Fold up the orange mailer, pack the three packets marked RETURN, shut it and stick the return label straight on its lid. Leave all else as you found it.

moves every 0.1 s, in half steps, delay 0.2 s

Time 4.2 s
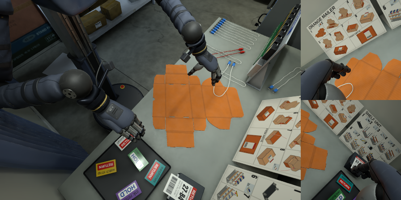C561 R478619294500600500589500454096t515488623i521606624m504606625r487607622l472604602e379592309 L558633353500600500411500546096t515512623i521394624m504394625r487393622l472396602e514589443

hold
R500504500 L500504500
R500514500e500514500 L500514500e500514500
R500528500e500532500 L500530500e500532500
R500542500e500542500 L500542500e500542500
R500550500e498544502 L500550500e498544500
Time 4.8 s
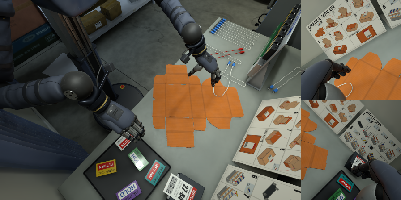C561 R478621294500600500589500454096t515488623i521606624m504606625r487607622l472604602e379593309 L558635353500600500411500546096t515512623i521394624m504394625r487393622l472396602e514590443

R500550500e498542502 L500550500e498544500
R500544500e500542502 L498544500e498542500
R500540500e500540500 L498540500e500540500
R500538502e500540500 L500538500e500540500
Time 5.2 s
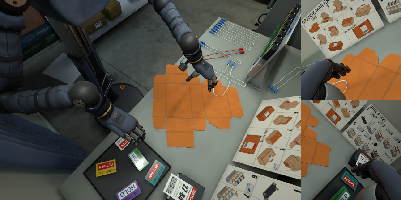C561 R478632294500600500589500454096t515488623i521606624m504606625r487607622l472604602e379602309 L558646353500600500411500546096t515512623i521394624m504394625r487393622l472396602e513600443

R500540500e500540500 L502540500e500540500
R500540500e500540500 L500540500e500540500
R500538500e500540498 L500536500e500540500
R500538500e500540498 L500536502e500540500
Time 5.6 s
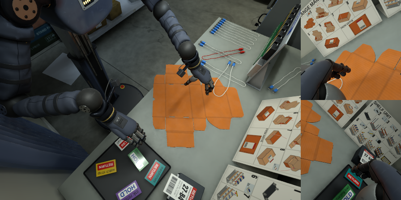C561 R478641294500600500589500454096t515488623i521606624m504606625r487607622l472604602e379611309 L558655353500600500411500546096t515512623i521394624m504394625r487393622l472396602e513609443

R500532500e502540498 L500534500e502538502
R500522502e502534496 L500524500e504532502
hold
hold
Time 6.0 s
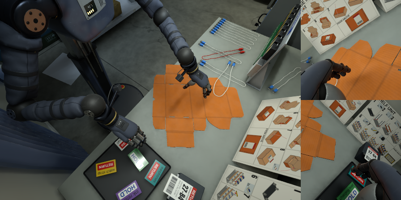C561 R478649294500600500589500454096t515488623i521606624m504606625r487607622l472604602e379620309 L558663353500600500411500546096t515512623i521394624m504394625r487393622l472396602e513618443

hold
R498502500
hold
R508504501500498500500 L499502506500498500500
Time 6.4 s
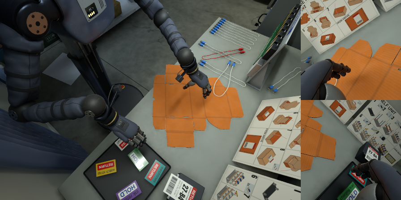C561 R478649294500600500589500454096t515488623i521606624m504606625r487607622l472604602e379622309 L558663353500600500411500546096t515512623i521394624m504394625r487393622l472396602e514619443

R541514505496492504500 L494506531504492502500
R572526512493486507500 L488510556508488503500
R586530514493484507500 L490514566510486503500
R588530514493484507500 L490512566510484503500
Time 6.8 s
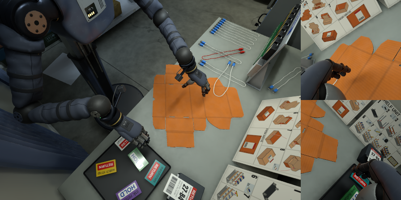C561 R484651295498600498591501458096t515488623i521606624m504606625r487607622l472604602e383623308 L556664358499600502409499542096t515512623i521394624m504394625r487393622l472396602e513620445

R586530512493482507500 L487512564510484503500
R586530512493482505500 L487512562512484503500
R586530512493484505500 L489512562512484503500
R586530514493484507500 L489512564511484505500
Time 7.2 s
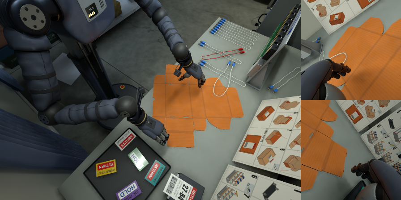C561 R503658297493599492595505470096t515488623i521606624m504606625r487607622l472604602e403627307 L554667373497600509405494531096t515512623i521394624m504394625r487393622l472396602e511623453

R588530514491482507500 L491512563511486505500
R588530514491482505500 L489512564510486503500e496500535
R586530512493484505500 L489512564510484503500e496498535
R586530512493484505500 L489514564510484503500e494500533
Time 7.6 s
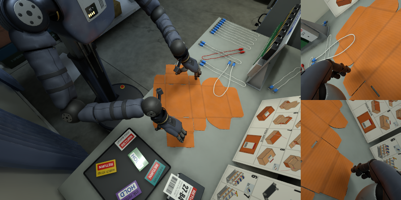C561 R522665300488598485598509483096t515488623i521606624m504606625r487607622l472604602e423627309 L551669387493598517402489519096t515512623i521394624m504394625r487393622l472396602e509624461

R586528514493484507500 L491512563510484503500
R578526513495484505500 L493512557510486503500
R547516509496490502500 L496506533
L497502508502498502500
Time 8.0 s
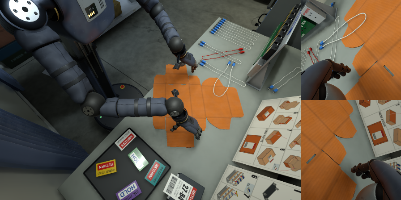C561 R541671302485596478599514494096t515488623i521606624m504606625r487607622l472604602e443622315 L549672401488597523401487506096t515512623i521394624m504394625r487393622l472396602e508624469

R498500498
hold
hold
hold
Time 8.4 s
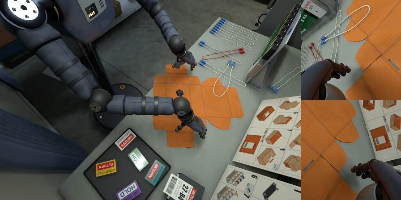C561 R545672303485596476599515497096t515488623i521606624m504606625r487607622l472604602e449619317 L548672404487596524401486503096t515512623i521394624m504394625r487393622l472396602e507624471

R502502502
L500500502
L500500500
hold
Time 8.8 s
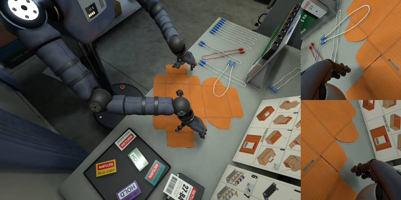C561 R545673303485596476599514497096t515488623i521606624m504606625r487607622l472604602e449619317 L549672404487596524401486503096t515512623i521394624m504394625r487393622l472396602e507624471

hold
R498502502 L500504500
R496520502500500498500 L496520500
R492538503 L492538501
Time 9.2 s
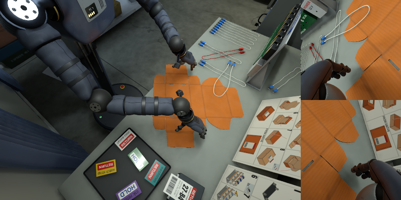C561 R545673303485596476599514497096t515488623i521606624m504606625r487607622l472604602e449619317 L549672404487596524401486503096t515512623i521394624m504394625r487393622l472396602e507624471

R495538505 L494538501502498498500
R498526502 L498528500
R500514500 L500514500500500500500
L500504500
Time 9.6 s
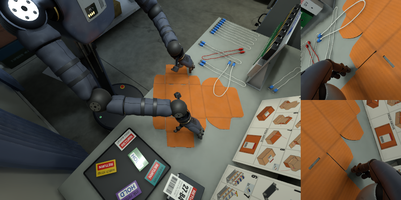C561 R544679304486596476599514497096t515488623i521606624m504606625r487607622l472604602e448621318 L548679404487596525401486503096t515512623i521394624m504394625r487393622l472396602e505626470

hold
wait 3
R500498498 L500498500
hold
hold
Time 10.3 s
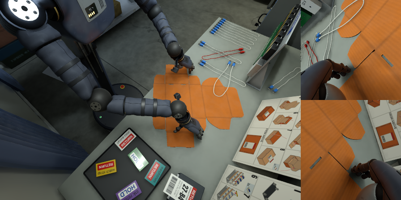C561 R544680304486596476599514497096t515488623i521606624m504606625r487607622l472604602e448621319 L548681404487596525401486503096t515512623i521394624m504394625r487393622l472396602e505626470

hold
R500502500 L500502500
R500506500 L500504500
L498504500
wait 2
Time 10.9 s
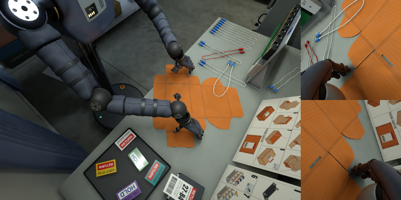C561 R544681303486596476599513497096t515488623i521606624m504606625r487607622l472604602e448621319 L548681404487596525401486503096t515512623i521394624m504394625r487393622l472396602e505626470

hold
R498502500 L500504500
R498506500 L500506500
hold
hold
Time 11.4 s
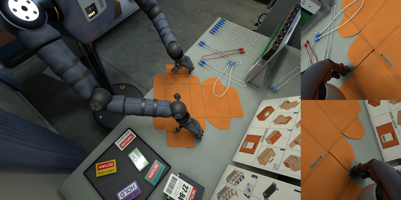C561 R544681304486596476599514497096t515488623i521606624m504606625r487607622l472604602e448621319 L548681404487596525401486503096t515512623i521394624m504394625r487393622l472396602e505626470

hold
R491500505 L491500495
R479498512500502500500 L483500490
R459498515500508500500 L485500496500508500500
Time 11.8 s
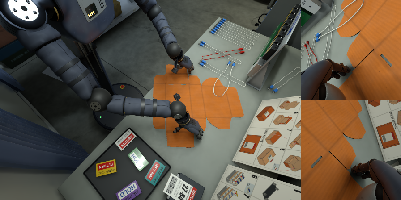C561 R544681304486596476599513497096t515488623i521606624m504606625r487607622l472604602e448621319 L547682404488596525401487503096t515512623i521394624m504394625r487393622l472396602e504626470

R441500515500516500500 L493500505500518500500
R436500518500520502500 L497500510500520502500
R440500519500518502500 L499500510500518502500
R465500512500510500500i500499501 L501500506500512500500
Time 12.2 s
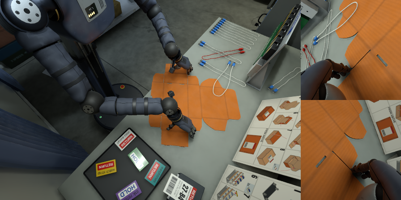C561 R534681307485596477598513488096t515488623i521607624m504606625r487607622l472604602e439626319 L545681403490596526402487511096t515512623i521393624m504394625r487393622l472396602e504626471

R488500503500504500500 Li501501501
hold
hold
R473500507500508502500i501501500 L498500502500508500500
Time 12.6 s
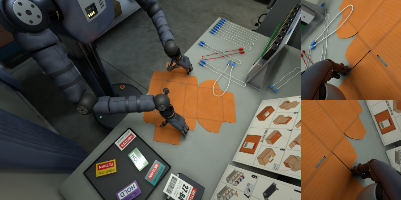C561 R527681309483596479597513482096t515488623i521605625m504606625r487607622l472604602e432630319 L545681405492596527403487518096t515512623i521394624m504394625r487393622l472396602e504625475

R444500517500516502500 L496500504500516502500
R432502522500520500500i500501500 L497500506500520502500e509486523
R435502526500520500500 L497500508500520500500
R439502529500520502500 L501500508500520500500
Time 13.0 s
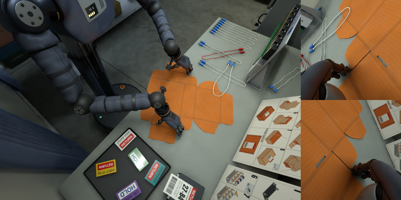C561 R520681312481596480596513474096t515488623i522606624m504606625r487607622l472604602e427632320 L545681405493596527404486526096t515512623i521395625m504394625r487393622l472396602e505625476

R441500531500520502500 L501502508500520500500
R441500533500520500500 L501500508500520500500i500498499
R442502535500520500500 L501500508500520502500
R444502539500520502500 L501500506500520502500
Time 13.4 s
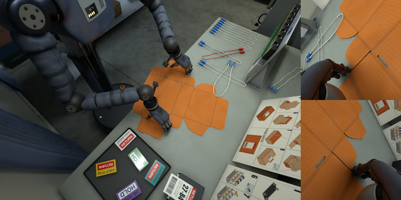C561 R506681318479596483590513459096t515488623i521605624m504606625r487607622l472604602e415636325 L545681407498596528409487540096t515512623i521396625m504394625r487393622l472396602e506622481

R446500541500520502500i500501500 L503500506500520500500i500497499
R449500542500518502500e465508526 L505500507500520500500
R452502540500518502500i501501500e469506524 L503500508500518500500i501496498
R471502524 L500500504500510500500
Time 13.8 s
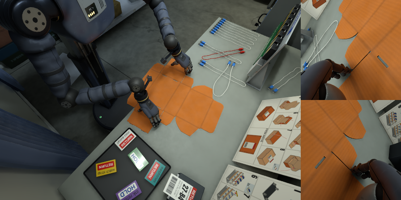C561 R493681327476596487583513446096t515488623i521606624m504606625r487607622l472604602e406639331 L546681408502596528417486554096t515512623i521396625m504394625r487393622l472396602e507619486

R491500509
hold
Li500496498
hold
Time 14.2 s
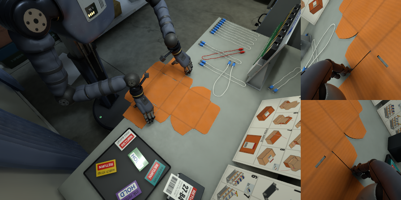C561 R488681331475596488580513441096t515488623i522606624m504606625r487607622l472604602e402639335 L546681409504596528420486559096t515512623i521396625m504394625r487393622l472396602e507617488

Ri500501500 Li500495498
R500502500
R500502502 Li501495498
hold
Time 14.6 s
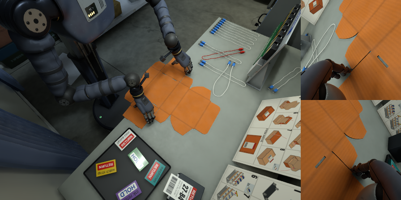C561 R488681331475596488580513441096t515488623i521606624m504606625r487607622l472604602e402639335 L546681409504596528420486559096t515512623i521395624m504394625r487393622l472396602e507617488

hold
Ri500499500
Li500496498
R502490498 L502490500
R504472496 L506472497
R507464489508502497500 L484468488496500500500i500498499
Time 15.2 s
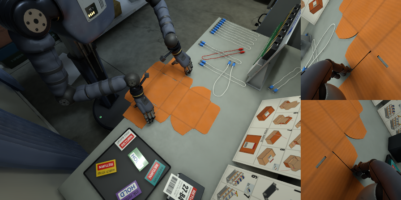C561 R488681332475596488580514441096t515488623i521606624m504606625r487607622l472604602e402640335 L546681409504596528420486559096t515512623i521394624m504394625r487393622l472396602e507617488

R508472481523504491500 L441480475488500499500i500499500
R507480473533504488500 L410492468484500500500i500499500e473518507
R505484471535502486500 L402494467484500500500e468522504
R507484471535502486500 L403498463484498498500e463530496
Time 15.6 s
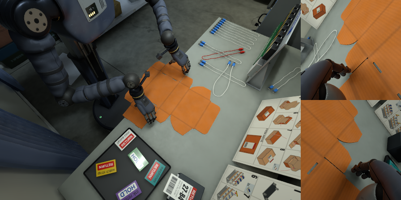C561 R490675329479598500579517441096t515488623i521606624m504606625r487607622l472604602e402639333 L538676405504597522420490560096t515512623i521395624m504394625r487393622l472396602e506618489

R507484473535504488500 L408502456482498498500
R507486471535504488500 L414506450482500500500
R507488471535502486500 L415508446484500500500
R507488471535502486500 L419510447484498500500
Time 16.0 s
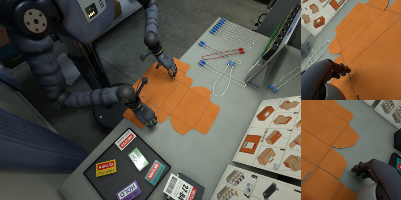C561 R492671324489596526580524445096t515488623i521606624m504606625r487607622l472604602e399638329 L518676396505599509420499560096t515512623i521395624m504394625r487393622l472396602e498624488

R505488473535504488500 L426514452486498500500
R507488473535504488500 L448522466490500499500e469520479
R507488473535504486500 L476532485
R509492475535504486500 L496532496493500495500
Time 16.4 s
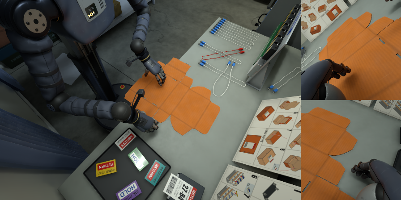C561 R494668319499586551582530451096t515488623i521606624m504606625r487607622l472604602e398636326 L501678384506600498419506559096t515512623i521395624m504394625r487393622l472396602e488632482

R512494479535504486500 L498520504486500484500
R514498482535504488500 L495510507483500476500
R518502486535502488500 L495508505481500474500
R521504488535502486500 L495510505479500472500
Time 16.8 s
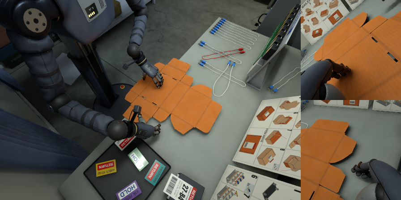C561 R496666314509569572584534457096t515488623i521606624m504606625r487607622l472604602e399636324 L499684383514599490420517558096t515513623i521395624m504394625r487393622l472396602e483633482

R521504489535504486500 L496512504481500472500
R521506489535504488500 L496510504486500480500t500499500
R521506489535504488500 L498504502493502491500
R523506489533504488500
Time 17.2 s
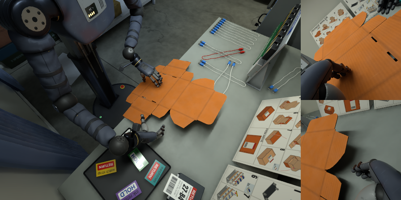C561 R501666312516546587587536465096t515488623i521606624m504606625r487607622l472604602e405636324 L499685383533592477426540554096t515513623i521395624m504393625r487393622l472396602e477634487

R523508489533504488500 L502500500500500498500
R529506507527502491500
R541504538
R549504561 L502498500503500506500e512498497
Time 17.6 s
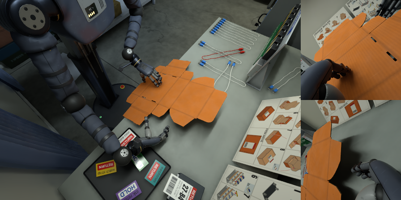C561 R506667310522520595589536472096t515488623i521606624m504606625r487607622l472604602e415635323 L499685384535590475427543553096t515513623i521395624m504393625r487393622l472396602e476634487

R552502566e515508526 L506496499510500517500t500498501e519498492
R540502550e505504511 L508494497517500522500
R517502522e500502504 L505492495519500524500t500498500
R502500504e498500500 L504496496519500526500
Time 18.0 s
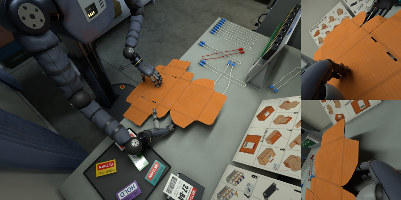C561 R517667323522518596589536473096t515488623i521606624m504606625r487607622l472604602e421636328 L499685384528594480424534555096t515512623i521395624m504393625r487393622l472396602e478633487

R500500500500500498500 L504500496519500526500t500501500
L505502495519500526500m501501501
L505506495519500528500
Ri502499500 L504510498517500522500m502502502
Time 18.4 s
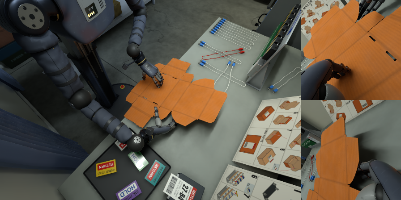C561 R518667324522517596590535473096t515488623i520606624m504606625r487607622l472604602e421636328 L499683383511599493420513558096t515512623i521395624m503392624r487393622l472396602e482634483

R502500498500500500500 L500514500512502515500
Ri503498501
Ri503495502
Ri502494502
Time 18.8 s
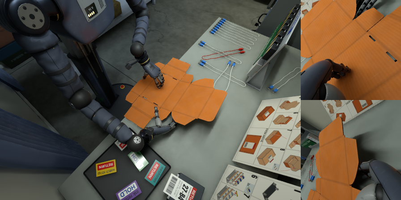C561 R518667324522517596589536473096t515488623i520606623m504606625r487607622l472604602e421636328 L500682383501600500419501559096t515512623i521395624m503393624r487393622l472396602e486634479

R497498506495500495500i502493502 Lm503502502
R485496524486500484500i502493502e461510515
R473490541479498476500i502493502e438514521
R459478549475498477500i501492502e427514529 L496514502503500506500m503501502
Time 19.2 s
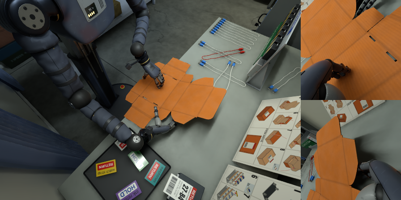C561 R517667325523519595590532472096t515488623i521603624m504606625r487607622l472604602e420637329 L500682383501600500419501559096t515512623i521395624m503394625r487393622l472396602e486634478

R451470550473498479500i501491502e424512537
R446474551471496479500i500491502
R444484551471496479500i500491502
R443492549471498479500
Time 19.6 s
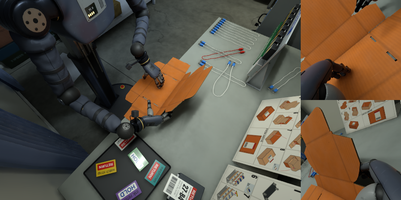C561 R508662334527534590594510468096t515488623i522600626m504606625r487607622l472604602e405640335 L500682383501600500419501558096t515512623i521395624m504393626r487393622l472396602e486634479

R441500549473498479500i499493502
R439510549475498479500e417484534
R439522547476500481500i500496501e419480534
R443532545478500484500i500498500e433480544 Lm502502501
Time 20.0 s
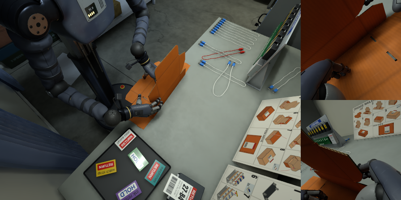C561 R496661344533548581594488469096t515488623i521595627m504606625r487607622l472604602e388639345 L500682383501600500419501558096t515512623i521395624m504393626r487393622l472396602e486634479

R454530536484500488500i500500499e450482534
R476518519i500501499e471488511
R502502498500500500500i500501500
R531482476511498507500i500496501 Lm502503501
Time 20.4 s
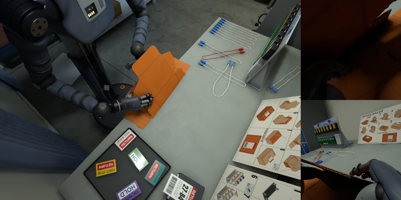C561 R485667352539555574592474471096t515488623i521598626m504606625r487607622l472604602e373635353 L500682383501600500419501558096t515512623i521395624m504393626r487393622l472396602e486634479

R552470462520498514500i500497501
R559474455522498520500 Lm501503501
R559484455525498521500i500499500
R557494455526500519500
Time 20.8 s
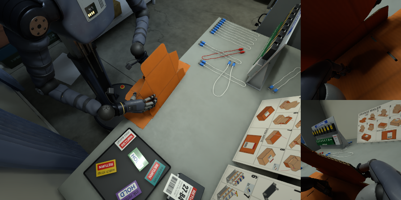C561 R492663347535550579594483469096t515488623i521596627m504606625r487607622l472604602e378636346 L500682383501600500419501558096t515512623i521395624m505394625r487393622l472396602e486634479

R555502455526500519500i499500500 L496508500
R553510456527500521500 L496492500
R547518456525500521500i500503499 L500480500507502509500
R540530461525502521500i501507498 L508478497514506516500m499500500e534494478
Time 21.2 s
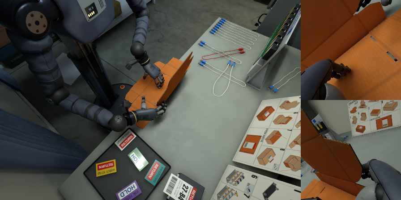C561 R504662338528538588595504469096t515488623i521597626m504606625r487607622l472604602e393638335 L500682383500600501419500558096t515512623i521395624m505393626r487393622l472396602e486634478

R529532468520502518500i501508498 L510482497521508522500m499498499
R514518484511500509500i500506499 L514482496523510525500m499498499
L514482496523510525500
L513484494523510525500
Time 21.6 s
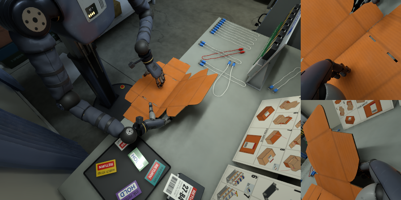C561 R512667330523526594593522471096t515488623i521604624m504606625r487607622l472604602e407638328 L501678383488598513423483561096t515512623i521395624m505394626r487393622l472396602e491633474

L513486494523510523500
L515486492523510523500
L517486492523510525500
L517486492523510525500
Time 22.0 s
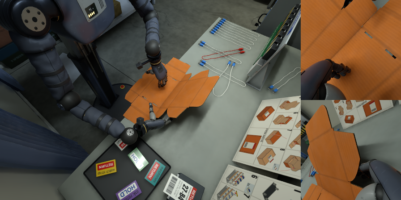C561 R512667330523525594593522471096t515488623i521606624m504606625r487607622l472604602e408637327 L503674383472591531433458562096t515512623i521395624m504394625r487393622l472396602e499631464

L515488492523510523500
L517490490521510524500
L515492490518508520500
L507494495
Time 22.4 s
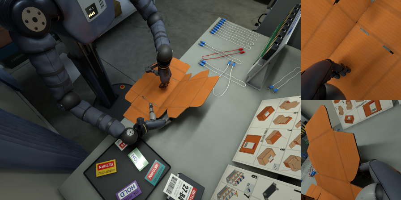C561 R512667330523526594593522471096t515488623i521606624m504606625r487607622l472604602e408637327 L506671381458577549448436557096t515512623i521395624m504394625r487393622l472396602e504628453

hold
L498500502500500500500
hold
hold
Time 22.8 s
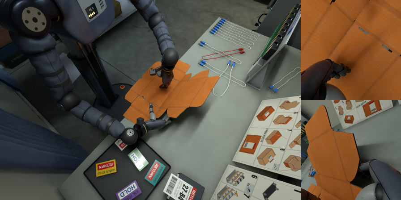C561 R512667330523526594593522471096t515488623i521606624m504606625r487607622l472604602e408637327 L508669381455571554454429554096t515512623i521395624m504394625r487393622l472396602e507626447

hold
R493500495509504511500 L502512500
R485498490518508520500 L502522500
R480500488521508522500 L500524500500498500500
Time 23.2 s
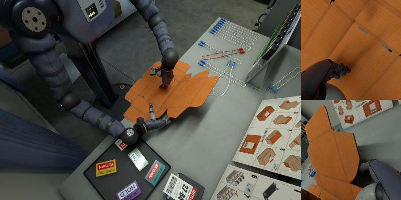C561 R512667330523525594593524471096t515488623i521606624m504606625r487607622l472604602e408637327 L508670381455570554455429554096t515512623i521395624m504394625r487393622l472396602e507626446

R480500488523506522500 L498520500
R482500486523506523500 L496516502500500500500
R482502486523508523500 Li500496499m500496500
R469508496518506516500 L496514504i501495498m500495499
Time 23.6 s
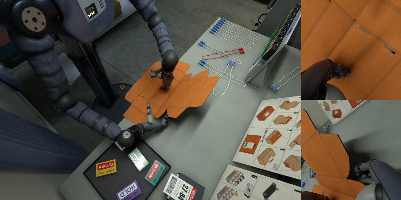C561 R507666327526513596585544471096t515488623i521606624m504606625r487607622l472604602e405637325 L508673380455572553453430554096t515512623i521398625m504397626r487394622l472396602e506627446

R452510506509504509500 Li501494498m500494499
R444498525496502502500 Li501493498m500492499r500498499
R448484540483502494500 Li501491497r500497499
R460482551475502489500 Lm500491499
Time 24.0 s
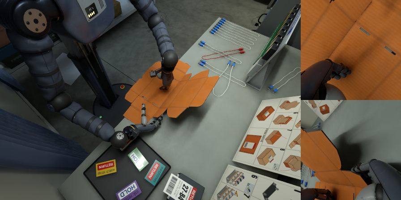C561 R499667327529507596578556472096t515488623i521606624m504606625r487607622l472604602e398636325 L508673380455573552453431555096t515512623i520399626m504398626r487395622l472396602e506627447

R474484555470504485500 Li502490496m500490498
R489488560470506481500 Li502489496r500497500
R501490560471506479500i501498501 Li502489496m501489499
R513492561473506477500 Li502488496m501489499
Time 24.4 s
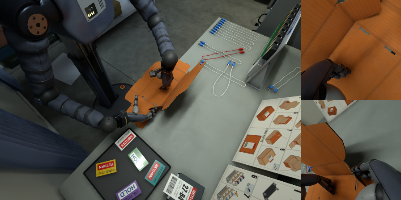C561 R491664338533523591582541460096t515488623i520607624m504607625r487607622l472604602e383636333 L508673380456573553453431555096t515512623i520398625m504397625r487394621l472396602e506627447

R523496560477506477500i502497501 Li502488495r500498499
R535506554487506475500 Lm500489498
R539514544497504476500e519508522 Li502488495m500488498
R529512523500500486500i500501500e514504496
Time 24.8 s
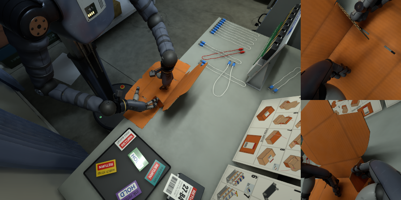C561 R495663352543533584585518450096t515488623i521605624m504607625r487607622l472604602e377636346 L508673380456573553453431555096t515512623i521396625m504396625r488392622l472396602e506627447

R508506499 Lm500488498
R482498470i499501500 Li502488495m500487498r500501500
R465496446
R466502432
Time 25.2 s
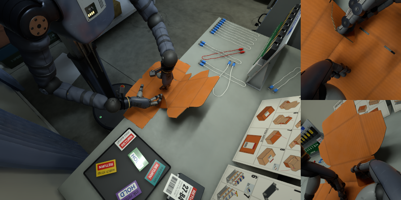C561 R498665355546530584586510449096t515488623i522606624m504606625r487607622l472604602e380637348 L508673380456573553453431555096t515512623i521396625m504396626r488392621l472396602e506627447

R468514431502500500500 Li502488495m500486497
R448524450502502496500
R424528473501506494500
R413524498503506492500 Li502487494m500485497
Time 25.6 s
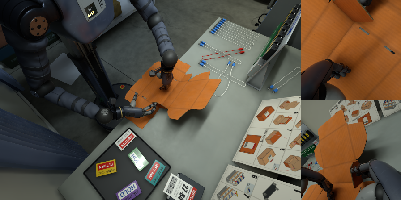C561 R490666341547529584586509449096t515488623i521605625m504606625r487607622l472604602e375635342 L508673380456573553453431555096t515512623i521395625m504396626r488393621l472396602e506627447

R413520516503506490500
R417516528501506492500 Lm500485497
R418512536501506492500e448466558 Li502488494m500485497
R416510542503506492500e444456537 Lm501484496
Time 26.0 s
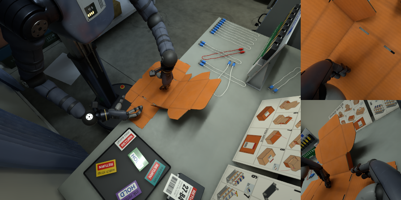C561 R470671342553525581583504445096t515488623i521605625m504606625r487607622l472604602e364630352 L508673380456573553453431555096t515512623i521394624m504395625r488393621l472396602e506627447

R422508539503504492500e449456526
R454506521e474476517
R489504505e493494507 Lm500483496
Re500500498
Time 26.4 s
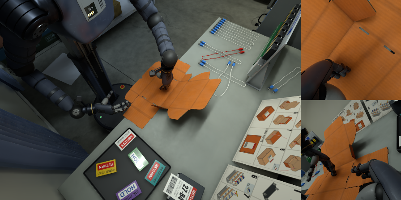C561 R453672350557521579581500441096t515488623i521605625m504606625r487607622l472604602e353622362 L508673380456573552453431555096t515512623i521394624m504395625r488393621l472396602e506627447

R504502498500500500500
hold
hold
Li501489495m501482496
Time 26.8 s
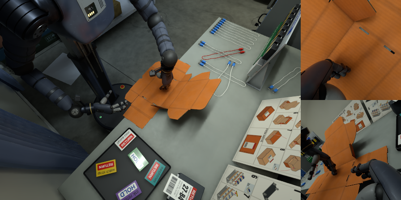C561 R452672351557521579581499441096t515488623i521605625m504606625r487607622l472604602e352621363 L508673380456573553453431555096t515512623i521394624m504395625r488393621l472396602e506627447

hold
R505502495
hold
R505502495 Li501490496
hold
Lm501482495
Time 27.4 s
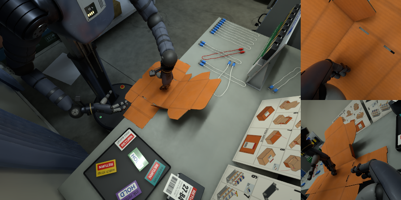C561 R452672350557521579581499441096t515488623i521605625m504606625r487607622l472604602e352621363 L508673380456573552453431555096t515512623i521393624m504395625r488393621l472396602e506627447

Li501491496
R496508502 Lm501481495
R482526516e496496502 Li501492497
R469542526e494496499 Li501492496
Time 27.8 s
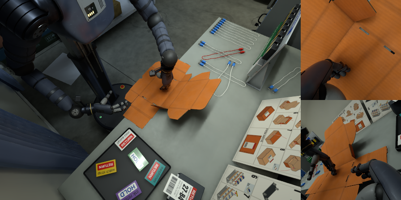C561 R453672350557521579581499441096t515488623i521605625m504606625r487607622l472604602e352621363 L508673380456573552453431555096t515512623i521393623m504394625r488393621l472396602e506627447

R465548528e496496496 Li501493497
R471552526504502498500e506504497
R486556520511504493500 Li501494497
R500556516517506490500
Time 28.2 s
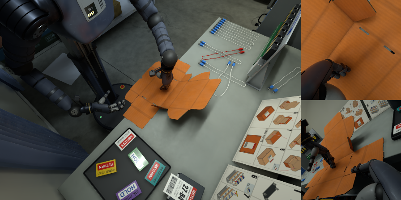C561 R446680355557520579581499441096t515488623i521605625m504606625r487607622l472604602e351620363 L508673380456573552452431555096t515512623i522393624m504394625r488393621l472396602e506627447

R504556514517508488500 Li500494497m500480495
R513546523515508488500
R531524545
R548504565 Lm500479494
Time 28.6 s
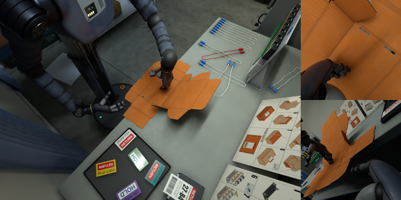C561 R445692359562508578578499437096t515488623i521605625m504606625r487607622l472604602e361627365 L508673380456573553452431555096t515512623i522394624m504395625r488393621l472396602e506627447

R555498572e515502539
R555498572e518502536 Lm501478494
R555498570e520502532
R555496570e516504516
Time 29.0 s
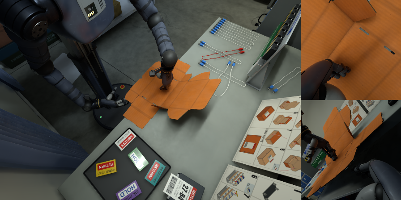C561 R453694372564503577577499436096t515488623i521605625m504606625r487607622l472604602e368630372 L508673380456573552453431555096t515512623i521394624m504395625r488393621l472396602e506627447

R553496570e512506503
R543488557e502502500 Lm501477494
R522464530498500502500e474486503
R509442505495500505500e452472502
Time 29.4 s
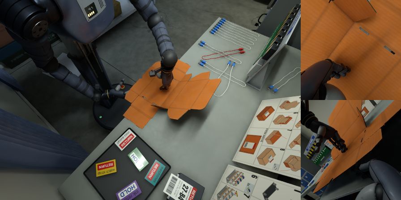C561 R465693388564503577577499436096t515488623i521605625m504606625r487607622l472604602e372631376 L508673380456573553453431555096t515512623i521394624m504395625r488393621l472396602e506627447

R509436491495500507500e449472496
R518438482495500509500e458478485 Li500494498m501476493
R523444477491500513500i503502499e460482468
R527450473490498519500i504504499
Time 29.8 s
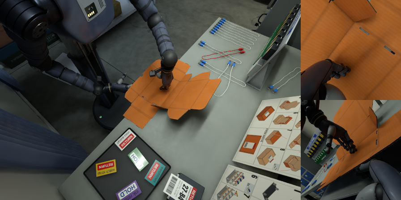C561 R468683392564507577577500436096t515488623i519604625m504606625r487607622l472604602e364627376 L508673380456573553453431555096t515512623i521394624m504395625r488393621l472396602e506627447

R529458470489498525500 Li500497499
R529464472487498528500i504506498
R529470474487498526500i504505498 Li499500500
R529478472485496526500m502502500
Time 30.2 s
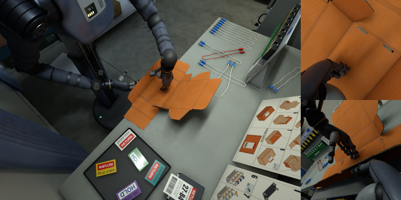C561 R473673387560522577577509437096t515488623i519604625m503605626r487607622l472604602e356625362 L508673380456573552452432556096t515512623i521390623m504392625r488393621l472396602e506627447

R527486471481496528500m502503499 Li499501500m500479494
R524492467479494531500i499502499 L497520508502500504500m500480494
R526498467479492529500m502506498 L494522515494500497500i499502501
R523502471481492524500i498502499m501508498 L490526519487500489500i500503501
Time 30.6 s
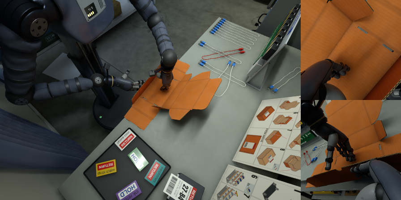C561 R477668382552542575575519437096t515488623i523605625m504602626r487607622l472604602e366625325 L508673380456573552452432556096t515512623i521391623m504393625r488393621l472396602e506627447

Ri499503499m500509498 L486526520484500488500m500480495
R509504491m500509498 L486528520484500488500e486508552
Rm499509498 L488528518484500488500m500482496
L490528515489500489500
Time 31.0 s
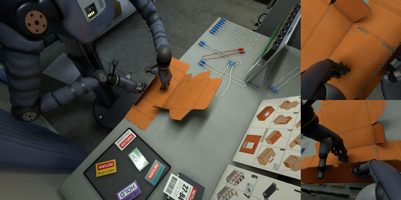C561 R480668378541557571574524438096t515488623i521603625m505603626r487607622l472604602e380623309 L507674381464583542446445563096t515512623i521394624m504391624r488393621l472396602e503629456

Lm500485497
Rm498506498 L499520506505500505500m500487497
Lm499489498
L500520504m499490498
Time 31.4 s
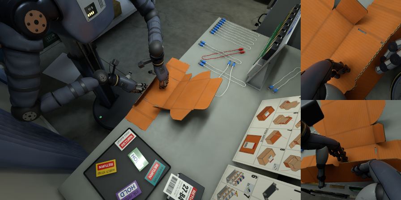C561 R480668378541558571575524438096t515488623i521606624m505607625r487607622l472604602e380623309 L505676383475592531440460569096t515512623i521394624m504387624r488393621l472396602e501630465

R502504498498500500500m498505499 Lm499491498
R479506509496500496500 Lm500492499
R457508515495500493500 Lm500493499
R450510500495498491500 Lm500493499
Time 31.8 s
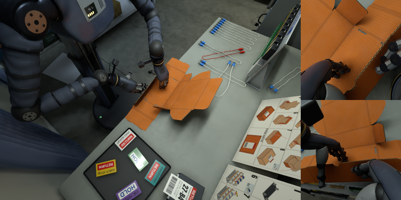C561 R479668378541558571575524438096t515488623i521606624m504608625r487607622l472604602e380623309 L505676383474592531440460570096t515512623i521394624m504388624r488393621l472396602e501630465

R451510480495498491500m500502500 Lm499494499
R454512465495498493500m501497501
R455514459493498493500m501495501 Lt499500500m500496500
R460512454487498495500 Lt499499500m500497500
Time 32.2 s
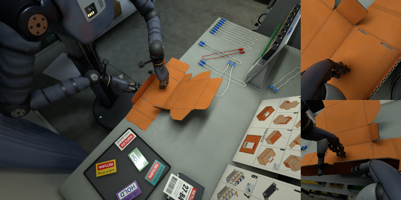C561 R469670378544558568576516438096t515488623i521606624m503612624r487607622l472604602e368619312 L505676383474592531440460570096t516513623i521394624m504389624r488393621l472396602e501630465

R466510450484500498500 Lm500497501
R465512442482500500500 Lm500498501
R504498500504500498500 L499500494502500500500m498499502
Lt499498501m498499502
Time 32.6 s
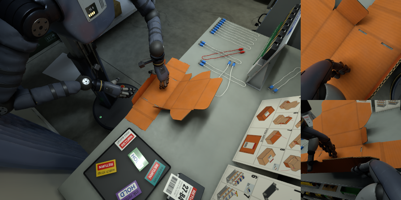C561 R461672370545562565578509438096t515488623i521606624m504607625r487607622l472604602e360611310 L506676383474592530441460570096t516513623i521394624m505389624r488393621l472396602e501630465

Lm499501501
Lm500503500
L498504500m501504500
R496502504 Lm501505500
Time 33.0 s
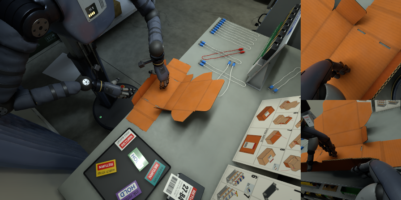C561 R462671371546560566578509438096t515488623i521606624m504607625r487607622l472604602e361612311 L506676382475592530440461570096t514514622i521394624m503389626r488393621l472396602e501630465

R481508526 L500506498t501496501
R465514548 L502506498502500504500m500503500
R461516559 L504502496511500511500
R466514554 L507496491522500520500t501496501
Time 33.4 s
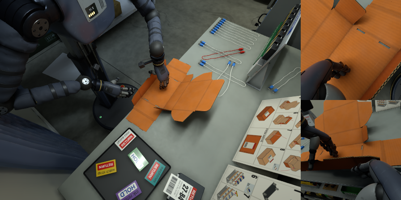C561 R460672373546560566578509438096t515488623i521606624m504607625r487607622l472604602e359612313 L506676382474592531440460570096t514514622i521394624m504393625r488393621l472396602e501630465

R481508530 L511494489527500523500t501496501
L511494489527500525500m501501501
L511494487529500525500
R502500500 L509492489527502521500t500497501i500501501m501499501e527476442
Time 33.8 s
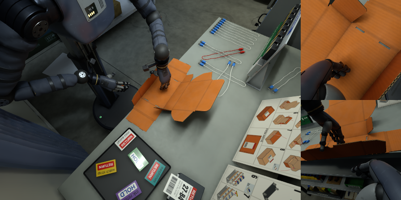C561 R453675384546560566578509438096t515488623i521606624m504607625r487607622l472604602e354614322 L507675381465584541446446564096t516511623i521394624m504395625r488393621l472396602e504629456

L504484496516502514500t499502500i500501501e531474470
L502466502505500505500t499504499i501500500e527478493
L499432506e541466505
L495404509m499499500e559446509
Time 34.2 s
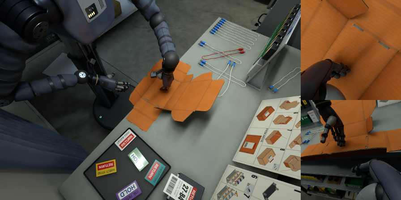C561 R453675383546560566578509438096t515488623i521606624m504607625r487607622l472604602e354614322 L508672379454570554455429554096t516509624i521394624m505394626r488393621l472396602e509624446

L495394509i500497499e565432506
L497404508e559432503
L497444506m500500499e534458500
L498482502
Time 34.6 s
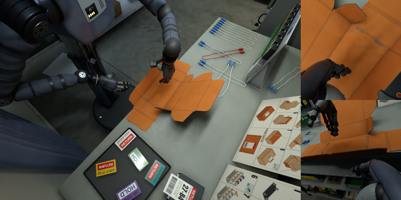C561 R453675383546560566578509438096t515488623i521606624m504607625r487607622l472604602e354614322 L508653381454570554455429554096t515512623i521398625m504394626r488393621l472396602e520614447

hold
L500500500
hold
hold
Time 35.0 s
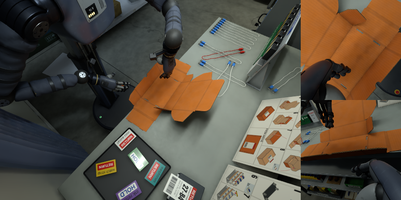C561 R453675383546560566578509438096t515488623i521606624m504607625r487607622l472604602e354614321 L507646381454570554455429554096t515512623i521395625m504394625r488393621l472396602e525608447

R498500502
R496500502
hold
hold
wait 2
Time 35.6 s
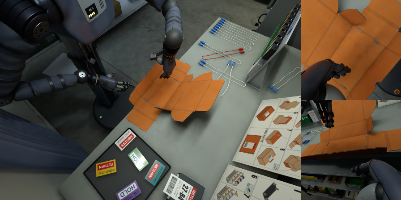C561 R453675384546560566578509438096t515488623i521606624m504607625r487607622l472604602e354614322 L507646381454570554455429554096t515512623i521395625m504394625r488393621l472396602e525608447

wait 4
B500500494
B500500483
B500500470
B500500460
R498500498 B500500451
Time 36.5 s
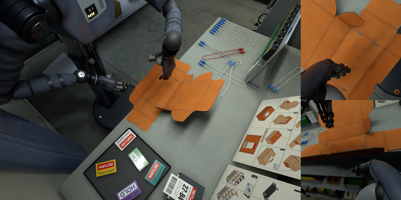C561 R452675383548560564576509435096t515488623i521606624m504607625r487607622l472604602e352614323 L506646378455570556457429555096t515512623i521395625m504394625r488393621l472396602e525608445

L498500498 B500500443
R500500500500502500500 B500500436
B500500430
B500500426
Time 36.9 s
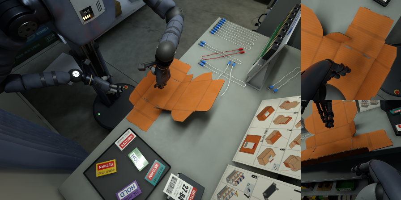C561 R446675377557560556564509424096t515488623i521606624m504607625r487607622l472604602e339614333 L499646365465570562466429561096t515512623i521395625m504394625r488393621l472396602e529608429

L500498498 B500500424
B500500423
L500500500 B500500424
B500500426
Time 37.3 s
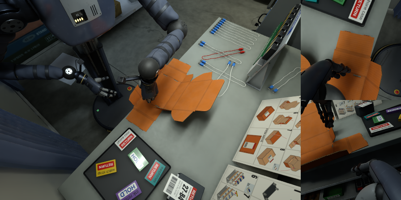C561 R438675371569560541545509411096t515488623i521606624m504607625r487607622l472604602e324614353 L486646347480570569481429567096t515512623i521395625m504394625r488393621l472396602e529608403

B500500431
B500500437
B500500444
B500500453
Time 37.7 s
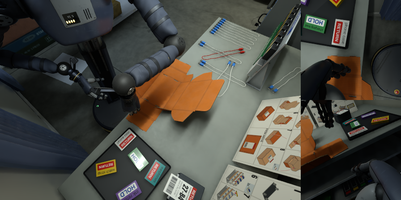C561 R428675368576560525524509403096t515488623i521606624m504607625r487607622l472604602e313614376 L470646333496570571496429570096t515512623i521395625m504394625r488393621l472396602e524608378

L502500502 B500500463
B500500473
B500500484
B498500495
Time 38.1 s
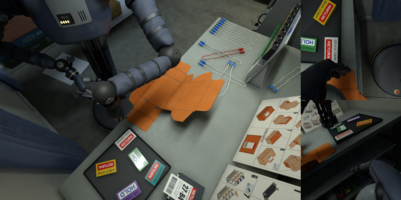C561 R422675367579560514511509401096t515488623i521606624m504607625r487607622l472604602e308614392 L459646327505570571506429570096t515512623i521395625m504394625r488393621l472396602e518608363

B490500500
B476500501
B462500501
R497498510498498500500 L497494512 B452500500
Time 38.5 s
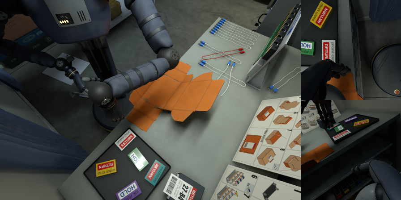C561 R420675369579560513509510401096t515488623i521606624m504607625r487607622l472604602e307614396 L457646328506570571507428569096t515512623i521395625m504394625r488393621l472396602e516608361

B445500500
B442500500
B445500500
B451500500
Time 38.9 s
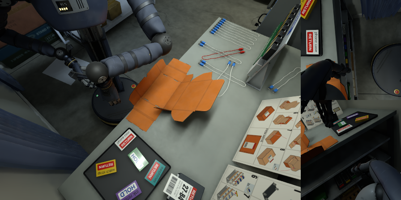C561 R413675391579560513510509401096t515488623i521606624m504607625r487607622l472604602e301614415 L450646350506570571507429570096t515512623i521395625m504394625r488393621l472396602e511608381

B460500500
B473500500
B488500500
B498500505
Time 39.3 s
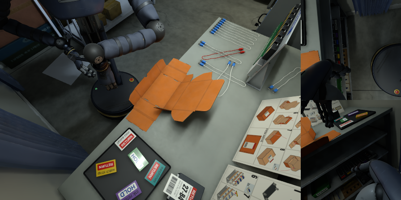C561 R407675411579560513510508401096t515488623i521606624m504607625r487607622l472604602e295614436 L444646370507570571507429570096t515512623i521395625m504394625r488393621l472396602e504608402

B501500516
B501500530
B500500543
L501498506 B500500553
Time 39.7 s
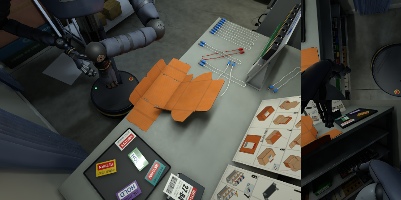C561 R409675411578560516513509401096t515488623i521606624m504607625r487607622l472604602e294614437 L446646371504570571505428570096t515512623i521395625m504394625r488393621l472396602e504608406

L502500502 B500500562
R502500498 B500500568
B500500572
L500500502 B500500574
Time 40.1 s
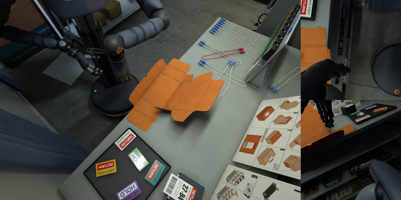C561 R416675413574560529530509405096t515488623i521606624m504607625r487607622l472604602e299614420 L460646381492570571493429570096t515512623i521395625m504394625r488393621l472396602e511608423

B500500573
R500500502 B500500570
B500500564
B500500556
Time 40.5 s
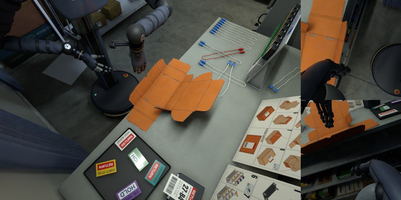C561 R426675417566560545550509414096t515488623i521606624m504607625r487607622l472604602e310614397 L476646396476570567477429566096t515512623i521395625m504394625r488393621l472396602e516608448

B500500545
B500500534
B500500521
B501500509
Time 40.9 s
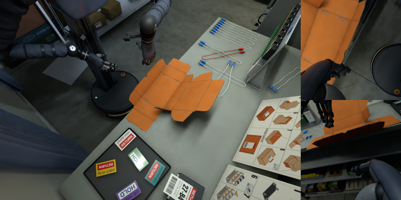C561 R432675421558560555563509423096t515488623i521606624m504607625r487607622l472604602e322614382 L485646408466570563467429562096t515512623i521395625m504394625r488393621l472396602e516608468

R498500498 L498500496 B508500501
B522500499
B537500500
B548500500
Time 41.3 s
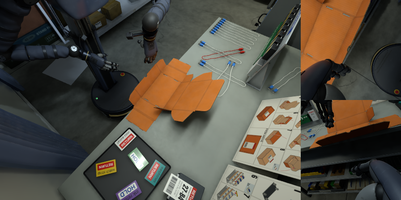C561 R434675421557560556565508425096t515488623i521606624m504607625r487607622l472604602e326614378 L487646409464570562465429561096t515512623i521395625m504394625r488393621l472396602e516608471

L511504495 B554500500
B554500501
B547500501
B536500501
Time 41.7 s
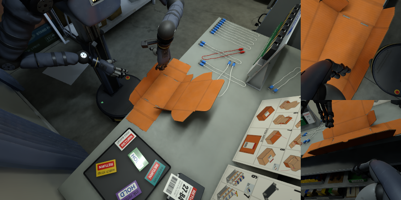C561 R452675407557560556565509425096t515488623i521606624m504607625r487607622l472604602e341614366 L506646395464570562465428561096t515512623i521395625m504394625r488393621l472396602e532608459

B521500500
hold
hold
L493496505
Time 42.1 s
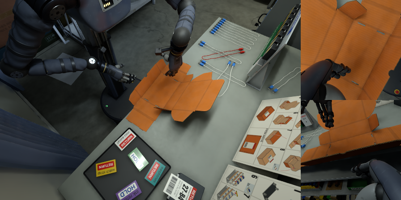C561 R464675399556560557565509425096t515488623i521606624m504607625r487607622l472604602e354614356 L517646387464570562466428561096t515512623i521395625m504394625r488393621l472396602e545608449

hold
hold
hold
hold
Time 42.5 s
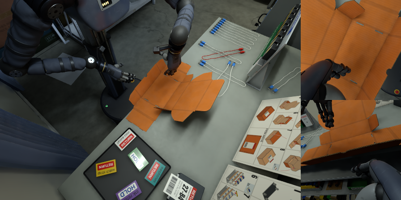C561 R462675400557560556565509425096t515488623i521606624m504607625r487607622l472604602e354614356 L516646388464570562465429561096t515512623i521395625m504394625r488393621l472396602e545608450

hold
hold
R500500500
hold
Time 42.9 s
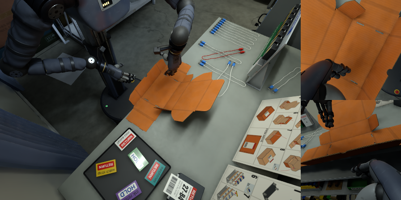C561 R462675400557560556565509425096t515488623i521606624m504607625r487607622l472604602e354614356 L516646388464570562465429561096t515512623i521395625m504394625r488393621l472396602e545608450

hold
hold
hold
hold
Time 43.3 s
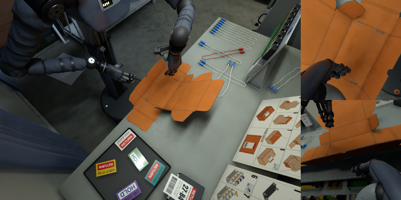C561 R462675400557560556565509425096t515488623i521606624m504607625r487607622l472604602e354614356 L516646388464570562465429561096t515512623i521395625m504394625r488393621l472396602e545608449

hold
hold
hold
hold
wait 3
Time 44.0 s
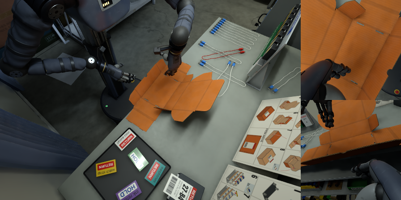C561 R462675400557560556565509425096t515488623i521606624m504607625r487607622l472604602e354614356 L516646388464570562465429561096t515512623i521395625m504394625r488393621l472396602e545608450

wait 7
L469522479500492500500e500492480
L441544459500484500500e495488458
L432552450500480498500e478504452
L431552448498480498500e470510451
L430554452498482500500e468508451
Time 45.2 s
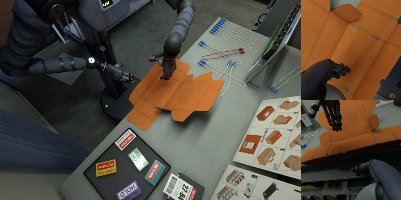C561 R462675400557560556565509425096t515488623i521606624m504607625r487607622l472604602e354614356 L508652382460570559461428558096t515512623i521395625m504394625r488393621l472396602e544607445

L435554457500484500500e460516454
L438562465500490498500e453528463
L441566475498496498500e455530473
L455544495
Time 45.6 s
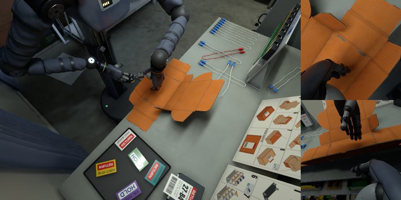C561 R462675400557560556565509425096t515488623i521606624m504607625r487607622l472604602e354614356 L492664371453570554453429552096t515512623i521395625m504394625r488393621l472396602e537610434

L471516511
L480502520
L485498526
L485498526
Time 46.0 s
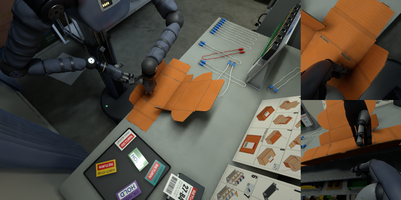C561 R462675400557560556565509425096t515488623i521606624m504607625r487607622l472604602e354614356 L483672371453571553453429552096t515512623i521395625m504394625r488393621l472396602e530615431

L486498522
L503488512
L524480501
L551486504500502500500
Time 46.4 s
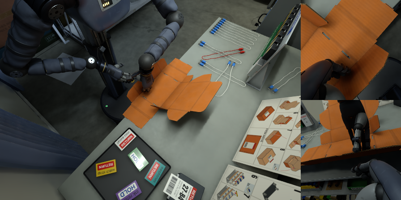C561 R462675400557560556565509425096t515488623i521606624m504607625r487607622l472604602e354614356 L480672376453571552452429553096t515512623i521395624m504394625r488393621l472396602e530616435

L570496512500504502500
L576500515500506502500
L574502515500506500500
L574504515500504500500
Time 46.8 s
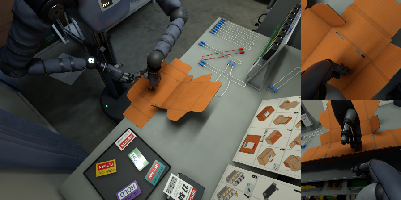C561 R462675400557560556565509425096t515488623i521606624m504607625r487607622l472604602e354614356 L492669377453571553454429553096t515512623i521395624m504394625r488393621l472396602e535614438

L570504514500504500500
L543502509
hold
hold
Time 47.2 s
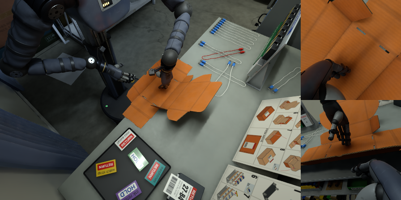C561 R462675400557560556565509425096t515488623i521606624m504607625r487607622l472604602e354614356 L508670380455571555456429555096t515512623i521395624m504394625r488393621l472396602e541611445

hold
hold
L500500502
hold
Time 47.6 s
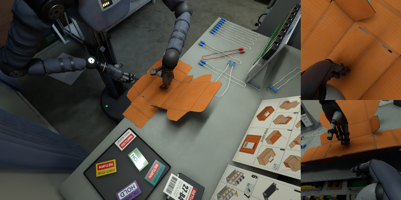C561 R462675400557560556565509425096t515488623i521606624m504607625r487607622l472604602e354614356 L508670380455571555456429555096t515512623i521395624m504394625r488393621l472396602e542610445

hold
L498500500
hold
hold
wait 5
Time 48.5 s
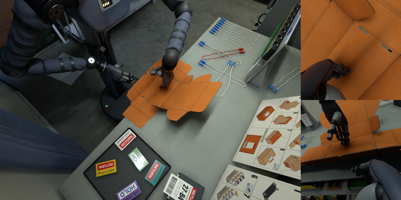C561 R462675400557560556565509425096t515488623i521606624m504607625r487607622l472604602e354614356 L508670381455571555456429555096t515512623i521395624m504394625r488393621l472396602e542610445

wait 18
R525504471507488493500 L502510498500504498500
R544508445513478488500 L504520498
R531506456509484491500 L502524496502504500500e497500494
R514500480504494496500 L502522498
R516488484507500495500 L498516504500500500500
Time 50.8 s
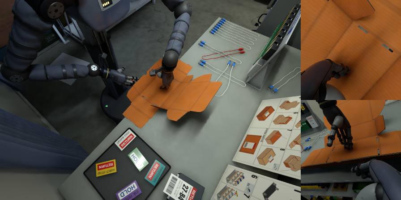C561 R468676393554554565573509432096t515488623i521606624m504607625r487607622l472604602e358615350 L509673380457571556456429556096t515512623i521395625m504395625r488393621l472396602e541611445

R532478468513502490500 Li501493498m500495500r500498500
R542474461514502498500 Li501493497m500494500
R540474461509500511500 Li502492497m500494500
R536478460502498520500 L497516506502500502500i502492497m500493499r500498500
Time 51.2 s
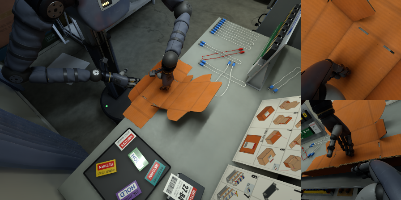C561 R473672388556546569574510433096t515488623i521606624m504606625r487607622l472604602e359615349 L509673380458573555456431557096t515512623i520399626m504397625r488394622l472396602e541610444

R534486460495496527500e579464398 L493518513493500495500i502491497m500492499
R526492465489494527500m501504499e569466421 L490520517485500490500i502490497m500490499
R514498478490496517500m501506499 L488522520482500486500r500497499
Rm501507498 L488524520482500486500i502491497m500490499
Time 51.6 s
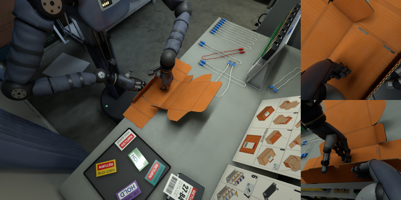C561 R480668381547554570572522434096t515488623i521606624m504602626r487607622l472604602e375610326 L508674380462578550452437561096t515512623i521397625m504397625r488394622l472396602e542610446

R501502494498500502500m500508498 L490526519484500488500r500501500
R494502499m500508498 L490524517487500489500m500490499
R473504511496498496500m500508498e479496509 Li499503501
R454506518493498493500e460492517 L497518508502500504500i499505502m500490499
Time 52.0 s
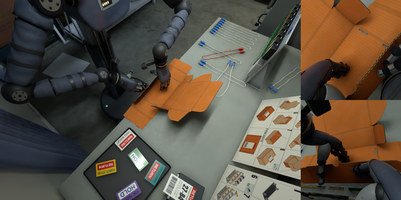C561 R481668379543558569572524434096t515488623i521606624m505604626r487607622l472604602e380608321 L507676382473590535445456571096t515512623i523388622m504395625r488392622l472396602e543612454

R448508502493500493500m499505499e450484520 Li499505502m500490500
R449510480495500493500m499503500
R452512467495498491500m499499500
R458510469495498493500m500496501
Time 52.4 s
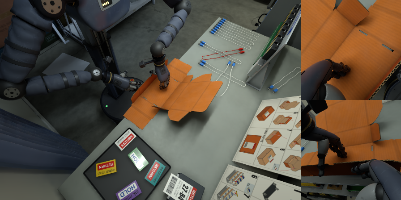C561 R471669380546559566573517434096t515488623i521606624m504611624r487607622l472604602e372606324 L506677382475591532444459572096t515513623i522393624m504394625r488393622l472396602e543613456

R476506483m500496501 Lm501489500
Rm500497501 Lt500498501
R504500498500500500500
R504500498 Lm501489499
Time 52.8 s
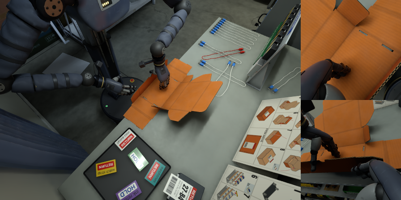C561 R463671375548559565574512434096t515488623i521606624m504607625r487607622l472604602e363600326 L506676382475592532444460572096t515513622i522394624m504394626r488393622l472396602e543613456

Lt500497501
R497502490498500500500 Lt500496501m501489498
R484506468492498501500
R474510447486496500500
R468510437484496500500 Lm501489498
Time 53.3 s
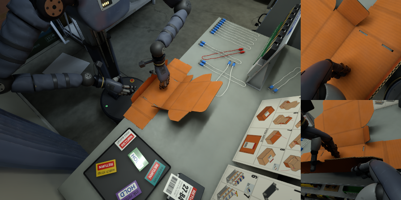C561 R463671375548559565575511434096t515488623i521606624m504606625r487607622l472604602e363599326 L506676383475592532444460572096t515513623i522394624m504394626r488393622l472396602e543613456

R481508440484496502500
R518504446 Lt500498500m501488498
R547500454498498498500
R545500471500494496500 Lt500498500
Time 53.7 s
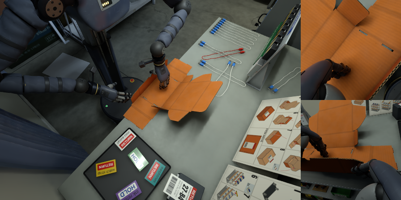C561 R457673362546567559576504436096t515488623i521606624m504606625r487607622l472604602e360592324 L506676383475591532444460572096t515512623i522394624m504394625r488393622l472396602e542613457

R536500484499490492500 Lt500498501
R529504489499490492500 Lt500497501m501488499
R525506489497492494500i501503499e512518501
R536504494497488492500e539508471 Lt500498500
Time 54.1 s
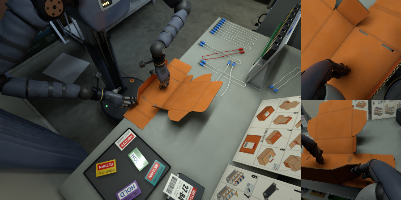C561 R466673356545566560580501439096t515488623i520604625m504606625r487607622l472604602e363596324 L506677383475591532444459572096t515510623i522394624m504394625r488393622l472396602e542613456

R555504504497482492500
R559504521497476494500
R549502539496474498500i501502499 Lt500499500
R533500544496472500500 Lt500498501
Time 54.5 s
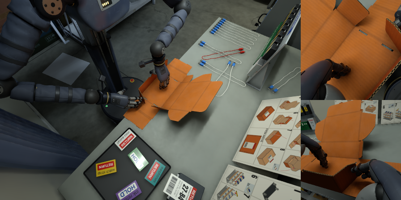C561 R474674356543565563585495448096t515488623i521606624m504606625r487607622l472604602e370600321 L506676383475591532444460572096t516509623i522394624m504394625r488393622l472396602e543613456

R518500546500470500500
R504500536500470502500 Lm502487499
R493500529503468506500 Lt500498500
R493500507503472508500i501504499 Lt500499500
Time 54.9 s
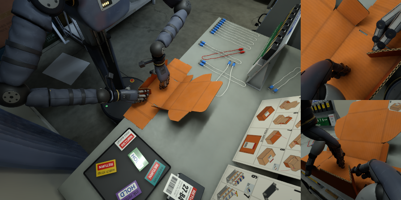C561 R480674365530566569594493467096t515488623i521604625m504606625r487607622l472604602e385600312 L506676383476592532444460572096t516509623i522394624m504394625r488393622l472396602e543613456

R506498463i501505498 Lt500499500m502487498
R510496432500496504500 Lt500499500
R495494420i500501500
R475496424i499498501e491460489 Lt499498500m501487497
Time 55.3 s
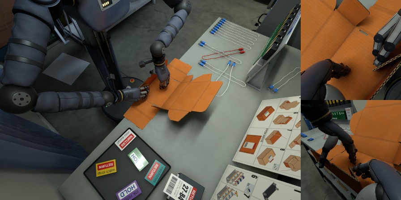C561 R479673366515566574599496484096t515488623i522608624m504606625r487607622l472604602e401589303 L507676383476592532444460572096t516509623i522394624m504394626r488393622l472396602e543613457

R458504432i499497501e468476498
R452508447504502502500e458492505 Lt499499501
R453506475515510504500e455502509
R458504499523518507500e455512513 Lm501487498
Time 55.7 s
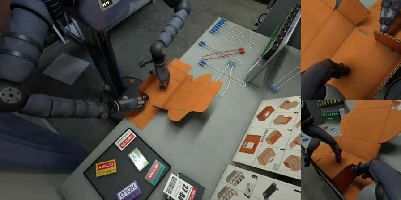C561 R474673350514566574599497484096t515488623i521607624m504606625r487607622l472604602e400580300 L506676383476592532444460572096t516508623i522394624m504394625r488393622l472396602e543613457

R459502507525522507500e459508513
R459502507527522507500e467504510 Lt499498500
R461502507527520509500
R466502506521516508500
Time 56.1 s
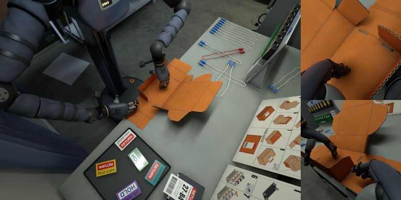C561 R464673348520555581596504473096t515488623i521606624m504606626r487607622l472604602e391581303 L506676383475591532444459572096t516510623i522394624m504393625r488393622l472396602e542613456

R484500502512508503500
R498502498504502502500
hold
hold
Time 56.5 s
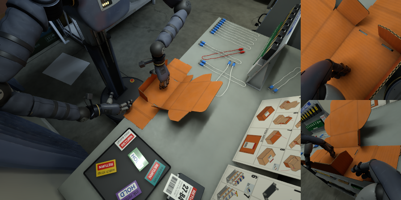C561 R457672350528543586592513463096t515488623i521606624m504606625r487607622l472604602e386582304 L506676383475591532444460572096t515509623i522394624m504393625r488393622l472396602e543613456

R502500500500500500500
Lt500499500
hold
Lt500499500
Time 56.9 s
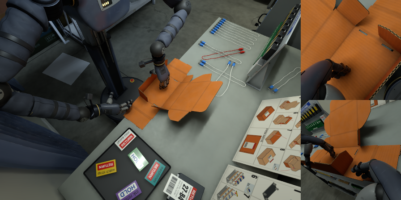C561 R457673350528543586592513463096t515488623i521606624m504606625r487607622l472604602e386582304 L506676383475591532444460572096t515509623i521394624m504393625r488393622l472396602e543613456

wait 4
R504502498
hold
Lt499499500m502487499
hold
hold
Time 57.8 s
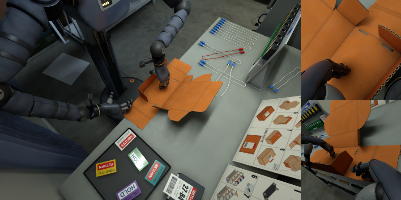C561 R457673350528544586592513463096t515488623i521606624m504606625r487607622l472604602e386582304 L506676383475592532444460572096t516509623i522394624m504394626r488393622l472396602e543613456

hold
hold
hold
hold
Lm501486497
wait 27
Lm502486497
R502502498
R494508503508512503500
R485514510517524508500
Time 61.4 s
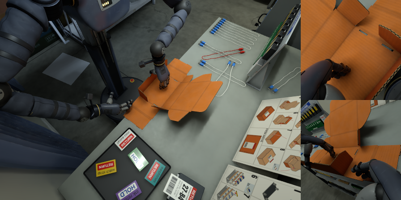C561 R457673350528543586592513463096t515488623i521606624m504606625r487607622l472604602e386582304 L506676383475591532444460572096t516509623i522394624m504394625r488393622l472396602e543613456

R482516514521528510500
R484516514521528508500 Lm501486498
R486516514521528508500 L500518504507502505500
R487514514521528510500
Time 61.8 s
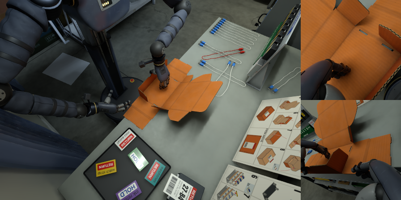C561 R454675352540535585584523451096t515488623i521606624m504606625r487607622l472604602e384585306 L506676383475591532444459572096t516509623i522394624m504393625r488393622l472396602e543613456

R491516513521528510500
R497518510521528508500
R507520507521528508500
R515520504521528510500
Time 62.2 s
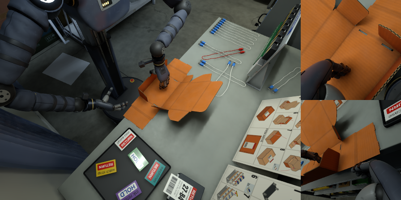C561 R452678356556524579570537439096t515488623i521606624m504606625r487607622l472604602e381589309 L506676383476592532444460572096t516509623i522394624m504393625r488393622l472396602e542613456

R519520504521528510500
R523518503519526508500
R539510493513518507500 Lt499499500
R557494485506510503500
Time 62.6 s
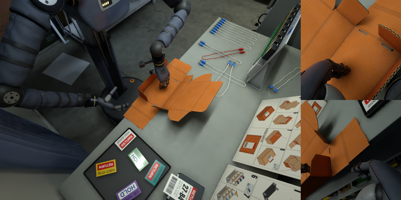C561 R455682357571516569553551433096t515488623i521606624m504606625r487607622l472604602e382595311 L506676383476592532444460572096t516509623i522394624m504393625r488393622l472396602e542613456

R547472488500502502500e509484489
R526452499498496504500 Lm502487499
R519442506492490503500
R523444511486482498500i502500500
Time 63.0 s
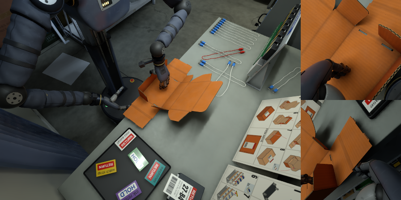C561 R464678355574516565548556432096t515488623i520606624m504606625r487607622l472604602e384596311 L506676383476591532444460572096t516509623i522394624m504393625r488393622l472396602e542613456

R524458513483476492500
R525474511480476484500
R529490507480476480500
R530502502481476478500i503499500
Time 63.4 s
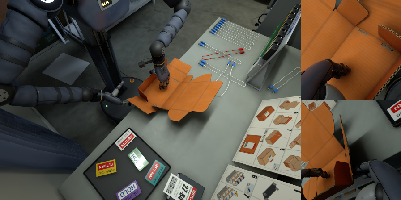C561 R468668358566521572558547434096t515488623i520606624m504606626r487607622l472604602e381589309 L506676383476592532444460572096t515509622i522394624m504394626r488393622l472396602e542613456

R532506498481478478500 Lm502486497
R536508494481480478500i502499500
R544510479486484482500i501498501
R552512464492488487500i501496502
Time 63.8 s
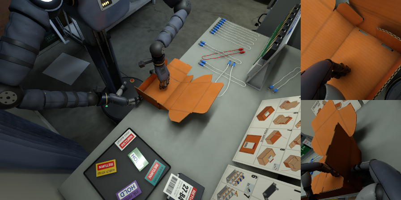C561 R474668359556523579575526439096t515488623i522605624m504606625r487607622l472604602e386592308 L506676383476592532444460572096t515509622i522394624m504394626r488393622l472396602e542613456

R557512455497490488500i500495502e557514491
R557512455497492488500i500495501e560512493
R557510457495502489500i500496501
R558508461495512489500 Lt499499501
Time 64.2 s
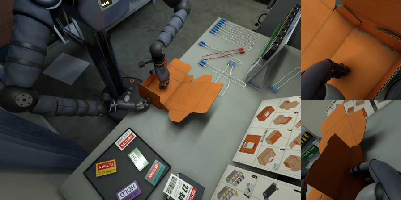C561 R484670351551521583583513445096t515488623i522599626m504606625r487607622l472604602e396595306 L506676383476592532444460572096t515509622i522394624m504393625r488393622l472396602e542613456

R552506464493520489500i500498501
R550502460493528491500i499500500
R545498452495532491500 Lm501487497
R542498447497532490500i500506499
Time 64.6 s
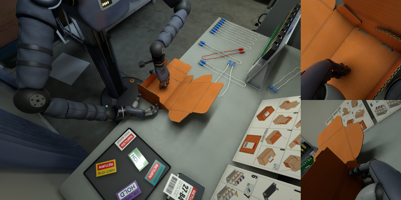C561 R496671343562520576577503437096t515488623i522596627m504606625r487607622l472604602e403600308 L506676383476592532444460572096t515511623i522394624m504393625r488393622l472396602e542613456

R540498447499532490500i500509498e510522513 Lm501488498
R539498451499530492500t501502501
R526500467499520494500t501503501i500504499
R511502487
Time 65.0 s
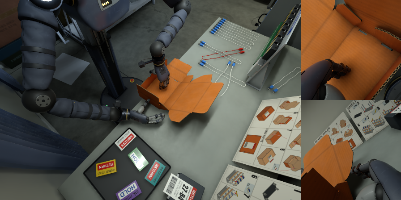C561 R505669331579516559561496421096t514486622i521603625m504606625r487607622l472604602e404605311 L506676383476591532444460572096t515511623i522394624m504393625r488393622l472396602e542613456

R504502498
hold
hold
Lm502489499
R508504497502498504500
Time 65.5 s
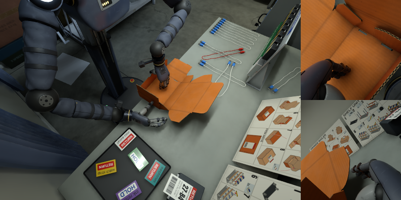C561 R508669328582515555556494417096t515488623i521606624m504606625r487607622l472604602e405607312 L506676383476591532444460572096t515510623i522394624m504393625r488393622l472396602e542613456

R519508494510492513500t502502501 Lt500498500
R527510493512484519500 Lm502489499
R527508503510472513500 Lt500498500
R520502514504466504500 Lt500499500
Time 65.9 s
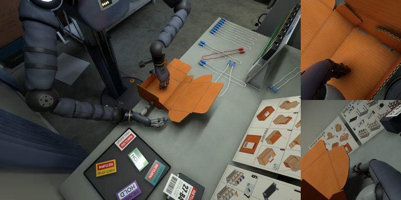C561 R509670328580517557558499419096t515488623i521606624m504606625r487607622l472604602e406606311 L506676383476591532444460572096t515510623i522394624m504393625r488393622l472396602e542613456

R513496523500464498500
R499488528497466494500
R480478537493474491500t501498499
R466474540493482491500
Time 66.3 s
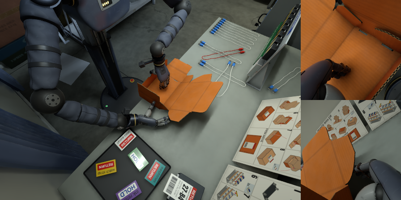C561 R512670331563518575576505435096t515490624i521606624m504606625r487607622l472604602e415602308 L506676383476591532444460572096t516509623i522394624m504394625r488393622l472396602e542613456

R464478538498486496500t501498499e480480488
R469480532502488500500t500499500e486478487
R480474522504494500500t500499500
R491470513506502499500
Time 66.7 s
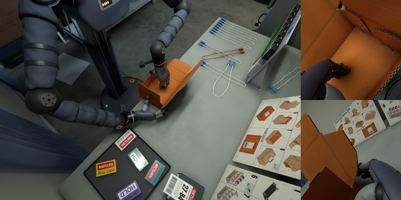C561 R505665340551518584585499448096t516488623i521606624m504606625r487607622l472604602e413597306 L506676383476592532444460572096t516509623i522394624m504394625r488393622l472396602e542613456

R505474507504512500500 Lm501487499
R519484508502520500500 Lm501487499
R529502509498526502500
R533518510494526503500i501499501
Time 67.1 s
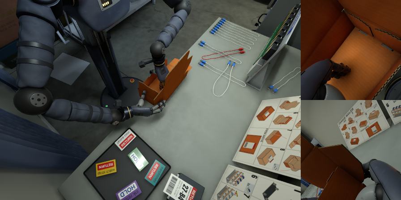C561 R503659343553515584585500447096t515487623i521606624m504606625r487607622l472604602e408595305 L506676383476592532444460572096t516509623i522394624m504394625r488393622l472396602e543613456

R531528508488522497500 Lm502487498
R525530507485520496500t500507502
R514522502t497508503
Rt496508502i500502499
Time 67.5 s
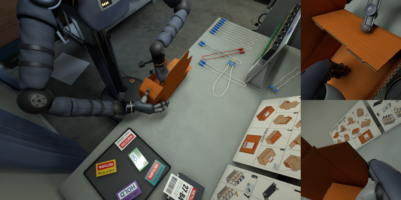C561 R508661345566518573575497434096t518482621i522605625m504606625r487607622l472604602e406601308 L506676383476592532444460572096t515509623i522394624m504394626r488393622l472396602e543613456

Rt494506502 Lm502487497
R504508498498502500500i499503499
Rt493504501i499505498
Rt492504501
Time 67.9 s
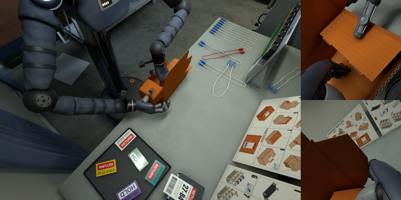C561 R510663345569520569571494430096t519488623i522602625m504606626r487607622l472604602e406604310 L506676383476592532444460572096t515509623i522394624m504394626r488393622l472396602e543613456

Ri500504499 Lm501487498
Rt492503500 Lt500499501
Rt492502500
hold
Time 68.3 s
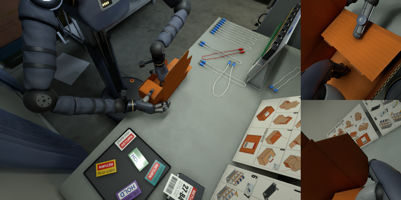C561 R510663345570520569571494430096t517489624i521605624m504606625r487607622l472604602e406604310 L506676383476592532444460572096t515509623i522394624m504393625r488393622l472396602e542613456

hold
Rt493501499
Ri501499500 Lm501488498
Rt493500499
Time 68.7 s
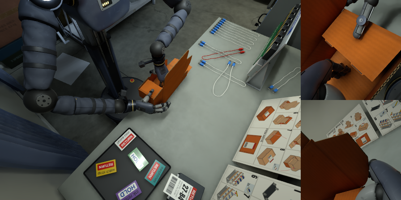C561 R510663345570520569571494430096t516490624i521608623m504606625r487607622l472604602e406604310 L506676383476592532444460572096t515511623i522394624m504393625r488393622l472396602e542613456

Ri500499501
R502506496
Rt494500499i500498500
Ri500497500
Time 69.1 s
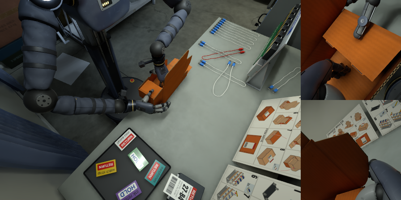C561 R510663345570520569571494430096t514489623i522607623m504606625r487607622l472604602e406604310 L506676383476592532444460572096t515511623i522394624m504393625r488393622l472396602e542613456

Rt495499499i500498500
Ri500495502
Rt495500500i500493503
Rt496500500i500493503 Lm501489499
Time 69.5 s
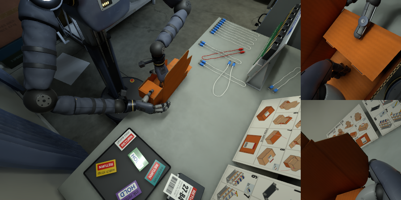C561 R510663345570520569571494430096t514489623i521604624m504606625r487607622l472604602e406604310 L506676383476592532444460572096t515511623i522394624m504393625r488393622l472396602e542613456

Rt496501500i500496501
hold
Ri500501499
Rt497500499i500507498
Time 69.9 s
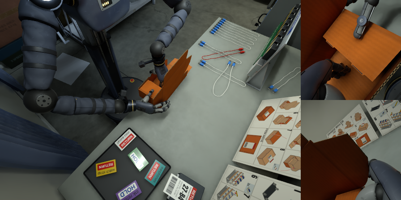C561 R510663345570520569571494430096t514489623i521597627m504606625r487607622l472604602e406604310 L506676383476592532444460572096t515511623i522394624m504393625r488393622l472396602e542613456

Ri500510497
Ri500511496
Ri500510496
Ri500510497
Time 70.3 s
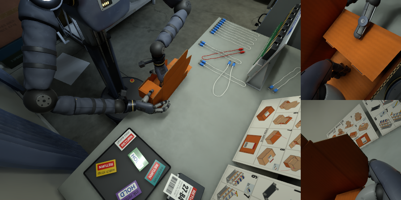C561 R510663345570520569571494430096t515489623i521597627m504606625r487607622l472604602e406604310 L506676383476592532444460572096t515511623i521394624m504393625r488393622l472396602e543613456

Rt496501500i500509497 Lt500493502i499505501m501500500r500505500l500503502
Rt496502500i500507497 Lt500494502m500504500
Rt496504500 Lm500505500r500504500l500503502
Lt500490502i500502501m500502501r500505500l500504502
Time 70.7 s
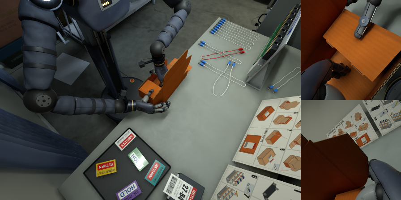C561 R510663345570520569571494430096t515489623i521607624m504606625r487607622l472604602e406604310 L506676383476592532444460572096t515510623i521396625m504394625r488395622l472396603e543613456

Rt495503500 Lt500482503i500506502m500503502
Ri501503499 Lt500480503i500507502m500504502
R502504498 Lt500489502i500503501m500503502
Rt497502500 Lt500494501r500501500l500501500
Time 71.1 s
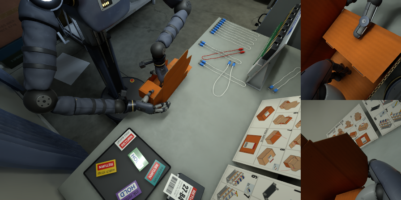C561 R510663345570520569571494430096t515491623i521606624m504606625r487607622l472604602e406604310 L507677382475591533445459572092t515506624i521401626m504395624r488401622l472401605e543613456

Lt500497500i500498499
Rt497501500i500499500 Lt500498500i500498499m500501501
Rt497501500 Lt500499501
Ri500498501 Lt500499501
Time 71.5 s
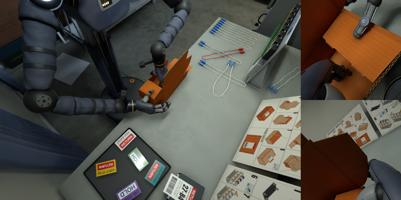C561 R510663345570520569571494430096t515492623i521609623m504606625r487607622l472604602e406604310 L506677382475591533445459572086t515501625i521404627m504397625r488403622l472403606e542613456

L497508508502498504500l501502501
Rt497501500i500498501 L493490513490492499500t501499500i501494498r500499500l501501501
L492470515477486495500t500503500i501492498r500495500l501498499
Ri500498500 L491456509469484494500t500506499i500491498r500494500l500494497
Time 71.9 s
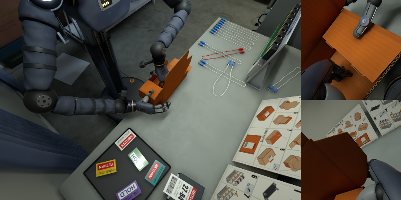C561 R510664345570520569571494430096t515491623i521608623m504606625r487607622l472604602e406604310 L506677383475591532444459572088t515504625i520406628m504396625r488403622l472403606e543613457

L486454504469486492500t500507499i500491498m500498500r500494500l499494497
L486456498469486492500e497504527
L487458493469484492500t500503499i500497499m500497500r500497500l499495497
Ri500498501 L487458491469484492500r500498500
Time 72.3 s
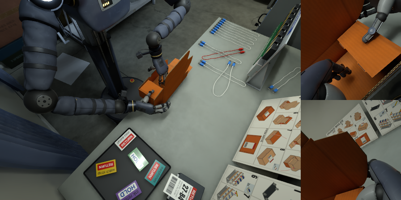C561 R510664345570520569571494430096t516491623i521605624m504606625r487607622l472604602e406604310 L504669384478597510435478573096t515509624i521398625m504397625r488397622l473400605e542615466

Ri499496502 L482464486471486493500
L470478467476490503500
Ri500496501 L465500456483496510500e479520476
L478528468
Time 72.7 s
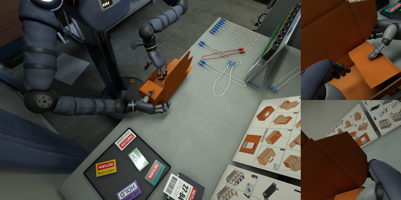C561 R510664345570520569571494430096t516491623i521604625m504606625r487607622l472604602e406604310 L501660381484598485426499567096t515512623i521395624m504394625r488393622l472398604e540618469

R497498492500500498500 L492548487498500502500
R487490473506502499500 L498554498
R477484454508504499500t501498501i500502500 L498548500
R466494448t502496500i500505499 L498528500
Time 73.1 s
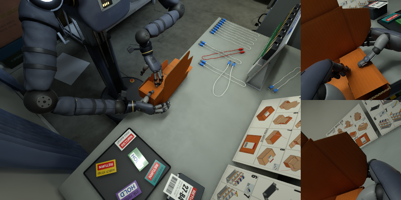C561 R510664344570520569571494430096t513492623i521600626m504606625r487607622l472604602e406604310 L496664374480595477425500566096t515512623i521395624m503394625r488393622l472398604e536622466

R464514454502500500500t502497500i500505499e491484493 L498514498m500501500
R479540474e512506503 L495518495
R498552496e525524511 L493526489
R510540515 L490528487
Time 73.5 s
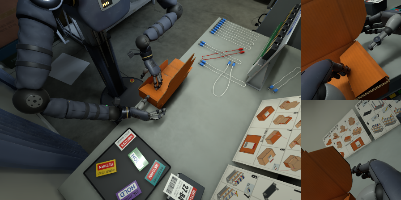C561 R504663334571517568570497428096t514488623i521604625m504606625r487607622l472604602e402600308 L496671374481595477425501566096t515512623i521394624m504394625r488393622l472398604e533623468

R514520518 L488526483502500500500e489506479
R509508511 L484524480506500497500e486508465
L483522476507500495500e481510460
L481520474505500495500
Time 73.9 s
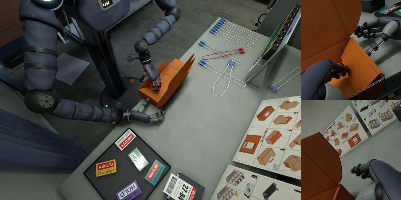C561 R505671336571517569570497429096t515488623i521604625m504606626r487607622l472604602e407605310 L494676371481595477425500566096t515512623i521394624m504394625r488393622l472398604e531625465

L481516474
R502500504 L481510476i501501500
R503500506 L481504476
R505502507 L479502474i504501501
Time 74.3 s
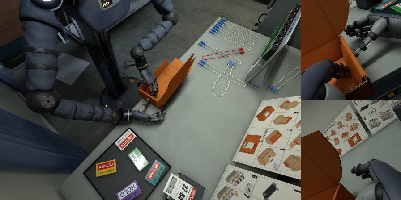C561 R505671336571517569570497429096t515488623i521604625m504606625r487607622l472604602e407605311 L490680365484597481424501565096t515512623i519394624m504394625r488393622l472398604e526628457

R507502509t501500500 L479502474i506500501
Li508499501
Li509500501
L495500495i509500501
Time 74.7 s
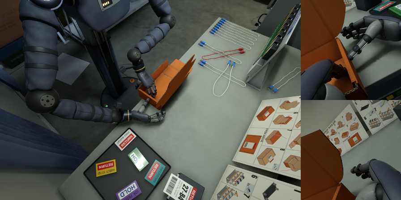C561 R505671335570517569571497429096t515487623i521604625m504606625r487607622l472604602e407604310 L487680362485597480423501564096t515512623i514395624m503394625r488393622l472398604e523629453

Rt501502501
Li509500500
Rt501503501 Li509500500
R503500508 L498498498i510499500
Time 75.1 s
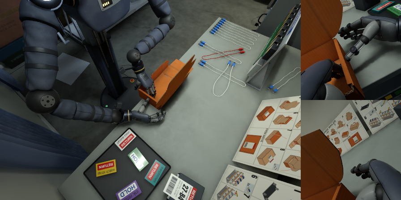C561 R505671336570517569571497429096t515486622i521604625m504606625r487607622l472604602e407604310 L487681361485597481423501564096t515512623i518395624m504394625r488393622l472398604e522629452

R498500500t501504501 L505496507i510498499
R493500495t501504502 L512480513502506504500i510497499e525486509
R495500495t501504502 L517440506511504505500e535474488
Rt500503501 L518408498519502504500i503497499e532468464
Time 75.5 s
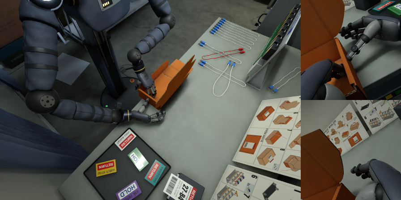C561 R504671335570517569571497429096t515486622i521604625m504606625r487607622l472604602e407604310 L487681362484597481423500564096t515512623i523396625m504394625r488393622l472398603e523629454

Rt499500500 L513400490523504503500i496497499e524466449
Rt499498499 L506414483523504503500i493499499e513470442
Rt499498499 L495452474519502504500i493500500e497480442
L489490473512502503500
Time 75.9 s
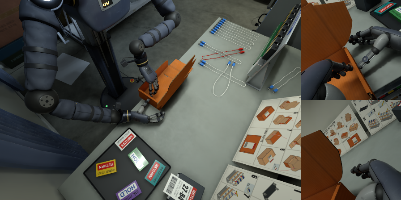C561 R504671335571517569570497429096t516490624i521604625m504606625r487607622l472604602e407604310 L491664362481598492425490565096t515513623i528394624m504394625r488393622l472398603e529623447

R500500500t500499500 L492512485
L498520496502500500500
L500524502
R498496496 L500526502
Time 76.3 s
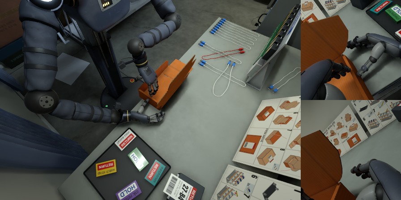C561 R504671334571517568570497428096t515488623i521604625m504606625r487607622l472604602e406605310 L489659358479598502426483565096t515512623i521394624m504394625r488393622l472398603e528621439

R486484480 L502532504
R478478470 L505538505
R485488478 L504538504
Li500502501
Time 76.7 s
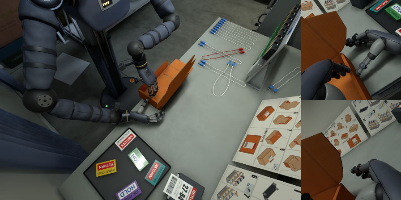C561 R502669333571517568570496428096t515488623i521604625m504606625r487607622l472604602e405603309 L489662358480598500426485565096t515512623i521394624m504394625r488393622l472398603e527622440

Li500503501
Li500504501
hold
Li500504502
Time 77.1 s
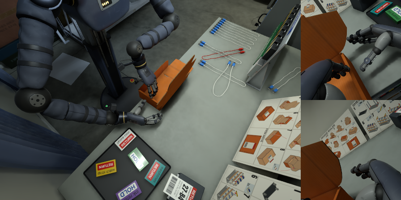C561 R500668331571517568570496428096t515488623i521604625m504606625r487607622l472604602e403601308 L489663358482598497425489566096t515512623i521392623m504394625r488393622l472397603e527622441

R505502491 Li500506502
R507504491 Li499507503
hold
Li499508503
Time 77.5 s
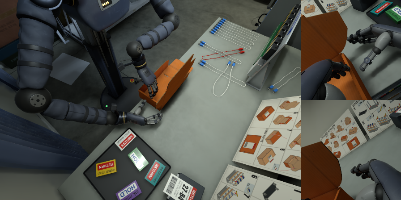C561 R500667331571517568570496428096t515488623i521604625m504606625r487607622l472604602e403601308 L489664358483598497425489566096t515512623i522391623m504394625r488393622l472397603e527622441

R502502496
Li499508503
R492494487 L505514505
R476478469 L505480505i499508503e509488489
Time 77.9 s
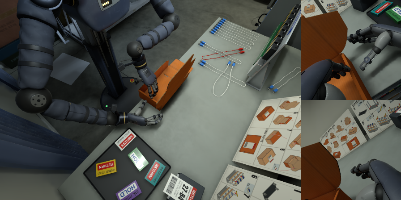C561 R501668330571517568570496428096t515488623i521604625m504606625r487607622l472604602e404601308 L489664358482598497425489566096t515512623i522393624m504394625r488393622l472397603e527622441

R463466456 L502462504e510482483
R454460453 L498468500i499502500
R462466464 Li500495498
R482482484 Li500492498
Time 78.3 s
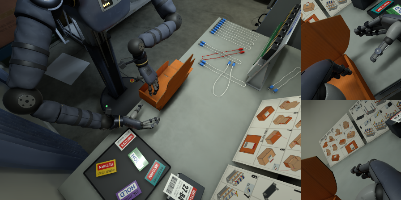C561 R495662323571517568570497428096t515488623i521604625m504606626r487607622l472604602e399596306 L490659358480598501426484565096t515512623i521402627m504394625r488393622l472397603e528621439

R498496496
hold
hold
hold
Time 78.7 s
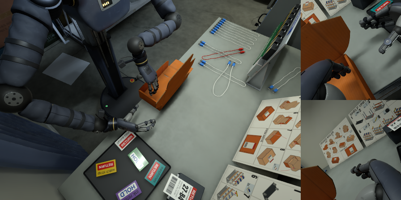C561 R491659320571517568570497428096t515488623i521604625m504606625r487607622l472604602e394591305 L489658359479598502426482565096t515512623i521395624m504394625r488393622l472397603e528620438

R498500502
R498500504
R497498506
hold
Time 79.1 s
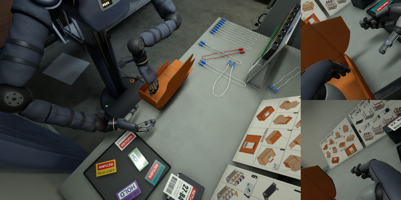C561 R491659320571517568570497428096t515488623i521604625m504606625r487607622l472604602e394591305 L489658359479598502426482565096t515512623i521394624m504394625r488393622l472397603e528620438

hold
hold
R492494517493494513500 L522518534494500503500
R486488536487488526500 L542536568489502505500
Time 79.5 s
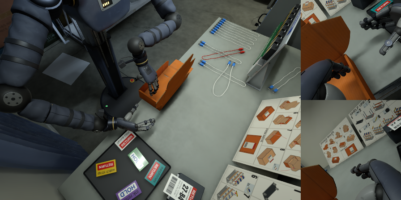C561 R490659320571517568570497428096t515488623i521604625m504606625r487607622l472604602e394591305 L489658359479598502426482565096t515513623i521394624m504394625r488393622l472397603e528620438

R483482544485484530500 L550542585487502508500
R485482546485482530500 L550538585485502508500e537490627
R485484542485484530500 L556528580485502508500e539474624
R485486540485484530500 L561514575487502508500
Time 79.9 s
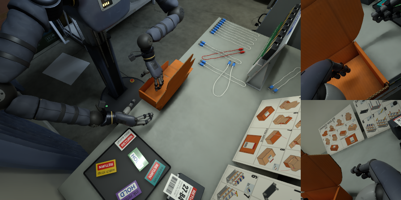C561 R487657328560535572576504435096t515488623i521604625m504606625r487607622l472604602e389584304 L498665372475597495427485567096t515513623i521394624m504394625r488393622l472397603e534622457

R487486542483484530500 L567504573487502508500
R493486543483484530500 L569500574487502508500
R506490548481484528500 L569500576487502506500e515432609
R518494552479482525500 L569502574487502508500
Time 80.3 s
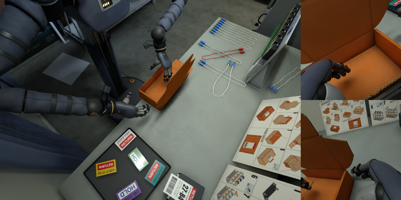C561 R483654337541555573581515443096t515488623i521604625m504606626r487607622l472604602e384576304 L512668389470594485429488570096t515513623i521394624m504394625r488393622l472397603e541614484

R522498552477482525500 L574502568487504514500
R524498548477484523500 L578502561490506519500
R521498542478488521500 L573498552490504521500
R518498536482490518500 L561498543492504519500
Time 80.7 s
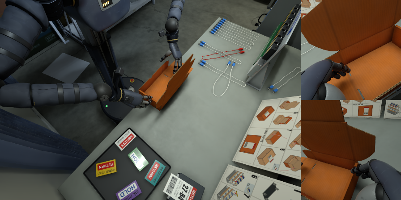C561 R486653348519573566584522451096t515488623i521604625m504606625r487607622l472604602e388577302 L527668404462590477432489573096t515513623i521394624m504394625r488393622l472397603e544598506

R516498532484490516500 L553500536492504517500e523438503
R511500525487490512500 L545502521494502515500
R508502515491494507500 L537502506497500510500
R505502511493494507500 L528504499497502508500
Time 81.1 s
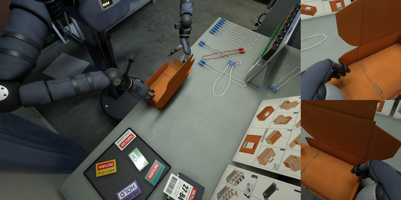C561 R489653356504583556585527455096t515488623i521604625m504606625r487607622l472604602e400580300 L540668413449582473436485575096t515513623i521394624m504394625r488393622l472397603e547583512

R506502513493494507500 L528504499497502506500
R506504513491494505500 L530504500497502506500
R506502515491494505500 L528504501497502508500
R509504523489492509500 L539508487495502513500
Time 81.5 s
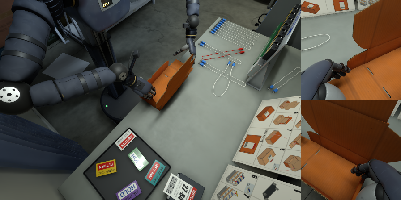C561 R491654358497586551585529457096t515488623i521604625m504606626r487607622l472604602e406581300 L547668413444578472438483576096t515513623i521394624m504394625r488393622l472397603e551579509

R516510534482488514500 L556514461492504521500
R521512540476484519500 L551512456492506521500
R523512542474482519500 L525504477495502511500
R523524540474482521500 L505500495
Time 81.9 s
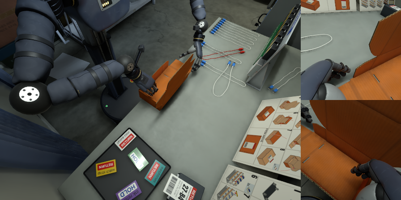C561 R493656364486591540586531460096t515488623i521604625m504606625r487607622l472604602e417584301 L556670408434569470442479579096t515512623i521394624m504394625r488393622l472397603e550587505

R522546534479482525500 L498498502
R519568524485486524500
R516586512490490517500e559534541
R511578505493494511500e536530532 L488502485
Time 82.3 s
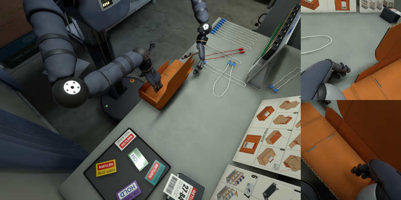C561 R497664371466592521585539465096t515488623i521604625m504606625r487607622l472604602e440587307 L558670407432567470443478579096t515512623i521394624m504394625r488393622l472397603e550591502

R504552502e514522518 L464502466
R500526500 L445502474
L441500511
Rm501506500 L443498531500496504500
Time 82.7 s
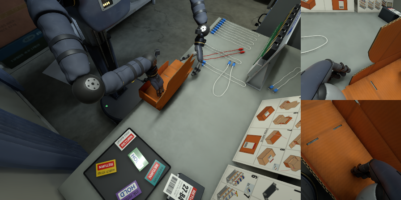C561 R500677372460590515584543466096t515487623i521604625m503602625r487607622l472604602e449593314 L553670402432567470443478579096t515512623i521394624m504394625r488393622l472397603e550591500

Rm500507500 L444496523500486514500
Rm501508500 L442496503500478520500i501502501
Rm501509500 L438494487503476522500e513480490
Rm501510500 L438494473502476520500i501503501e532466462
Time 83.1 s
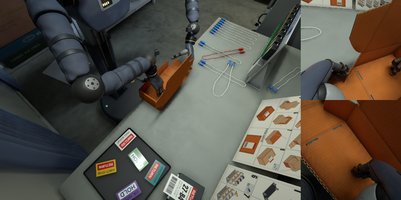C561 R500677372461591515584542466096t515487623i521604625m503601625r487607622l472604602e449594314 L540670406431563465439475575096t515512623i521392623m504394625r488393622l472397603e549589506

Rt501502501m501511500 L447494462504478516500i500504501e544458432
Rm501512500 L454494455505480511500e548456408
L463496442507480509500e543462384
Rm501513499 L472500429509478505500e535464369
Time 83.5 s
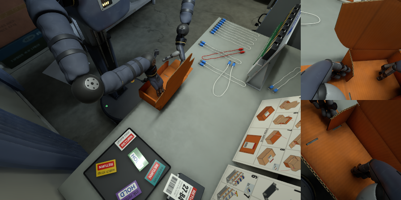C561 R499677372461591514584542466096t515487623i521604625m504602625r487607622l472604602e449594314 L528668400431554453430465562096t515512623i521395624m504394625r488393622l472397603e555582498

Rm501514499 L487502423512476501500
Rt500501500m501515498 L501502425514476496500i501500500
Rm501516498 L507502453508484497500
Rt499500500
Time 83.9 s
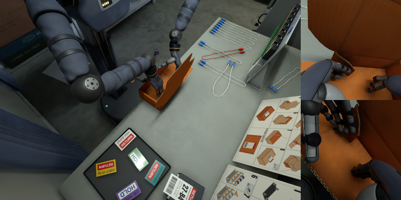C561 R499677372461591514584541466096t516488623i521604625m504602626r487607622l472604602e449594314 L523667384438556445421459546096t515512623i521396624m504394625r488393622l472397603e562575471

Rt499499500m501517498 Li500501500
Rm501518498 L502500500500500500500i500502500
Rm501518497 Li500503501
Rm502519497 Li500504502
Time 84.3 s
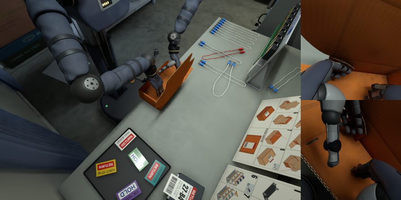C561 R499677372461591514584541466096t515488623i521604625m504603626r487607622l472604602e449594314 L523668381442558443419459541096t515512623i521398625m504394625r488393622l472397603e562573462

Rm502519496 Li500505502
Rm501520496 Li500502500
Rm501521496 L506502499i500495499m500499500
Rm501521495 Li500491498
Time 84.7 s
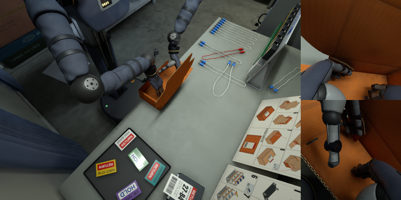C561 R499677372462591514584541466096t515488623i521604625m504603626r487607622l472604602e449594314 L523667380442558443419459541096t515512623i521403627m504394625r488393622l472397603e562573462

Rm501522495 L506502497
Li500495498
Rm501522494 L504502498
Rm502523494 Li500495498
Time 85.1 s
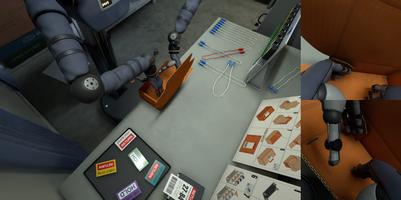C561 R499676372462591514584541466096t515488623i521604625m504604626r487607622l472604602e449594314 L524667380442558443419459541096t515512623i521397625m504393625r488393622l472397603e562573462

L498500516
Rm502523494 L487496548i501493498
Rm501524494 L494496571i501494498
L515496577i501497499
Rm501524493 L536498570i500501500
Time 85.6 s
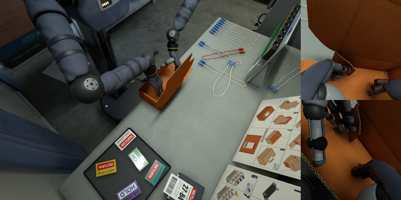C561 R499677372461591514584541466096t515488623i521604625m504604626r487607622l472604602e449594314 L522667387442558443419459541096t515512623i521393624m504393625r488393622l472396603e562572466

Rm501525493 L550504563i500503501
Rm502525493 L536510566498504496500
L499514581492508485500e461528615
L474514592489512477500e439542634
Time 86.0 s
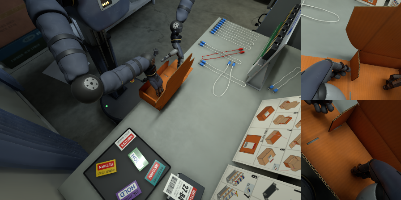C561 R499676372461591514584541466096t515488623i521604625m504605625r487607622l472604602e449594314 L529667403442558443419460542096t515512623i521394624m504393625r488393622l472396603e561571485

L469514596489512475500e425536632
L462516591487512475500e430522605
L449520582487512475500e446514569
Rm502525493 L439518543489510477500
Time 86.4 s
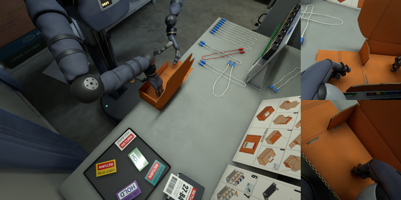C561 R499676372461591514584541465096t515488623i521604625m504605625r487607622l472604602e449594314 L524670424448564443417477551096t515512623i522394624m504393625r488393622l472396603e549577512

L439514491492506481500
L471510455495502489500
L520506447498500496500
L551504450496506496500
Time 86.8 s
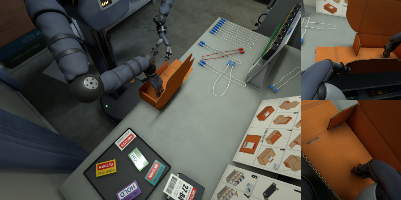C561 R499676372461591514584541465096t515488623i521604625m504606625r487607622l472604602e449594314 L511673429455567441418495557096t515512623i522394624m504393625r488393622l472396603e542583519

L550504448489518495500
L533506442487524493500i500499500
L515506436491524493500
Rm502521494 L496504434495524495500i500498499e522518449
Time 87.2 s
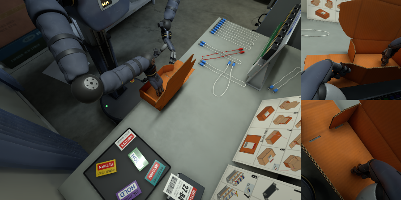C561 R499676372462591514584541465096t515488623i521604625m504608625r487607622l472604602e449594314 L519674418453566441423502564096t515512623i521396625m504393625r488393622l472396603e545587513

L479502442500524496500e520514451
L467502456502526498500i501498499e515512458
R498516498t500499500 L463502472502530500500e514506464
Rm502520495 L464502488502534502500i501495498e516494468
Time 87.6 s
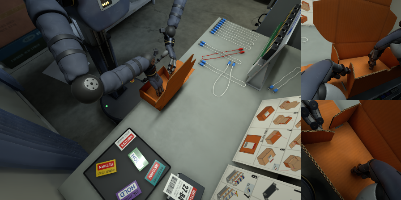C561 R499676372462591514585541466096t515488623i521604625m504608625r487607622l472604602e449594314 L516674406445566449437507577096t515512623i520397625m504393625r488393622l472396603e550591503

L468502502504534504500i501495498e523482457
Rm502519495 L498500504506526503500i501494498e527468457
L544496501e525460469
Rm501519496 L572494510i501496499e516462486
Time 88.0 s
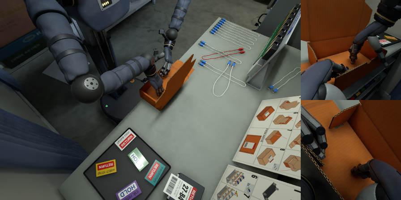C561 R499676372462591514585541465096t515487623i521604625m504608625r487607622l472604602e449594314 L508674404434566465457505590096t515512623i520395624m504393625r488393622l472396603e554590494

Rm501518496 L574494530500500502500i501500500e509462507
L566498547i500502501e501470524
L555504558i499502501e494478537
L531506559501496508500e487492544
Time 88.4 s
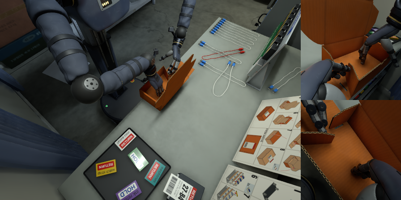C561 R499676372462591514585541466096t515488623i521604625m504608625r487607622l472604602e449594314 L522673409432566467459503591096t515512623i522393624m504393625r488393622l472396603e557581491

Rm502518496 L504504548500488518500e480506549
L489504542501480524500e477514545
Rm502517496 L482504538501478528500e475516543
L482502536501480528500e475514541
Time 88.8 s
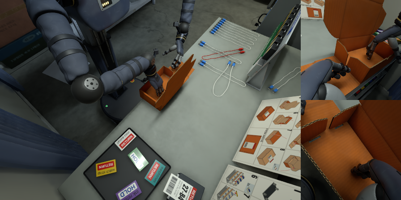C561 R499676372462591514585541466096t515488623i521604625m504608625r487607622l472604602e449594314 L526673421429560463454499589096t515512623i521394624m504393625r488393622l472396603e555579501

L484502538501480528500e474512539
Rm502517497 L489502529500484520500e481508528
L495502513501492510500e491502513
Rm502516497
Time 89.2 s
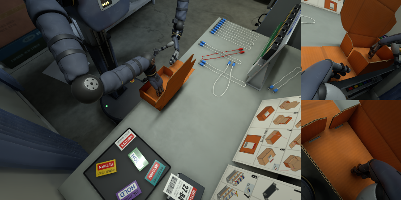C561 R499676372462591514585541465096t515487623i521604625m504608625r487607622l472604602e449594314 L522673429425546452441488580096t515512623i521394624m504393625r488393622l472396603e549582510

hold
hold
hold
Rm501516496 L536498468502502504500e510502483
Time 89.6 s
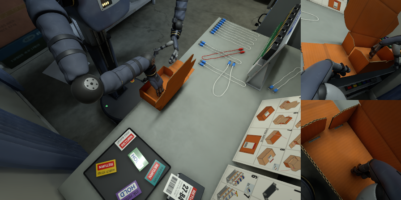C561 R499676372462591514585541465096t515487623i521604625m504607626r487607622l472604602e449594314 L521673430425544451440486579096t515512623i521394624m504393625r488393622l472396603e548582511

L571496437505502507500
L586496424507500509500
Rm502515497 L586498424509500509500e529502436
L584496426509500509500e528500430
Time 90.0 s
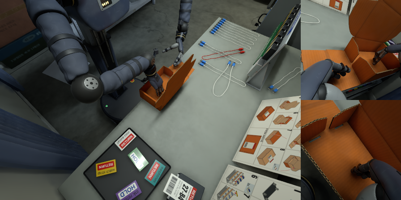C561 R499676372462591514585541465096t515487623i521604625m504607625r487607622l472604602e449594314 L531672422423542452442482579096t515512623i521394624m504393625r488393622l472396603e550583507

L578496428509500509500e522504433
L557500435
Rm501515497 L533506442
L522510447
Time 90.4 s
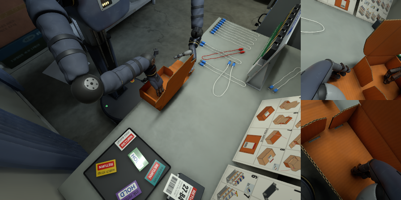C561 R499676372462591514585541465096t515487623i521604625m504607625r487607622l472604602e449594314 L548671406420540455443474578096t515512623i521394624m504393625r488393622l472396603e557583492

L512510446
R496510498 L481508440
R496506498 L452508437
L455504463
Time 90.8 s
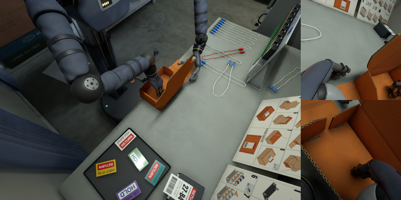C561 R499676372462591514585541466096t515487623i521604625m504607625r487607622l472604602e449594314 L551672394420540455443474578096t515512623i521394624m504393625r488393622l472396603e558586481

L473502495
Rm501513497 L484502514500496500500
Rm501512497 L486502518500492502500
Rm501511497 L486502516500488502500
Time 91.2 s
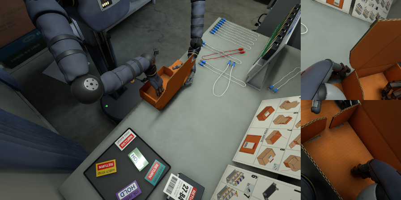C561 R499676372461591515584542466096t515487623i521604625m504609625r487607622l472604602e449594314 L542673388420540455443474578096t515512623i521394624m504393625r488393622l472396603e557589479

L486502516500486500500m500502500
R498508498 L491502511
Rm499511498 L498502504i500502501m500504501
Rm499509498 L515500488m500504501
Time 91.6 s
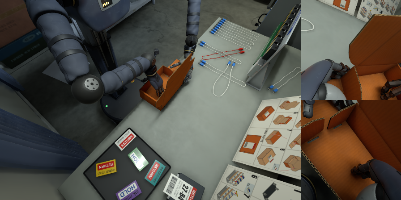C561 R499676372461591515584542466096t515487623i521604625m506609625r487607622l472604602e449594314 L539673391424540448436474572096t515512623i521393624m504391625r488393622l472396603e555591487

Rm499507499 L528498481i500502501m500504501
L533494508m500501500
Rm498506499 L534494546i500499500m500499500
Rm498506499 L534494566
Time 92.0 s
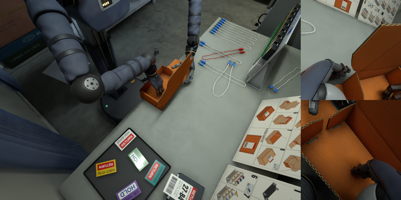C561 R499676372461591515584542466096t515487623i521604625m505610624r487607622l472604602e449594314 L543672390424540448437474573096t515512623i521395624m504395626r488393622l472396603e556590485

Rm498505499 L526494567
R496514496m498505500 L493496563
R496518496m498504500 L456500557
L440500553
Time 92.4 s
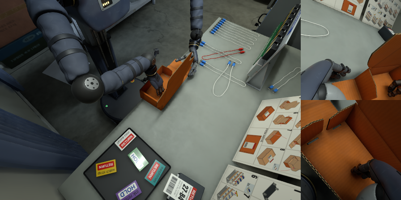C561 R499676372461591515584542467096t515487623i521604625m504609624r487607622l472604602e449594314 L549671404425540448436474572096t515512623i521395625m504394626r488393622l472396603e556586492

Rm498506500 L440500553
R492516497 L442502555
R492516497 L444502555
L442500555
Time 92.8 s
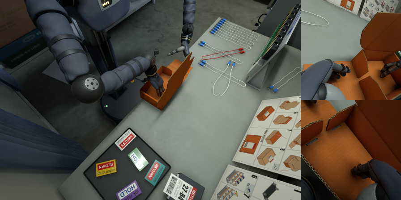C561 R500676372462591514585541466096t515487623i521604625m504607625r487607622l472604602e449594314 L536671417424540448436474572096t515512623i521395625m504394626r488393622l472396603e551584505

L446500551
L467500530
hold
hold
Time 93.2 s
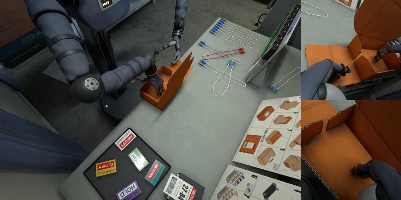C561 R500676372462591514585541466096t515487623i521604625m504607625r487607622l472604602e449594314 L524671428425540448436473572096t515512623i521396625m504394626r488393622l472396603e545583515

hold
Rm499506500
hold
L500502498
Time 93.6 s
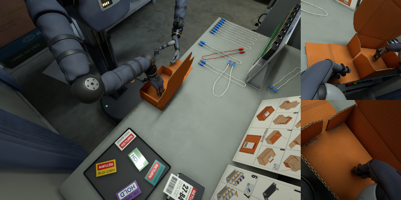C561 R500677372462591514585541467096t515487623i521604625m504606625r487607622l472604602e449594314 L523671428424540448436474572096t515512623i521396625m504394626r488393622l472396603e545582516

hold
L500500498
Rm499507501
hold
hold
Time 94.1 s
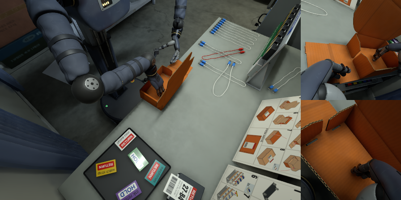C561 R500676372462591514585540466096t515487623i521604625m504606625r487607622l472604602e449594314 L523671428424540448436474573096t515512623i521396625m504394626r488393622l472396603e545582516

Rm499507500 L485502510501486508500
L468504520500472518500
Rm499508499 L462508523500468520500
L466510520498468518500
L474520515498470520500e485522506
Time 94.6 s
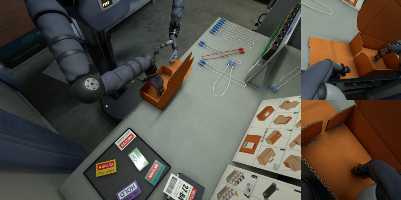C561 R500676372462592514585540466096t515487623i521604625m504605626r487607622l472604602e449594314 L520671430428535441431469566096t515512623i521396625m504394626r488393622l472396603e542583520

L481530510500470520500e490528497
L490534499500468520500
L495534491500468520500
L498532482500470520500
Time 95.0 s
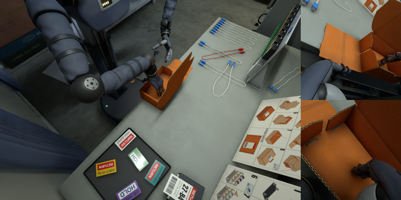C561 R500676372462592514585540466096t515487623i521604625m504606625r487607622l472604602e449594314 L514675434439525424423459549096t515512623i521396625m504394626r488393622l472396603e538588522

L505530475500472518500
L519518457499480512500
Rm499507499 L530502446501488506500
L523476459502496502500
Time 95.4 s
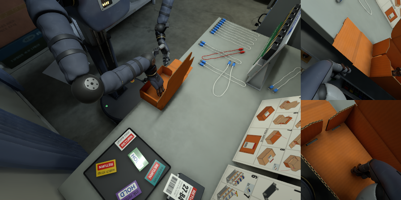C561 R500676372462591514585540466096t515487623i521604625m504606625r487607622l472604602e449594314 L514681430455516412421447530096t515512623i521396625m504394626r488393622l472396603e535598519

L508452479504502500500
L496440482505510493500
L493440475502518486500
Rm499507500 L493456471498524480500i502497499
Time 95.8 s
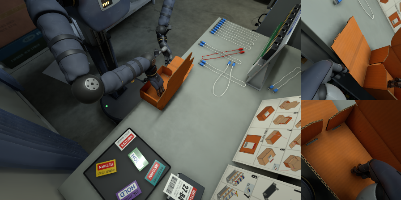C561 R500677372462591514585541466096t515487623i521604625m504606625r487607622l472604602e449594314 L518677422459517410421445526096t515512623i520396625m504394626r488393622l472396603e535597519

L495474472491526477500
L501490472487524475500i503498499e514506480
L506502469485522476500
L508506469483522474500
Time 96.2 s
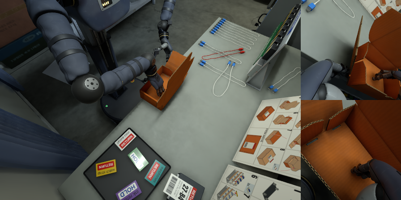C561 R500677372462591514585541466096t515487623i521604625m504607625r487607622l472604602e449594314 L516667417448522418419456539096t515512623i520394624m504394626r488393622l472396603e537592520

L512508468485522476500
L528508466488516483500i502495498
Rm499507501 L546510462489510491500
L554510461489508493500i501494498
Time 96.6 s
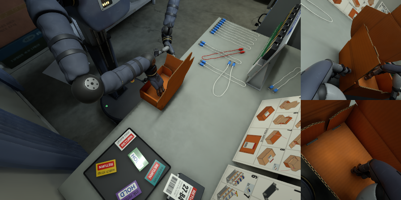C561 R500677372462591514585541466096t515487623i521604625m504607625r487607622l472604602e449594314 L517668411439524424421477557096t515512623i521397625m504394626r488393622l472396603e540596513

L554510461489508493500i501493498
L552510462491504493500i500494498
L548508460493496493500i500496498
L544506461493486491500
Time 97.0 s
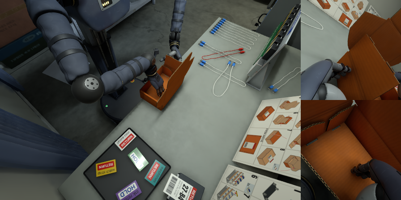C561 R500676372462592514585540466096t515487623i521604625m504606626r487607622l472604602e449594314 L528670404435521427424488564096t515512623i522394624m504394626r488393622l472396603e544599504

L542504461495478491500i500499499e490524487
Rm499508499 L544502465499474494500i499500500e491520491
L547498468500478498500i499502501
L529490474498500500500t501498501i499503502
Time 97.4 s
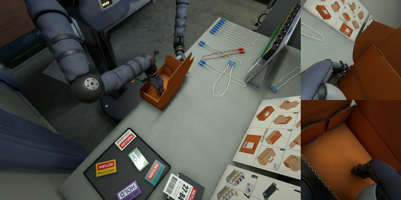C561 R500676372462592514585540466096t515487623i521604625m504606626r487607622l472604602e449594314 L538671395443521420418496557096t515513623i522391622m504394626r488393622l472396603e544604499

L508478479496520500500t501497501
L498472480494530501500t502497501
Rm499507499 L494472483496530500500
L497466488496520502500i500499500
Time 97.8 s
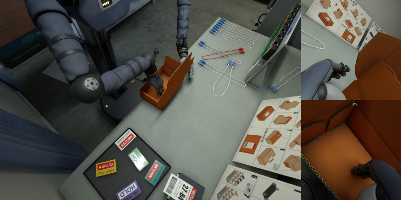C561 R500676372462592514585540466096t515487623i521604625m504607625r487607622l472604602e449594314 L544668390444520419418498556096t514513622i521393624m504394626r488393622l472396603e546603495

L501464492494506503500
L502470486494492503500t502498501
L501480476498480502500
L498500470502476500500
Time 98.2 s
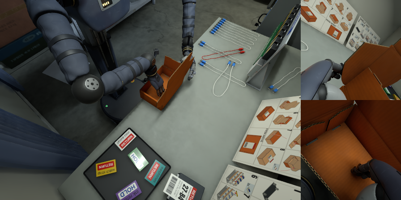C561 R500677372462591514585540466096t515487623i521604625m504606625r487607622l472604602e449594314 L543661388433516428427500568096t515512623i521395624m504394626r488393622l472396603e550598492

Rm499507500 L496516468504474496500
L497526470503476490500
L497530474500480486500
L500522484499486488500t498494502
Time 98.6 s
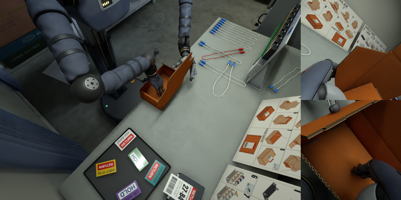C561 R500677372462591514585541466096t515487623i521604625m504607625r487607622l472604602e449594314 L543659382445516418417501556096t517515622i521394624m504394626r488393622l472396603e546603495

Lt496494502
L504508498t495495501
Rm499506501 Lt494495501
Lt493496500
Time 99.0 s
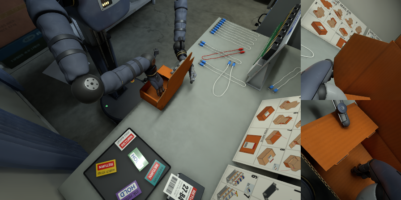C561 R500677372462591514585540466096t515487623i521604625m504607625r487607622l472604602e449594314 L543663379454520413412507548096t520513623i521394624m504394626r488393622l472396603e542610494

L502504498t492497500
hold
Lt493499500
hold
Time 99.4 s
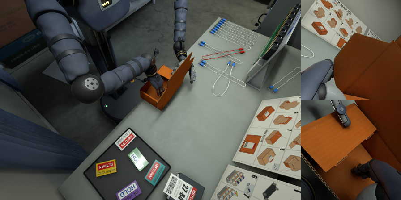C561 R500676372462592514585540466096t515487623i521604625m504606626r487607622l472604602e449594314 L543663379455520413412507547096t517510623i521394624m504394626r488393622l472396603e542610494

Lt493499500
Lt494500500
hold
Lt495501499
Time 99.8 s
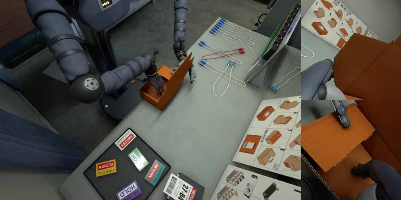C561 R500676372462592514585540466096t515487623i521604625m504606626r487607622l472604602e449594314 L543663379455520413412507547096t515510624i521394624m504394626r488393622l472396603e542610494

Rm499507499
hold
Lt496501499
Lt496502499
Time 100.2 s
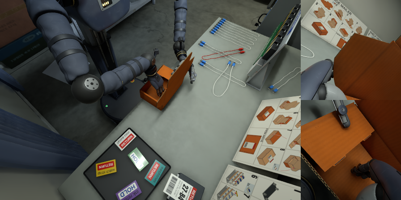C561 R500676372462592514585540466096t515487623i521604625m504606626r487607622l472604602e449594314 L543663379455520413412507547096t514511623i521394624m504394626r488393622l472396603e542610494

hold
hold
Lt497502499
hold
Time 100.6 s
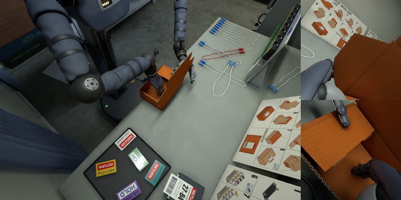C561 R500676372462591514585540466096t515487623i521604625m504607625r487607622l472604602e449594314 L543663379455520413412507547096t514511623i521394624m504394626r488393622l472396603e542610494

Lt497502499
Lt497503499
Rm499506500
hold
R490514499505502507500
R488498499504506498500
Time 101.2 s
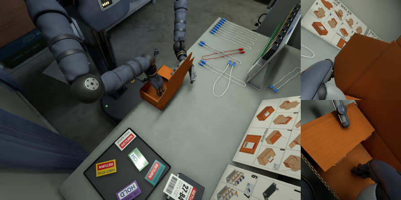C561 R500677372462591514585540466096t515487623i521604625m504607625r487607622l472604602e449594314 L543663379455520413412507547096t515512623i521394624m504394626r488393622l472396603e542610494

R484478502504510483500
R489460507503512473500m499502500
R496452515502514470500m500496500
R502454520502514468500m501495500
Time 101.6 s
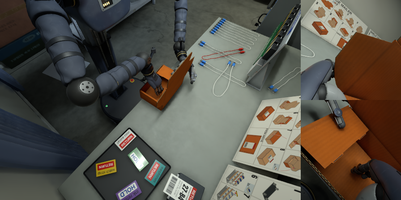C561 R498673373472594517587533463096t515487623i521604625m503612625r487607622l472604602e445594312 L544664379455520413412507547096t516513623i521394624m504394626r488393622l472396603e542610494

R509456523500512468500m501495500e484512500 Lt496501499
R513458527500512468500e495516507
R513462529502512468500e495522511
R523472538507510475500e506528519
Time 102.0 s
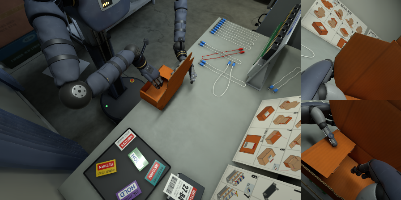C561 R500663377498598519588511454096t515488623i521604625m504607625r487607622l472604602e439596311 L543664379455520413412507547096t515513623i521394624m504394626r488393622l472396603e542610494

R532488551514508484500e521530526
R529516539511504491500e515528524
R514542518e502524518 L502502502
R503554506502500500500e493522513 L503494524498498504500t496500500
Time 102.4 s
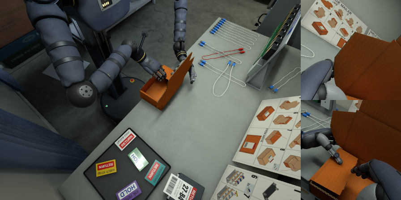C561 R506659386515595525585500448096t515488623i521604625m504606625r487607622l472604602e441602314 L543664379455520413412507547096t515513623i521394624m504394626r488393622l472396603e542610494

R500554502e493522513 L506484554499494508500
R500536502 L518488564499494506500t502499501
R500514502 L529504559
R502512504i500502499 L525528537t503500500e506494497
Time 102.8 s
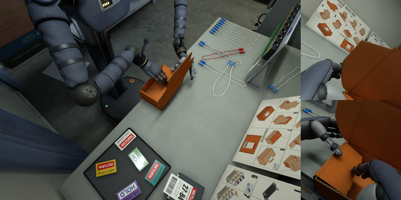C561 R508670388516595526585500448096t515488623i521604625m504606625r487607622l472604602e441607318 L545662386457518412411504545096t511513623i521394624m504394626r488393622l472396603e541607499

R507524507 L509550511e501516476
R509528511i501502499 L495546489
R512526515i501503499 L488528481
R514524520496500502500i501504498 L488512487
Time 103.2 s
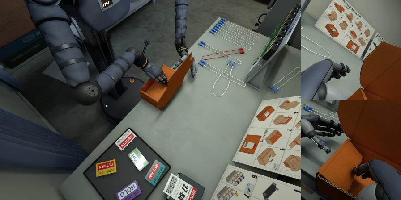C561 R509673389516595526585500448096t515487623i521603625m504606625r487607622l472604602e441609320 L548669393457517412411504545096t515512623i521394624m504394626r488393622l472396603e542606500

R517522526491500505500i501505498 L496504496500500500500
R519520526493500505500
R519518526e527508527
R517512524i501505498 L498500496
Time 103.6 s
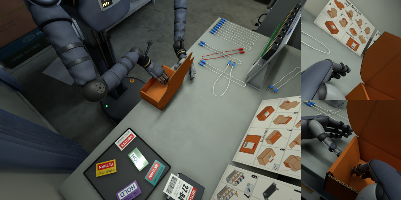C561 R512678393514596522585500448096t515487623i520604625m504606625r487607622l472604602e445613325 L547671391456517412411503545096t515512623i521394624m504394626r488393622l472396603e541609497

R517506524 L495500495
R517504528 L493502493
R522504530i508504499 L491502491t501499500
R519502524i511503499
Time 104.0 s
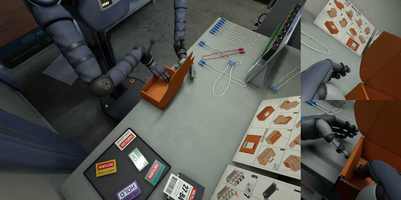C561 R515680397515597520584499446096t515487623i514606623m503606625r487607622l472604602e450615331 L547671391456518412411504545096t514512623i521394624m504394626r488393622l472396603e541609497

Ri513503499 Lt502499500
R507502511i513503499
Ri512503499
L491500489t502498500
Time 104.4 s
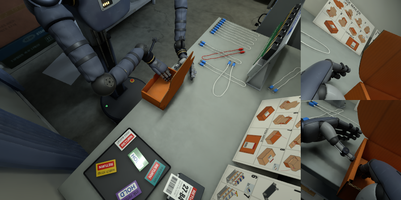C561 R517680400515597520584499445096t515487623i517605624m504606625r487607622l472604602e451616334 L547671391455518412411503546096t515512622i521394624m504394626r488393622l472396603e542608497

Lt502497501
Ri511503498 Lt502496501
R500498502 L495500495t502495502
R493496491 L500500502t502495501
R494470485501494506500i510503498e503474473 L504500504t502496501
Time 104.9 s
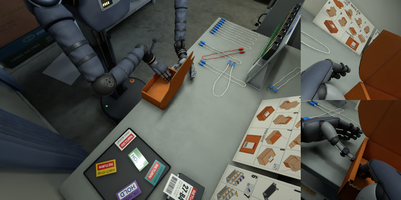C561 R517680400514597521584499445096t515487623i519605624m504606625r487607622l472604602e452616334 L547671391455518412411503546096t515512622i521394624m504394626r488393622l472396603e542608497

R500430484500494514500e525454469 L502500502
R509404487498496520500i502504498e539444473
R513398492499496524500i499505497e547442484 Lt500499500
R519422504499496522500i498506497
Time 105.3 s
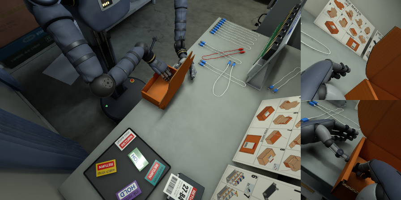C561 R516673397509597521585504447096t515487623i529604625m504606625r487607622l472604602e453611329 L547671391456517412411503545096t517509623i521394624m504394626r488393622l472396603e541608497

R524464517498498516500i498507497 Lt499499500
R520496518497498510500i496504498 L500500500t499502500
R511512509i495501500 Lt499503500
R502522500i496500500 Lt499504500
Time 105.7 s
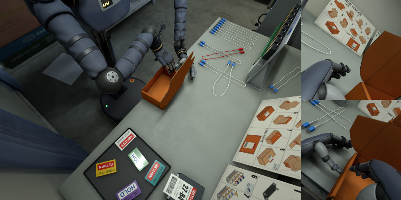C561 R519658398494598520584516448096t515487623i527606624m504606625r487607622l472604602e462603330 L547671392456517412411503545096t517508623i521394624m504394626r488393622l472396603e541609497

R498526496i498500500
R498526496 L505492509
R498532498 L517480526
R498536496 L521480528
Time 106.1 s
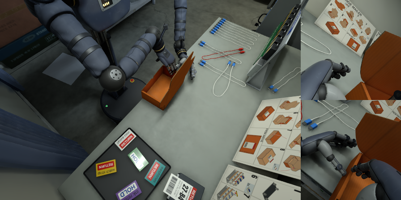C561 R521662399492598519584517449096t515487623i521607624m504606625r487607622l472604602e463604332 L547671392457517412411504545096t515512623i521394624m504394626r488393622l472396603e541609497

Ri500498501 L514490513
hold
Ri500496501
R497528494i500496501 L506504497
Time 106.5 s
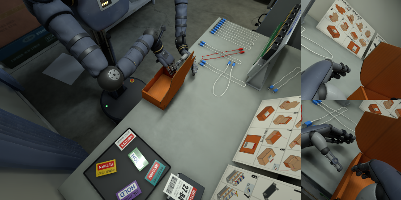C561 R521663399497598518585512449096t515487623i521608623m504606625r487607622l472604602e462606332 L550667396457517412411504545096t515512623i521394624m504394626r488393622l472396603e542605501

R497512494e504492498 L511496511
R497478494i499495502e511478493 L524478533
R500458496 L532464551
R498468500i499498501 L529458555
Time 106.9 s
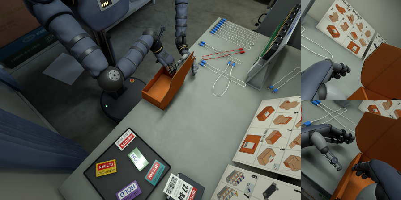C561 R520663399497598518585512449096t515488623i522609623m504606625r487607622l472604602e462605332 L550667397457517412411504545096t515512623i521394624m504394626r488393622l472396603e542604502

R496488500i500501500 L519464546
R498498500500500502500i500502499 L509482523
L504496504
hold
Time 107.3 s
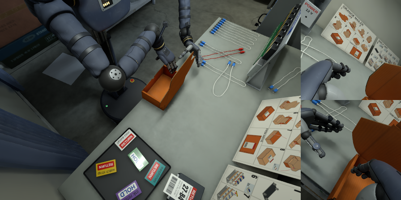C561 R520658399492598519584517449096t515488623i521604625m504606625r487607622l472604602e464602331 L557659408457517412410504544096t515512623i521394624m504394626r488393622l472396603e543595510

hold
hold
hold
R498500500 L496498500
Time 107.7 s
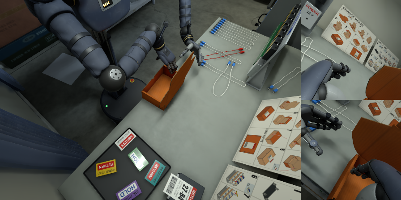C561 R520658398491598519584517449096t515487623i521602625m504606625r487607622l472604602e464602331 L557659408457517412411503545096t515512623i521394624m504394626r488393622l472396603e543594511

hold
hold
R485516474491502489500 L498496500508502497500t500498501i500502501m500502500r500502500l500501500
R470532449481504478500 L498492500517504492500t500494502i500507502r500505500l500503502
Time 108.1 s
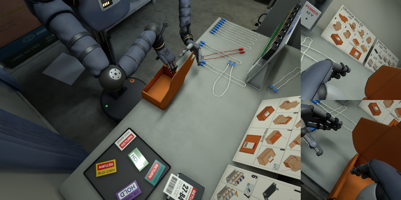C561 R520658398492598519584517449096t515487623i521602626m504606625r487607622l472604602e464602331 L557658408457517412411504545096t515512623i521394624m504394626r488393622l472396603e543594511

R461538440479506474500e456514471 L498488498521504489500t500498501i500504501m500503500r500502500l500502501
R461540440479506474500e457512475 L496490498519504492500t500491502i500504501m500504500r500505500l500502501
R461540444479504474500e455516481 L498490498519504492500t500478503i500507501m500507500
R466538448477504475500e460518487 L500490498519506492500t499496500i500497499m500504500r500504500
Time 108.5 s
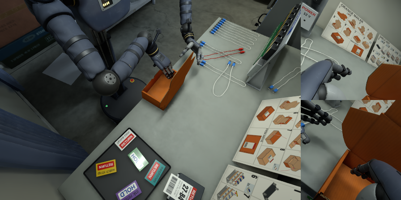C561 R515663389505600508584500446096t515487623i521602626m504606625r487607622l472604602e457604326 L557658409456528415412503547094t516508624i521402627m504396626r488397622l472400604e543590513

R485528457474506481500 L500492500521506491500m500504500r500503500l500501501
R508516467472506487500 L498492498521504491500t500507498i500496497m500505500r500504500
R529506470483504494500 L500492498519504492500t500501499i500501498r500504500l500503501
R539502471 L500492498519504492500t500493501i500497500m500502500l500502501
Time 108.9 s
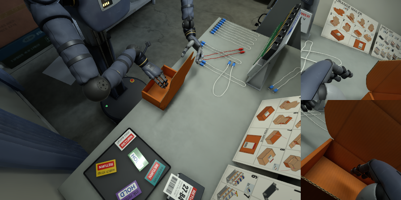C561 R510671377523597490580476445096t515487623i521602626m504606625r487607622l472604602e450608324 L556656408455543422414501550080t515499626i521406628m504402625r488402622l472401605e544585516

R539498471498500500500e511482493 L500492498517504492500t500499500i501498499m500503500r500502500l500503501
R531498476e511482495 L496494498513504494500t500498500i500502500m500503500r500503500
R524498483502500500500e505486493 L496494496513504494500t500500499i500507499m500505500r500504500l500503501e478522515
R505486491508498503500 L496494496513504494500t500498500i500503500r500504500e464542520
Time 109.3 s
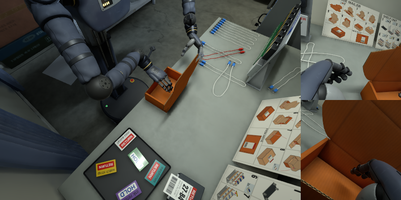C561 R517672370525595482578469446096t515487623i521602626m504606625r487607622l472604602e452607324 L556655408456557431415499553077t515497625i521403626m504407625r488406622l473406607e543583518

R484474500515496508500 L498494502513502494500t500497500i500504500r500503500l500502501e466540518
R474468499520496512500 L502490502513502492500t500492500i500504500m500502499r500504500l500504501
R472464483524496513500 L502490498517504492500t500502500i500499500m500501500r500501500l500503501e490516501
R470462467526494515500 L502490496519504492500t500498500i500504500m500505500r500505500l500504500
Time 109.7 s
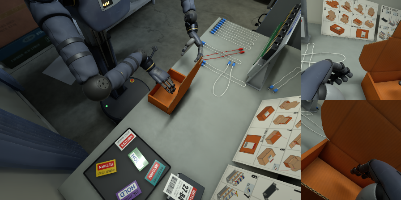C561 R518669369522597488580475445096t515487623i521602626m504606625r487607622l472604602e451603320 L555654409456566438417496555071t515496625i521409626m504411625r488410622l473409608e537590522

R469466455526496513500 L498492496519504492500t500498500
R469472443523498511500e432446450 L498492498517504492500t500498500i500504500
R470482429521500510500e424444455 Lt500498500i500503500
R472490417519504508500e419450461 Lt500500499i500501500
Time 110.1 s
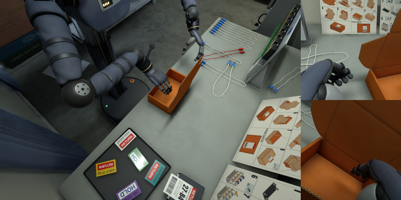C561 R511661363512599507583494445096t515487623i521602626m504606625r487607622l472604602e440593309 L556653409459576449418494557063t515493625i521414626m504416625r488415622l473414609e536592522

R472494413519504506500e420454471 L500500500t500489499i500506499m500503499
R470496415515504504500t500501500i501502499m500499500r500497500l500498501e425458479 Lt500498500i500501500m500501500
R461506424503508506500t500508502i500499500m500497500
R454514433493510505500t500505501m500495500r500496500l500497502
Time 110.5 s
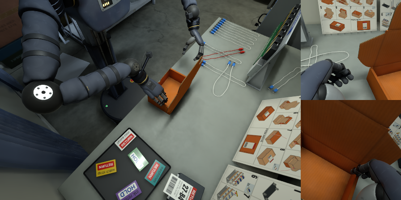C561 R505658347506597522582507444096t515487623i521602626m504606625r487607622l472604602e423582301 L555652409460579453418493557057t515489624i521417625m504418625r488416622l473414609e536592521

R451518439488510503500t500511503i500501500m500497501r500497500 Lm500499500
R451518439488510503500t500502500i501506498m500498500r500499500l500499500
R450518437488510503500t500501500i501502499m500496500r500496500l500497501e454490501
R450516437488508503500t500500499i500501499m500496500r500495500l500499501e458488503
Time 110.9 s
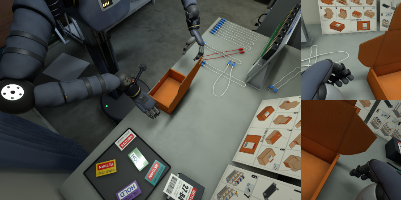C561 R495661331505598519578508438090t515495625i520597627m504602625r488602622l472601604e409578299 L555652409460579453418493557056t515489625i521417626m504418625r488416622l473414609e536592521

R450516437489508505500t500502499i500501499m500495500r500495500l500497502e458488503
R450518437491510505500t500503499i500498498m500495500r500495500l500495503e460490505
R452516437488510503500t500504500i500497498m500495500r500496500l500498501e462494506 L500500500
R450516437488510503500t500511501i500501500l500497501e464492506
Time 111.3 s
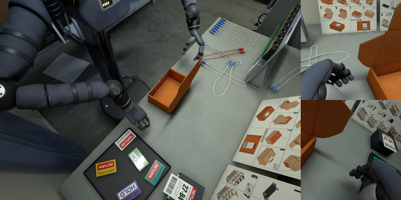C561 R484664317503599511574505433084t515497625i521595627m504598625r488597622l472599605e399576300 L555652409460579453418493557057t515489625i521417626m504417625r488416622l473414609e536592521

R450518437488510503500t500502500i500505499m500499500l500499500
R457514447490508503500t500502500i500499499m500497500r500497500
R476508471i500494499m500497500l500498501
R493502491498502500500i500495498
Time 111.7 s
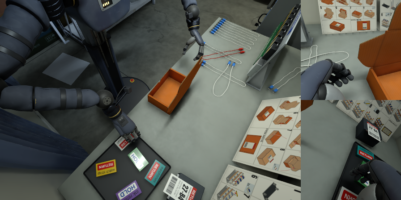C561 R473668302501600502568501427075t515505625i521598627m504593625r488593622l472594607e391574301 L555652409460579453418493557057t515489625i521417626m504417625r488416622l473414609e536592521

Rt500512500i500501500m500497500
Rt500499500i500505500m500499500
Rt500497500i500498500
Rm500501500
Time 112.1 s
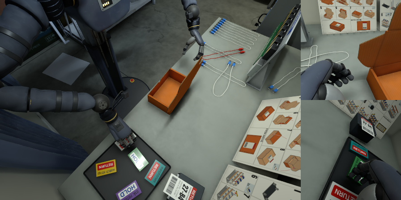C561 R470669298500600500566500425069t515507625i521592626m504590625r488591622l472593608e389574302 L556652409460579453418493557057t515489625i521417626m504417625r488416622l473414609e536592521

R500516500500496500500
R500538498500494500500
R500544498500494500500
R500538498
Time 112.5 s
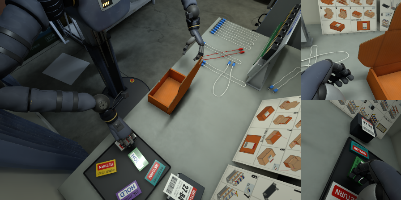C561 R470671298500600500567500426070t515504625i521590626m504590625r488591622l472592608e390575302 L555652409460579453418493557057t515489625i521417626m504417625r488416622l473414609e536592521

R500524500
Rm500499500r500498500l501498501
R504500498t500502500
R507498493t500499500i500501500r500499500l500497501
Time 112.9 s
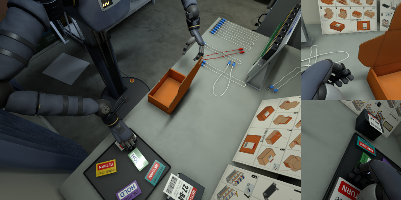C561 R470679298500600500569500428070t515504625i521590626m504590625r488591622l472592608e392579302 L556652409460579453418493557057t515489625i521417626m504417625r488416622l473414609e536592521

R511498489t500501500r500498500
R513500488t500505500i500498500m500498500l500499500
R509508491t500510500i500495500m500497500
R502516496i500495500m500497500
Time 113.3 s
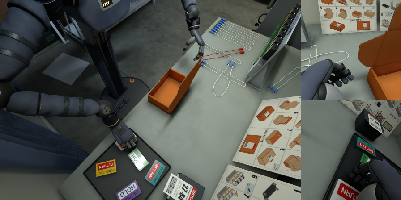C561 R471679297500600500569500428070t515504625i521590626m504589625r488589622l472589609e393579301 L556652409460579453418493557057t515489625i521417626m504417625r488416622l473414609e536592521

R498516500t500505500i500496500m500497500r500494500l500495500
Rt500495500i500501500m500501500r500499500l500500501
Rm500501500r500501500l500501500
Rt500500499i500499500m500498500r500498500l500499500
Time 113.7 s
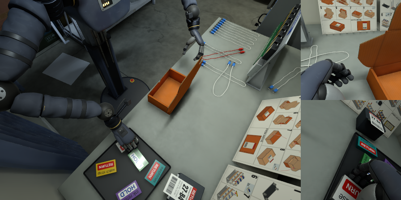C561 R472681296500600500569500428057t515513625i521585626m504585625r488586622l473587609e395580301 L556652409460579453418493557057t515489625i521417626m504417625r488416622l473414609e536592521

Rt500503500i500496500m500495500r500495500l500495500
Rt500504500m500495500l500495500
Rt500505500i500496500m500495500r500495500l500496500
Ri500496500m500495500r500495500l500495500
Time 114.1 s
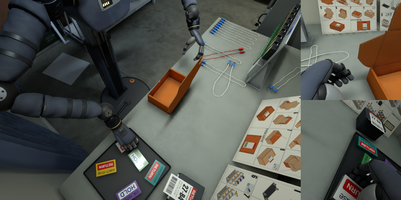C561 R472681296500600500569500428058t515511624i521584626m504584625r488583622l473585609e395580301 L556652409460579453418493557057t515489625i521417626m504417625r488416622l473414609e536592521

Rt500499500i500496500m499500500r500495500
Rt500503500i500499500m500500499r499500500
Rt500509499i500498499m500499499r499500500
Rt500514498i500497499m500497499r500499500
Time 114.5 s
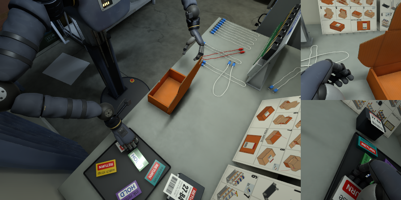C561 R472681296500600500569500428053t515512625i521581626m504580626r488578622l472579609e395580301 L556652409460579453418493557057t515489625i521417626m504417625r488416622l473414609e536592521

Rt500512499i500496500m500497500
Rt500512499i500493500m500495500l500499500
hold
Rl500499500
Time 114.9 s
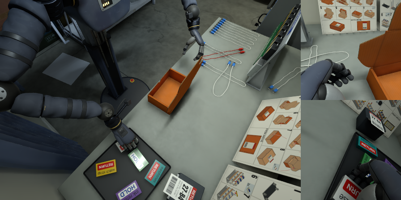C561 R472681296500600500569500428052t516514624i521582625m504580625r487579622l472578609e395580301 L556652409460579453418493557057t515489625i521417626m504417625r488416622l473414609e536592521

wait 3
R502498498
hold
R500500500
hold
hold
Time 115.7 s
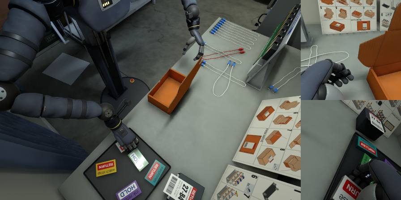C561 R473681295500600500569500428051t516514624i521581626m504580625r487579622l472577609e395580301 L556652409460579453418493557057t515489625i521417626m504417625r488416622l473414609e536592521

R500468500e494480497
R503440506e485466496
R518440534500498500500e496478496
R536454566500494502500t499512498e515494494
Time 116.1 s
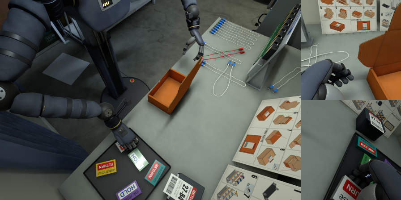C561 R472679295500600500569500428051t516514624i521581626m504580625r487579622l472577609e394579301 L556652409460579453418493557057t515489625i521417626m504417625r488416622l473414609e536592521

R544460579500492502500e534504494
R546460581500494500500e541504493
R544460579500494500500e548506494
R544462579500494500500e552508494
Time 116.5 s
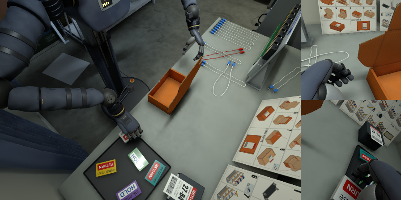C561 R479667307500600500572500430051t515514624i521581626m504580625r487579622l472577609e397576300 L555652409460579453418493557057t515489625i521417626m504417625r488416622l473414609e536592521

R548470579500494500500e566516498
R555480576500492500500e579516501
R561492575500492500500e588522508
R565500573500494500500e592526515
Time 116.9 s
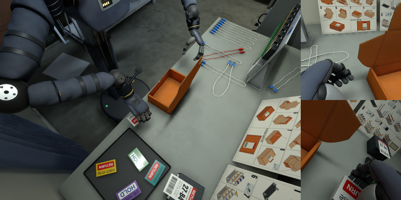C561 R489659325500600500575500434051t515514624i521581626m504580625r487579622l472577609e409578299 L555652409460579453418493557057t515489625i521417626m504417625r488416622l473414609e536592521

R567502573502494500500e593524521
R567500573502494500500
R567500573500492500500
R567502573500494500500e587522540
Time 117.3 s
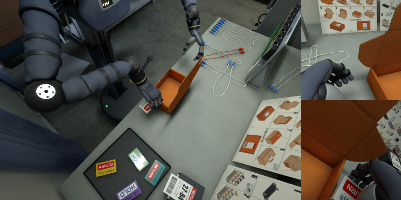C561 R503659341500600500578500438051t515514624i521581626m504580625r487579622l472577609e429583302 L556652409460579453418493557057t515489625i521417626m504417625r488416622l473414609e536592521

R569508570500496500500e586520546
R568518565500496500500e577524551
R559536554e560530551
R545554541e544536549
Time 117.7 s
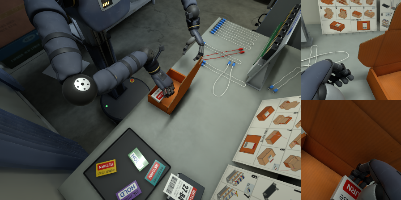C561 R518659357500600500581501441051t515514624i521581626m504580625r487579622l472577609e449589311 L555652409460579453418493557057t515489625i521417626m504417625r488416622l473414609e536592521

R529574525e525542543
R514584513e510544535
R502568504e501536524
R500542500e498522514
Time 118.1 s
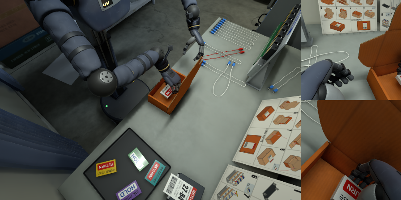C561 R529671367499600500581501442051t515514624i521581626m504580625r487579622l472577609e459596322 L556652409460579453418493557057t515489625i521417626m504417625r488416622l473414609e536592521

R500520500
hold
hold
hold
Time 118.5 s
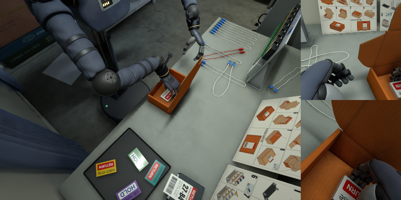C561 R529682367500600500581500442051t515514624i521581626m504580625r487579622l472577609e459602326 L556652409460579453418493557057t515489625i521417626m504417625r488416622l473414609e536592521

Rt500509499i500496499m500497499
Rt500503500i500499500m500499500r500499500
Rt500499500i500501500m500501500r500501500l500501500
Rt500498500i500502500m500502500r500503500l500503500
Rt500497500i500503500m500504500r500504500l500504500
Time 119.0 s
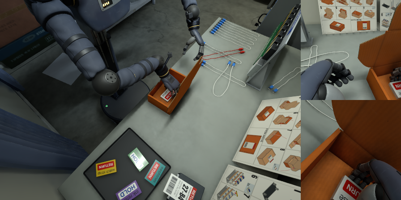C561 R529682367500600500581500442053t515513624i521581625m504580625r487579622l472577609e459602326 L556652409460579453418493557057t515489625i521417626m504417625r488416622l473414609e536592521

Rt500496500i500504500m500504500r500505500l500505500
Rt500493500i500506500m500507500r500508500l501509500
Rt500495500i500504500m500505500
hold
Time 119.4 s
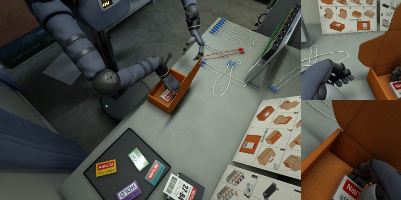C561 R529682367500600500581500442061t515509624i521585625m504584625r487584622l472583609e459602326 L556652409460579453418493557057t515489625i521417626m504417625r488416622l473414609e536592521

Rl500502499
R498492498
R498456500
R496416500l499503499e503460473
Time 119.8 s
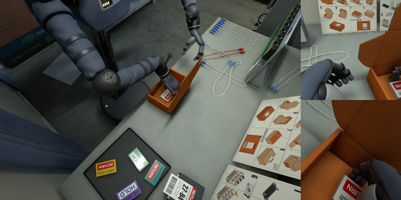C561 R529682367500600500581500442068t515505624i521588625m504589625r487589622l473588609e459602326 L556652409460579453418493557057t515489625i521417626m504417625r488416622l473414609e536592521

R485400496e498450466
R470408487e483452460
R450434466e460460452
R433462443500502500500e435466443
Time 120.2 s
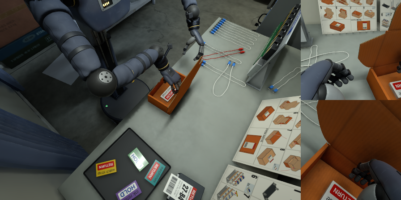C561 R527664367500600500581500442068t515505624i521588625m504589625r487589622l473588610e459595321 L556652409460579453418493557057t515489625i521417626m504417625r488416622l473414609e536592521

R429484426500508500500e421476447
R432496417500516500500e418482455
R434498415500520502500e415484462
R436498415500522502500e416482468
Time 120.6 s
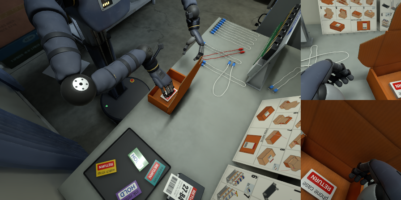C561 R513657353500600500579500438068t515505624i521588625m504589625r487589622l473588609e446587309 L555652409460579453418493557057t515489625i521417626m504417625r488416622l473414609e536592521

R436500415500522500500e412480472
R436500415500520500500e411478478
R433502413500520500500e412476484
R435506413500520500500e418478491
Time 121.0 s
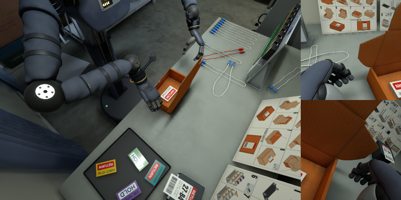C561 R498656334500600500568500426068t515505624i521588625m504589625r487589622l473588609e426583302 L556652409460579453418493557057t515489625i521417626m504417625r488416622l473414609e536592521

R438512415500520500500e423480497
R440516414498520502500i500501500m500501500r500501500l499503499
R437518413498522502500
R437518413500522500500
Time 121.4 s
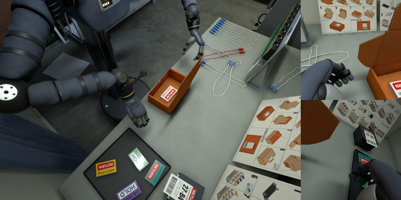C561 R484658315500600500555500417068t515505624i521588625m504589625r487589622l473588609e407578299 L555652409460579453418493557057t515489625i521417626m504417625r488416622l473414609e536592521

R439518412500520500500
R439518412500520500500l500503499e453480508
R440518414500520500500
R440516414500520500500t500499500
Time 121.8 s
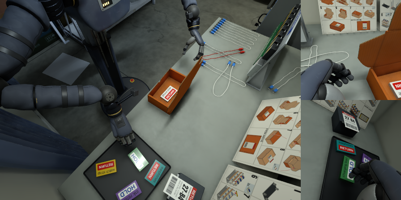C561 R471662296500600500542500409069t515505624i521589625m504589625r487590622l473589609e393575301 L555652409460579453418493557057t515489625i521417626m504417625r488416622l473414609e536592521

R438518415498522500500
R437518413498522500500
R439518412500520500500
R442516418500518500500
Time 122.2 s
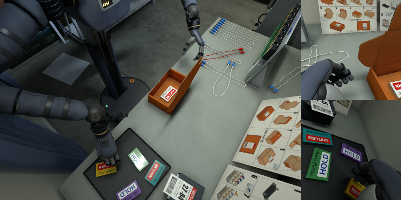C561 R457666277500600500526500404070t515504624i521589625m504589625r487590622l473591609e385572303 L555652409460579453418493557057t515489625i521417626m504417625r488416622l473414609e536592521

R466508450498512500500
R490502485
hold
R500498504500500500500
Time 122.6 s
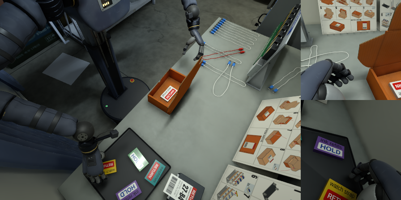C561 R447669262500600500516500401070t515504624i521589625m504589625r487590622l473591609e381572304 L555652409460579453418493557057t515489625i521417626m504417625r488416622l473414609e536592521

R500500502
R500504500
R498526498e517504494
R498548496
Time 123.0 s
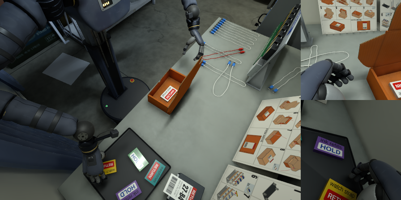C561 R448669263500600500515500401070t515504624i521589625m504589625r487590622l473591609e381572304 L556652409460579453418493557057t515489625i521417626m504417625r488416622l473414609e536592521

R500554496
R500548500
R500528500
hold
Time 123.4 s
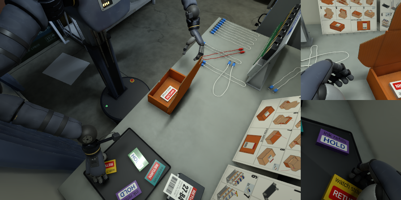C561 R447679262500600500515500401070t515504624i521589625m504589625r487590622l473591609e386575303 L556652409460579453418493557057t515489625i521417626m504417625r488416622l473414609e536592521

hold
Rt500505500i500496500m500496500r500496500l500496501
Rt500506500m500495500l500495501
Rt500506500i500496500m500495500r500496500l500496500
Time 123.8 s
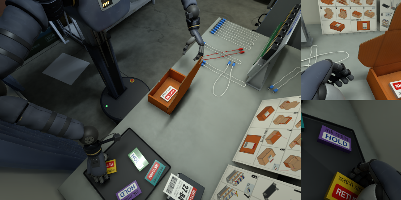C561 R447681262500600500515500401070t515504624i521589625m504589625r487590622l473591609e388577302 L555652409460579453418493557057t515489625i521417626m504417625r488416622l473414609e536592521

Rt500505500i500495500m500495500r500495500l499501499
Rt500505500i500495500m500495500r500495500l499503498
Rt500504500i500495500m500495500r500495500l499503498
Rt500499500i500495500m500499500r500495500l499508498
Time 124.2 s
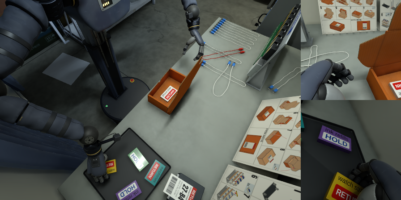C561 R447681262500600500515500401056t515511624i521583625m504583625r487584622l473582611e388577302 L555652409460579453418493557057t515489625i521417626m504417625r488416622l473414609e536592521

Ri500495500r500500499
Rt500504500i500499500m500499500r500500499
Rt500510500i500499500m500498500
Rt501515499i500497499m500497499r500499500
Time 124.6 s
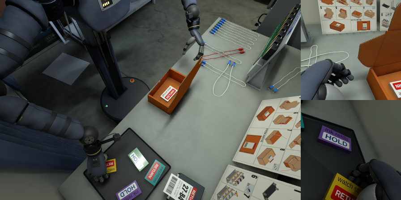C561 R447681262500600500515500401054t515510624i521578626m504581625r487581621l473589609e388577302 L556652409460579453418493557057t515489625i521417626m504417625r488416622l473414609e536592521

Rt500513499i500495499
Ri500493499m500495499
Rr500498500
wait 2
R500470500
R505442505500498500500
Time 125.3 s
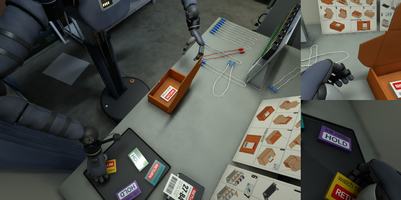C561 R447681262500600500515500401051t515513624i521579625m504580625r487581621l472590609e388577302 L556652409460579453418493557057t515489625i521417626m504417625r488416622l473414609e536592521

R525446537500490500500
R547468571500484500500
R560478584500480500500
R562480585500478500500e521504493
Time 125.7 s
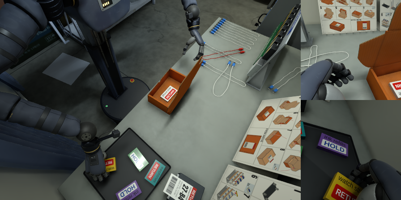C561 R449673266500600500519500402051t515513625i521579625m504580625r487581621l472590609e384573303 L555652409460579453418493557057t515489625i521417626m504417625r488416622l473414609e536592521

R562480585500478500500e529502491
R560480586500480500500
R561480588502480500500
R560480586502478500500
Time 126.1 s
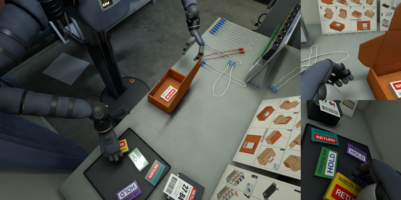C561 R463668284500600499534499406051t515513625i521579625m504580625r487581621l472590609e388574302 L556652409460579453418493557057t515489625i521417626m504417625r488416622l473414609e536592521

R560480586500478500500e549514492
R560480586500480500500e557512491
R560480586500480500500e566514494
R560480586500478500500e566514496
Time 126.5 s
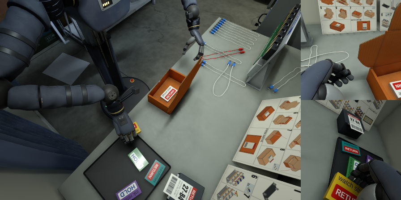C561 R476663303500600500549500413051t515513625i521579625m504580625r487581621l472590609e397577300 L555652409460579453418493557057t515489625i521417626m504417625r488416622l473414609e536592521

R560484586502478500500e573516502
R562488583502480500500e579516505
R566494581500480500500
R568498581500480500500
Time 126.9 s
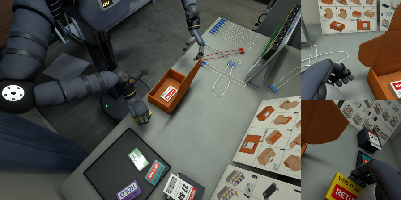C561 R490659323500600500562500422051t515513625i521579625m504580625r487581621l472590609e412580299 L556652409460579453418493557057t515489625i521417626m504417625r488416622l473414609e536592521

R568500583502478500500
R568502583500478500500e588518528
R568504581500480500500e589514534
R568504579500482500500e583516539
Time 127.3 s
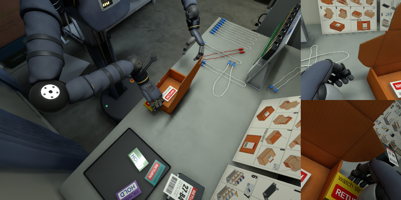C561 R504658341500600500574500432051t515513625i521579625m504580625r487581621l472590609e431585303 L556652409460579453418493557057t515489625i521417626m504417625r488416622l473414609e536592521

R571516572t498511499m501496500r501498500e580524549
R570534562e573532556
R549564541e548540551
R524586519e521546538
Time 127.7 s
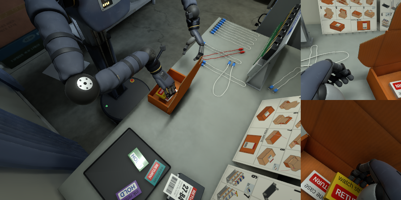C561 R520660358499600500581500442051t515513625i521579625m504580625r487581621l472590609e450589312 L556652409460579453418493557057t515489625i521417626m504417625r488416622l473414609e536592521

R507572505
R498542500t501512499i500495500
R498518498
hold
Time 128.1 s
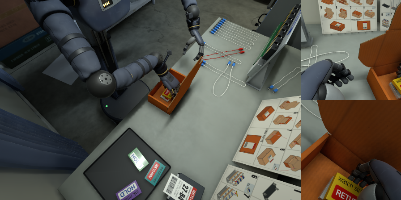C561 R527676364499600500581501442051t514513625i521579625m504580626r488581621l472590609e457598321 L556652409460579453418493557057t515489625i521417626m504417625r488416622l473414609e536592521

R498502500
hold
Rt500509499i500496499m500497499r500498500
Rt500503500i500499500m500499500r500499500
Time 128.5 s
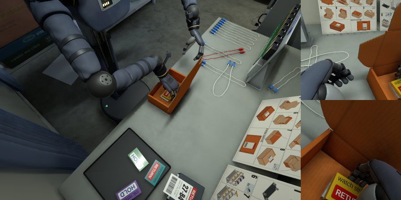C561 R527678364500600500581500442051t515513625i521579626m504580626r488581621l472590609e456599322 L555652409460579453418493557057t515489625i521417626m504417625r488416622l473414609e536592521

Rt500499500i500501500m500501500r500501500l500501500
Rt500498500i500502500m500502500r500502500l500502499
Rt500497500i500503500m500503500r500504500l500504499
Rt500496500i500504500m500504500r500505500l500505498
Rt500494500i500507500m500506500r500505500l499506498
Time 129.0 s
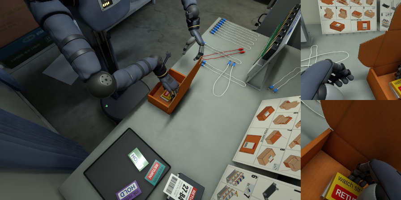C561 R527678364500600500581500442056t515511625i521581625m504582626r488583621l473590609e456600322 L556652409460579453418493557057t515489625i521417626m504417625r488416622l473414609e536592521

Rr500504500l500502499
Rr500502500l500498501
Rl500496501
R500492500l500498501
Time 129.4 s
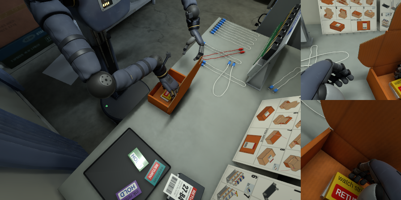C561 R527678364500600500581500442068t515505625i521588625m504588626r488589621l473594607e456600322 L556652409460579453418493557057t515489625i521417626m504417625r488416622l473414609e536592521

R498460500
R496426500e501462478
R483416494e492454469
R466424484e475458461
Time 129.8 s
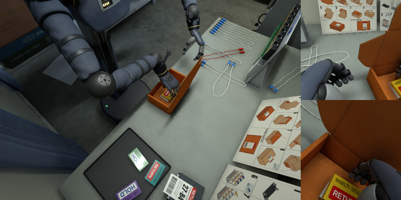C561 R526672364500600500581500442068t515505625i521588625m504588626r488589621l472592608e456598321 L556652409460579453418493557057t515489625i521417626m504417625r488416622l473414609e536592521

R449446464e452464453
R437468445e434468449
R434486431e418472449
R435496423e408474454
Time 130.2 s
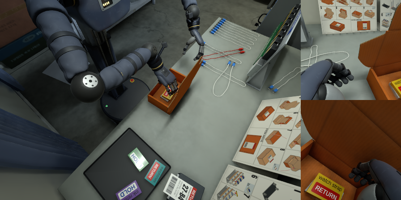C561 R518658358500600500581500442069t515505625i521588625m504588626r488589621l473591608e451589313 L556652409460579453418493557057t515489625i521417626m504417625r488416622l473414609e536592521

R436498419e403472461
R436500419e400470467
R436500417500502500500e400468475
R438500417e401468483
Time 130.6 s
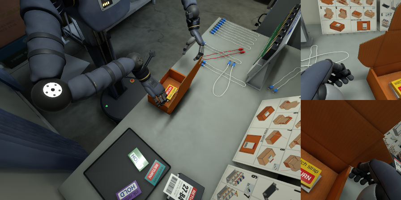C561 R504656341500600500581500442069t515505625i521588625m504588626r488589621l473591608e431583303 L556652409460579453418493557057t515489625i521417626m504417625r488416622l473414609e536592521

R460504414e422472491
R483510409
R507516405500502500500
R521518403i500501500m500501500r500501500
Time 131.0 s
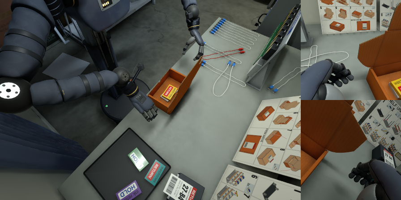C561 R493657322500600500581500441069t515505625i521588625m504588626r488589621l473591608e411576299 L555652409460579453418493557057t515489625i521417626m504417625r488416622l473414609e536592521

R527520402
R527520402500502500500e520492498
R527520402e530494498
R527520402t500499500e534500500
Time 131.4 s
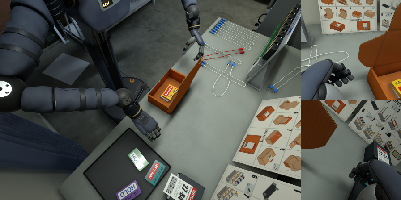C561 R497661301500600500580500440069t515505625i521589625m504589626r488590621l473591608e408574298 L556652409460579453418493557057t515489625i521417626m504417625r488416622l473414609e536592521

R525520402e536500500
R525520402498502500500e546502501
R527520400e553502506
R526518408
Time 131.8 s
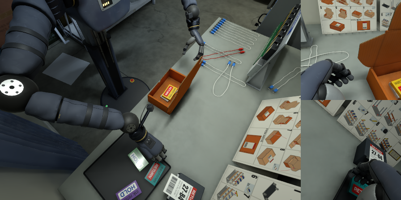C561 R503666279500600501580501440070t515504625i521589625m504589626r488590621l473591608e415573298 L555652409460579453418493557057t515489625i521417626m504417625r488416622l473414609e536592521

R516510444
R504504481
hold
hold
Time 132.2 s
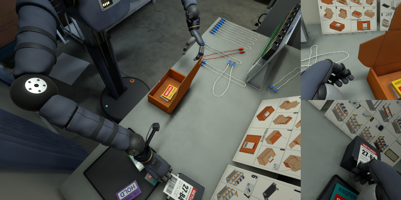C561 R507669264499600500580501439070t515504625i521589625m504589626r488590621l473591608e426574299 L556652409460579453418493557057t515489625i521417626m504417625r488416622l473414609e536592521

R492522501
R488542503
R494546503
R502536498
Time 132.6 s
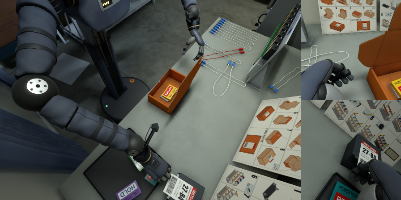C561 R506672264499600500579500439070t515504625i521589625m504589626r488590621l473591608e426575300 L555652409460579453418493557057t515489625i521417626m504417625r488416622l473414609e536592521

R502520498
Rr500499500l500499500
R498498500t500504500i500497500m500499499
R496498502t500502500m500497500r500497500l500498500
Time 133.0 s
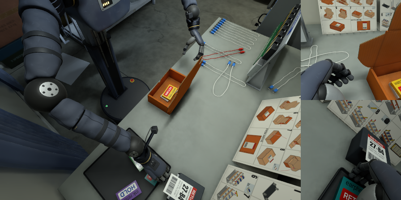C561 R506679264499600500580500439070t515504625i521589625m504589626r488590621l473591609e429581301 L556652409460579453418493557057t515489625i521417626m504417625r488416622l473414609e536592521

R494500503t500503500i500498500m500499500r500498500
R494502503t500507500i500496500m500497500
R496510502t500501500i500499500m500499500
R498518502i500501500
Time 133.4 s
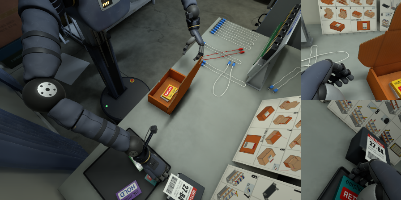C561 R505679264500600500579500439065t515507625i521587625m504587625r488587621l473589609e428580301 L555652409460579453418493557057t515489625i521417626m504417625r488416622l473414609e536592521

R498516502
R498510502
hold
Rt500503500i500496500m500496500r500496500l500494501
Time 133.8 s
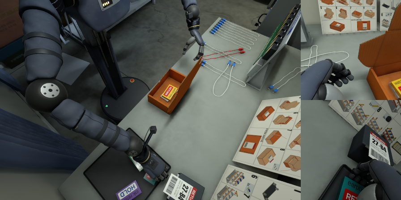C561 R505681264500600500579500439063t515508625i521587625m504586625r488587621l473589609e428582302 L556652409460579453418493557057t515489625i521417626m504417625r488416622l473414609e536592521

Rt500504500i500495500m500495500r500495500l500493501
Ri500495500m500495500r500495500
Rt500504500i500495500m500495500r500495500l500496500
Rt500499500i500495500m500495500r500495500
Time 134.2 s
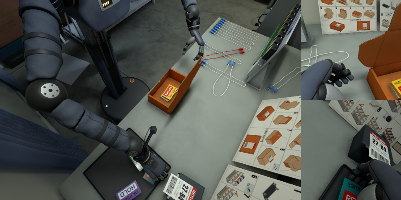C561 R505681265500600500579500439057t515510625i521583625m504582625r488584621l473583610e428582302 L555652409460579453418493557057t515489625i521417626m504417625r488416622l473414609e536592521

Ri500495500m499500500r500501500l500497500
R500500500i500495500m500501500r500502500l500497500
Ri500498500r500502500l500497500
Rt500505500m500497500r500499500l500497500
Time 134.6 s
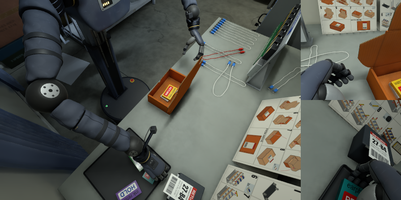C561 R505681264499600500579500439055t515509625i521577625m504580626r488582622l473579610e428582302 L556652409460579453418493557057t515489625i521417626m504417625r488416622l473414609e536592521

Rt501510499i500497499m500496499
Rt501513499i500495499m500496499
Ri500494499r500498500
Rt500512499i500492499m500495499l500498500
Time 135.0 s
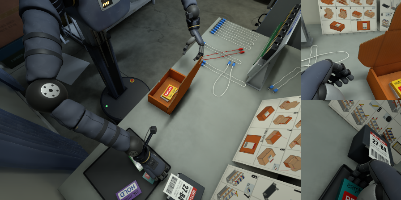C561 R505681264499600500579500439052t515511624i521577625m504579625r488582622l473576610e428582302 L556652409460579453418493557057t515489625i521417626m504417625r488416622l473414609e536592521

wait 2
R500468500e491476491
R499442506e474458485
R489446544e452466485
R480464585e438484489
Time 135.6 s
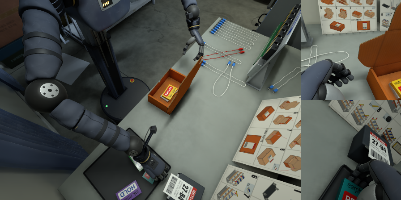C561 R505679264499600500579500439051t515511624i521577625m504579625r488581622l472574610e427580301 L556652409460579453418493557057t515489625i521417626m504417625r488416622l473414609e536592521

R475472600e441496495
R476474602e449498498
R478474601502498500500e462494498
R476478602
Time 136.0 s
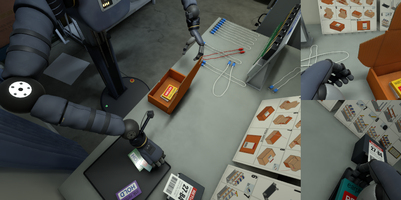C561 R501670279500600499579500439051t515511624i521577625m504579625r488581622l472574610e415576299 L555652409460579453418493557057t515489625i521417626m504417625r488416622l473414609e536592521

R476476602
R476476602
R478474601500498500500
R480476601e506506501
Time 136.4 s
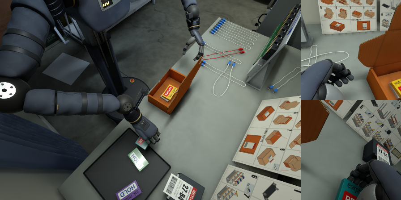C561 R496664302500600500580500440051t515511624i521577625m504579625r488581622l472574610e408576299 L556652409460579453418493557057t515489625i521417626m504417625r488416622l473414609e536592521

R499482597e532510500
R525490592e561520503
R548498587502498502500e584530510
R564500583e599532519
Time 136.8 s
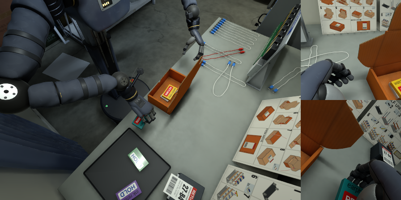C561 R493659324501600499580499440051t515511624i521577625m504579625r488581622l472574610e410578299 L555652409460579453418493557057t515489625i521417626m504417625r488416622l473414609e536592521

R568502583500498502500e604530526
R568500583e603530534
R568500583500498500500e597528541
R568502581e594524547
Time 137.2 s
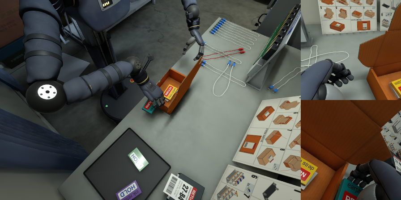C561 R505658342500600500581500441051t515511624i521577625m504579625r488581622l472574610e430585303 L556652409460579453418493557057t515489625i521417626m504417625r488416622l473414609e536592521

R571512576e587530556
R570526568e578532561
R559548554e557536558
R540568536e536538550
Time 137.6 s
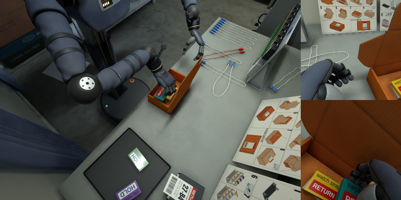C561 R521660360499600500581501442051t515511624i521577625m504579625r488581622l472574610e451591313 L555652409460579453418493557057t515489625i521417626m504417625r488416622l473414609e536592521

R520560518
R504538504
R498518498
hold
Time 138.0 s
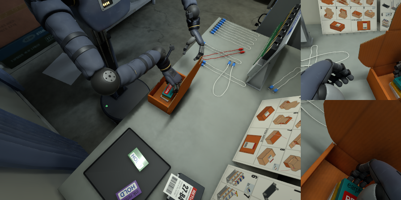C561 R530672369499600500581501442051t515511624i521577625m504579625r488581622l472574610e460598324 L556652409460579453418493557057t515489625i521417626m504417625r488416622l473414609e536592521

hold
hold
hold
hold
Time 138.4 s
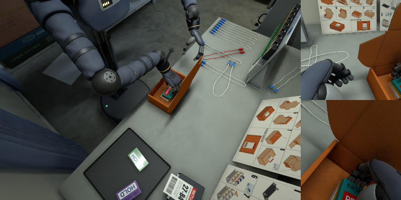C561 R530674369500600500581500442051t515511624i521577625m504579625r488581622l472574610e460600325 L556652409460579453418493557057t515489625i521417626m504417625r488416622l473414609e536592521

L502500500
L502500500
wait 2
Rt500506500i499496500m500498500
Rt501500500i500499500m500499500r500499500
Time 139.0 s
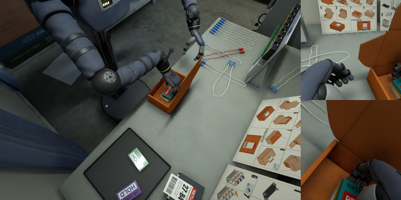C561 R530674369500600500581500442052t515510624i521577625m504579625r488581622l472574610e460600325 L556652409460579453418493557057t515489625i521417626m504417625r488416622l473414609e536592521

Rt500499500i500501500m500502500r500502500l500502500
Rt500498500i500503500m500503500r500503500l500503500
Rt500497500i500504500m500504500r500505500l500505500
Rt500493500i500510500m500508500r500507500l500511500
Rt500495500l500514499
Rt500499500
hold
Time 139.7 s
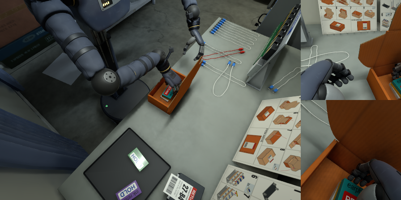C561 R530674369500600500581500442062t515506624i521583625m504584625r488586622l472581610e460600325 L556652409460579453418493557057t515489625i521417626m504417625r488416622l473414609e536592521

hold
R500482500
R498448500
R487430495e497464474
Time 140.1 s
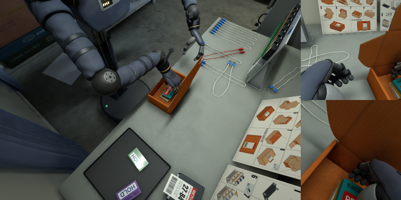C561 R530674369499600500581501442069t515505624i521588625m504588625r488589622l472591609e460600325 L556652409460579453418493557057t515489625i521417626m504417625r488416622l473414609e536592521

R468434486e486462465
R454450471e467470458
R445468458e448476452
R441478446505502495500t500503500i500498500m500499500r500498500l500498501e427478448
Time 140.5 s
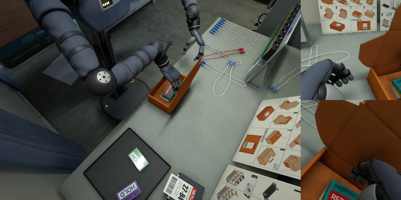C561 R526660367500600500581500442069t515505624i521588625m504588625r488589622l472591609e458593320 L556652409460579453418493557057t515489625i521417626m504417625r488416622l473414609e536592521

R446480438514504486500t500508500i500496500m500498500e401480443
R450482435522506481500t500501500i500499500m500499500r500495500l500495500e383482445
R450482435524508481500t500504500i500497500m500498500l500496500e376482456
R450482435524508479500i500496500m500497500l500500499e371476467
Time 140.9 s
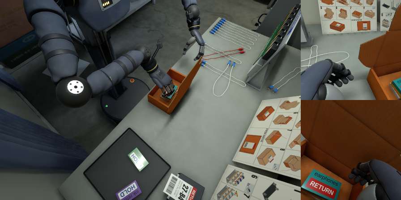C561 R514655355507599507580499440062t516509624i521586625m504587625r488587622l472589609e442588308 L556652409460579453418493557057t515489625i521417626m504417625r488416622l473414609e536592521

R450482435524508479500t500504500i500495500m500495500r500497500l499502499
R448484436524506479500t499504500i500495500m500495500r500495500l499498498 L490482487505502495500t500498500i500501500m500501500r500502500l500503500
R450482435524506479500t499504500i500496500m500495500r500495500 L473450463514502486500t501488499i500506500m500503500
R460480434524508479500t500504500i500495500m500495500r500495500l500495498 L463428444518502478500t500499500i500501500m500501500r500504500l500504500
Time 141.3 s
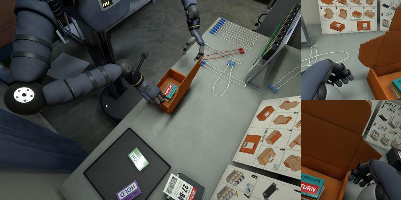C561 R504651341523594524576498435055t516512624i521581625m504583625r488582622l473583611e414583300 L556652409460579453418493557057t515489625i521417626m504417625r488416622l473414609e536592521

R480476434524508479500t500504500i500496500m500495500r500496500l500498499 L461422438519502476500t501487498i500508499m500505499
R500472434524508479500t500504500i500495500m500495500r500495500l500496500 L465422440519502476500t499500500i500503500m500503500r500503500l500504500
R514468432524508479500t500504500m500495500l500497500 L471424439515502476500t500494499i500504499m500502500r500503500
R520466433522508479500t500504500i500495500m500495500r500495500l500495500 L476428434513504476500t500486498i500508499m500504500r500505500l500504500
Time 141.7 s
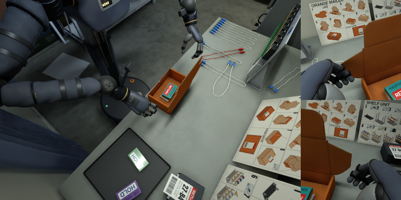C561 R497645327539584538572498431044t515517624i521576625m504577625r488576622l473578609e391577302 L548637397473590465419499558042t516479624i521424625m504421625r488420622l473419609e539600512

R520466433522506479500t500504500m500496500 L480428432511504477500t500501500i500501500m500500501
R514474448518506484500t500501500i500499500m500499500 L482430430509504475500t500493499i500505500m500504500r500505500l500504500
R505488475t500506499i500497500m500498500 L484430429507504475500t499506501i500499501e530486378
Rt500502500i500499500m500499500 L485438427509504477500t500502501i500502501m500505500r500504500l500504500e524474376
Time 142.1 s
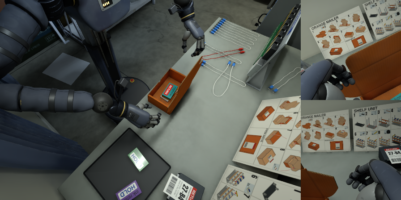C561 R502637313553569549568499427034t515521625i521571625m504571625r488571622l473573609e387573302 L544621383490596474421508560033t515474623i521428625m504423625r488425622l473423609e546606487

R500500502500500500500t500505499i500497499m500498499 L487452421511502477500i500501500m500505500e514470376
Rt500499500i500501500m500499500 L488468411511502477500t500498501i500504500m500505500r500504500l500504500
Rm500501500 L489484403514500478500t500498500m500501500
Rm500501501 L491494423512498482500t501488497i500507498m500502499
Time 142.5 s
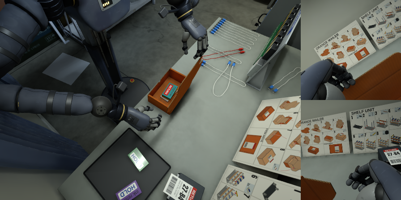C561 R502637312555567550567500426028t515525624i521568625m504569625r488571622l473573609e386573302 L541608366507598481424518563031t515476624i521430625m504429625r488430622l473428609e551602460

L496498464t500499500i500501500m500502500
hold
Li500497501
hold
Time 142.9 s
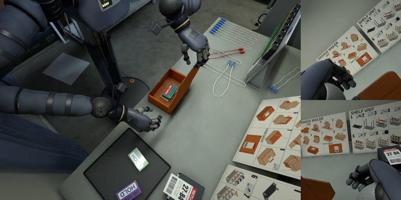C561 R502637311555567550567500426031t515524624i521570625m504570626r488571622l473573609e386573302 L540607353517598488426521564022t516470624i521435625m504432625r488432622l473430609e549597441

hold
hold
R500500498 L500502496
R500500500
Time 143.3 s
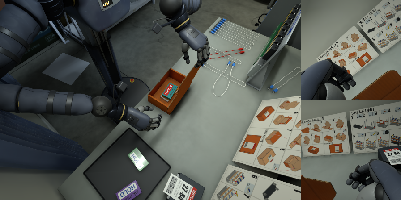C561 R502637311555567550567500426031t515524624i521570625m504570626r488571622l473573609e386573302 L540607353517598488426521564025t515473625i521433625m504433625r488432622l473430609e549597441

hold
hold
hold
L504518498
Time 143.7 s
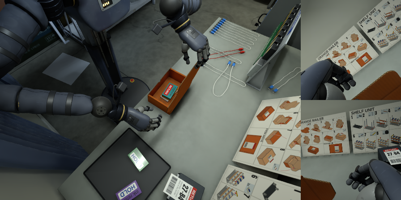C561 R502637311555567550567500426031t515524624i521570625m504570626r488571622l473573609e386573302 L540607353517598488426521564025t515473625i521433625m504433625r488432622l473430609e549597441

L508538497
L508546499
L508542499
L506526499502500500500
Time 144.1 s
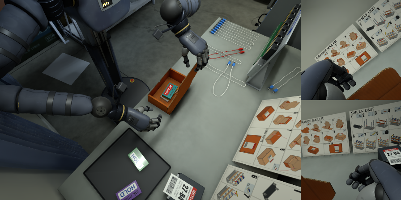C561 R502637311555567550567500426031t515524624i521570625m504570626r488571622l473573609e386573302 L541613352517598488426521564025t515473625i521433625m504433625r488432622l473430609e548599442

hold
hold
Lt500495500i500505500m500504500r500505500l500504500
Lt500494500l500505500
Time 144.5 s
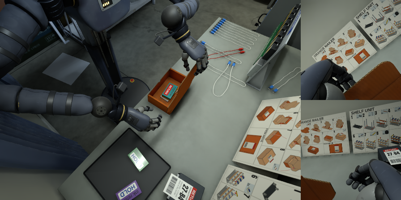C561 R502637311555567550567500426031t515524624i521570625m504570626r488571622l473573609e386573302 L542617352517598489426520564025t515473625i521433625m504433625r488432622l473430609e548601444

Li500506500m500505500r500506500l500505500
Lt500495500i500506500m500505500r500506500l500505500
Lt500495500i500506500m500505500r500506500l500504500
Lt500495500i500506500m500505500r500506500l500504500
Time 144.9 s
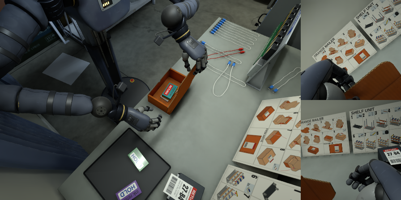C561 R502637311555567550567500426031t515524624i521570625m504570626r488571622l473573609e386573302 L542617352517598489426520564014t515468625i521439626m504437625r488438622l473435609e548601444

Lt500495500i500506500m500505500r500506500l500504500
Lt500495500i500506500m500505500r500506500l500504500
L498502502498500498500m500505500l500505500
L491504507491500489500t500498499m500503500r500503499l500505500
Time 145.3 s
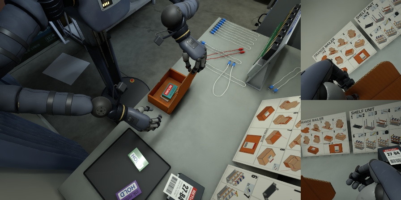C561 R502637311555567550567500426031t515524624i521570625m504570626r488571622l473573609e386573302 L542617352517598489426520564002t515462625i521445626m504444625r488446622l472441609e548601444

L482506514483500478500t500492497i500506497m500500499l500507500e501512522
L478508517481500472500t501486495i500509497m500501499e501514526
L478510517478500470500t502482493i499509496m500502498
L478514517478500470500t502483494m500502499l501502499
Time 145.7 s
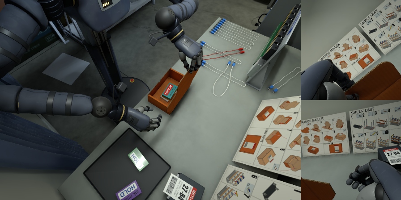C561 R502637311555567550567500426031t515524624i521570625m504570626r488571622l473573609e386573302 L540617354528594480429534562000t515462625i521447626m504447625r488449622l472447609e548603446

L480516514478500470500
L482520514481500472500l502503499
L483524512481500472500l502503499
L485526512479500472500e488520516
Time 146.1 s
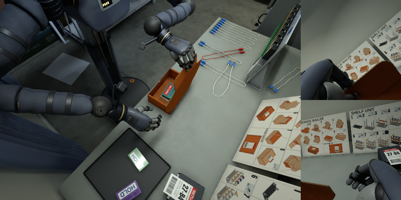C561 R502637311555567550567500426031t515524624i521570625m504570626r488571622l473573609e386573302 L536618357548581466440559554000t515461624i520447626m504447625r488448622l471446610e546607451

R502500498 L487530510479500472500e489518513
L491532507479500472500e487520510
L493536507479500472500t501486495i500511496r500503499e485520508
L493536507481498472500
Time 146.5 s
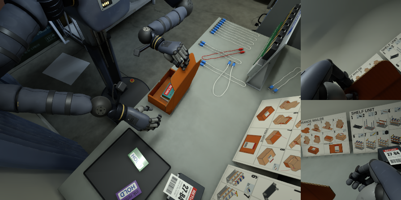C561 R502636311555567550567500426031t515524624i521570625m504570626r488571622l473573609e386573302 L533621359563562454455578544000t515459624i520446626m504446625r488447622l472446610e544611454

L495534505480498470500
L495534505478500470500
L496536504479500472500m500503498r501504498
L498538502481500472500
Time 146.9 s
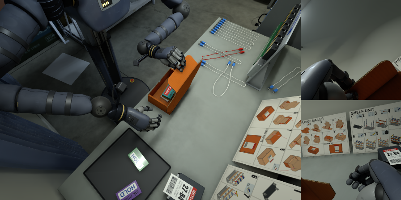C561 R502637311555567550567500426031t515524624i521570625m504570626r488571622l473573609e386573302 L531625360575538447474592530000t515459624i522446626m504446625r487448622l473448609e541615455

L500538500481500472500
L500538500481500472500e465530494
L500538500481500472500e458534499
L500530500483502474500t501487495r500502499l499500500e459530497
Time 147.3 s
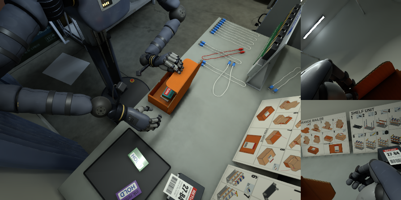C561 R502637311555567550567500426031t515524624i521570625m504570626r488571622l473573609e386573302 L531631361581512442495599514000t515459624i522446626m504446624r488448622l473449609e536619453

L502520498483502478500e465526496
L502518498486500480500e467524492
L502516498488500479500e467520490
L500510500492500487500
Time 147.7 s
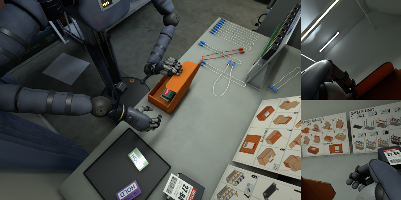C561 R502637311555567550567500426031t515524624i521570625m504570626r488571622l473573609e386573302 L531635361580488442514599500000t515460624i522446626m504446624r487448622l472449609e528626453

L500506500
L500504498500500500500
L502504498
hold
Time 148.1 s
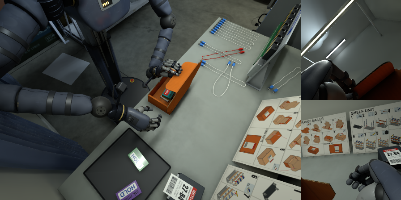C561 R502637311555567550567500426031t515524624i521570625m504570626r488571622l473573609e386573302 L531635361579479443522597495000t515460624i522446626m504446624r487448622l472449609e524628451

Lt501490497i499509497
Lt500497499i499503499m500501500r500501500
Lt500501500i500499500m500499500r500499500l500499500
Lt500502500i500498500m500498500r500498500l500497500
Lt500503500i500497500m500497500r500496500l500496500
Lt500504500i500497500m500496500r500496500l500495500
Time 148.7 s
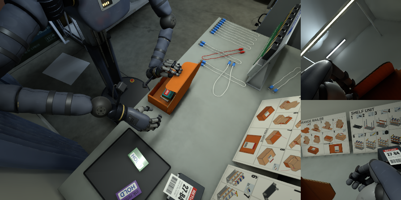C561 R502637311555567550567500426031t515524624i521570625m504570626r488571622l473573609e386573302 L531636361579479443522597495001t515461624i522444627m504445625r487447622l472449609e523628451

Lt500511500i500487499m500489500r500487499l500486500
Lt500510500i500488498m500486500r500487499
Li499490497m500488500r501488499l500491500
L500502500m500493500r501496500l500494500
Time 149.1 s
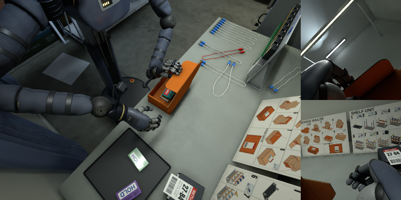C561 R502637311555567550567500426031t515524624i521570625m504570626r488571622l473573609e386573302 L531636361579479443522597495019t515469624i522434626m504435625r487437622l472438609e523628451

L496500502i499499499m500502500r500501500l501496500
L482490514t500501500i500504501m500505500e493510523
L465478528500500502500t500497500i500497501m500499500r500499500l501499500e495514541
L469468542504504514500t500492499i500499501m500498500r501500500e509506557
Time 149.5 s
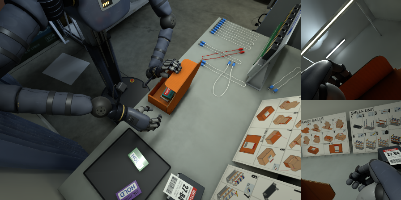C561 R502637311555567550567500426031t515524624i521570625m504570626r488571622l473573609e386573302 L530635361579479442522597495030t515473624i521427624m504429625r487430621l472428609e523628451

L479462547507508527500t501489497i500503499m500501499r500501500e522494568
L487462548510510533500t501489496i500507499m500503499r500501500
L493468547510512533500t500497499i500503500r500501500
L511480543510514531500t499512503m500501501l499502500
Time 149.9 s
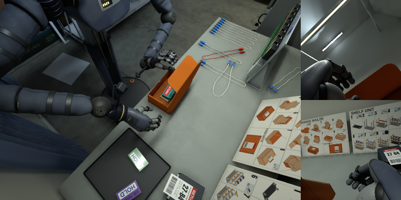C561 R502637311555567550567500426031t515524624i521570625m504570626r488571622l473573609e386573302 L524629370579494439508600499020t516464623i521429625m504429625r488431621l473428609e525629463

L527492539507516529500t499510503i500498501m500499501
L534500536507518529500t500509502i500501501m500502501l500501500
L536502536507518529500t500504500m500501500
L536500536507518529500t500503500
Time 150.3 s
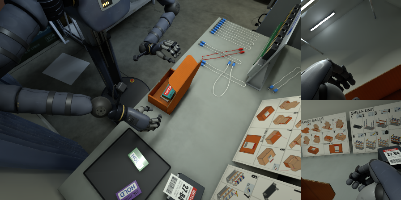C561 R502637311555567550567500426031t515524624i521570625m504570626r488571622l473573609e386573302 L527626379570517431484598507026t515471624i521430625m504430625r488431621l472430609e531625478

L536500536507518529500e535442560
L536500536509518529500
L536502534509518529500t500501500l500499500
L536502534507518529500
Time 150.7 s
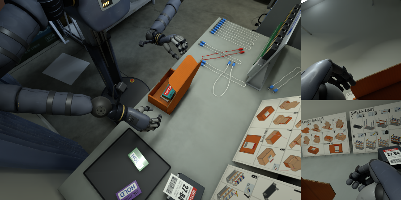C561 R502637311555567550567500426031t515524624i521570625m504570626r488571622l473573609e386573302 L534627386554536423464592517028t515474624i521432626m504431625r488431621l473429609e539614493

L538502536508518531500
L538502536510516531500
L538502534509516529500i500499499r500499500
L539504526508512531500
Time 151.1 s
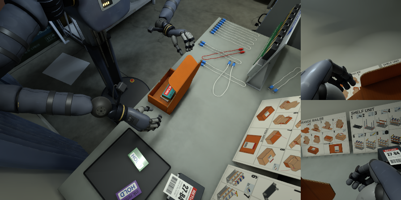C561 R502637311555567550567500426031t515524624i521570625m504570626r488571622l473573609e386573302 L542629394532551420447579529028t515475624i521432626m504431625r488431621l473429609e543598507

L543508519508504533500i500499500
L544510515508500533500
L546510511508498535500t500501500m500499500
L546510511510498535500
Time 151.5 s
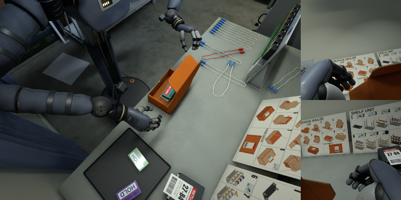C561 R502637311555567550567500426031t515524624i521570625m504570626r488571622l473573609e386573302 L550630399513561422431562538029t515475624i521430625m504431625r488430621l473428609e543585516

L546510511510498535500
L546512511508498535500
L546510511508498533500r500499500l500499500
L546512511510496533500
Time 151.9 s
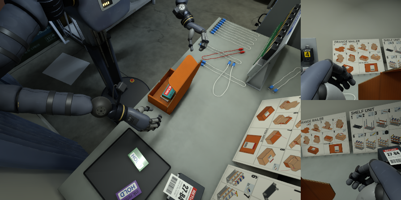C561 R502637311555567550567500426031t515524624i521570625m504570626r488571622l473573609e386573302 L559633402496568427417538540030t515476624i521431626m504430625r488430621l473428609e543578519

L541510509508496533500
L525504507504498520500
L508502503503500506500
hold
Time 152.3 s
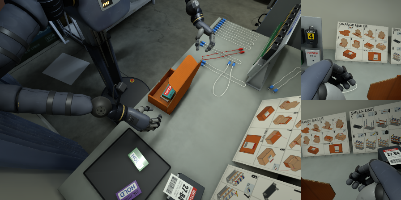C561 R502637311555567550567500426031t515524624i521570625m504570626r488571622l473573609e386573302 L568635404481569430409515540030t515476624i521431626m504430625r488429621l473428609e545574519

hold
hold
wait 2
L500498502
hold
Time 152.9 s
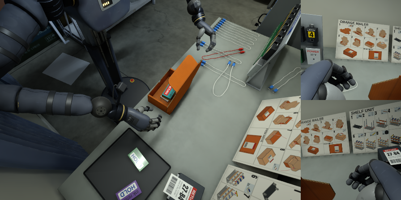C561 R502637311555567550567500426031t515524624i521570625m504570626r488571622l473573609e386573302 L568635404480569431409514540030t515476624i521431626m504430625r488429621l473428609e545573519

hold
hold
R530500515502502498500 L498504468499500512500e521500473
R558502527504506496500 L495508436499498524500e538510443
R558512529504506496500 L494516430499498522500e535518439
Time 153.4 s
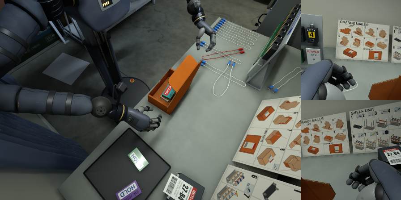C561 R502637311555567550567500426031t515524624i521570625m504570626r488571622l473573609e386573302 L568635404480569431409514540030t515476624i521431626m504430625r488429621l473428609e545573519

R545522525e536538500 L491526443500498514500e526520449
R533526526e534534502 L485528457
R525524525e529532505 L482526466
R514516516e517520504 L490518481500500500500
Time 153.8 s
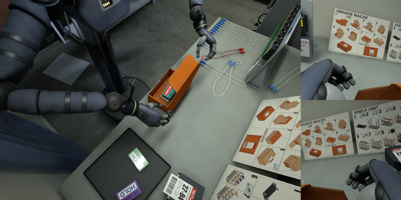C561 R514639317558565550565500424031t515524624i521570625m504570626r488571622l473573609e395582302 L567639391470565430408500539030t515476624i521431626m504430625r488429621l473428609e552576507

hold
hold
Rt500503500i500496500m500495499r500496500l500496500 Lt500496500i500505500m500504500r500504500l500504500
Rt500504500i500495500m500494499r500495500l500495500 Lt500495500i500506500m500505500l500505500
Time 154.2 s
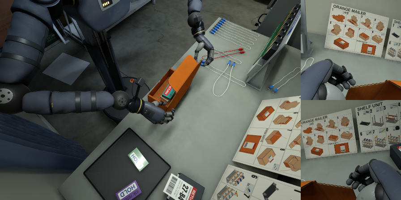C561 R518643321558564550565500424031t515524624i521570625m504570626r488571622l473573609e399586302 L564643386470565430408500539030t515476624i521431626m504430625r488429621l473428609e553580503

Rt500504500i500495500m500494500r500495500l500495500 Li500506500m500505500r500505500l500505500
Rt500503500i500495500m500495500r500495500l500495500 Lt500496500i500506500m500505500r500505500l500505500
Rt500503500i500495500m500495500r500495500l500495500 Lt500496500i500506500m500505500r500505500l500505500
Rt500503500i500495500m500495500r500495500l500495500 Lt500496500i500506500m500505500r500505500l500505500
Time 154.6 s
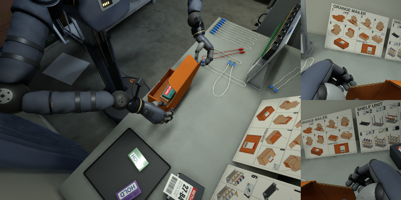C561 R517643321558564550565500424023t515527624i521565625m504565625r488566622l472568609e399586302 L564643386470565430408500539021t515472624i521436626m504435625r488433621l473432609e553580503

Rt500504500i500495500m500495500r500495500l500495500 Lt500496500i500506500m500505500r500505500l500505500
Rt500504500i500494500m500495500r500495500l500495500 Lt500496500i500506500m500505500r500505500l500505500
Rt500504500i500494500m500495500r500495500l500495500 Lt500496500i500506499m500505500r500505500l500505500
Rt500504500i500494500m500495500r500494500l500495500 Lt500496500m500505500r500505500l500505500
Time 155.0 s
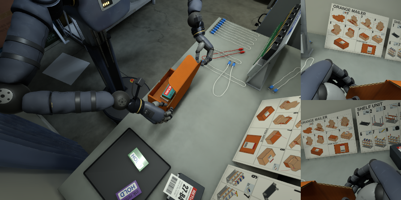C561 R517643321558564550565500424013t515531624i521559626m504558625r488560622l472562609e399586302 L564643386470565430408500539009t515467624i521443626m504441625r488440621l472439609e553580503

Rt500504500i500495500m500495500r500495500l500495500 Lt500496500m500505500r500505500l500505500
Rt500504500m500499499 Lt500497499m500501499r500508500l500507500
Rt500503499i500497499m500498499r500494500l500494500 Lt501491496i500505498m500502498
Rt501509497i499494497m500497498 Lt502484494i499509497m500504498
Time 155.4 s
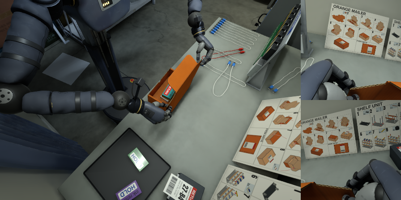C561 R517643320558565550565500424002t515535624i521552626m504553626r488553622l472555609e399586302 L564643386470565430408500539001t515464625i521448625m504446626r488446622l472445609e553580503

Rt501515494i499491496m501494497 Lt502482493i499509496m501505497r501503498
Rt502517493i499491496r501496498 Lm501505498r501504498
R498500502500504500500t501517494m500494498 L498500500500498500500i500510496
R493502509500516498500 L490500503498486500500r500503499l500501500
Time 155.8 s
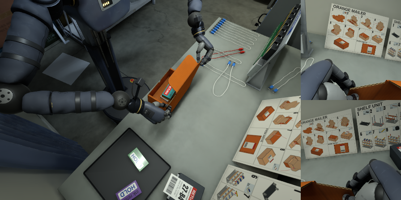C561 R517643320558565550565500424000t515537624i521550625m504552625r487549623l472549609e399586302 L564643386470565430408500539000t515462624i520449625m504447625r487450622l472450609e553580503

R488502518500530496500i499491496 L481502506498472498500
R484504522502538496500 L477502507496466498500
R487504524502540496500e499548522 L476502503496464498500r501504498
R491504523502538496500 L476502501496464498500
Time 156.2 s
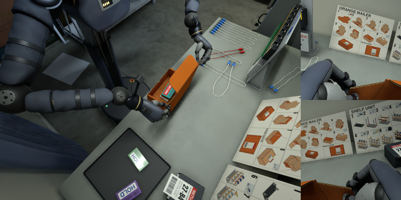C561 R516643322564564542556498417000t515537624i521550625m503552625r488548622l472549609e396591305 L563643387479565427404501529000t515462624i522449625m504447625r487451622l472451609e552583504

R493506525502538496500 L476504499496464498500
R491506525501540494500 L474504499496464498500
R491506527501540494500 L472504499496466500500
R493506525502538496500 L475504497496466500500
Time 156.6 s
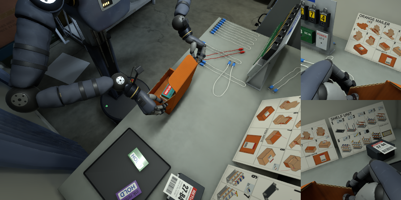C561 R513643325575562521529497404000t515537624i521550625m503552626r488549622l472549609e397601310 L560643388501563422400503502000t515462624i522450625m504447625r487450622l472451609e550592501

R495506525502538496500e539556538 L477504497496464498500e479562456
R495508529500536496500e543556543 L476504499496464498500e467572458
R498508538500534496500e546556549 L474504499496464498500e459574459
R506508554501528494500e553556556 L467504492496468498500e450574453
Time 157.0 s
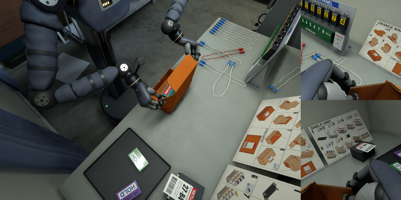C561 R511643329580560497500496400000t515537624i521550625m503552626r488549622l472549609e403614318 L556643389522560423403504475000t515462624i522450625m504447625r487450622l472451609e547603493

R516510565499522494500e548560569 L458506485496474498500e444574450
R515516561497514492500e529558577 L452504471496478498500e433576443
R508524551497508490500e504548572 L449506464496482496500e425572442
R487538540495498491500t498516494m501499499e472530550 L452514471493490493500t501484494i498512495m500502499e429556464
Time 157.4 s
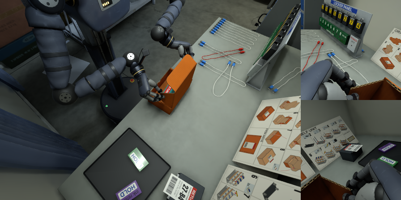C561 R512644338580556479478495403000t517538624i521552626m504550625r488545621l472549609e413626330 L549644388540558429412505453000t516461624i522449626m505448625r488452621l472451609e537619484

R467552530493488493500 L456524487493498491500e437540495
R462560517494480497500 L461534507493506491500m500501499r500499500e443530529
R466556504496480500500t496514494 L468544522495512491500e452518552
R480536500500486502500 L481546528497518494500e477500561
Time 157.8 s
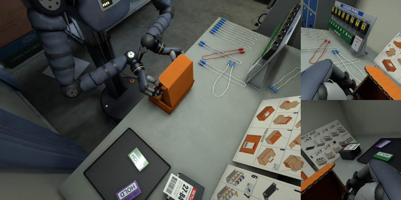C561 R509650346584549475476492403000t519538624i521555626m504549624r488545621l472549609e408632340 L540647384549553431417506445000t517463624i522446626m505450624r488455620l472451609e522631477

R496518502 L492542531502518498500
Rt496514495i498484494 L496528519502512500500
Ri498486495 L496512504
Lt499485494i497515494m500502499
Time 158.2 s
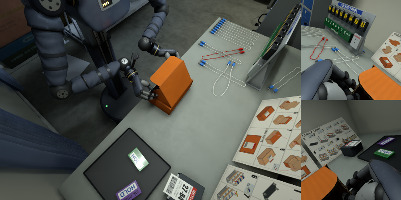C561 R504656346586548482485490402000t517538624i522554626m505551625r488545621l472549609e401630337 L536655390546549426413510453000t517462624i523446626m505450623r488454620l472451609e516632489

R502502502
Lt499488496i498511496
R502502502500498502500t499512496i500488496m500499500r500501500 Lt500496499i499504499m500501500
Rt499510496i501489496 L498504498t500501500i500499500m500499500r500499500l500499500
Rt499509497 Lt500502500i500498500m500497500r500498500l500498500
Rt498508497i500490496m499500500r499501501 Lr500498500l500498500
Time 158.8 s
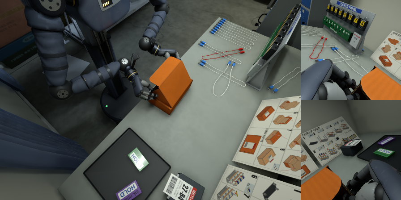C561 R504657346586548482485490402000t515538624i520554627m505551625r488545620l472549609e401630337 L536656391545549425412510454000t517462624i523445627m504450623r488454620l472451609e516631490

hold
Rt497508497i498491497m500501500 Lt500502500i500498499m500497500r500497500l500497500
Rt497507498m500498499r500499500 Lt500501500l500497500
Rt497506498 L502500500
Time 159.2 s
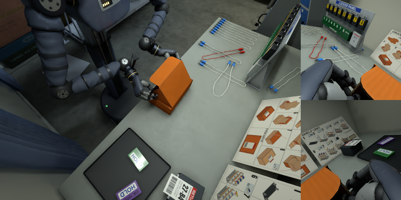C561 R504657346586548482485490402001t516537624i522554626m504551625r487547621l472549609e401630337 L535657391544549425411510455005t517464624i523442627m504447623r488452620l472449609e516631490

hold
Lt500502500i500495500m500496501r500494501l500495500
L500500502t499502500i499495499m500495501r500490501l500491500
Rt498507498m501500500 Lt498502500i498497499m500495501r499491501
Li498501500r499494501l500494500
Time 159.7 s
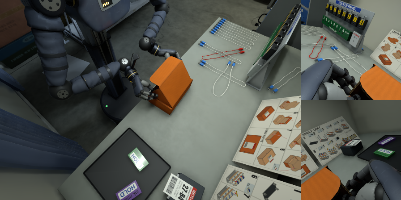C561 R504657346586548482485490402001t515536624i521554626m504550625r488546621l472549609e401630337 L536657391544549425411510455009t517466624i523439626m504444624r488448620l472445609e517631490

Lt499503500i499499500m500496501r500495500l500494500
L502500502t499503500i500499500
Li500499500
hold
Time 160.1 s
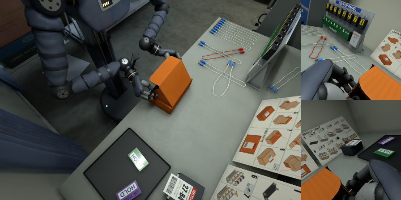C561 R504657346586548482485490402001t515536624i521553626m505550625r488546621l472549609e401630337 L536657391544549425411510455015t516468624i521437625m504438625r487438622l472436609e517631491

Lt500503500i500498500m500497500r500497500l500497500
Lt500503500
L500500502
hold
L498500504
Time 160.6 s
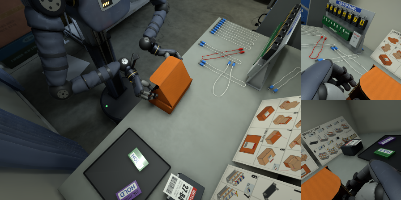C561 R504657346586548482485490402001t515536624i521553626m505550625r488546621l472549609e401630337 L536657391544549425411510455023t515472624i521434625m504434625r488433621l472431609e517631491

L478496519
L462492535502502500500
L476492537508506499500e506486532
L504492532516510498500
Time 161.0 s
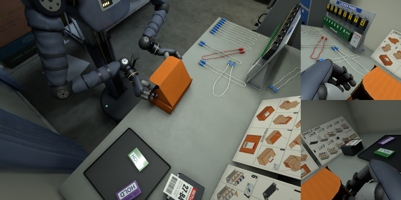C561 R504657346586548482485490402001t515536624i521553626m505550625r488546621l472549609e401630337 L534657393544549425411510455024t515473624i521434625m504433625r488433621l472430609e516631493

L517494526522514497500
L519494526522514497500
L517494528520514498500
L519492526520514500500t500503500i500497500m500497500r500497500l500498500
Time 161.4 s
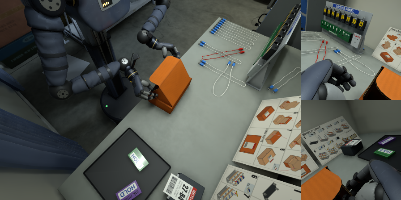C561 R504657346586549482485490402001t515536624i521553626m505550625r488546621l472549609e401630337 L532655401539557428408515463024t515473624i521434625m504433625r488433621l472430609e519626500

L526488517523518503500
L535482508523524509500t500504500i500496500m500496500r500497500l500497500
L537480506524526513500t500503500i500497500m500497500r500497500l500497500e555432524
L537478506524526515500t500504500i500496500m500496500r500496500l500496500
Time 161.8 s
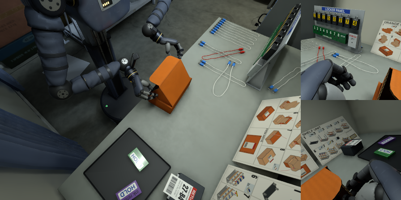C561 R504657346586549482485490402001t515536624i521553626m505550625r488546621l472549609e401630337 L536654406530568434405520477028t515475624i521431625m504431625r488431621l472429609e526618506

L537478508524524515500t500504500i500496500m500496500r500496500l500496500
L537478506524524513500t500504500r500497500l500496500
L537480506524526513500t500504500i500496500m500496500r500496500l500496500
L534478502524526513500t500504500l501496500
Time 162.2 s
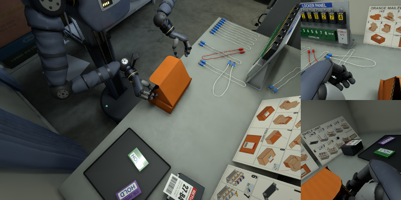C561 R504657346586549482485490402001t515536624i521553626m505550625r488546621l472549609e401629337 L544650408510582443401512499037t515479624i521427625m504427625r488426621l472425609e537603511

L525474491525524511500t501505500i500496500m500496500r500496500l501496500
L514468478525524511500i500497500m500497500r500497500l500497500
L504462467525526509500t500505500i500495500m500495500r500495500l500496500
L500458462525526507500t500503500m500497500
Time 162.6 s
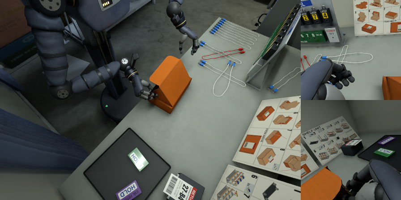C561 R504657346586549482485490402001t515536624i521553626m505550625r488546621l472549609e401629337 L550645409493591459402501519047t515484624i521423625m504422625r488422621l473419609e543592512

L497458460525526507500t500505500i500495500m500495500r500495500
L493460459525526507500t500503500m500497500l500497500
L480464452525524505500t500504500i500496500m500496500r500496500l500496500e535494417
L465472444523524503500e531496404
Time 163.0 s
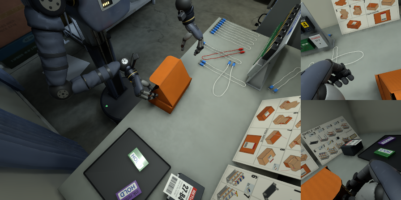C561 R504657346586549482485490402001t515536624i521553626m505550625r488546621l472549609e401629337 L550636401481596480408490537056t515489624i521417625m504417625r488417621l473415609e551590501

L446482436521522504500
L431492428519520504500
L427500424518518502500
L431508426516514502500
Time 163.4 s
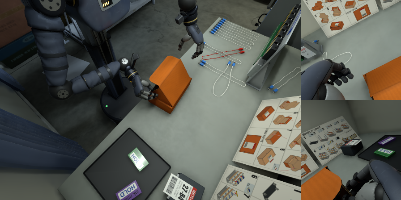C561 R504657346586549482485490402001t515536624i521553626m505550625r488546621l472549609e401630337 L542630390476597500416479551064t515493624i521413625m504414625r488413621l472411609e557590480

L441524430514510498500
L453538439510506497500e478512418
L469542459
L486538480
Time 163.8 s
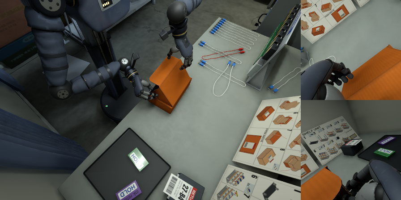C561 R504657346586549482485490402001t515536624i521553626m505550625r488546621l472549609e401630337 L528632375476596516423471556064t515493624i521413625m504414625r488413621l473411609e555593453

L495522495
L500506498
L500502500
hold
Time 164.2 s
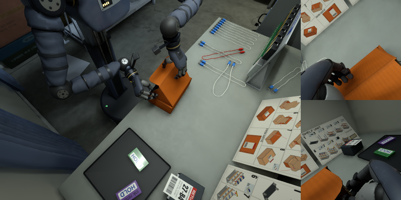C561 R504657346586549482485490402001t515536624i521553626m505550625r488546621l472549609e401630337 L523639369477596518423471557064t515493624i521413625m504414625r488413621l473411609e552596446

hold
hold
Rt499504499i500496499 L490506501498496498500
Rt500499500i500499500 L482510502498492496500
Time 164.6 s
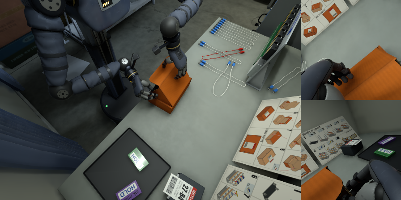C561 R504657346586549482485490402001t515536624i521553626m505550625r488546621l472549609e401630337 L523640369477596518423471557065t515493624i521413625m504414625r488413621l473411609e551596447

R500500498t500498500i500501500m500502500r500502500l500502500 L486506502498494496500
Rt500497500i500505501m500503500r500503500l500503500
Rt500497500i500506500m500505500r500505500l500504500 Lt501499501
Ri500508501l500504500
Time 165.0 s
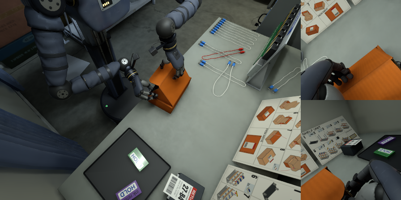C561 R504657346586549483486490402003t515533625i521553626m505551625r488547621l472550609e401629336 L521641369478596515420473554065t514493624i521413625m504413625r488413621l473411609e550598446

Rt500500499i500507500 Lt502499500
R500500498t500503499i500505499m500503500r500503500l500503500
Rt500503500i500506499m500504500r500509500l500507500 Lt501498500i500502500m500501500
Rt500499501i500504499m500506501r500509500l500509500 Lt500493500i500505500m500502500
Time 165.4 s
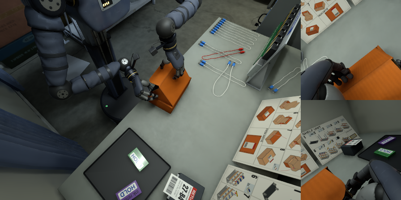C561 R504657346586549483486490402010t515532624i521558627m505555625r488551621l472555609e401629336 L521641369478596515420473554065t515493625i521413625m504413625r488413621l473411609e550598446

Rr500508500 Lt500494500i500504500
Lt500496500m500503500r500508500l500507500
R498500500 Li500503500m500503500r500509500l500508500
Rt500498500i500502500m499503500r500503500l501503500 Lt500499500
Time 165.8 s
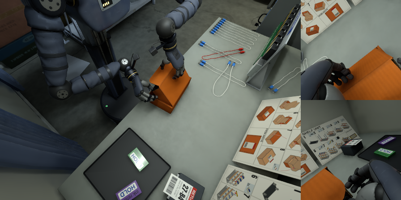C561 R504657346586549483486490402015t515532625i521562626m505561625r488561621l472563609e401629336 L521641369478596515420473554060t515490625i521415625m504414625r488413621l473412609e550598446

Li500502500l500502500
R500500498m500502500l500502500 Lt499500500
hold
Rt500497500i500503500m500503500r500503500l500503500
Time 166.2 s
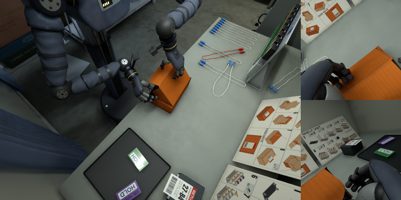C561 R504657346586549483486490402019t515530625i521564626m504564625r488564621l473566609e401629336 L521641369478596515420473554060t515491625i521416625m504415626r488422621l473420609e550598446

Li500501500
R498498500m500502500
hold
R494500503 Lt501500500
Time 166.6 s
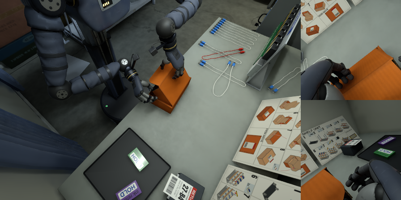C561 R504657346586549483486490402024t515528625i521567626m504567625r488567621l473569609e401629336 L521641369478596515420473554060t515491625i521416625m504416626r488422621l473420609e550598446

R474496515
R455492525500498502500
R457492509497492508500
R470494485492488515500
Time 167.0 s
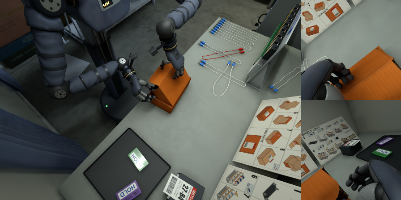C561 R500656348585549483486490401025t515527625i521567626m504567626r488567621l473569609e398629336 L521641369478596515420473554060t515492625i521417625m504416625r488422621l473420609e550598446

R479494474490486517500 L500502500
R483494474492484519500
R481494474492484519500e483458458
R483494474492482519500t500497500i500502500m500502500r500503500l500503500 Lt500499500
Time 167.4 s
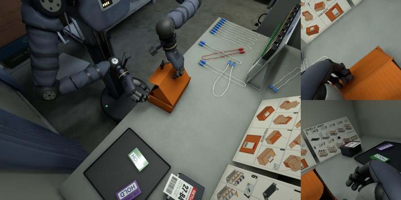C561 R493655345581558487496484401025t515527625i521567626m504567626r488567621l473569609e392624332 L521641369478596515420473554060t515492624i521417625m504417625r488422621l473420609e550598446

R504496469498476514500
R526500465505468509500i500502500m500503500
R536502462509466507500t500497500i500503500m500503500r500503500l500503500
R538502461511466507500
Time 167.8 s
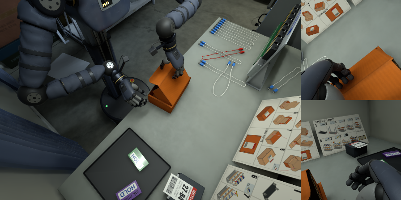C561 R492655339574567499515481403029t515525625i521569626m504569626r488570621l473572609e388614322 L521641369478596515420473554060t515492624i521417625m504416625r488422621l473420609e550598446

R538502463511464507500t500495500i500504500m500504500r500504500l500504500
R538502465511464507500t500497500m500502500r500502500l500502500
R539504471511464509500t500496500i500504500m500504500r500503500l500503500
R540508481511464509500e533464470
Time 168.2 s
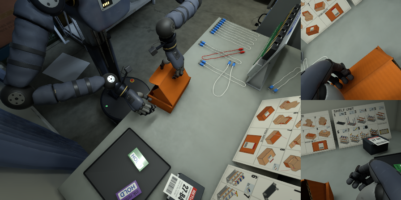C561 R500656332568570523542490410036t515521625i521573626m504573626r487573621l473575609e387602313 L521641369478596515420473554060t515492624i521417625m504416625r488422621l473420609e550598446

R541514493509466507500r500502500l500502500e545472473
R543518505509466507500
R544520513511464507500
R540518513509466507500
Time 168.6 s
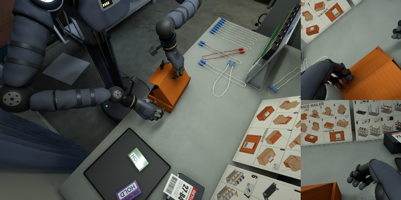C561 R509658330554571545564500423042t515518625i521576626m504576626r487576621l472578609e394595307 L521641369478596515420473554060t515492624i521417625m504417625r488422621l473420609e550598446

R525510507504480504500
hold
R498502500 Lr500496500l500498500
Lr500500501l500500499
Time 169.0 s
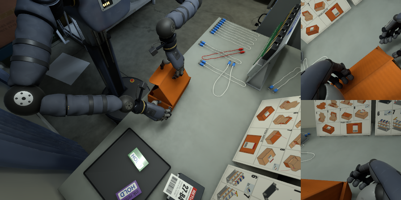C561 R515661332541570559578506438042t515518625i521576626m504576626r487576621l472578609e407589303 L521641369478596515420473554060t516492624i521417625m504417625r488422621l473420609e550598446

R500500502 Lr500501500l500501500
R507506509500498500500 Ll500501500
R510512517500494500500
R508518513 L494506503495496493500
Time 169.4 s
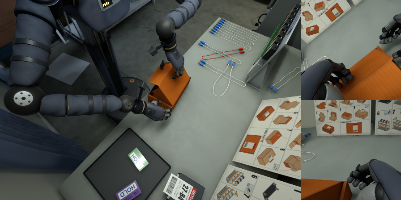C561 R515662333542570558578506438042t515518625i521576626m504576626r487576621l472578609e408589303 L521641369478596515420473554060t515492624i521417625m504417625r488421622l473420609e550598446

R502520504 L491514505490494483500
R498514502 L491522505487496477500r500501500
R498510502 L494530503485498476500
L500536500485500478500
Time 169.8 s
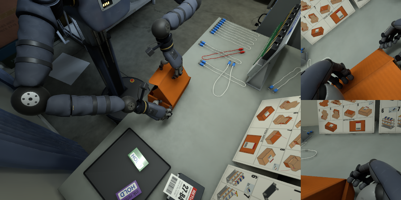C561 R516665334540569560579506440043t517518625i521576626m504576626r487576621l472578609e410592303 L520642369486599510417483553060t515492624i521417625m504417625r488422621l473420609e550599446

Rt496499500 L506540497486500480500
L508542497488500481500e493514505
Rt495499500 L508542497488500483500e492512503
L502540500488500479500
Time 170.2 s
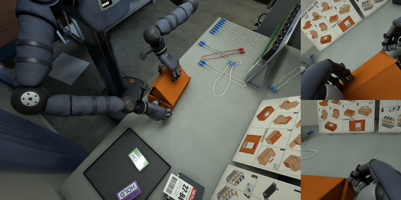C561 R516665334540569560580506440042t518518625i521576626m504576626r487576621l472578609e410592303 L520650369502600499416502554062t514494624i521417625m504417625r488423621l473420609e548603447

Rt495499500 L495540505485500478500t501497500i500496500m500496500r500490500l500493500
Rt494499500 L487534510486500480500r500493501
Rt494499499 L485528512490500487500t501495501m500497500r500492500
Rt493499499 L491520513502500504500i500499500m500499500r500497500
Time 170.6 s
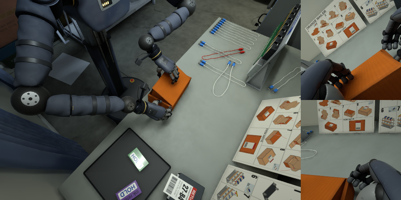C561 R516665334540569560579506440042t517518625i521576626m504576626r487576621l472578609e410592303 L520658369517598490417520553066t514496624i521415625m504415625r488417622l472415609e546606448

L496514515512500519500t501494501l500499500
L498514514517498526500t501496500i499502500m499503500
R500502500t493500500i501500500 L497518510517498526500m499505500l500499500e507494507
R493486489 L497524506512500519500t500501499m499506500l500499500
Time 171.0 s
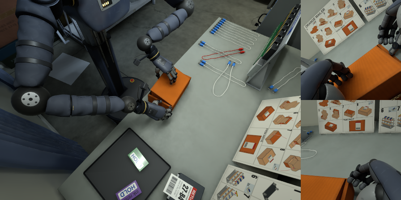C561 R516665334540569560579506439043t517518624i521575625m504576626r487576621l472578609e410592304 L518660372512599492417515553066t515492625i521411625m505409625r488413622l472412609e544609449

R485468476t493500500 L498524504507500511500t500503500i500501500m499507500
R478462464t501500500 L498516502505500507500m500506500
R473466459t504500501i499500500 L498502502m500505500
R473470457t505500501 L496480502
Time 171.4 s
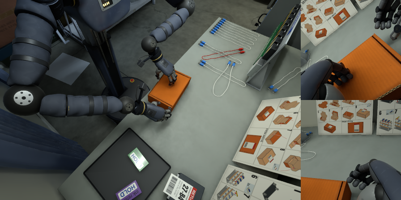C561 R514661331540570559579506439043t510518624i522575626m504576626r487576621l472578609e408588302 L517664373501600500416501554064t515492625i520413625m503413625r488413622l472411609e545609451

R475472459t503500500 L502458502500502500500m500502500r500501500l500501500
R485484476 L513462509500514500500t500495500i500503500
L520482520500530500500t500498500i500502500m500499500r500502500l500501500e533464540
R500500502 L527492525500536500500t500498500i500502500m501500500e537458554
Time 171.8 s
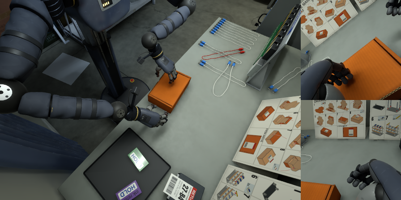C561 R509654322540570559579506439043t515518625i521575625m504576626r487576621l472578609e404578299 L517659374500600500417500556063t515493625i521414625m504417625r488413622l472412609e546607451

L529494525500536502500r500502500l500502500
L527494523500536502500t500497500i500502500m500501500l500501500
L527494523500536500500t500499499r500502500l500502500
L527494521500536500500t500497500i500502500l500501500
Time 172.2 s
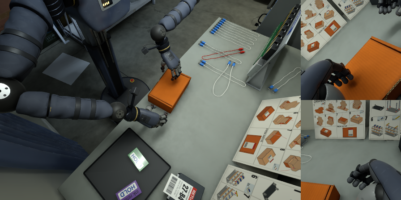C561 R508654322540570559579506440043t515518624i521575625m504576626r487576621l472578609e403577299 L523657379500600500435500576059t515490625i521416625m504416625r488415622l472414609e553599461

L529494521500536502500t499499500m500501500r500502500l500502500
L531494521500536500500t500496500i500503500l500501500
L530494519500536500500t499500500i501500500m500500501r500502500l500501500e513454541
L528494519500536502500t500496500i500502500m500501500e512452535
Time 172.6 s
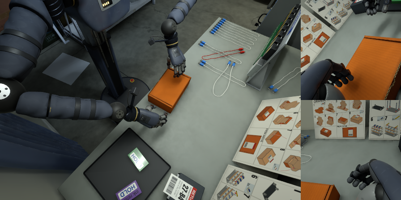C561 R508654322540570560579506440043t515518624i521575625m504576626r487576621l472578609e403577299 L529655383500600501458499591055t515488625i521418625m504417625r488417622l473416609e557591474

L528494519500536502500t500499500i500501500m500503500r500502500l500502500e510454531
L528494517500536500500t500496500i500503500m500501500e509452525
L530494517500536500500t500501500i500502500m500503500r500502500l500502500e508450517
L530494515500536500500t500497500i500502500m500501500
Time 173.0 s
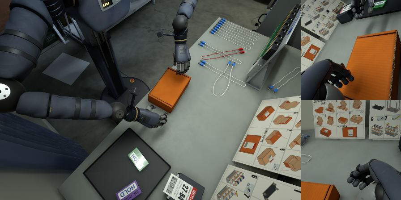C561 R508654322540570560579506440043t515518624i521575625m504576626r487576621l472578609e403577299 L535654388500600501485499599050t515485624i521420625m504419625r488419622l473418609e560581482

L530494515500536502500t500501500m500503500r500502500l500501500
L528494515500536502500t500496500i500502500m500501500l500501500
L528494513500534500500t500501500i500501500m500501500
L517496506500522500500
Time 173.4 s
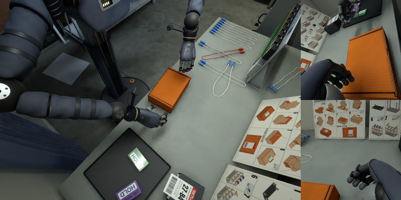C561 R508654322540570559579506440043t515518624i521575625m504576626r487576621l472578609e403577299 L542653391500600501512499599046t515484625i521422625m504422625r488421622l473419609e561570484

L504498502500508500500i500499500
hold
hold
hold
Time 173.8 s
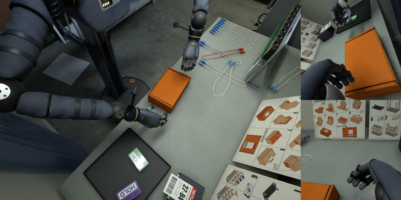C561 R508654322540570559579506440043t515518624i521575625m504576626r487576621l472578609e403577299 L545652392500600500525500597047t515484624i521423625m504422625r488422622l473420609e562564483

hold
R500498502
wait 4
R500498500e502496498 L500498500e500500500
Re502496496 Le500504504
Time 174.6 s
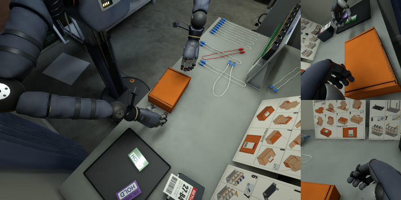C561 R508654322540570559579506440043t515518624i521575625m504576626r487576621l472578609e403577299 L545652392500600501525499597047t515484625i521422625m504422625r488422622l473420609e562564483

Re499500494 Le499512508
Re497500494 Le499514510
Re500502496 Le497518510
Re500502496 Le497520510
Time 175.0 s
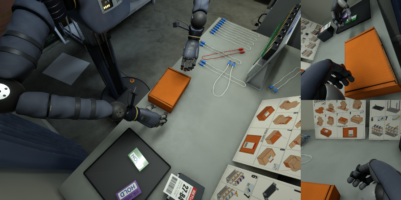C561 R508654322540570559579506440043t515518624i521575625m504576626r487576621l472578609e404577298 L545652392500600501525499597047t515484625i521422625m504422625r488422622l473420609e562565484

Re500502498 Le497518508
R500500500e500502498 L500500500e499518508
Re500502498 Le499514506
R498504500 L500502500
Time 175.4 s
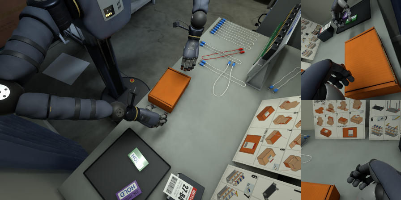C561 R508654322540570559579506439043t515518624i521575625m504576626r487576621l472578609e403577298 L545652392500600501525499597047t515484625i521422625m504422625r488422622l473420609e562569486

R500500500
hold
hold
hold
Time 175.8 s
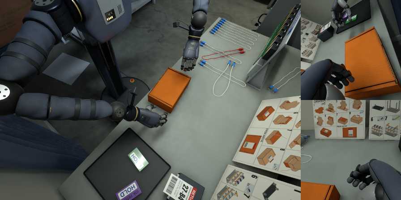C561 R508654322540570559579506439043t515518624i521575625m504576626r487576621l472578609e403577298 L545652392500600501525499597047t515484625i521422625m504422625r488422622l473420609e561571487

R497504472485502496500m500499500r500499500l500499500
R491506445471506489500r500498500l500498500
R488506433466510486500t500505500i500497500m500498500
R488506431466510486500t500503500m500498500r500498500l500498500
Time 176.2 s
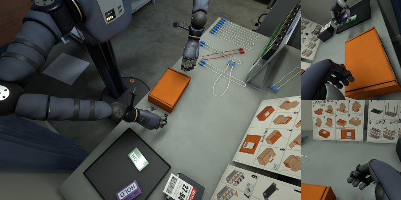C561 R508655318542573554579499438043t515518624i521575625m504575626r487576621l472578609e402579298 L545652392500600501525499597047t515484625i521422625m504422625r488422622l473420609e561571487

R490506431466508486500t500504500l500499500
R492506432466508486500t500501500i500499500m500498500r500498500l500499500
R492508434466510486500t500504500i500497500l500499500
R492508434466510486500t500501500i500499500m500498500l500498500
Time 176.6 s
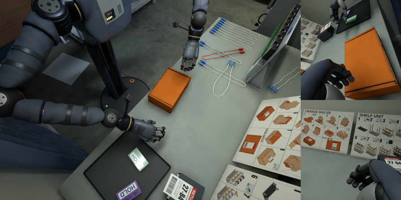C561 R506656302553579530573475437036t515521624i521573625m504573626r487573621l472576609e391590301 L545652392500600501525499597047t515484625i521422625m504422625r488422622l473420609e561571487

R492508434464508486500t500504499i500497499r500499500
R492508434464508486500t499500500i500499500r500498500l500498500
R492508434466510486500t500499500m500499500
R495508436466508486500i500501501l500498500e493586547
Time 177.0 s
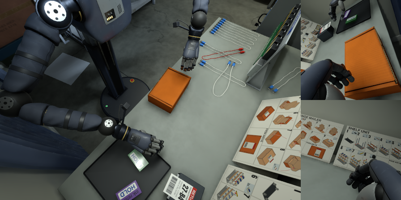C561 R505658286563578506566452442031t515525624i521570625m504571625r488572621l472574609e386602306 L545652392500600501525499597047t515484625i521422625m504422625r488422622l473420609e561571487

R494506450473506489500t501504500i500498500m500498500e500582550
R500502468481504492500t500501500i500499500e509586559
R501500472483504494500
R496502468483506496500
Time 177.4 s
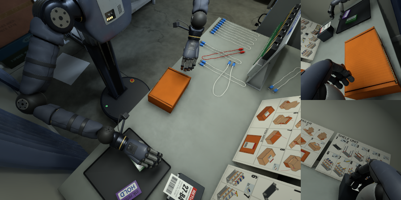C561 R504659273569571487558435451029t515525624i521569626m504570625r488570621l472572609e384620316 L545652392500600501525499597047t515484625i521422625m504422625r488422622l473420609e561572487

R492508463483508494500t500501500i500499500m500499500r500499500l500499500e566602601
R501514458479506490500t500501500e605594603
R511524452473506489500i500498500m500499500r500498500l500499500
R520524445468508488500t500503500i500498500m500499500l500499500
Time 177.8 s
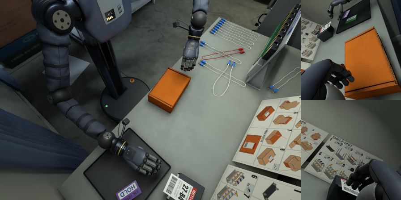C561 R503661266571566475553427458028t515525624i521569626m504569625r488570621l472571609e393642335 L545652392500600501525499597047t515484625i521422625m504422625r488422622l473420609e561571487

R522528445466510488500t500501500i500499500
R516518464475508493500
R507506487490504497500
R498498496
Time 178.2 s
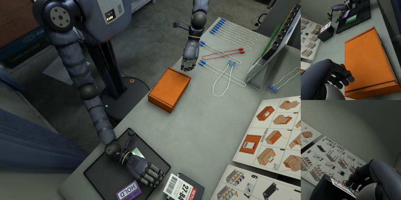C561 R507666254575551458544414473025t515527624i521567626m504567625r488568621l472570609e420650346 L545652392500600501525499597047t515484625i521422625m504422625r488422622l473420609e561571487

hold
hold
hold
R519502490
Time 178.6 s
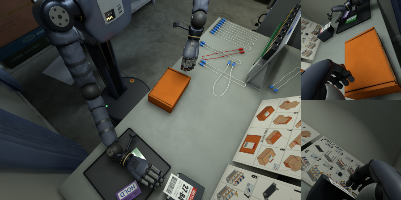C561 R507666253575550456543413474026t515526624i521567626m504567625r488568621l472570609e424649346 L545652392500600501525499597047t515484625i521422625m504422625r488422622l473420609e561571487

R536504480
R545504475
R541504475
R524500485
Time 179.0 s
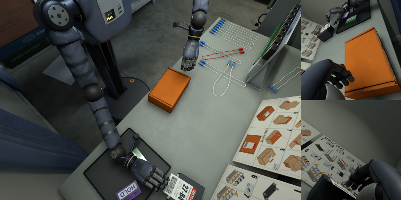C561 R513667250575550456543413475026t515526624i521567626m504567625r488568621l472570609e428647343 L545652392500600501525499597047t515484625i521422625m504422625r488422622l473420609e561571487

hold
hold
Rt500503500i500495500m500496500r500497500l500496500
Rt500504500i500494500m500495500r500496500l500495500
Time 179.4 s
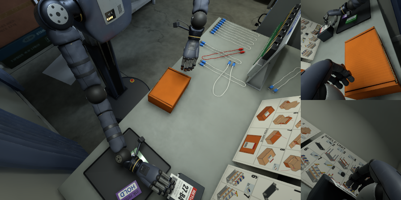C561 R517667248575550456543414474026t515526624i521567626m504567625r488568621l472570609e434643339 L545652392500600501525499597047t515484625i521422625m504422625r488422622l473420609e561571487

R502500500t500504500i500494500m500495500r500496500l500495500
Rt500504500i500494500m500495500r500496500l500495500
Rt500504500i501494500m500495500r500496500l500495500
Rt500504500i500494500m500495500r500496500l501495500
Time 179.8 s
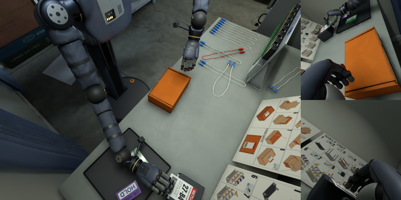C561 R517667248575550456543414474016t515530624i521560626m504562626r488564621l472565609e434643339 L545652392500600501525499597047t515484625i521422625m504422625r488422622l473420609e561571487

Rt500504500i500493500m500494500r500496500l501495500
Rt499504500m500494499r500496500l500495500
Rt499504500i500498499m500494500r500496500l500495500
Rt500505500r500496500l500496500
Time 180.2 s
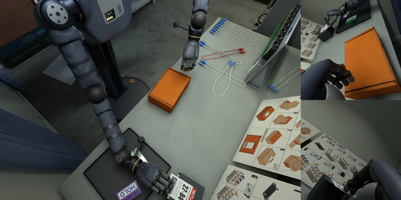C561 R517667248575550456543413474004t516535624i521554627m504555626r488559621l473558609e434643339 L545652392500600501525499597047t515484625i521422625m504422625r488422622l473420609e561571487

Rt500504500i500500499m500500499r500496500
Rt501508497i500493498m500498498r500491500l500494500
Rt501514495i499490497m500496498l500495500
Rt502519492i499487495m500494497
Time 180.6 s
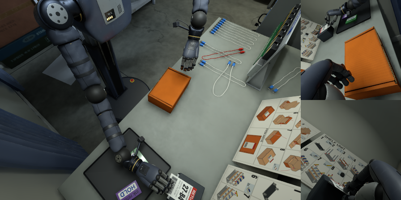C561 R517667248575550456543413475002t515536625i521552626m504553626r487554621l472553609e434643339 L545652392500600501525499597047t515484625i521422625m504422625r488422622l473420609e561571487

Rt502518493m500495498r501497499
R494504503r501496498
R489504507i498487495m501495498
R483498510
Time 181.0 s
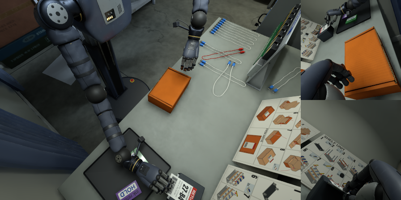C561 R517666248575550456543413475000t515539624i522551626m504552625r487550622l472549609e434643339 L545652392500600501525499597047t515484625i521422625m504422625r488422622l473420609e561571487

R474490515t501515495
R460476523
R453460528t502516494i499488495m500496498r501496498e443526529
R462454523e446518520
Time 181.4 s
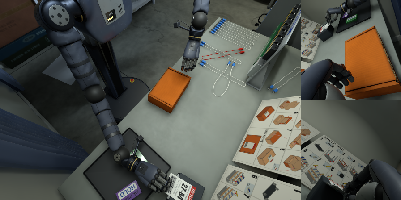C561 R514665249575550456543414475000t515538624i521550625m504551625r487550622l472549609e431645341 L546653392500600501525499597047t515484625i521422625m504422625r488422622l473420609e561571487

R470456516e447512510
R474458515i499493497e448508504
R474460521e446504506
R482470554e445510527
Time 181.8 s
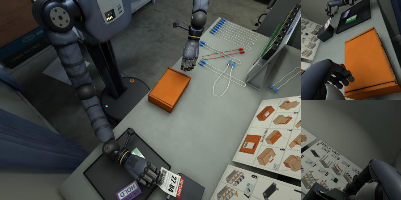C561 R506655254574551456544414474000t514538624i521547624m504551625r488546620l472549609e418650346 L545652392500600501525499597047t515484625i521422625m504422625r488422622l473420609e561571487

R492480586e443516547
R497486599
R499488599500502500500
R499488597
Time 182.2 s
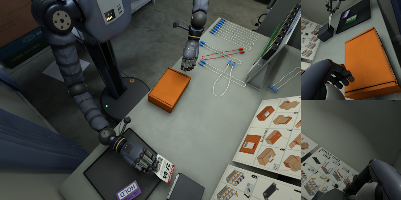C561 R502649268574550456543414474000t514538624i521547624m504551625r488546620l472549609e405652351 L545652392500600501525499597047t515484625i521422625m504422625r488422622l473420609e561571487

R499486597
R497486599500500498500
R496490599500502500500
R499490599
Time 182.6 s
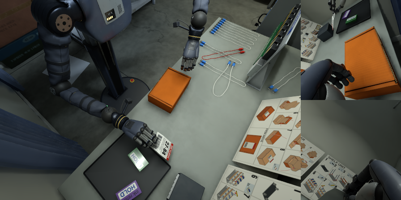C561 R502646290574550455543414474000t514538624i521547624m504551625r488546620l472549609e386648351 L545652392500600501525499597047t515484625i521422625m504422625r488422622l473420609e561571487

R501492598500502500500t504517494m500496498
R499496599e489510542
R499498599e491512547
R499500597e495514557
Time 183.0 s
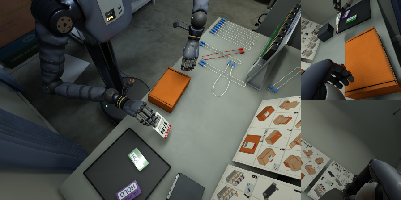C561 R502644312573551454543414473000t515538624i521547624m504551625r488546620l472549609e377645353 L545652392500600501525499597047t515484625i521422625m504422625r488422622l473420609e561571487

R499500599500502500500e497514563
R500500601
R503500598
R515502595500500500500t504518493i499494498
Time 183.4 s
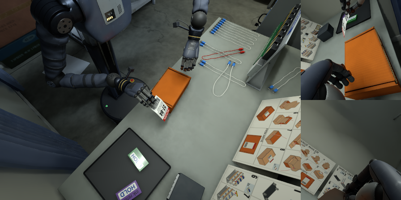C561 R501644334573551453542414472000t515538624i521547624m504551625r488546620l472549609e376648365 L545652392500600501525499597047t515484625i521422625m504422625r488422622l473420609e561571487

R529506591
R541510590e540518550
R544512587e548518515
R542526580e549518490
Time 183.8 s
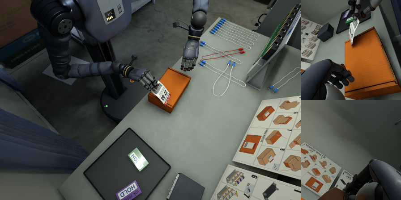C561 R506645355572551453542414472000t515539624i521548625m504551625r488546620l472549609e379651380 L545652392500600501525499597047t515484625i521422625m504422625r488422622l473420609e561571487

R536540568e548516478
R521544540e532510478
R505544511
R500544500
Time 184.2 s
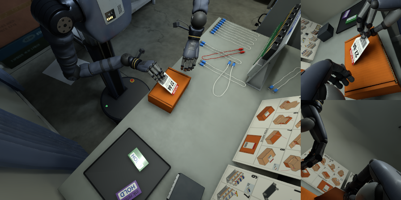C561 R514651371572550453542414472000t515539624i521548625m504551625r488546620l472549609e390654381 L545652392500600501525499597047t515484625i521422625m504422625r488422622l473420609e561571487

R500540498
R500524498500500500500
hold
R500502500
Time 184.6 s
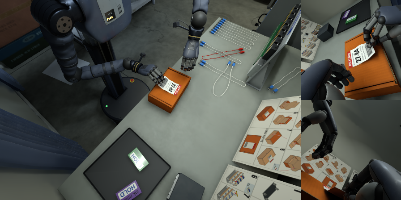C561 R514660372573550453542414472000t515539624i521549625m504551625r488547621l472549609e391655377 L545652392500600501525499597047t515484625i521422625m504422625r488422622l473420609e561571487

hold
R498496500
R496476502
R494460503
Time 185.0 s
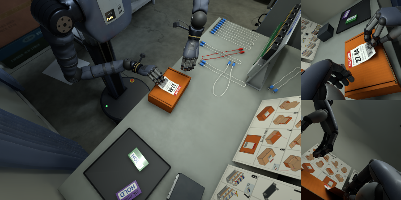C561 R514661372572550453542414473000t515539624i521549625m504551625r488547621l472549609e391655377 L545652392500600501525499597047t515484625i521422625m504422625r488422622l473420609e561571487

R498470504500502500500
R502490504500506500500
R502498502500508500500
R502502502500506500500
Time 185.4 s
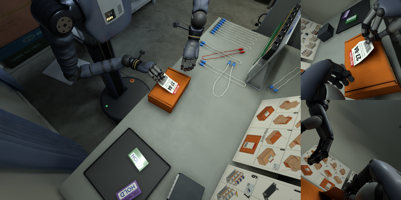C561 R514655372572551452542414472000t515539624i521549625m504551625r488546620l472549609e390655379 L545652392500600501525499597047t515484625i521422625m504422625r488422622l473420609e561572487

R504512502500504500500
R504522498
R504526498
R504524498
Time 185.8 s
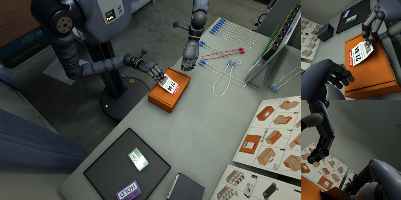C561 R514656372570551449541414470000t515539624i521549625m504551625r488546620l472549609e392655382 L545652392500600501525499597047t515484625i521422625m504422625r488422622l473420609e561572487

R502516498
hold
hold
hold
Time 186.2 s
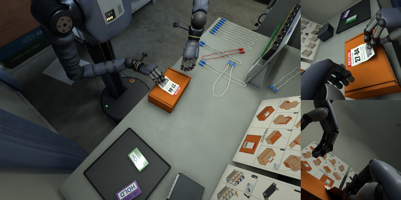C561 R515661372570550449541414470000t515539624i521549625m504551625r488547621l472549609e393655381 L545652392500600501525499597047t515484625i521422625m504422625r488422622l473420609e561571487

L480508464505512493500
L461516428511524487500
L453520411513528486500
L454522415513526486500e497500373
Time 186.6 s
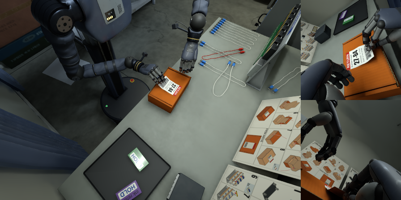C561 R515661372570550449541414470000t515539624i521549625m504551625r488547621l472549609e393655381 L542653387503600503531496595047t515484625i521422625m504422625r488422622l473420609e562571482

L461530428509524487500e489504387
Re500498500 L469536443507520489500
L482534470
Rt502514495i499494498m500498499 L495526491500504498500
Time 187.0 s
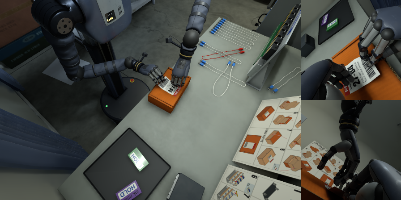C561 R515661372570551449541414470000t515539624i521549625m504551625r488547621l472549609e393656381 L534660370514598510548484586047t515484625i521422625m504422625r488422622l473420609e562572455

Rt500505499i500498500m500499500r500499500
Rt500499500i500501500m500501500r500500499l500501500 L503512506
Rt500499500i500502501m500503500r500501499l500503500 Li500496501
Rt500498499i500504501m500504500r500503500l500504500
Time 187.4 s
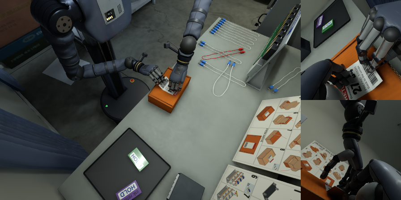C561 R515661372570551449541414470000t515537625i522549625m504550625r487549622l472549609e394655381 L532663367516598509550484585046t515484625i521425625m504422625r488422622l473420609e561574448

Rt500498499i500509502m500505500r500504500l500505500 Li500495501
Rt500490499i500516501m500511500r500514501l499512500 Li500494501
Rt500490500i500516501m500510501r500512500l500510500 Li501493501
Rt500491500r500510500l500507500
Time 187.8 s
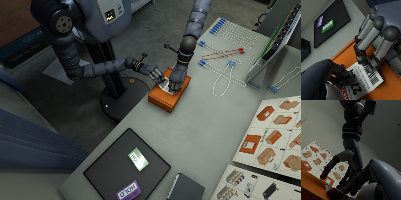C561 R515661372570550449541414470006t515532624i521552626m504555624r487553621l472554609e393655381 L532663367516598509551484585045t515484625i521425625m504422625r488422622l473420609e561574448

Ri500504499l501506500 Li501492502
Rm500501500
Rt500496500 Li500491501
Li500490501
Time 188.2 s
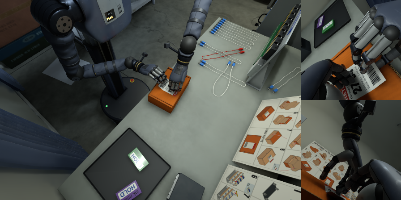C561 R515661372570550449540414470024t515525624i521565626m504564625r487565621l472565609e394655381 L532662367516598509551484585045t515484625i521425625m504422625r488422622l473420609e561574448

hold
Li500489501
R496500502t500495500i500502500m500502500r500502500l500503500
R485496510 Li500489500
R470492522t499492500i500505500m500505500r500505500l500505500 Li501488500
R453490532t499493500 Li500488500
R445490529t500497501i500504500m500505500r500505500l500504500 L502508504
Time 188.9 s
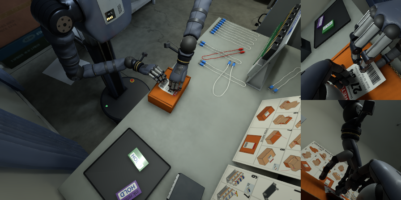C561 R514660372570550449540413470029t515522624i521566625m504566625r487567621l473569609e393655381 L532662367516598509551484585046t515484625i521424626m504422625r488422622l473420609e561574449

R437482499504494502500t500503501 L502492502
R432474466511490505500i500504500m500504500r500504500l500504500 L498476502
R440480431513488507500i500503500r500502500 L474476515i500500501
R455490411511488505500t500499500i500504500m500503500r500503500l500504500 L449486532i500507500
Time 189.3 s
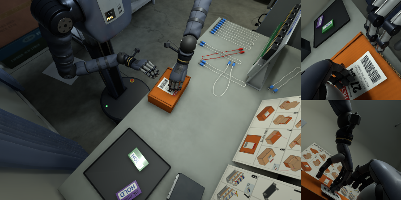C561 R502657377570551451542414470039t515517625i521571625m504572625r487572621l473574609e381652380 L532662368516598510551483585050t515484625i521416626m504422625r488422622l473420609e561574449

R464494401511488505500 L448506534500502500500i500509500
R466496399513488505500t500497500i500503500m500503500r500503500l500503500 L463522527
R466496399513488505500t500497500r500503500 L480528514
R469496407511490505500 L493522505
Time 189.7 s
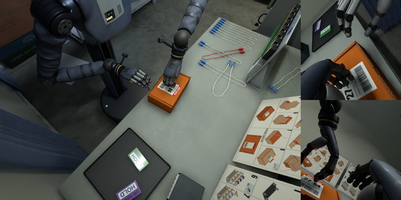C561 R491654360572559463549419467041t515519625i521575626m504575625r487576621l473578609e367642362 L524659373517598510551483584048t515484624i521420626m504422625r488422622l473420609e561571451

R479496444506494503500i500501500l500501500 L498512500
R492498483 L502506502502500500500
L502484504i500497500
L507464507
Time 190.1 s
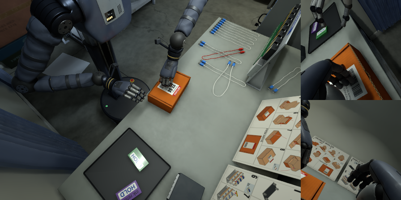C561 R485654342573563474554424464046t514516625i521577626m504577625r487578621l473580609e360628344 L521663374516598509551484584046t515484624i521425625m504422625r488422622l473420609e561574451

L525458523
L544466545e507470562
R500500500 L553472558i500501500e507474578
L555474560e503482580
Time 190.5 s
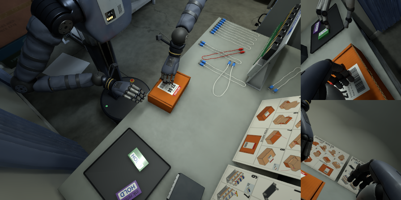C561 R485654342573564474554424464046t515516625i521578626m504577625r487578621l473580609e359628344 L523657377516598510551483584047t515484625i521422625m504422625r488422622l473420609e562570455

L557476558e499486581
L555476556
L555474556
L550476552
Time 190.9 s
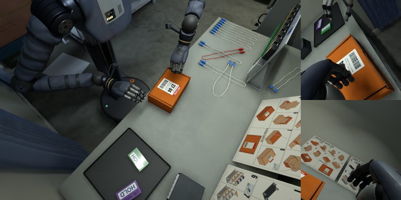C561 R485654342573563473554424464046t515516625i521578626m504577625r487578621l473580609e359628344 L535651390516598510551483584047t515484625i521422625m504422625r488422622l473420609e563565472

L530486533
L511496511
hold
hold
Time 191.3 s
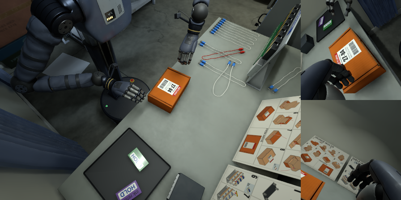C561 R485653342573563473554424464046t515516625i521578626m504577625r487578621l473580609e359628344 L545646400516598510551483584047t515484625i521423625m504422625r488422622l473420609e561565487

hold
hold
hold
hold
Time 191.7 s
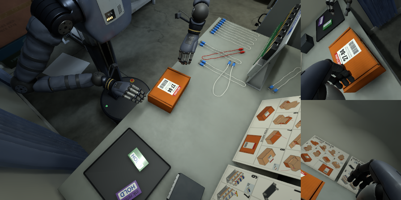C561 R485654341573563473554424464046t515516625i521578626m504577625r487578621l473580609e359628344 L545646400516598510551483584047t515484625i521423625m504422625r488422622l473420609e561565487

hold
hold
hold
hold
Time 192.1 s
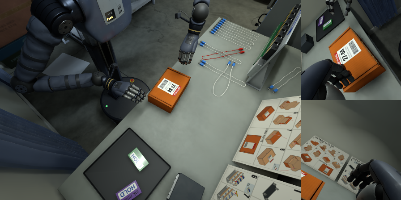C561 R485654342573563473554424464046t515516625i521578626m504577625r487578621l473580609e359628344 L545646400516598510551483584047t515484625i521423625m504422625r488422622l473420609e561565487

hold
hold
hold
hold
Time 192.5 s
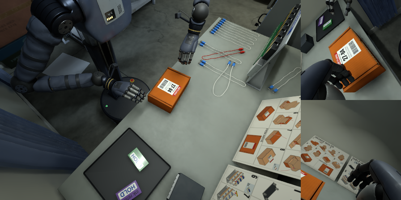C561 R485654342573563473554424464046t515516625i521578626m504577625r487578621l473580609e359628344 L545646400516598510551483584047t515484625i521423625m504422625r488422622l473420609e561565487

hold
hold
hold
hold
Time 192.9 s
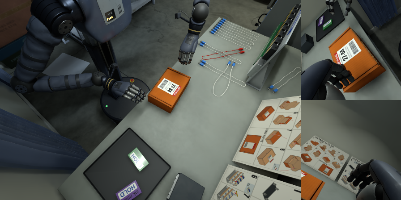C561 R485654342573563473554424464046t515516625i521578626m504577625r487578621l473580609e359628344 L545646400516598510551483584047t515484625i521423625m504422625r488422622l473420609e561565487

done
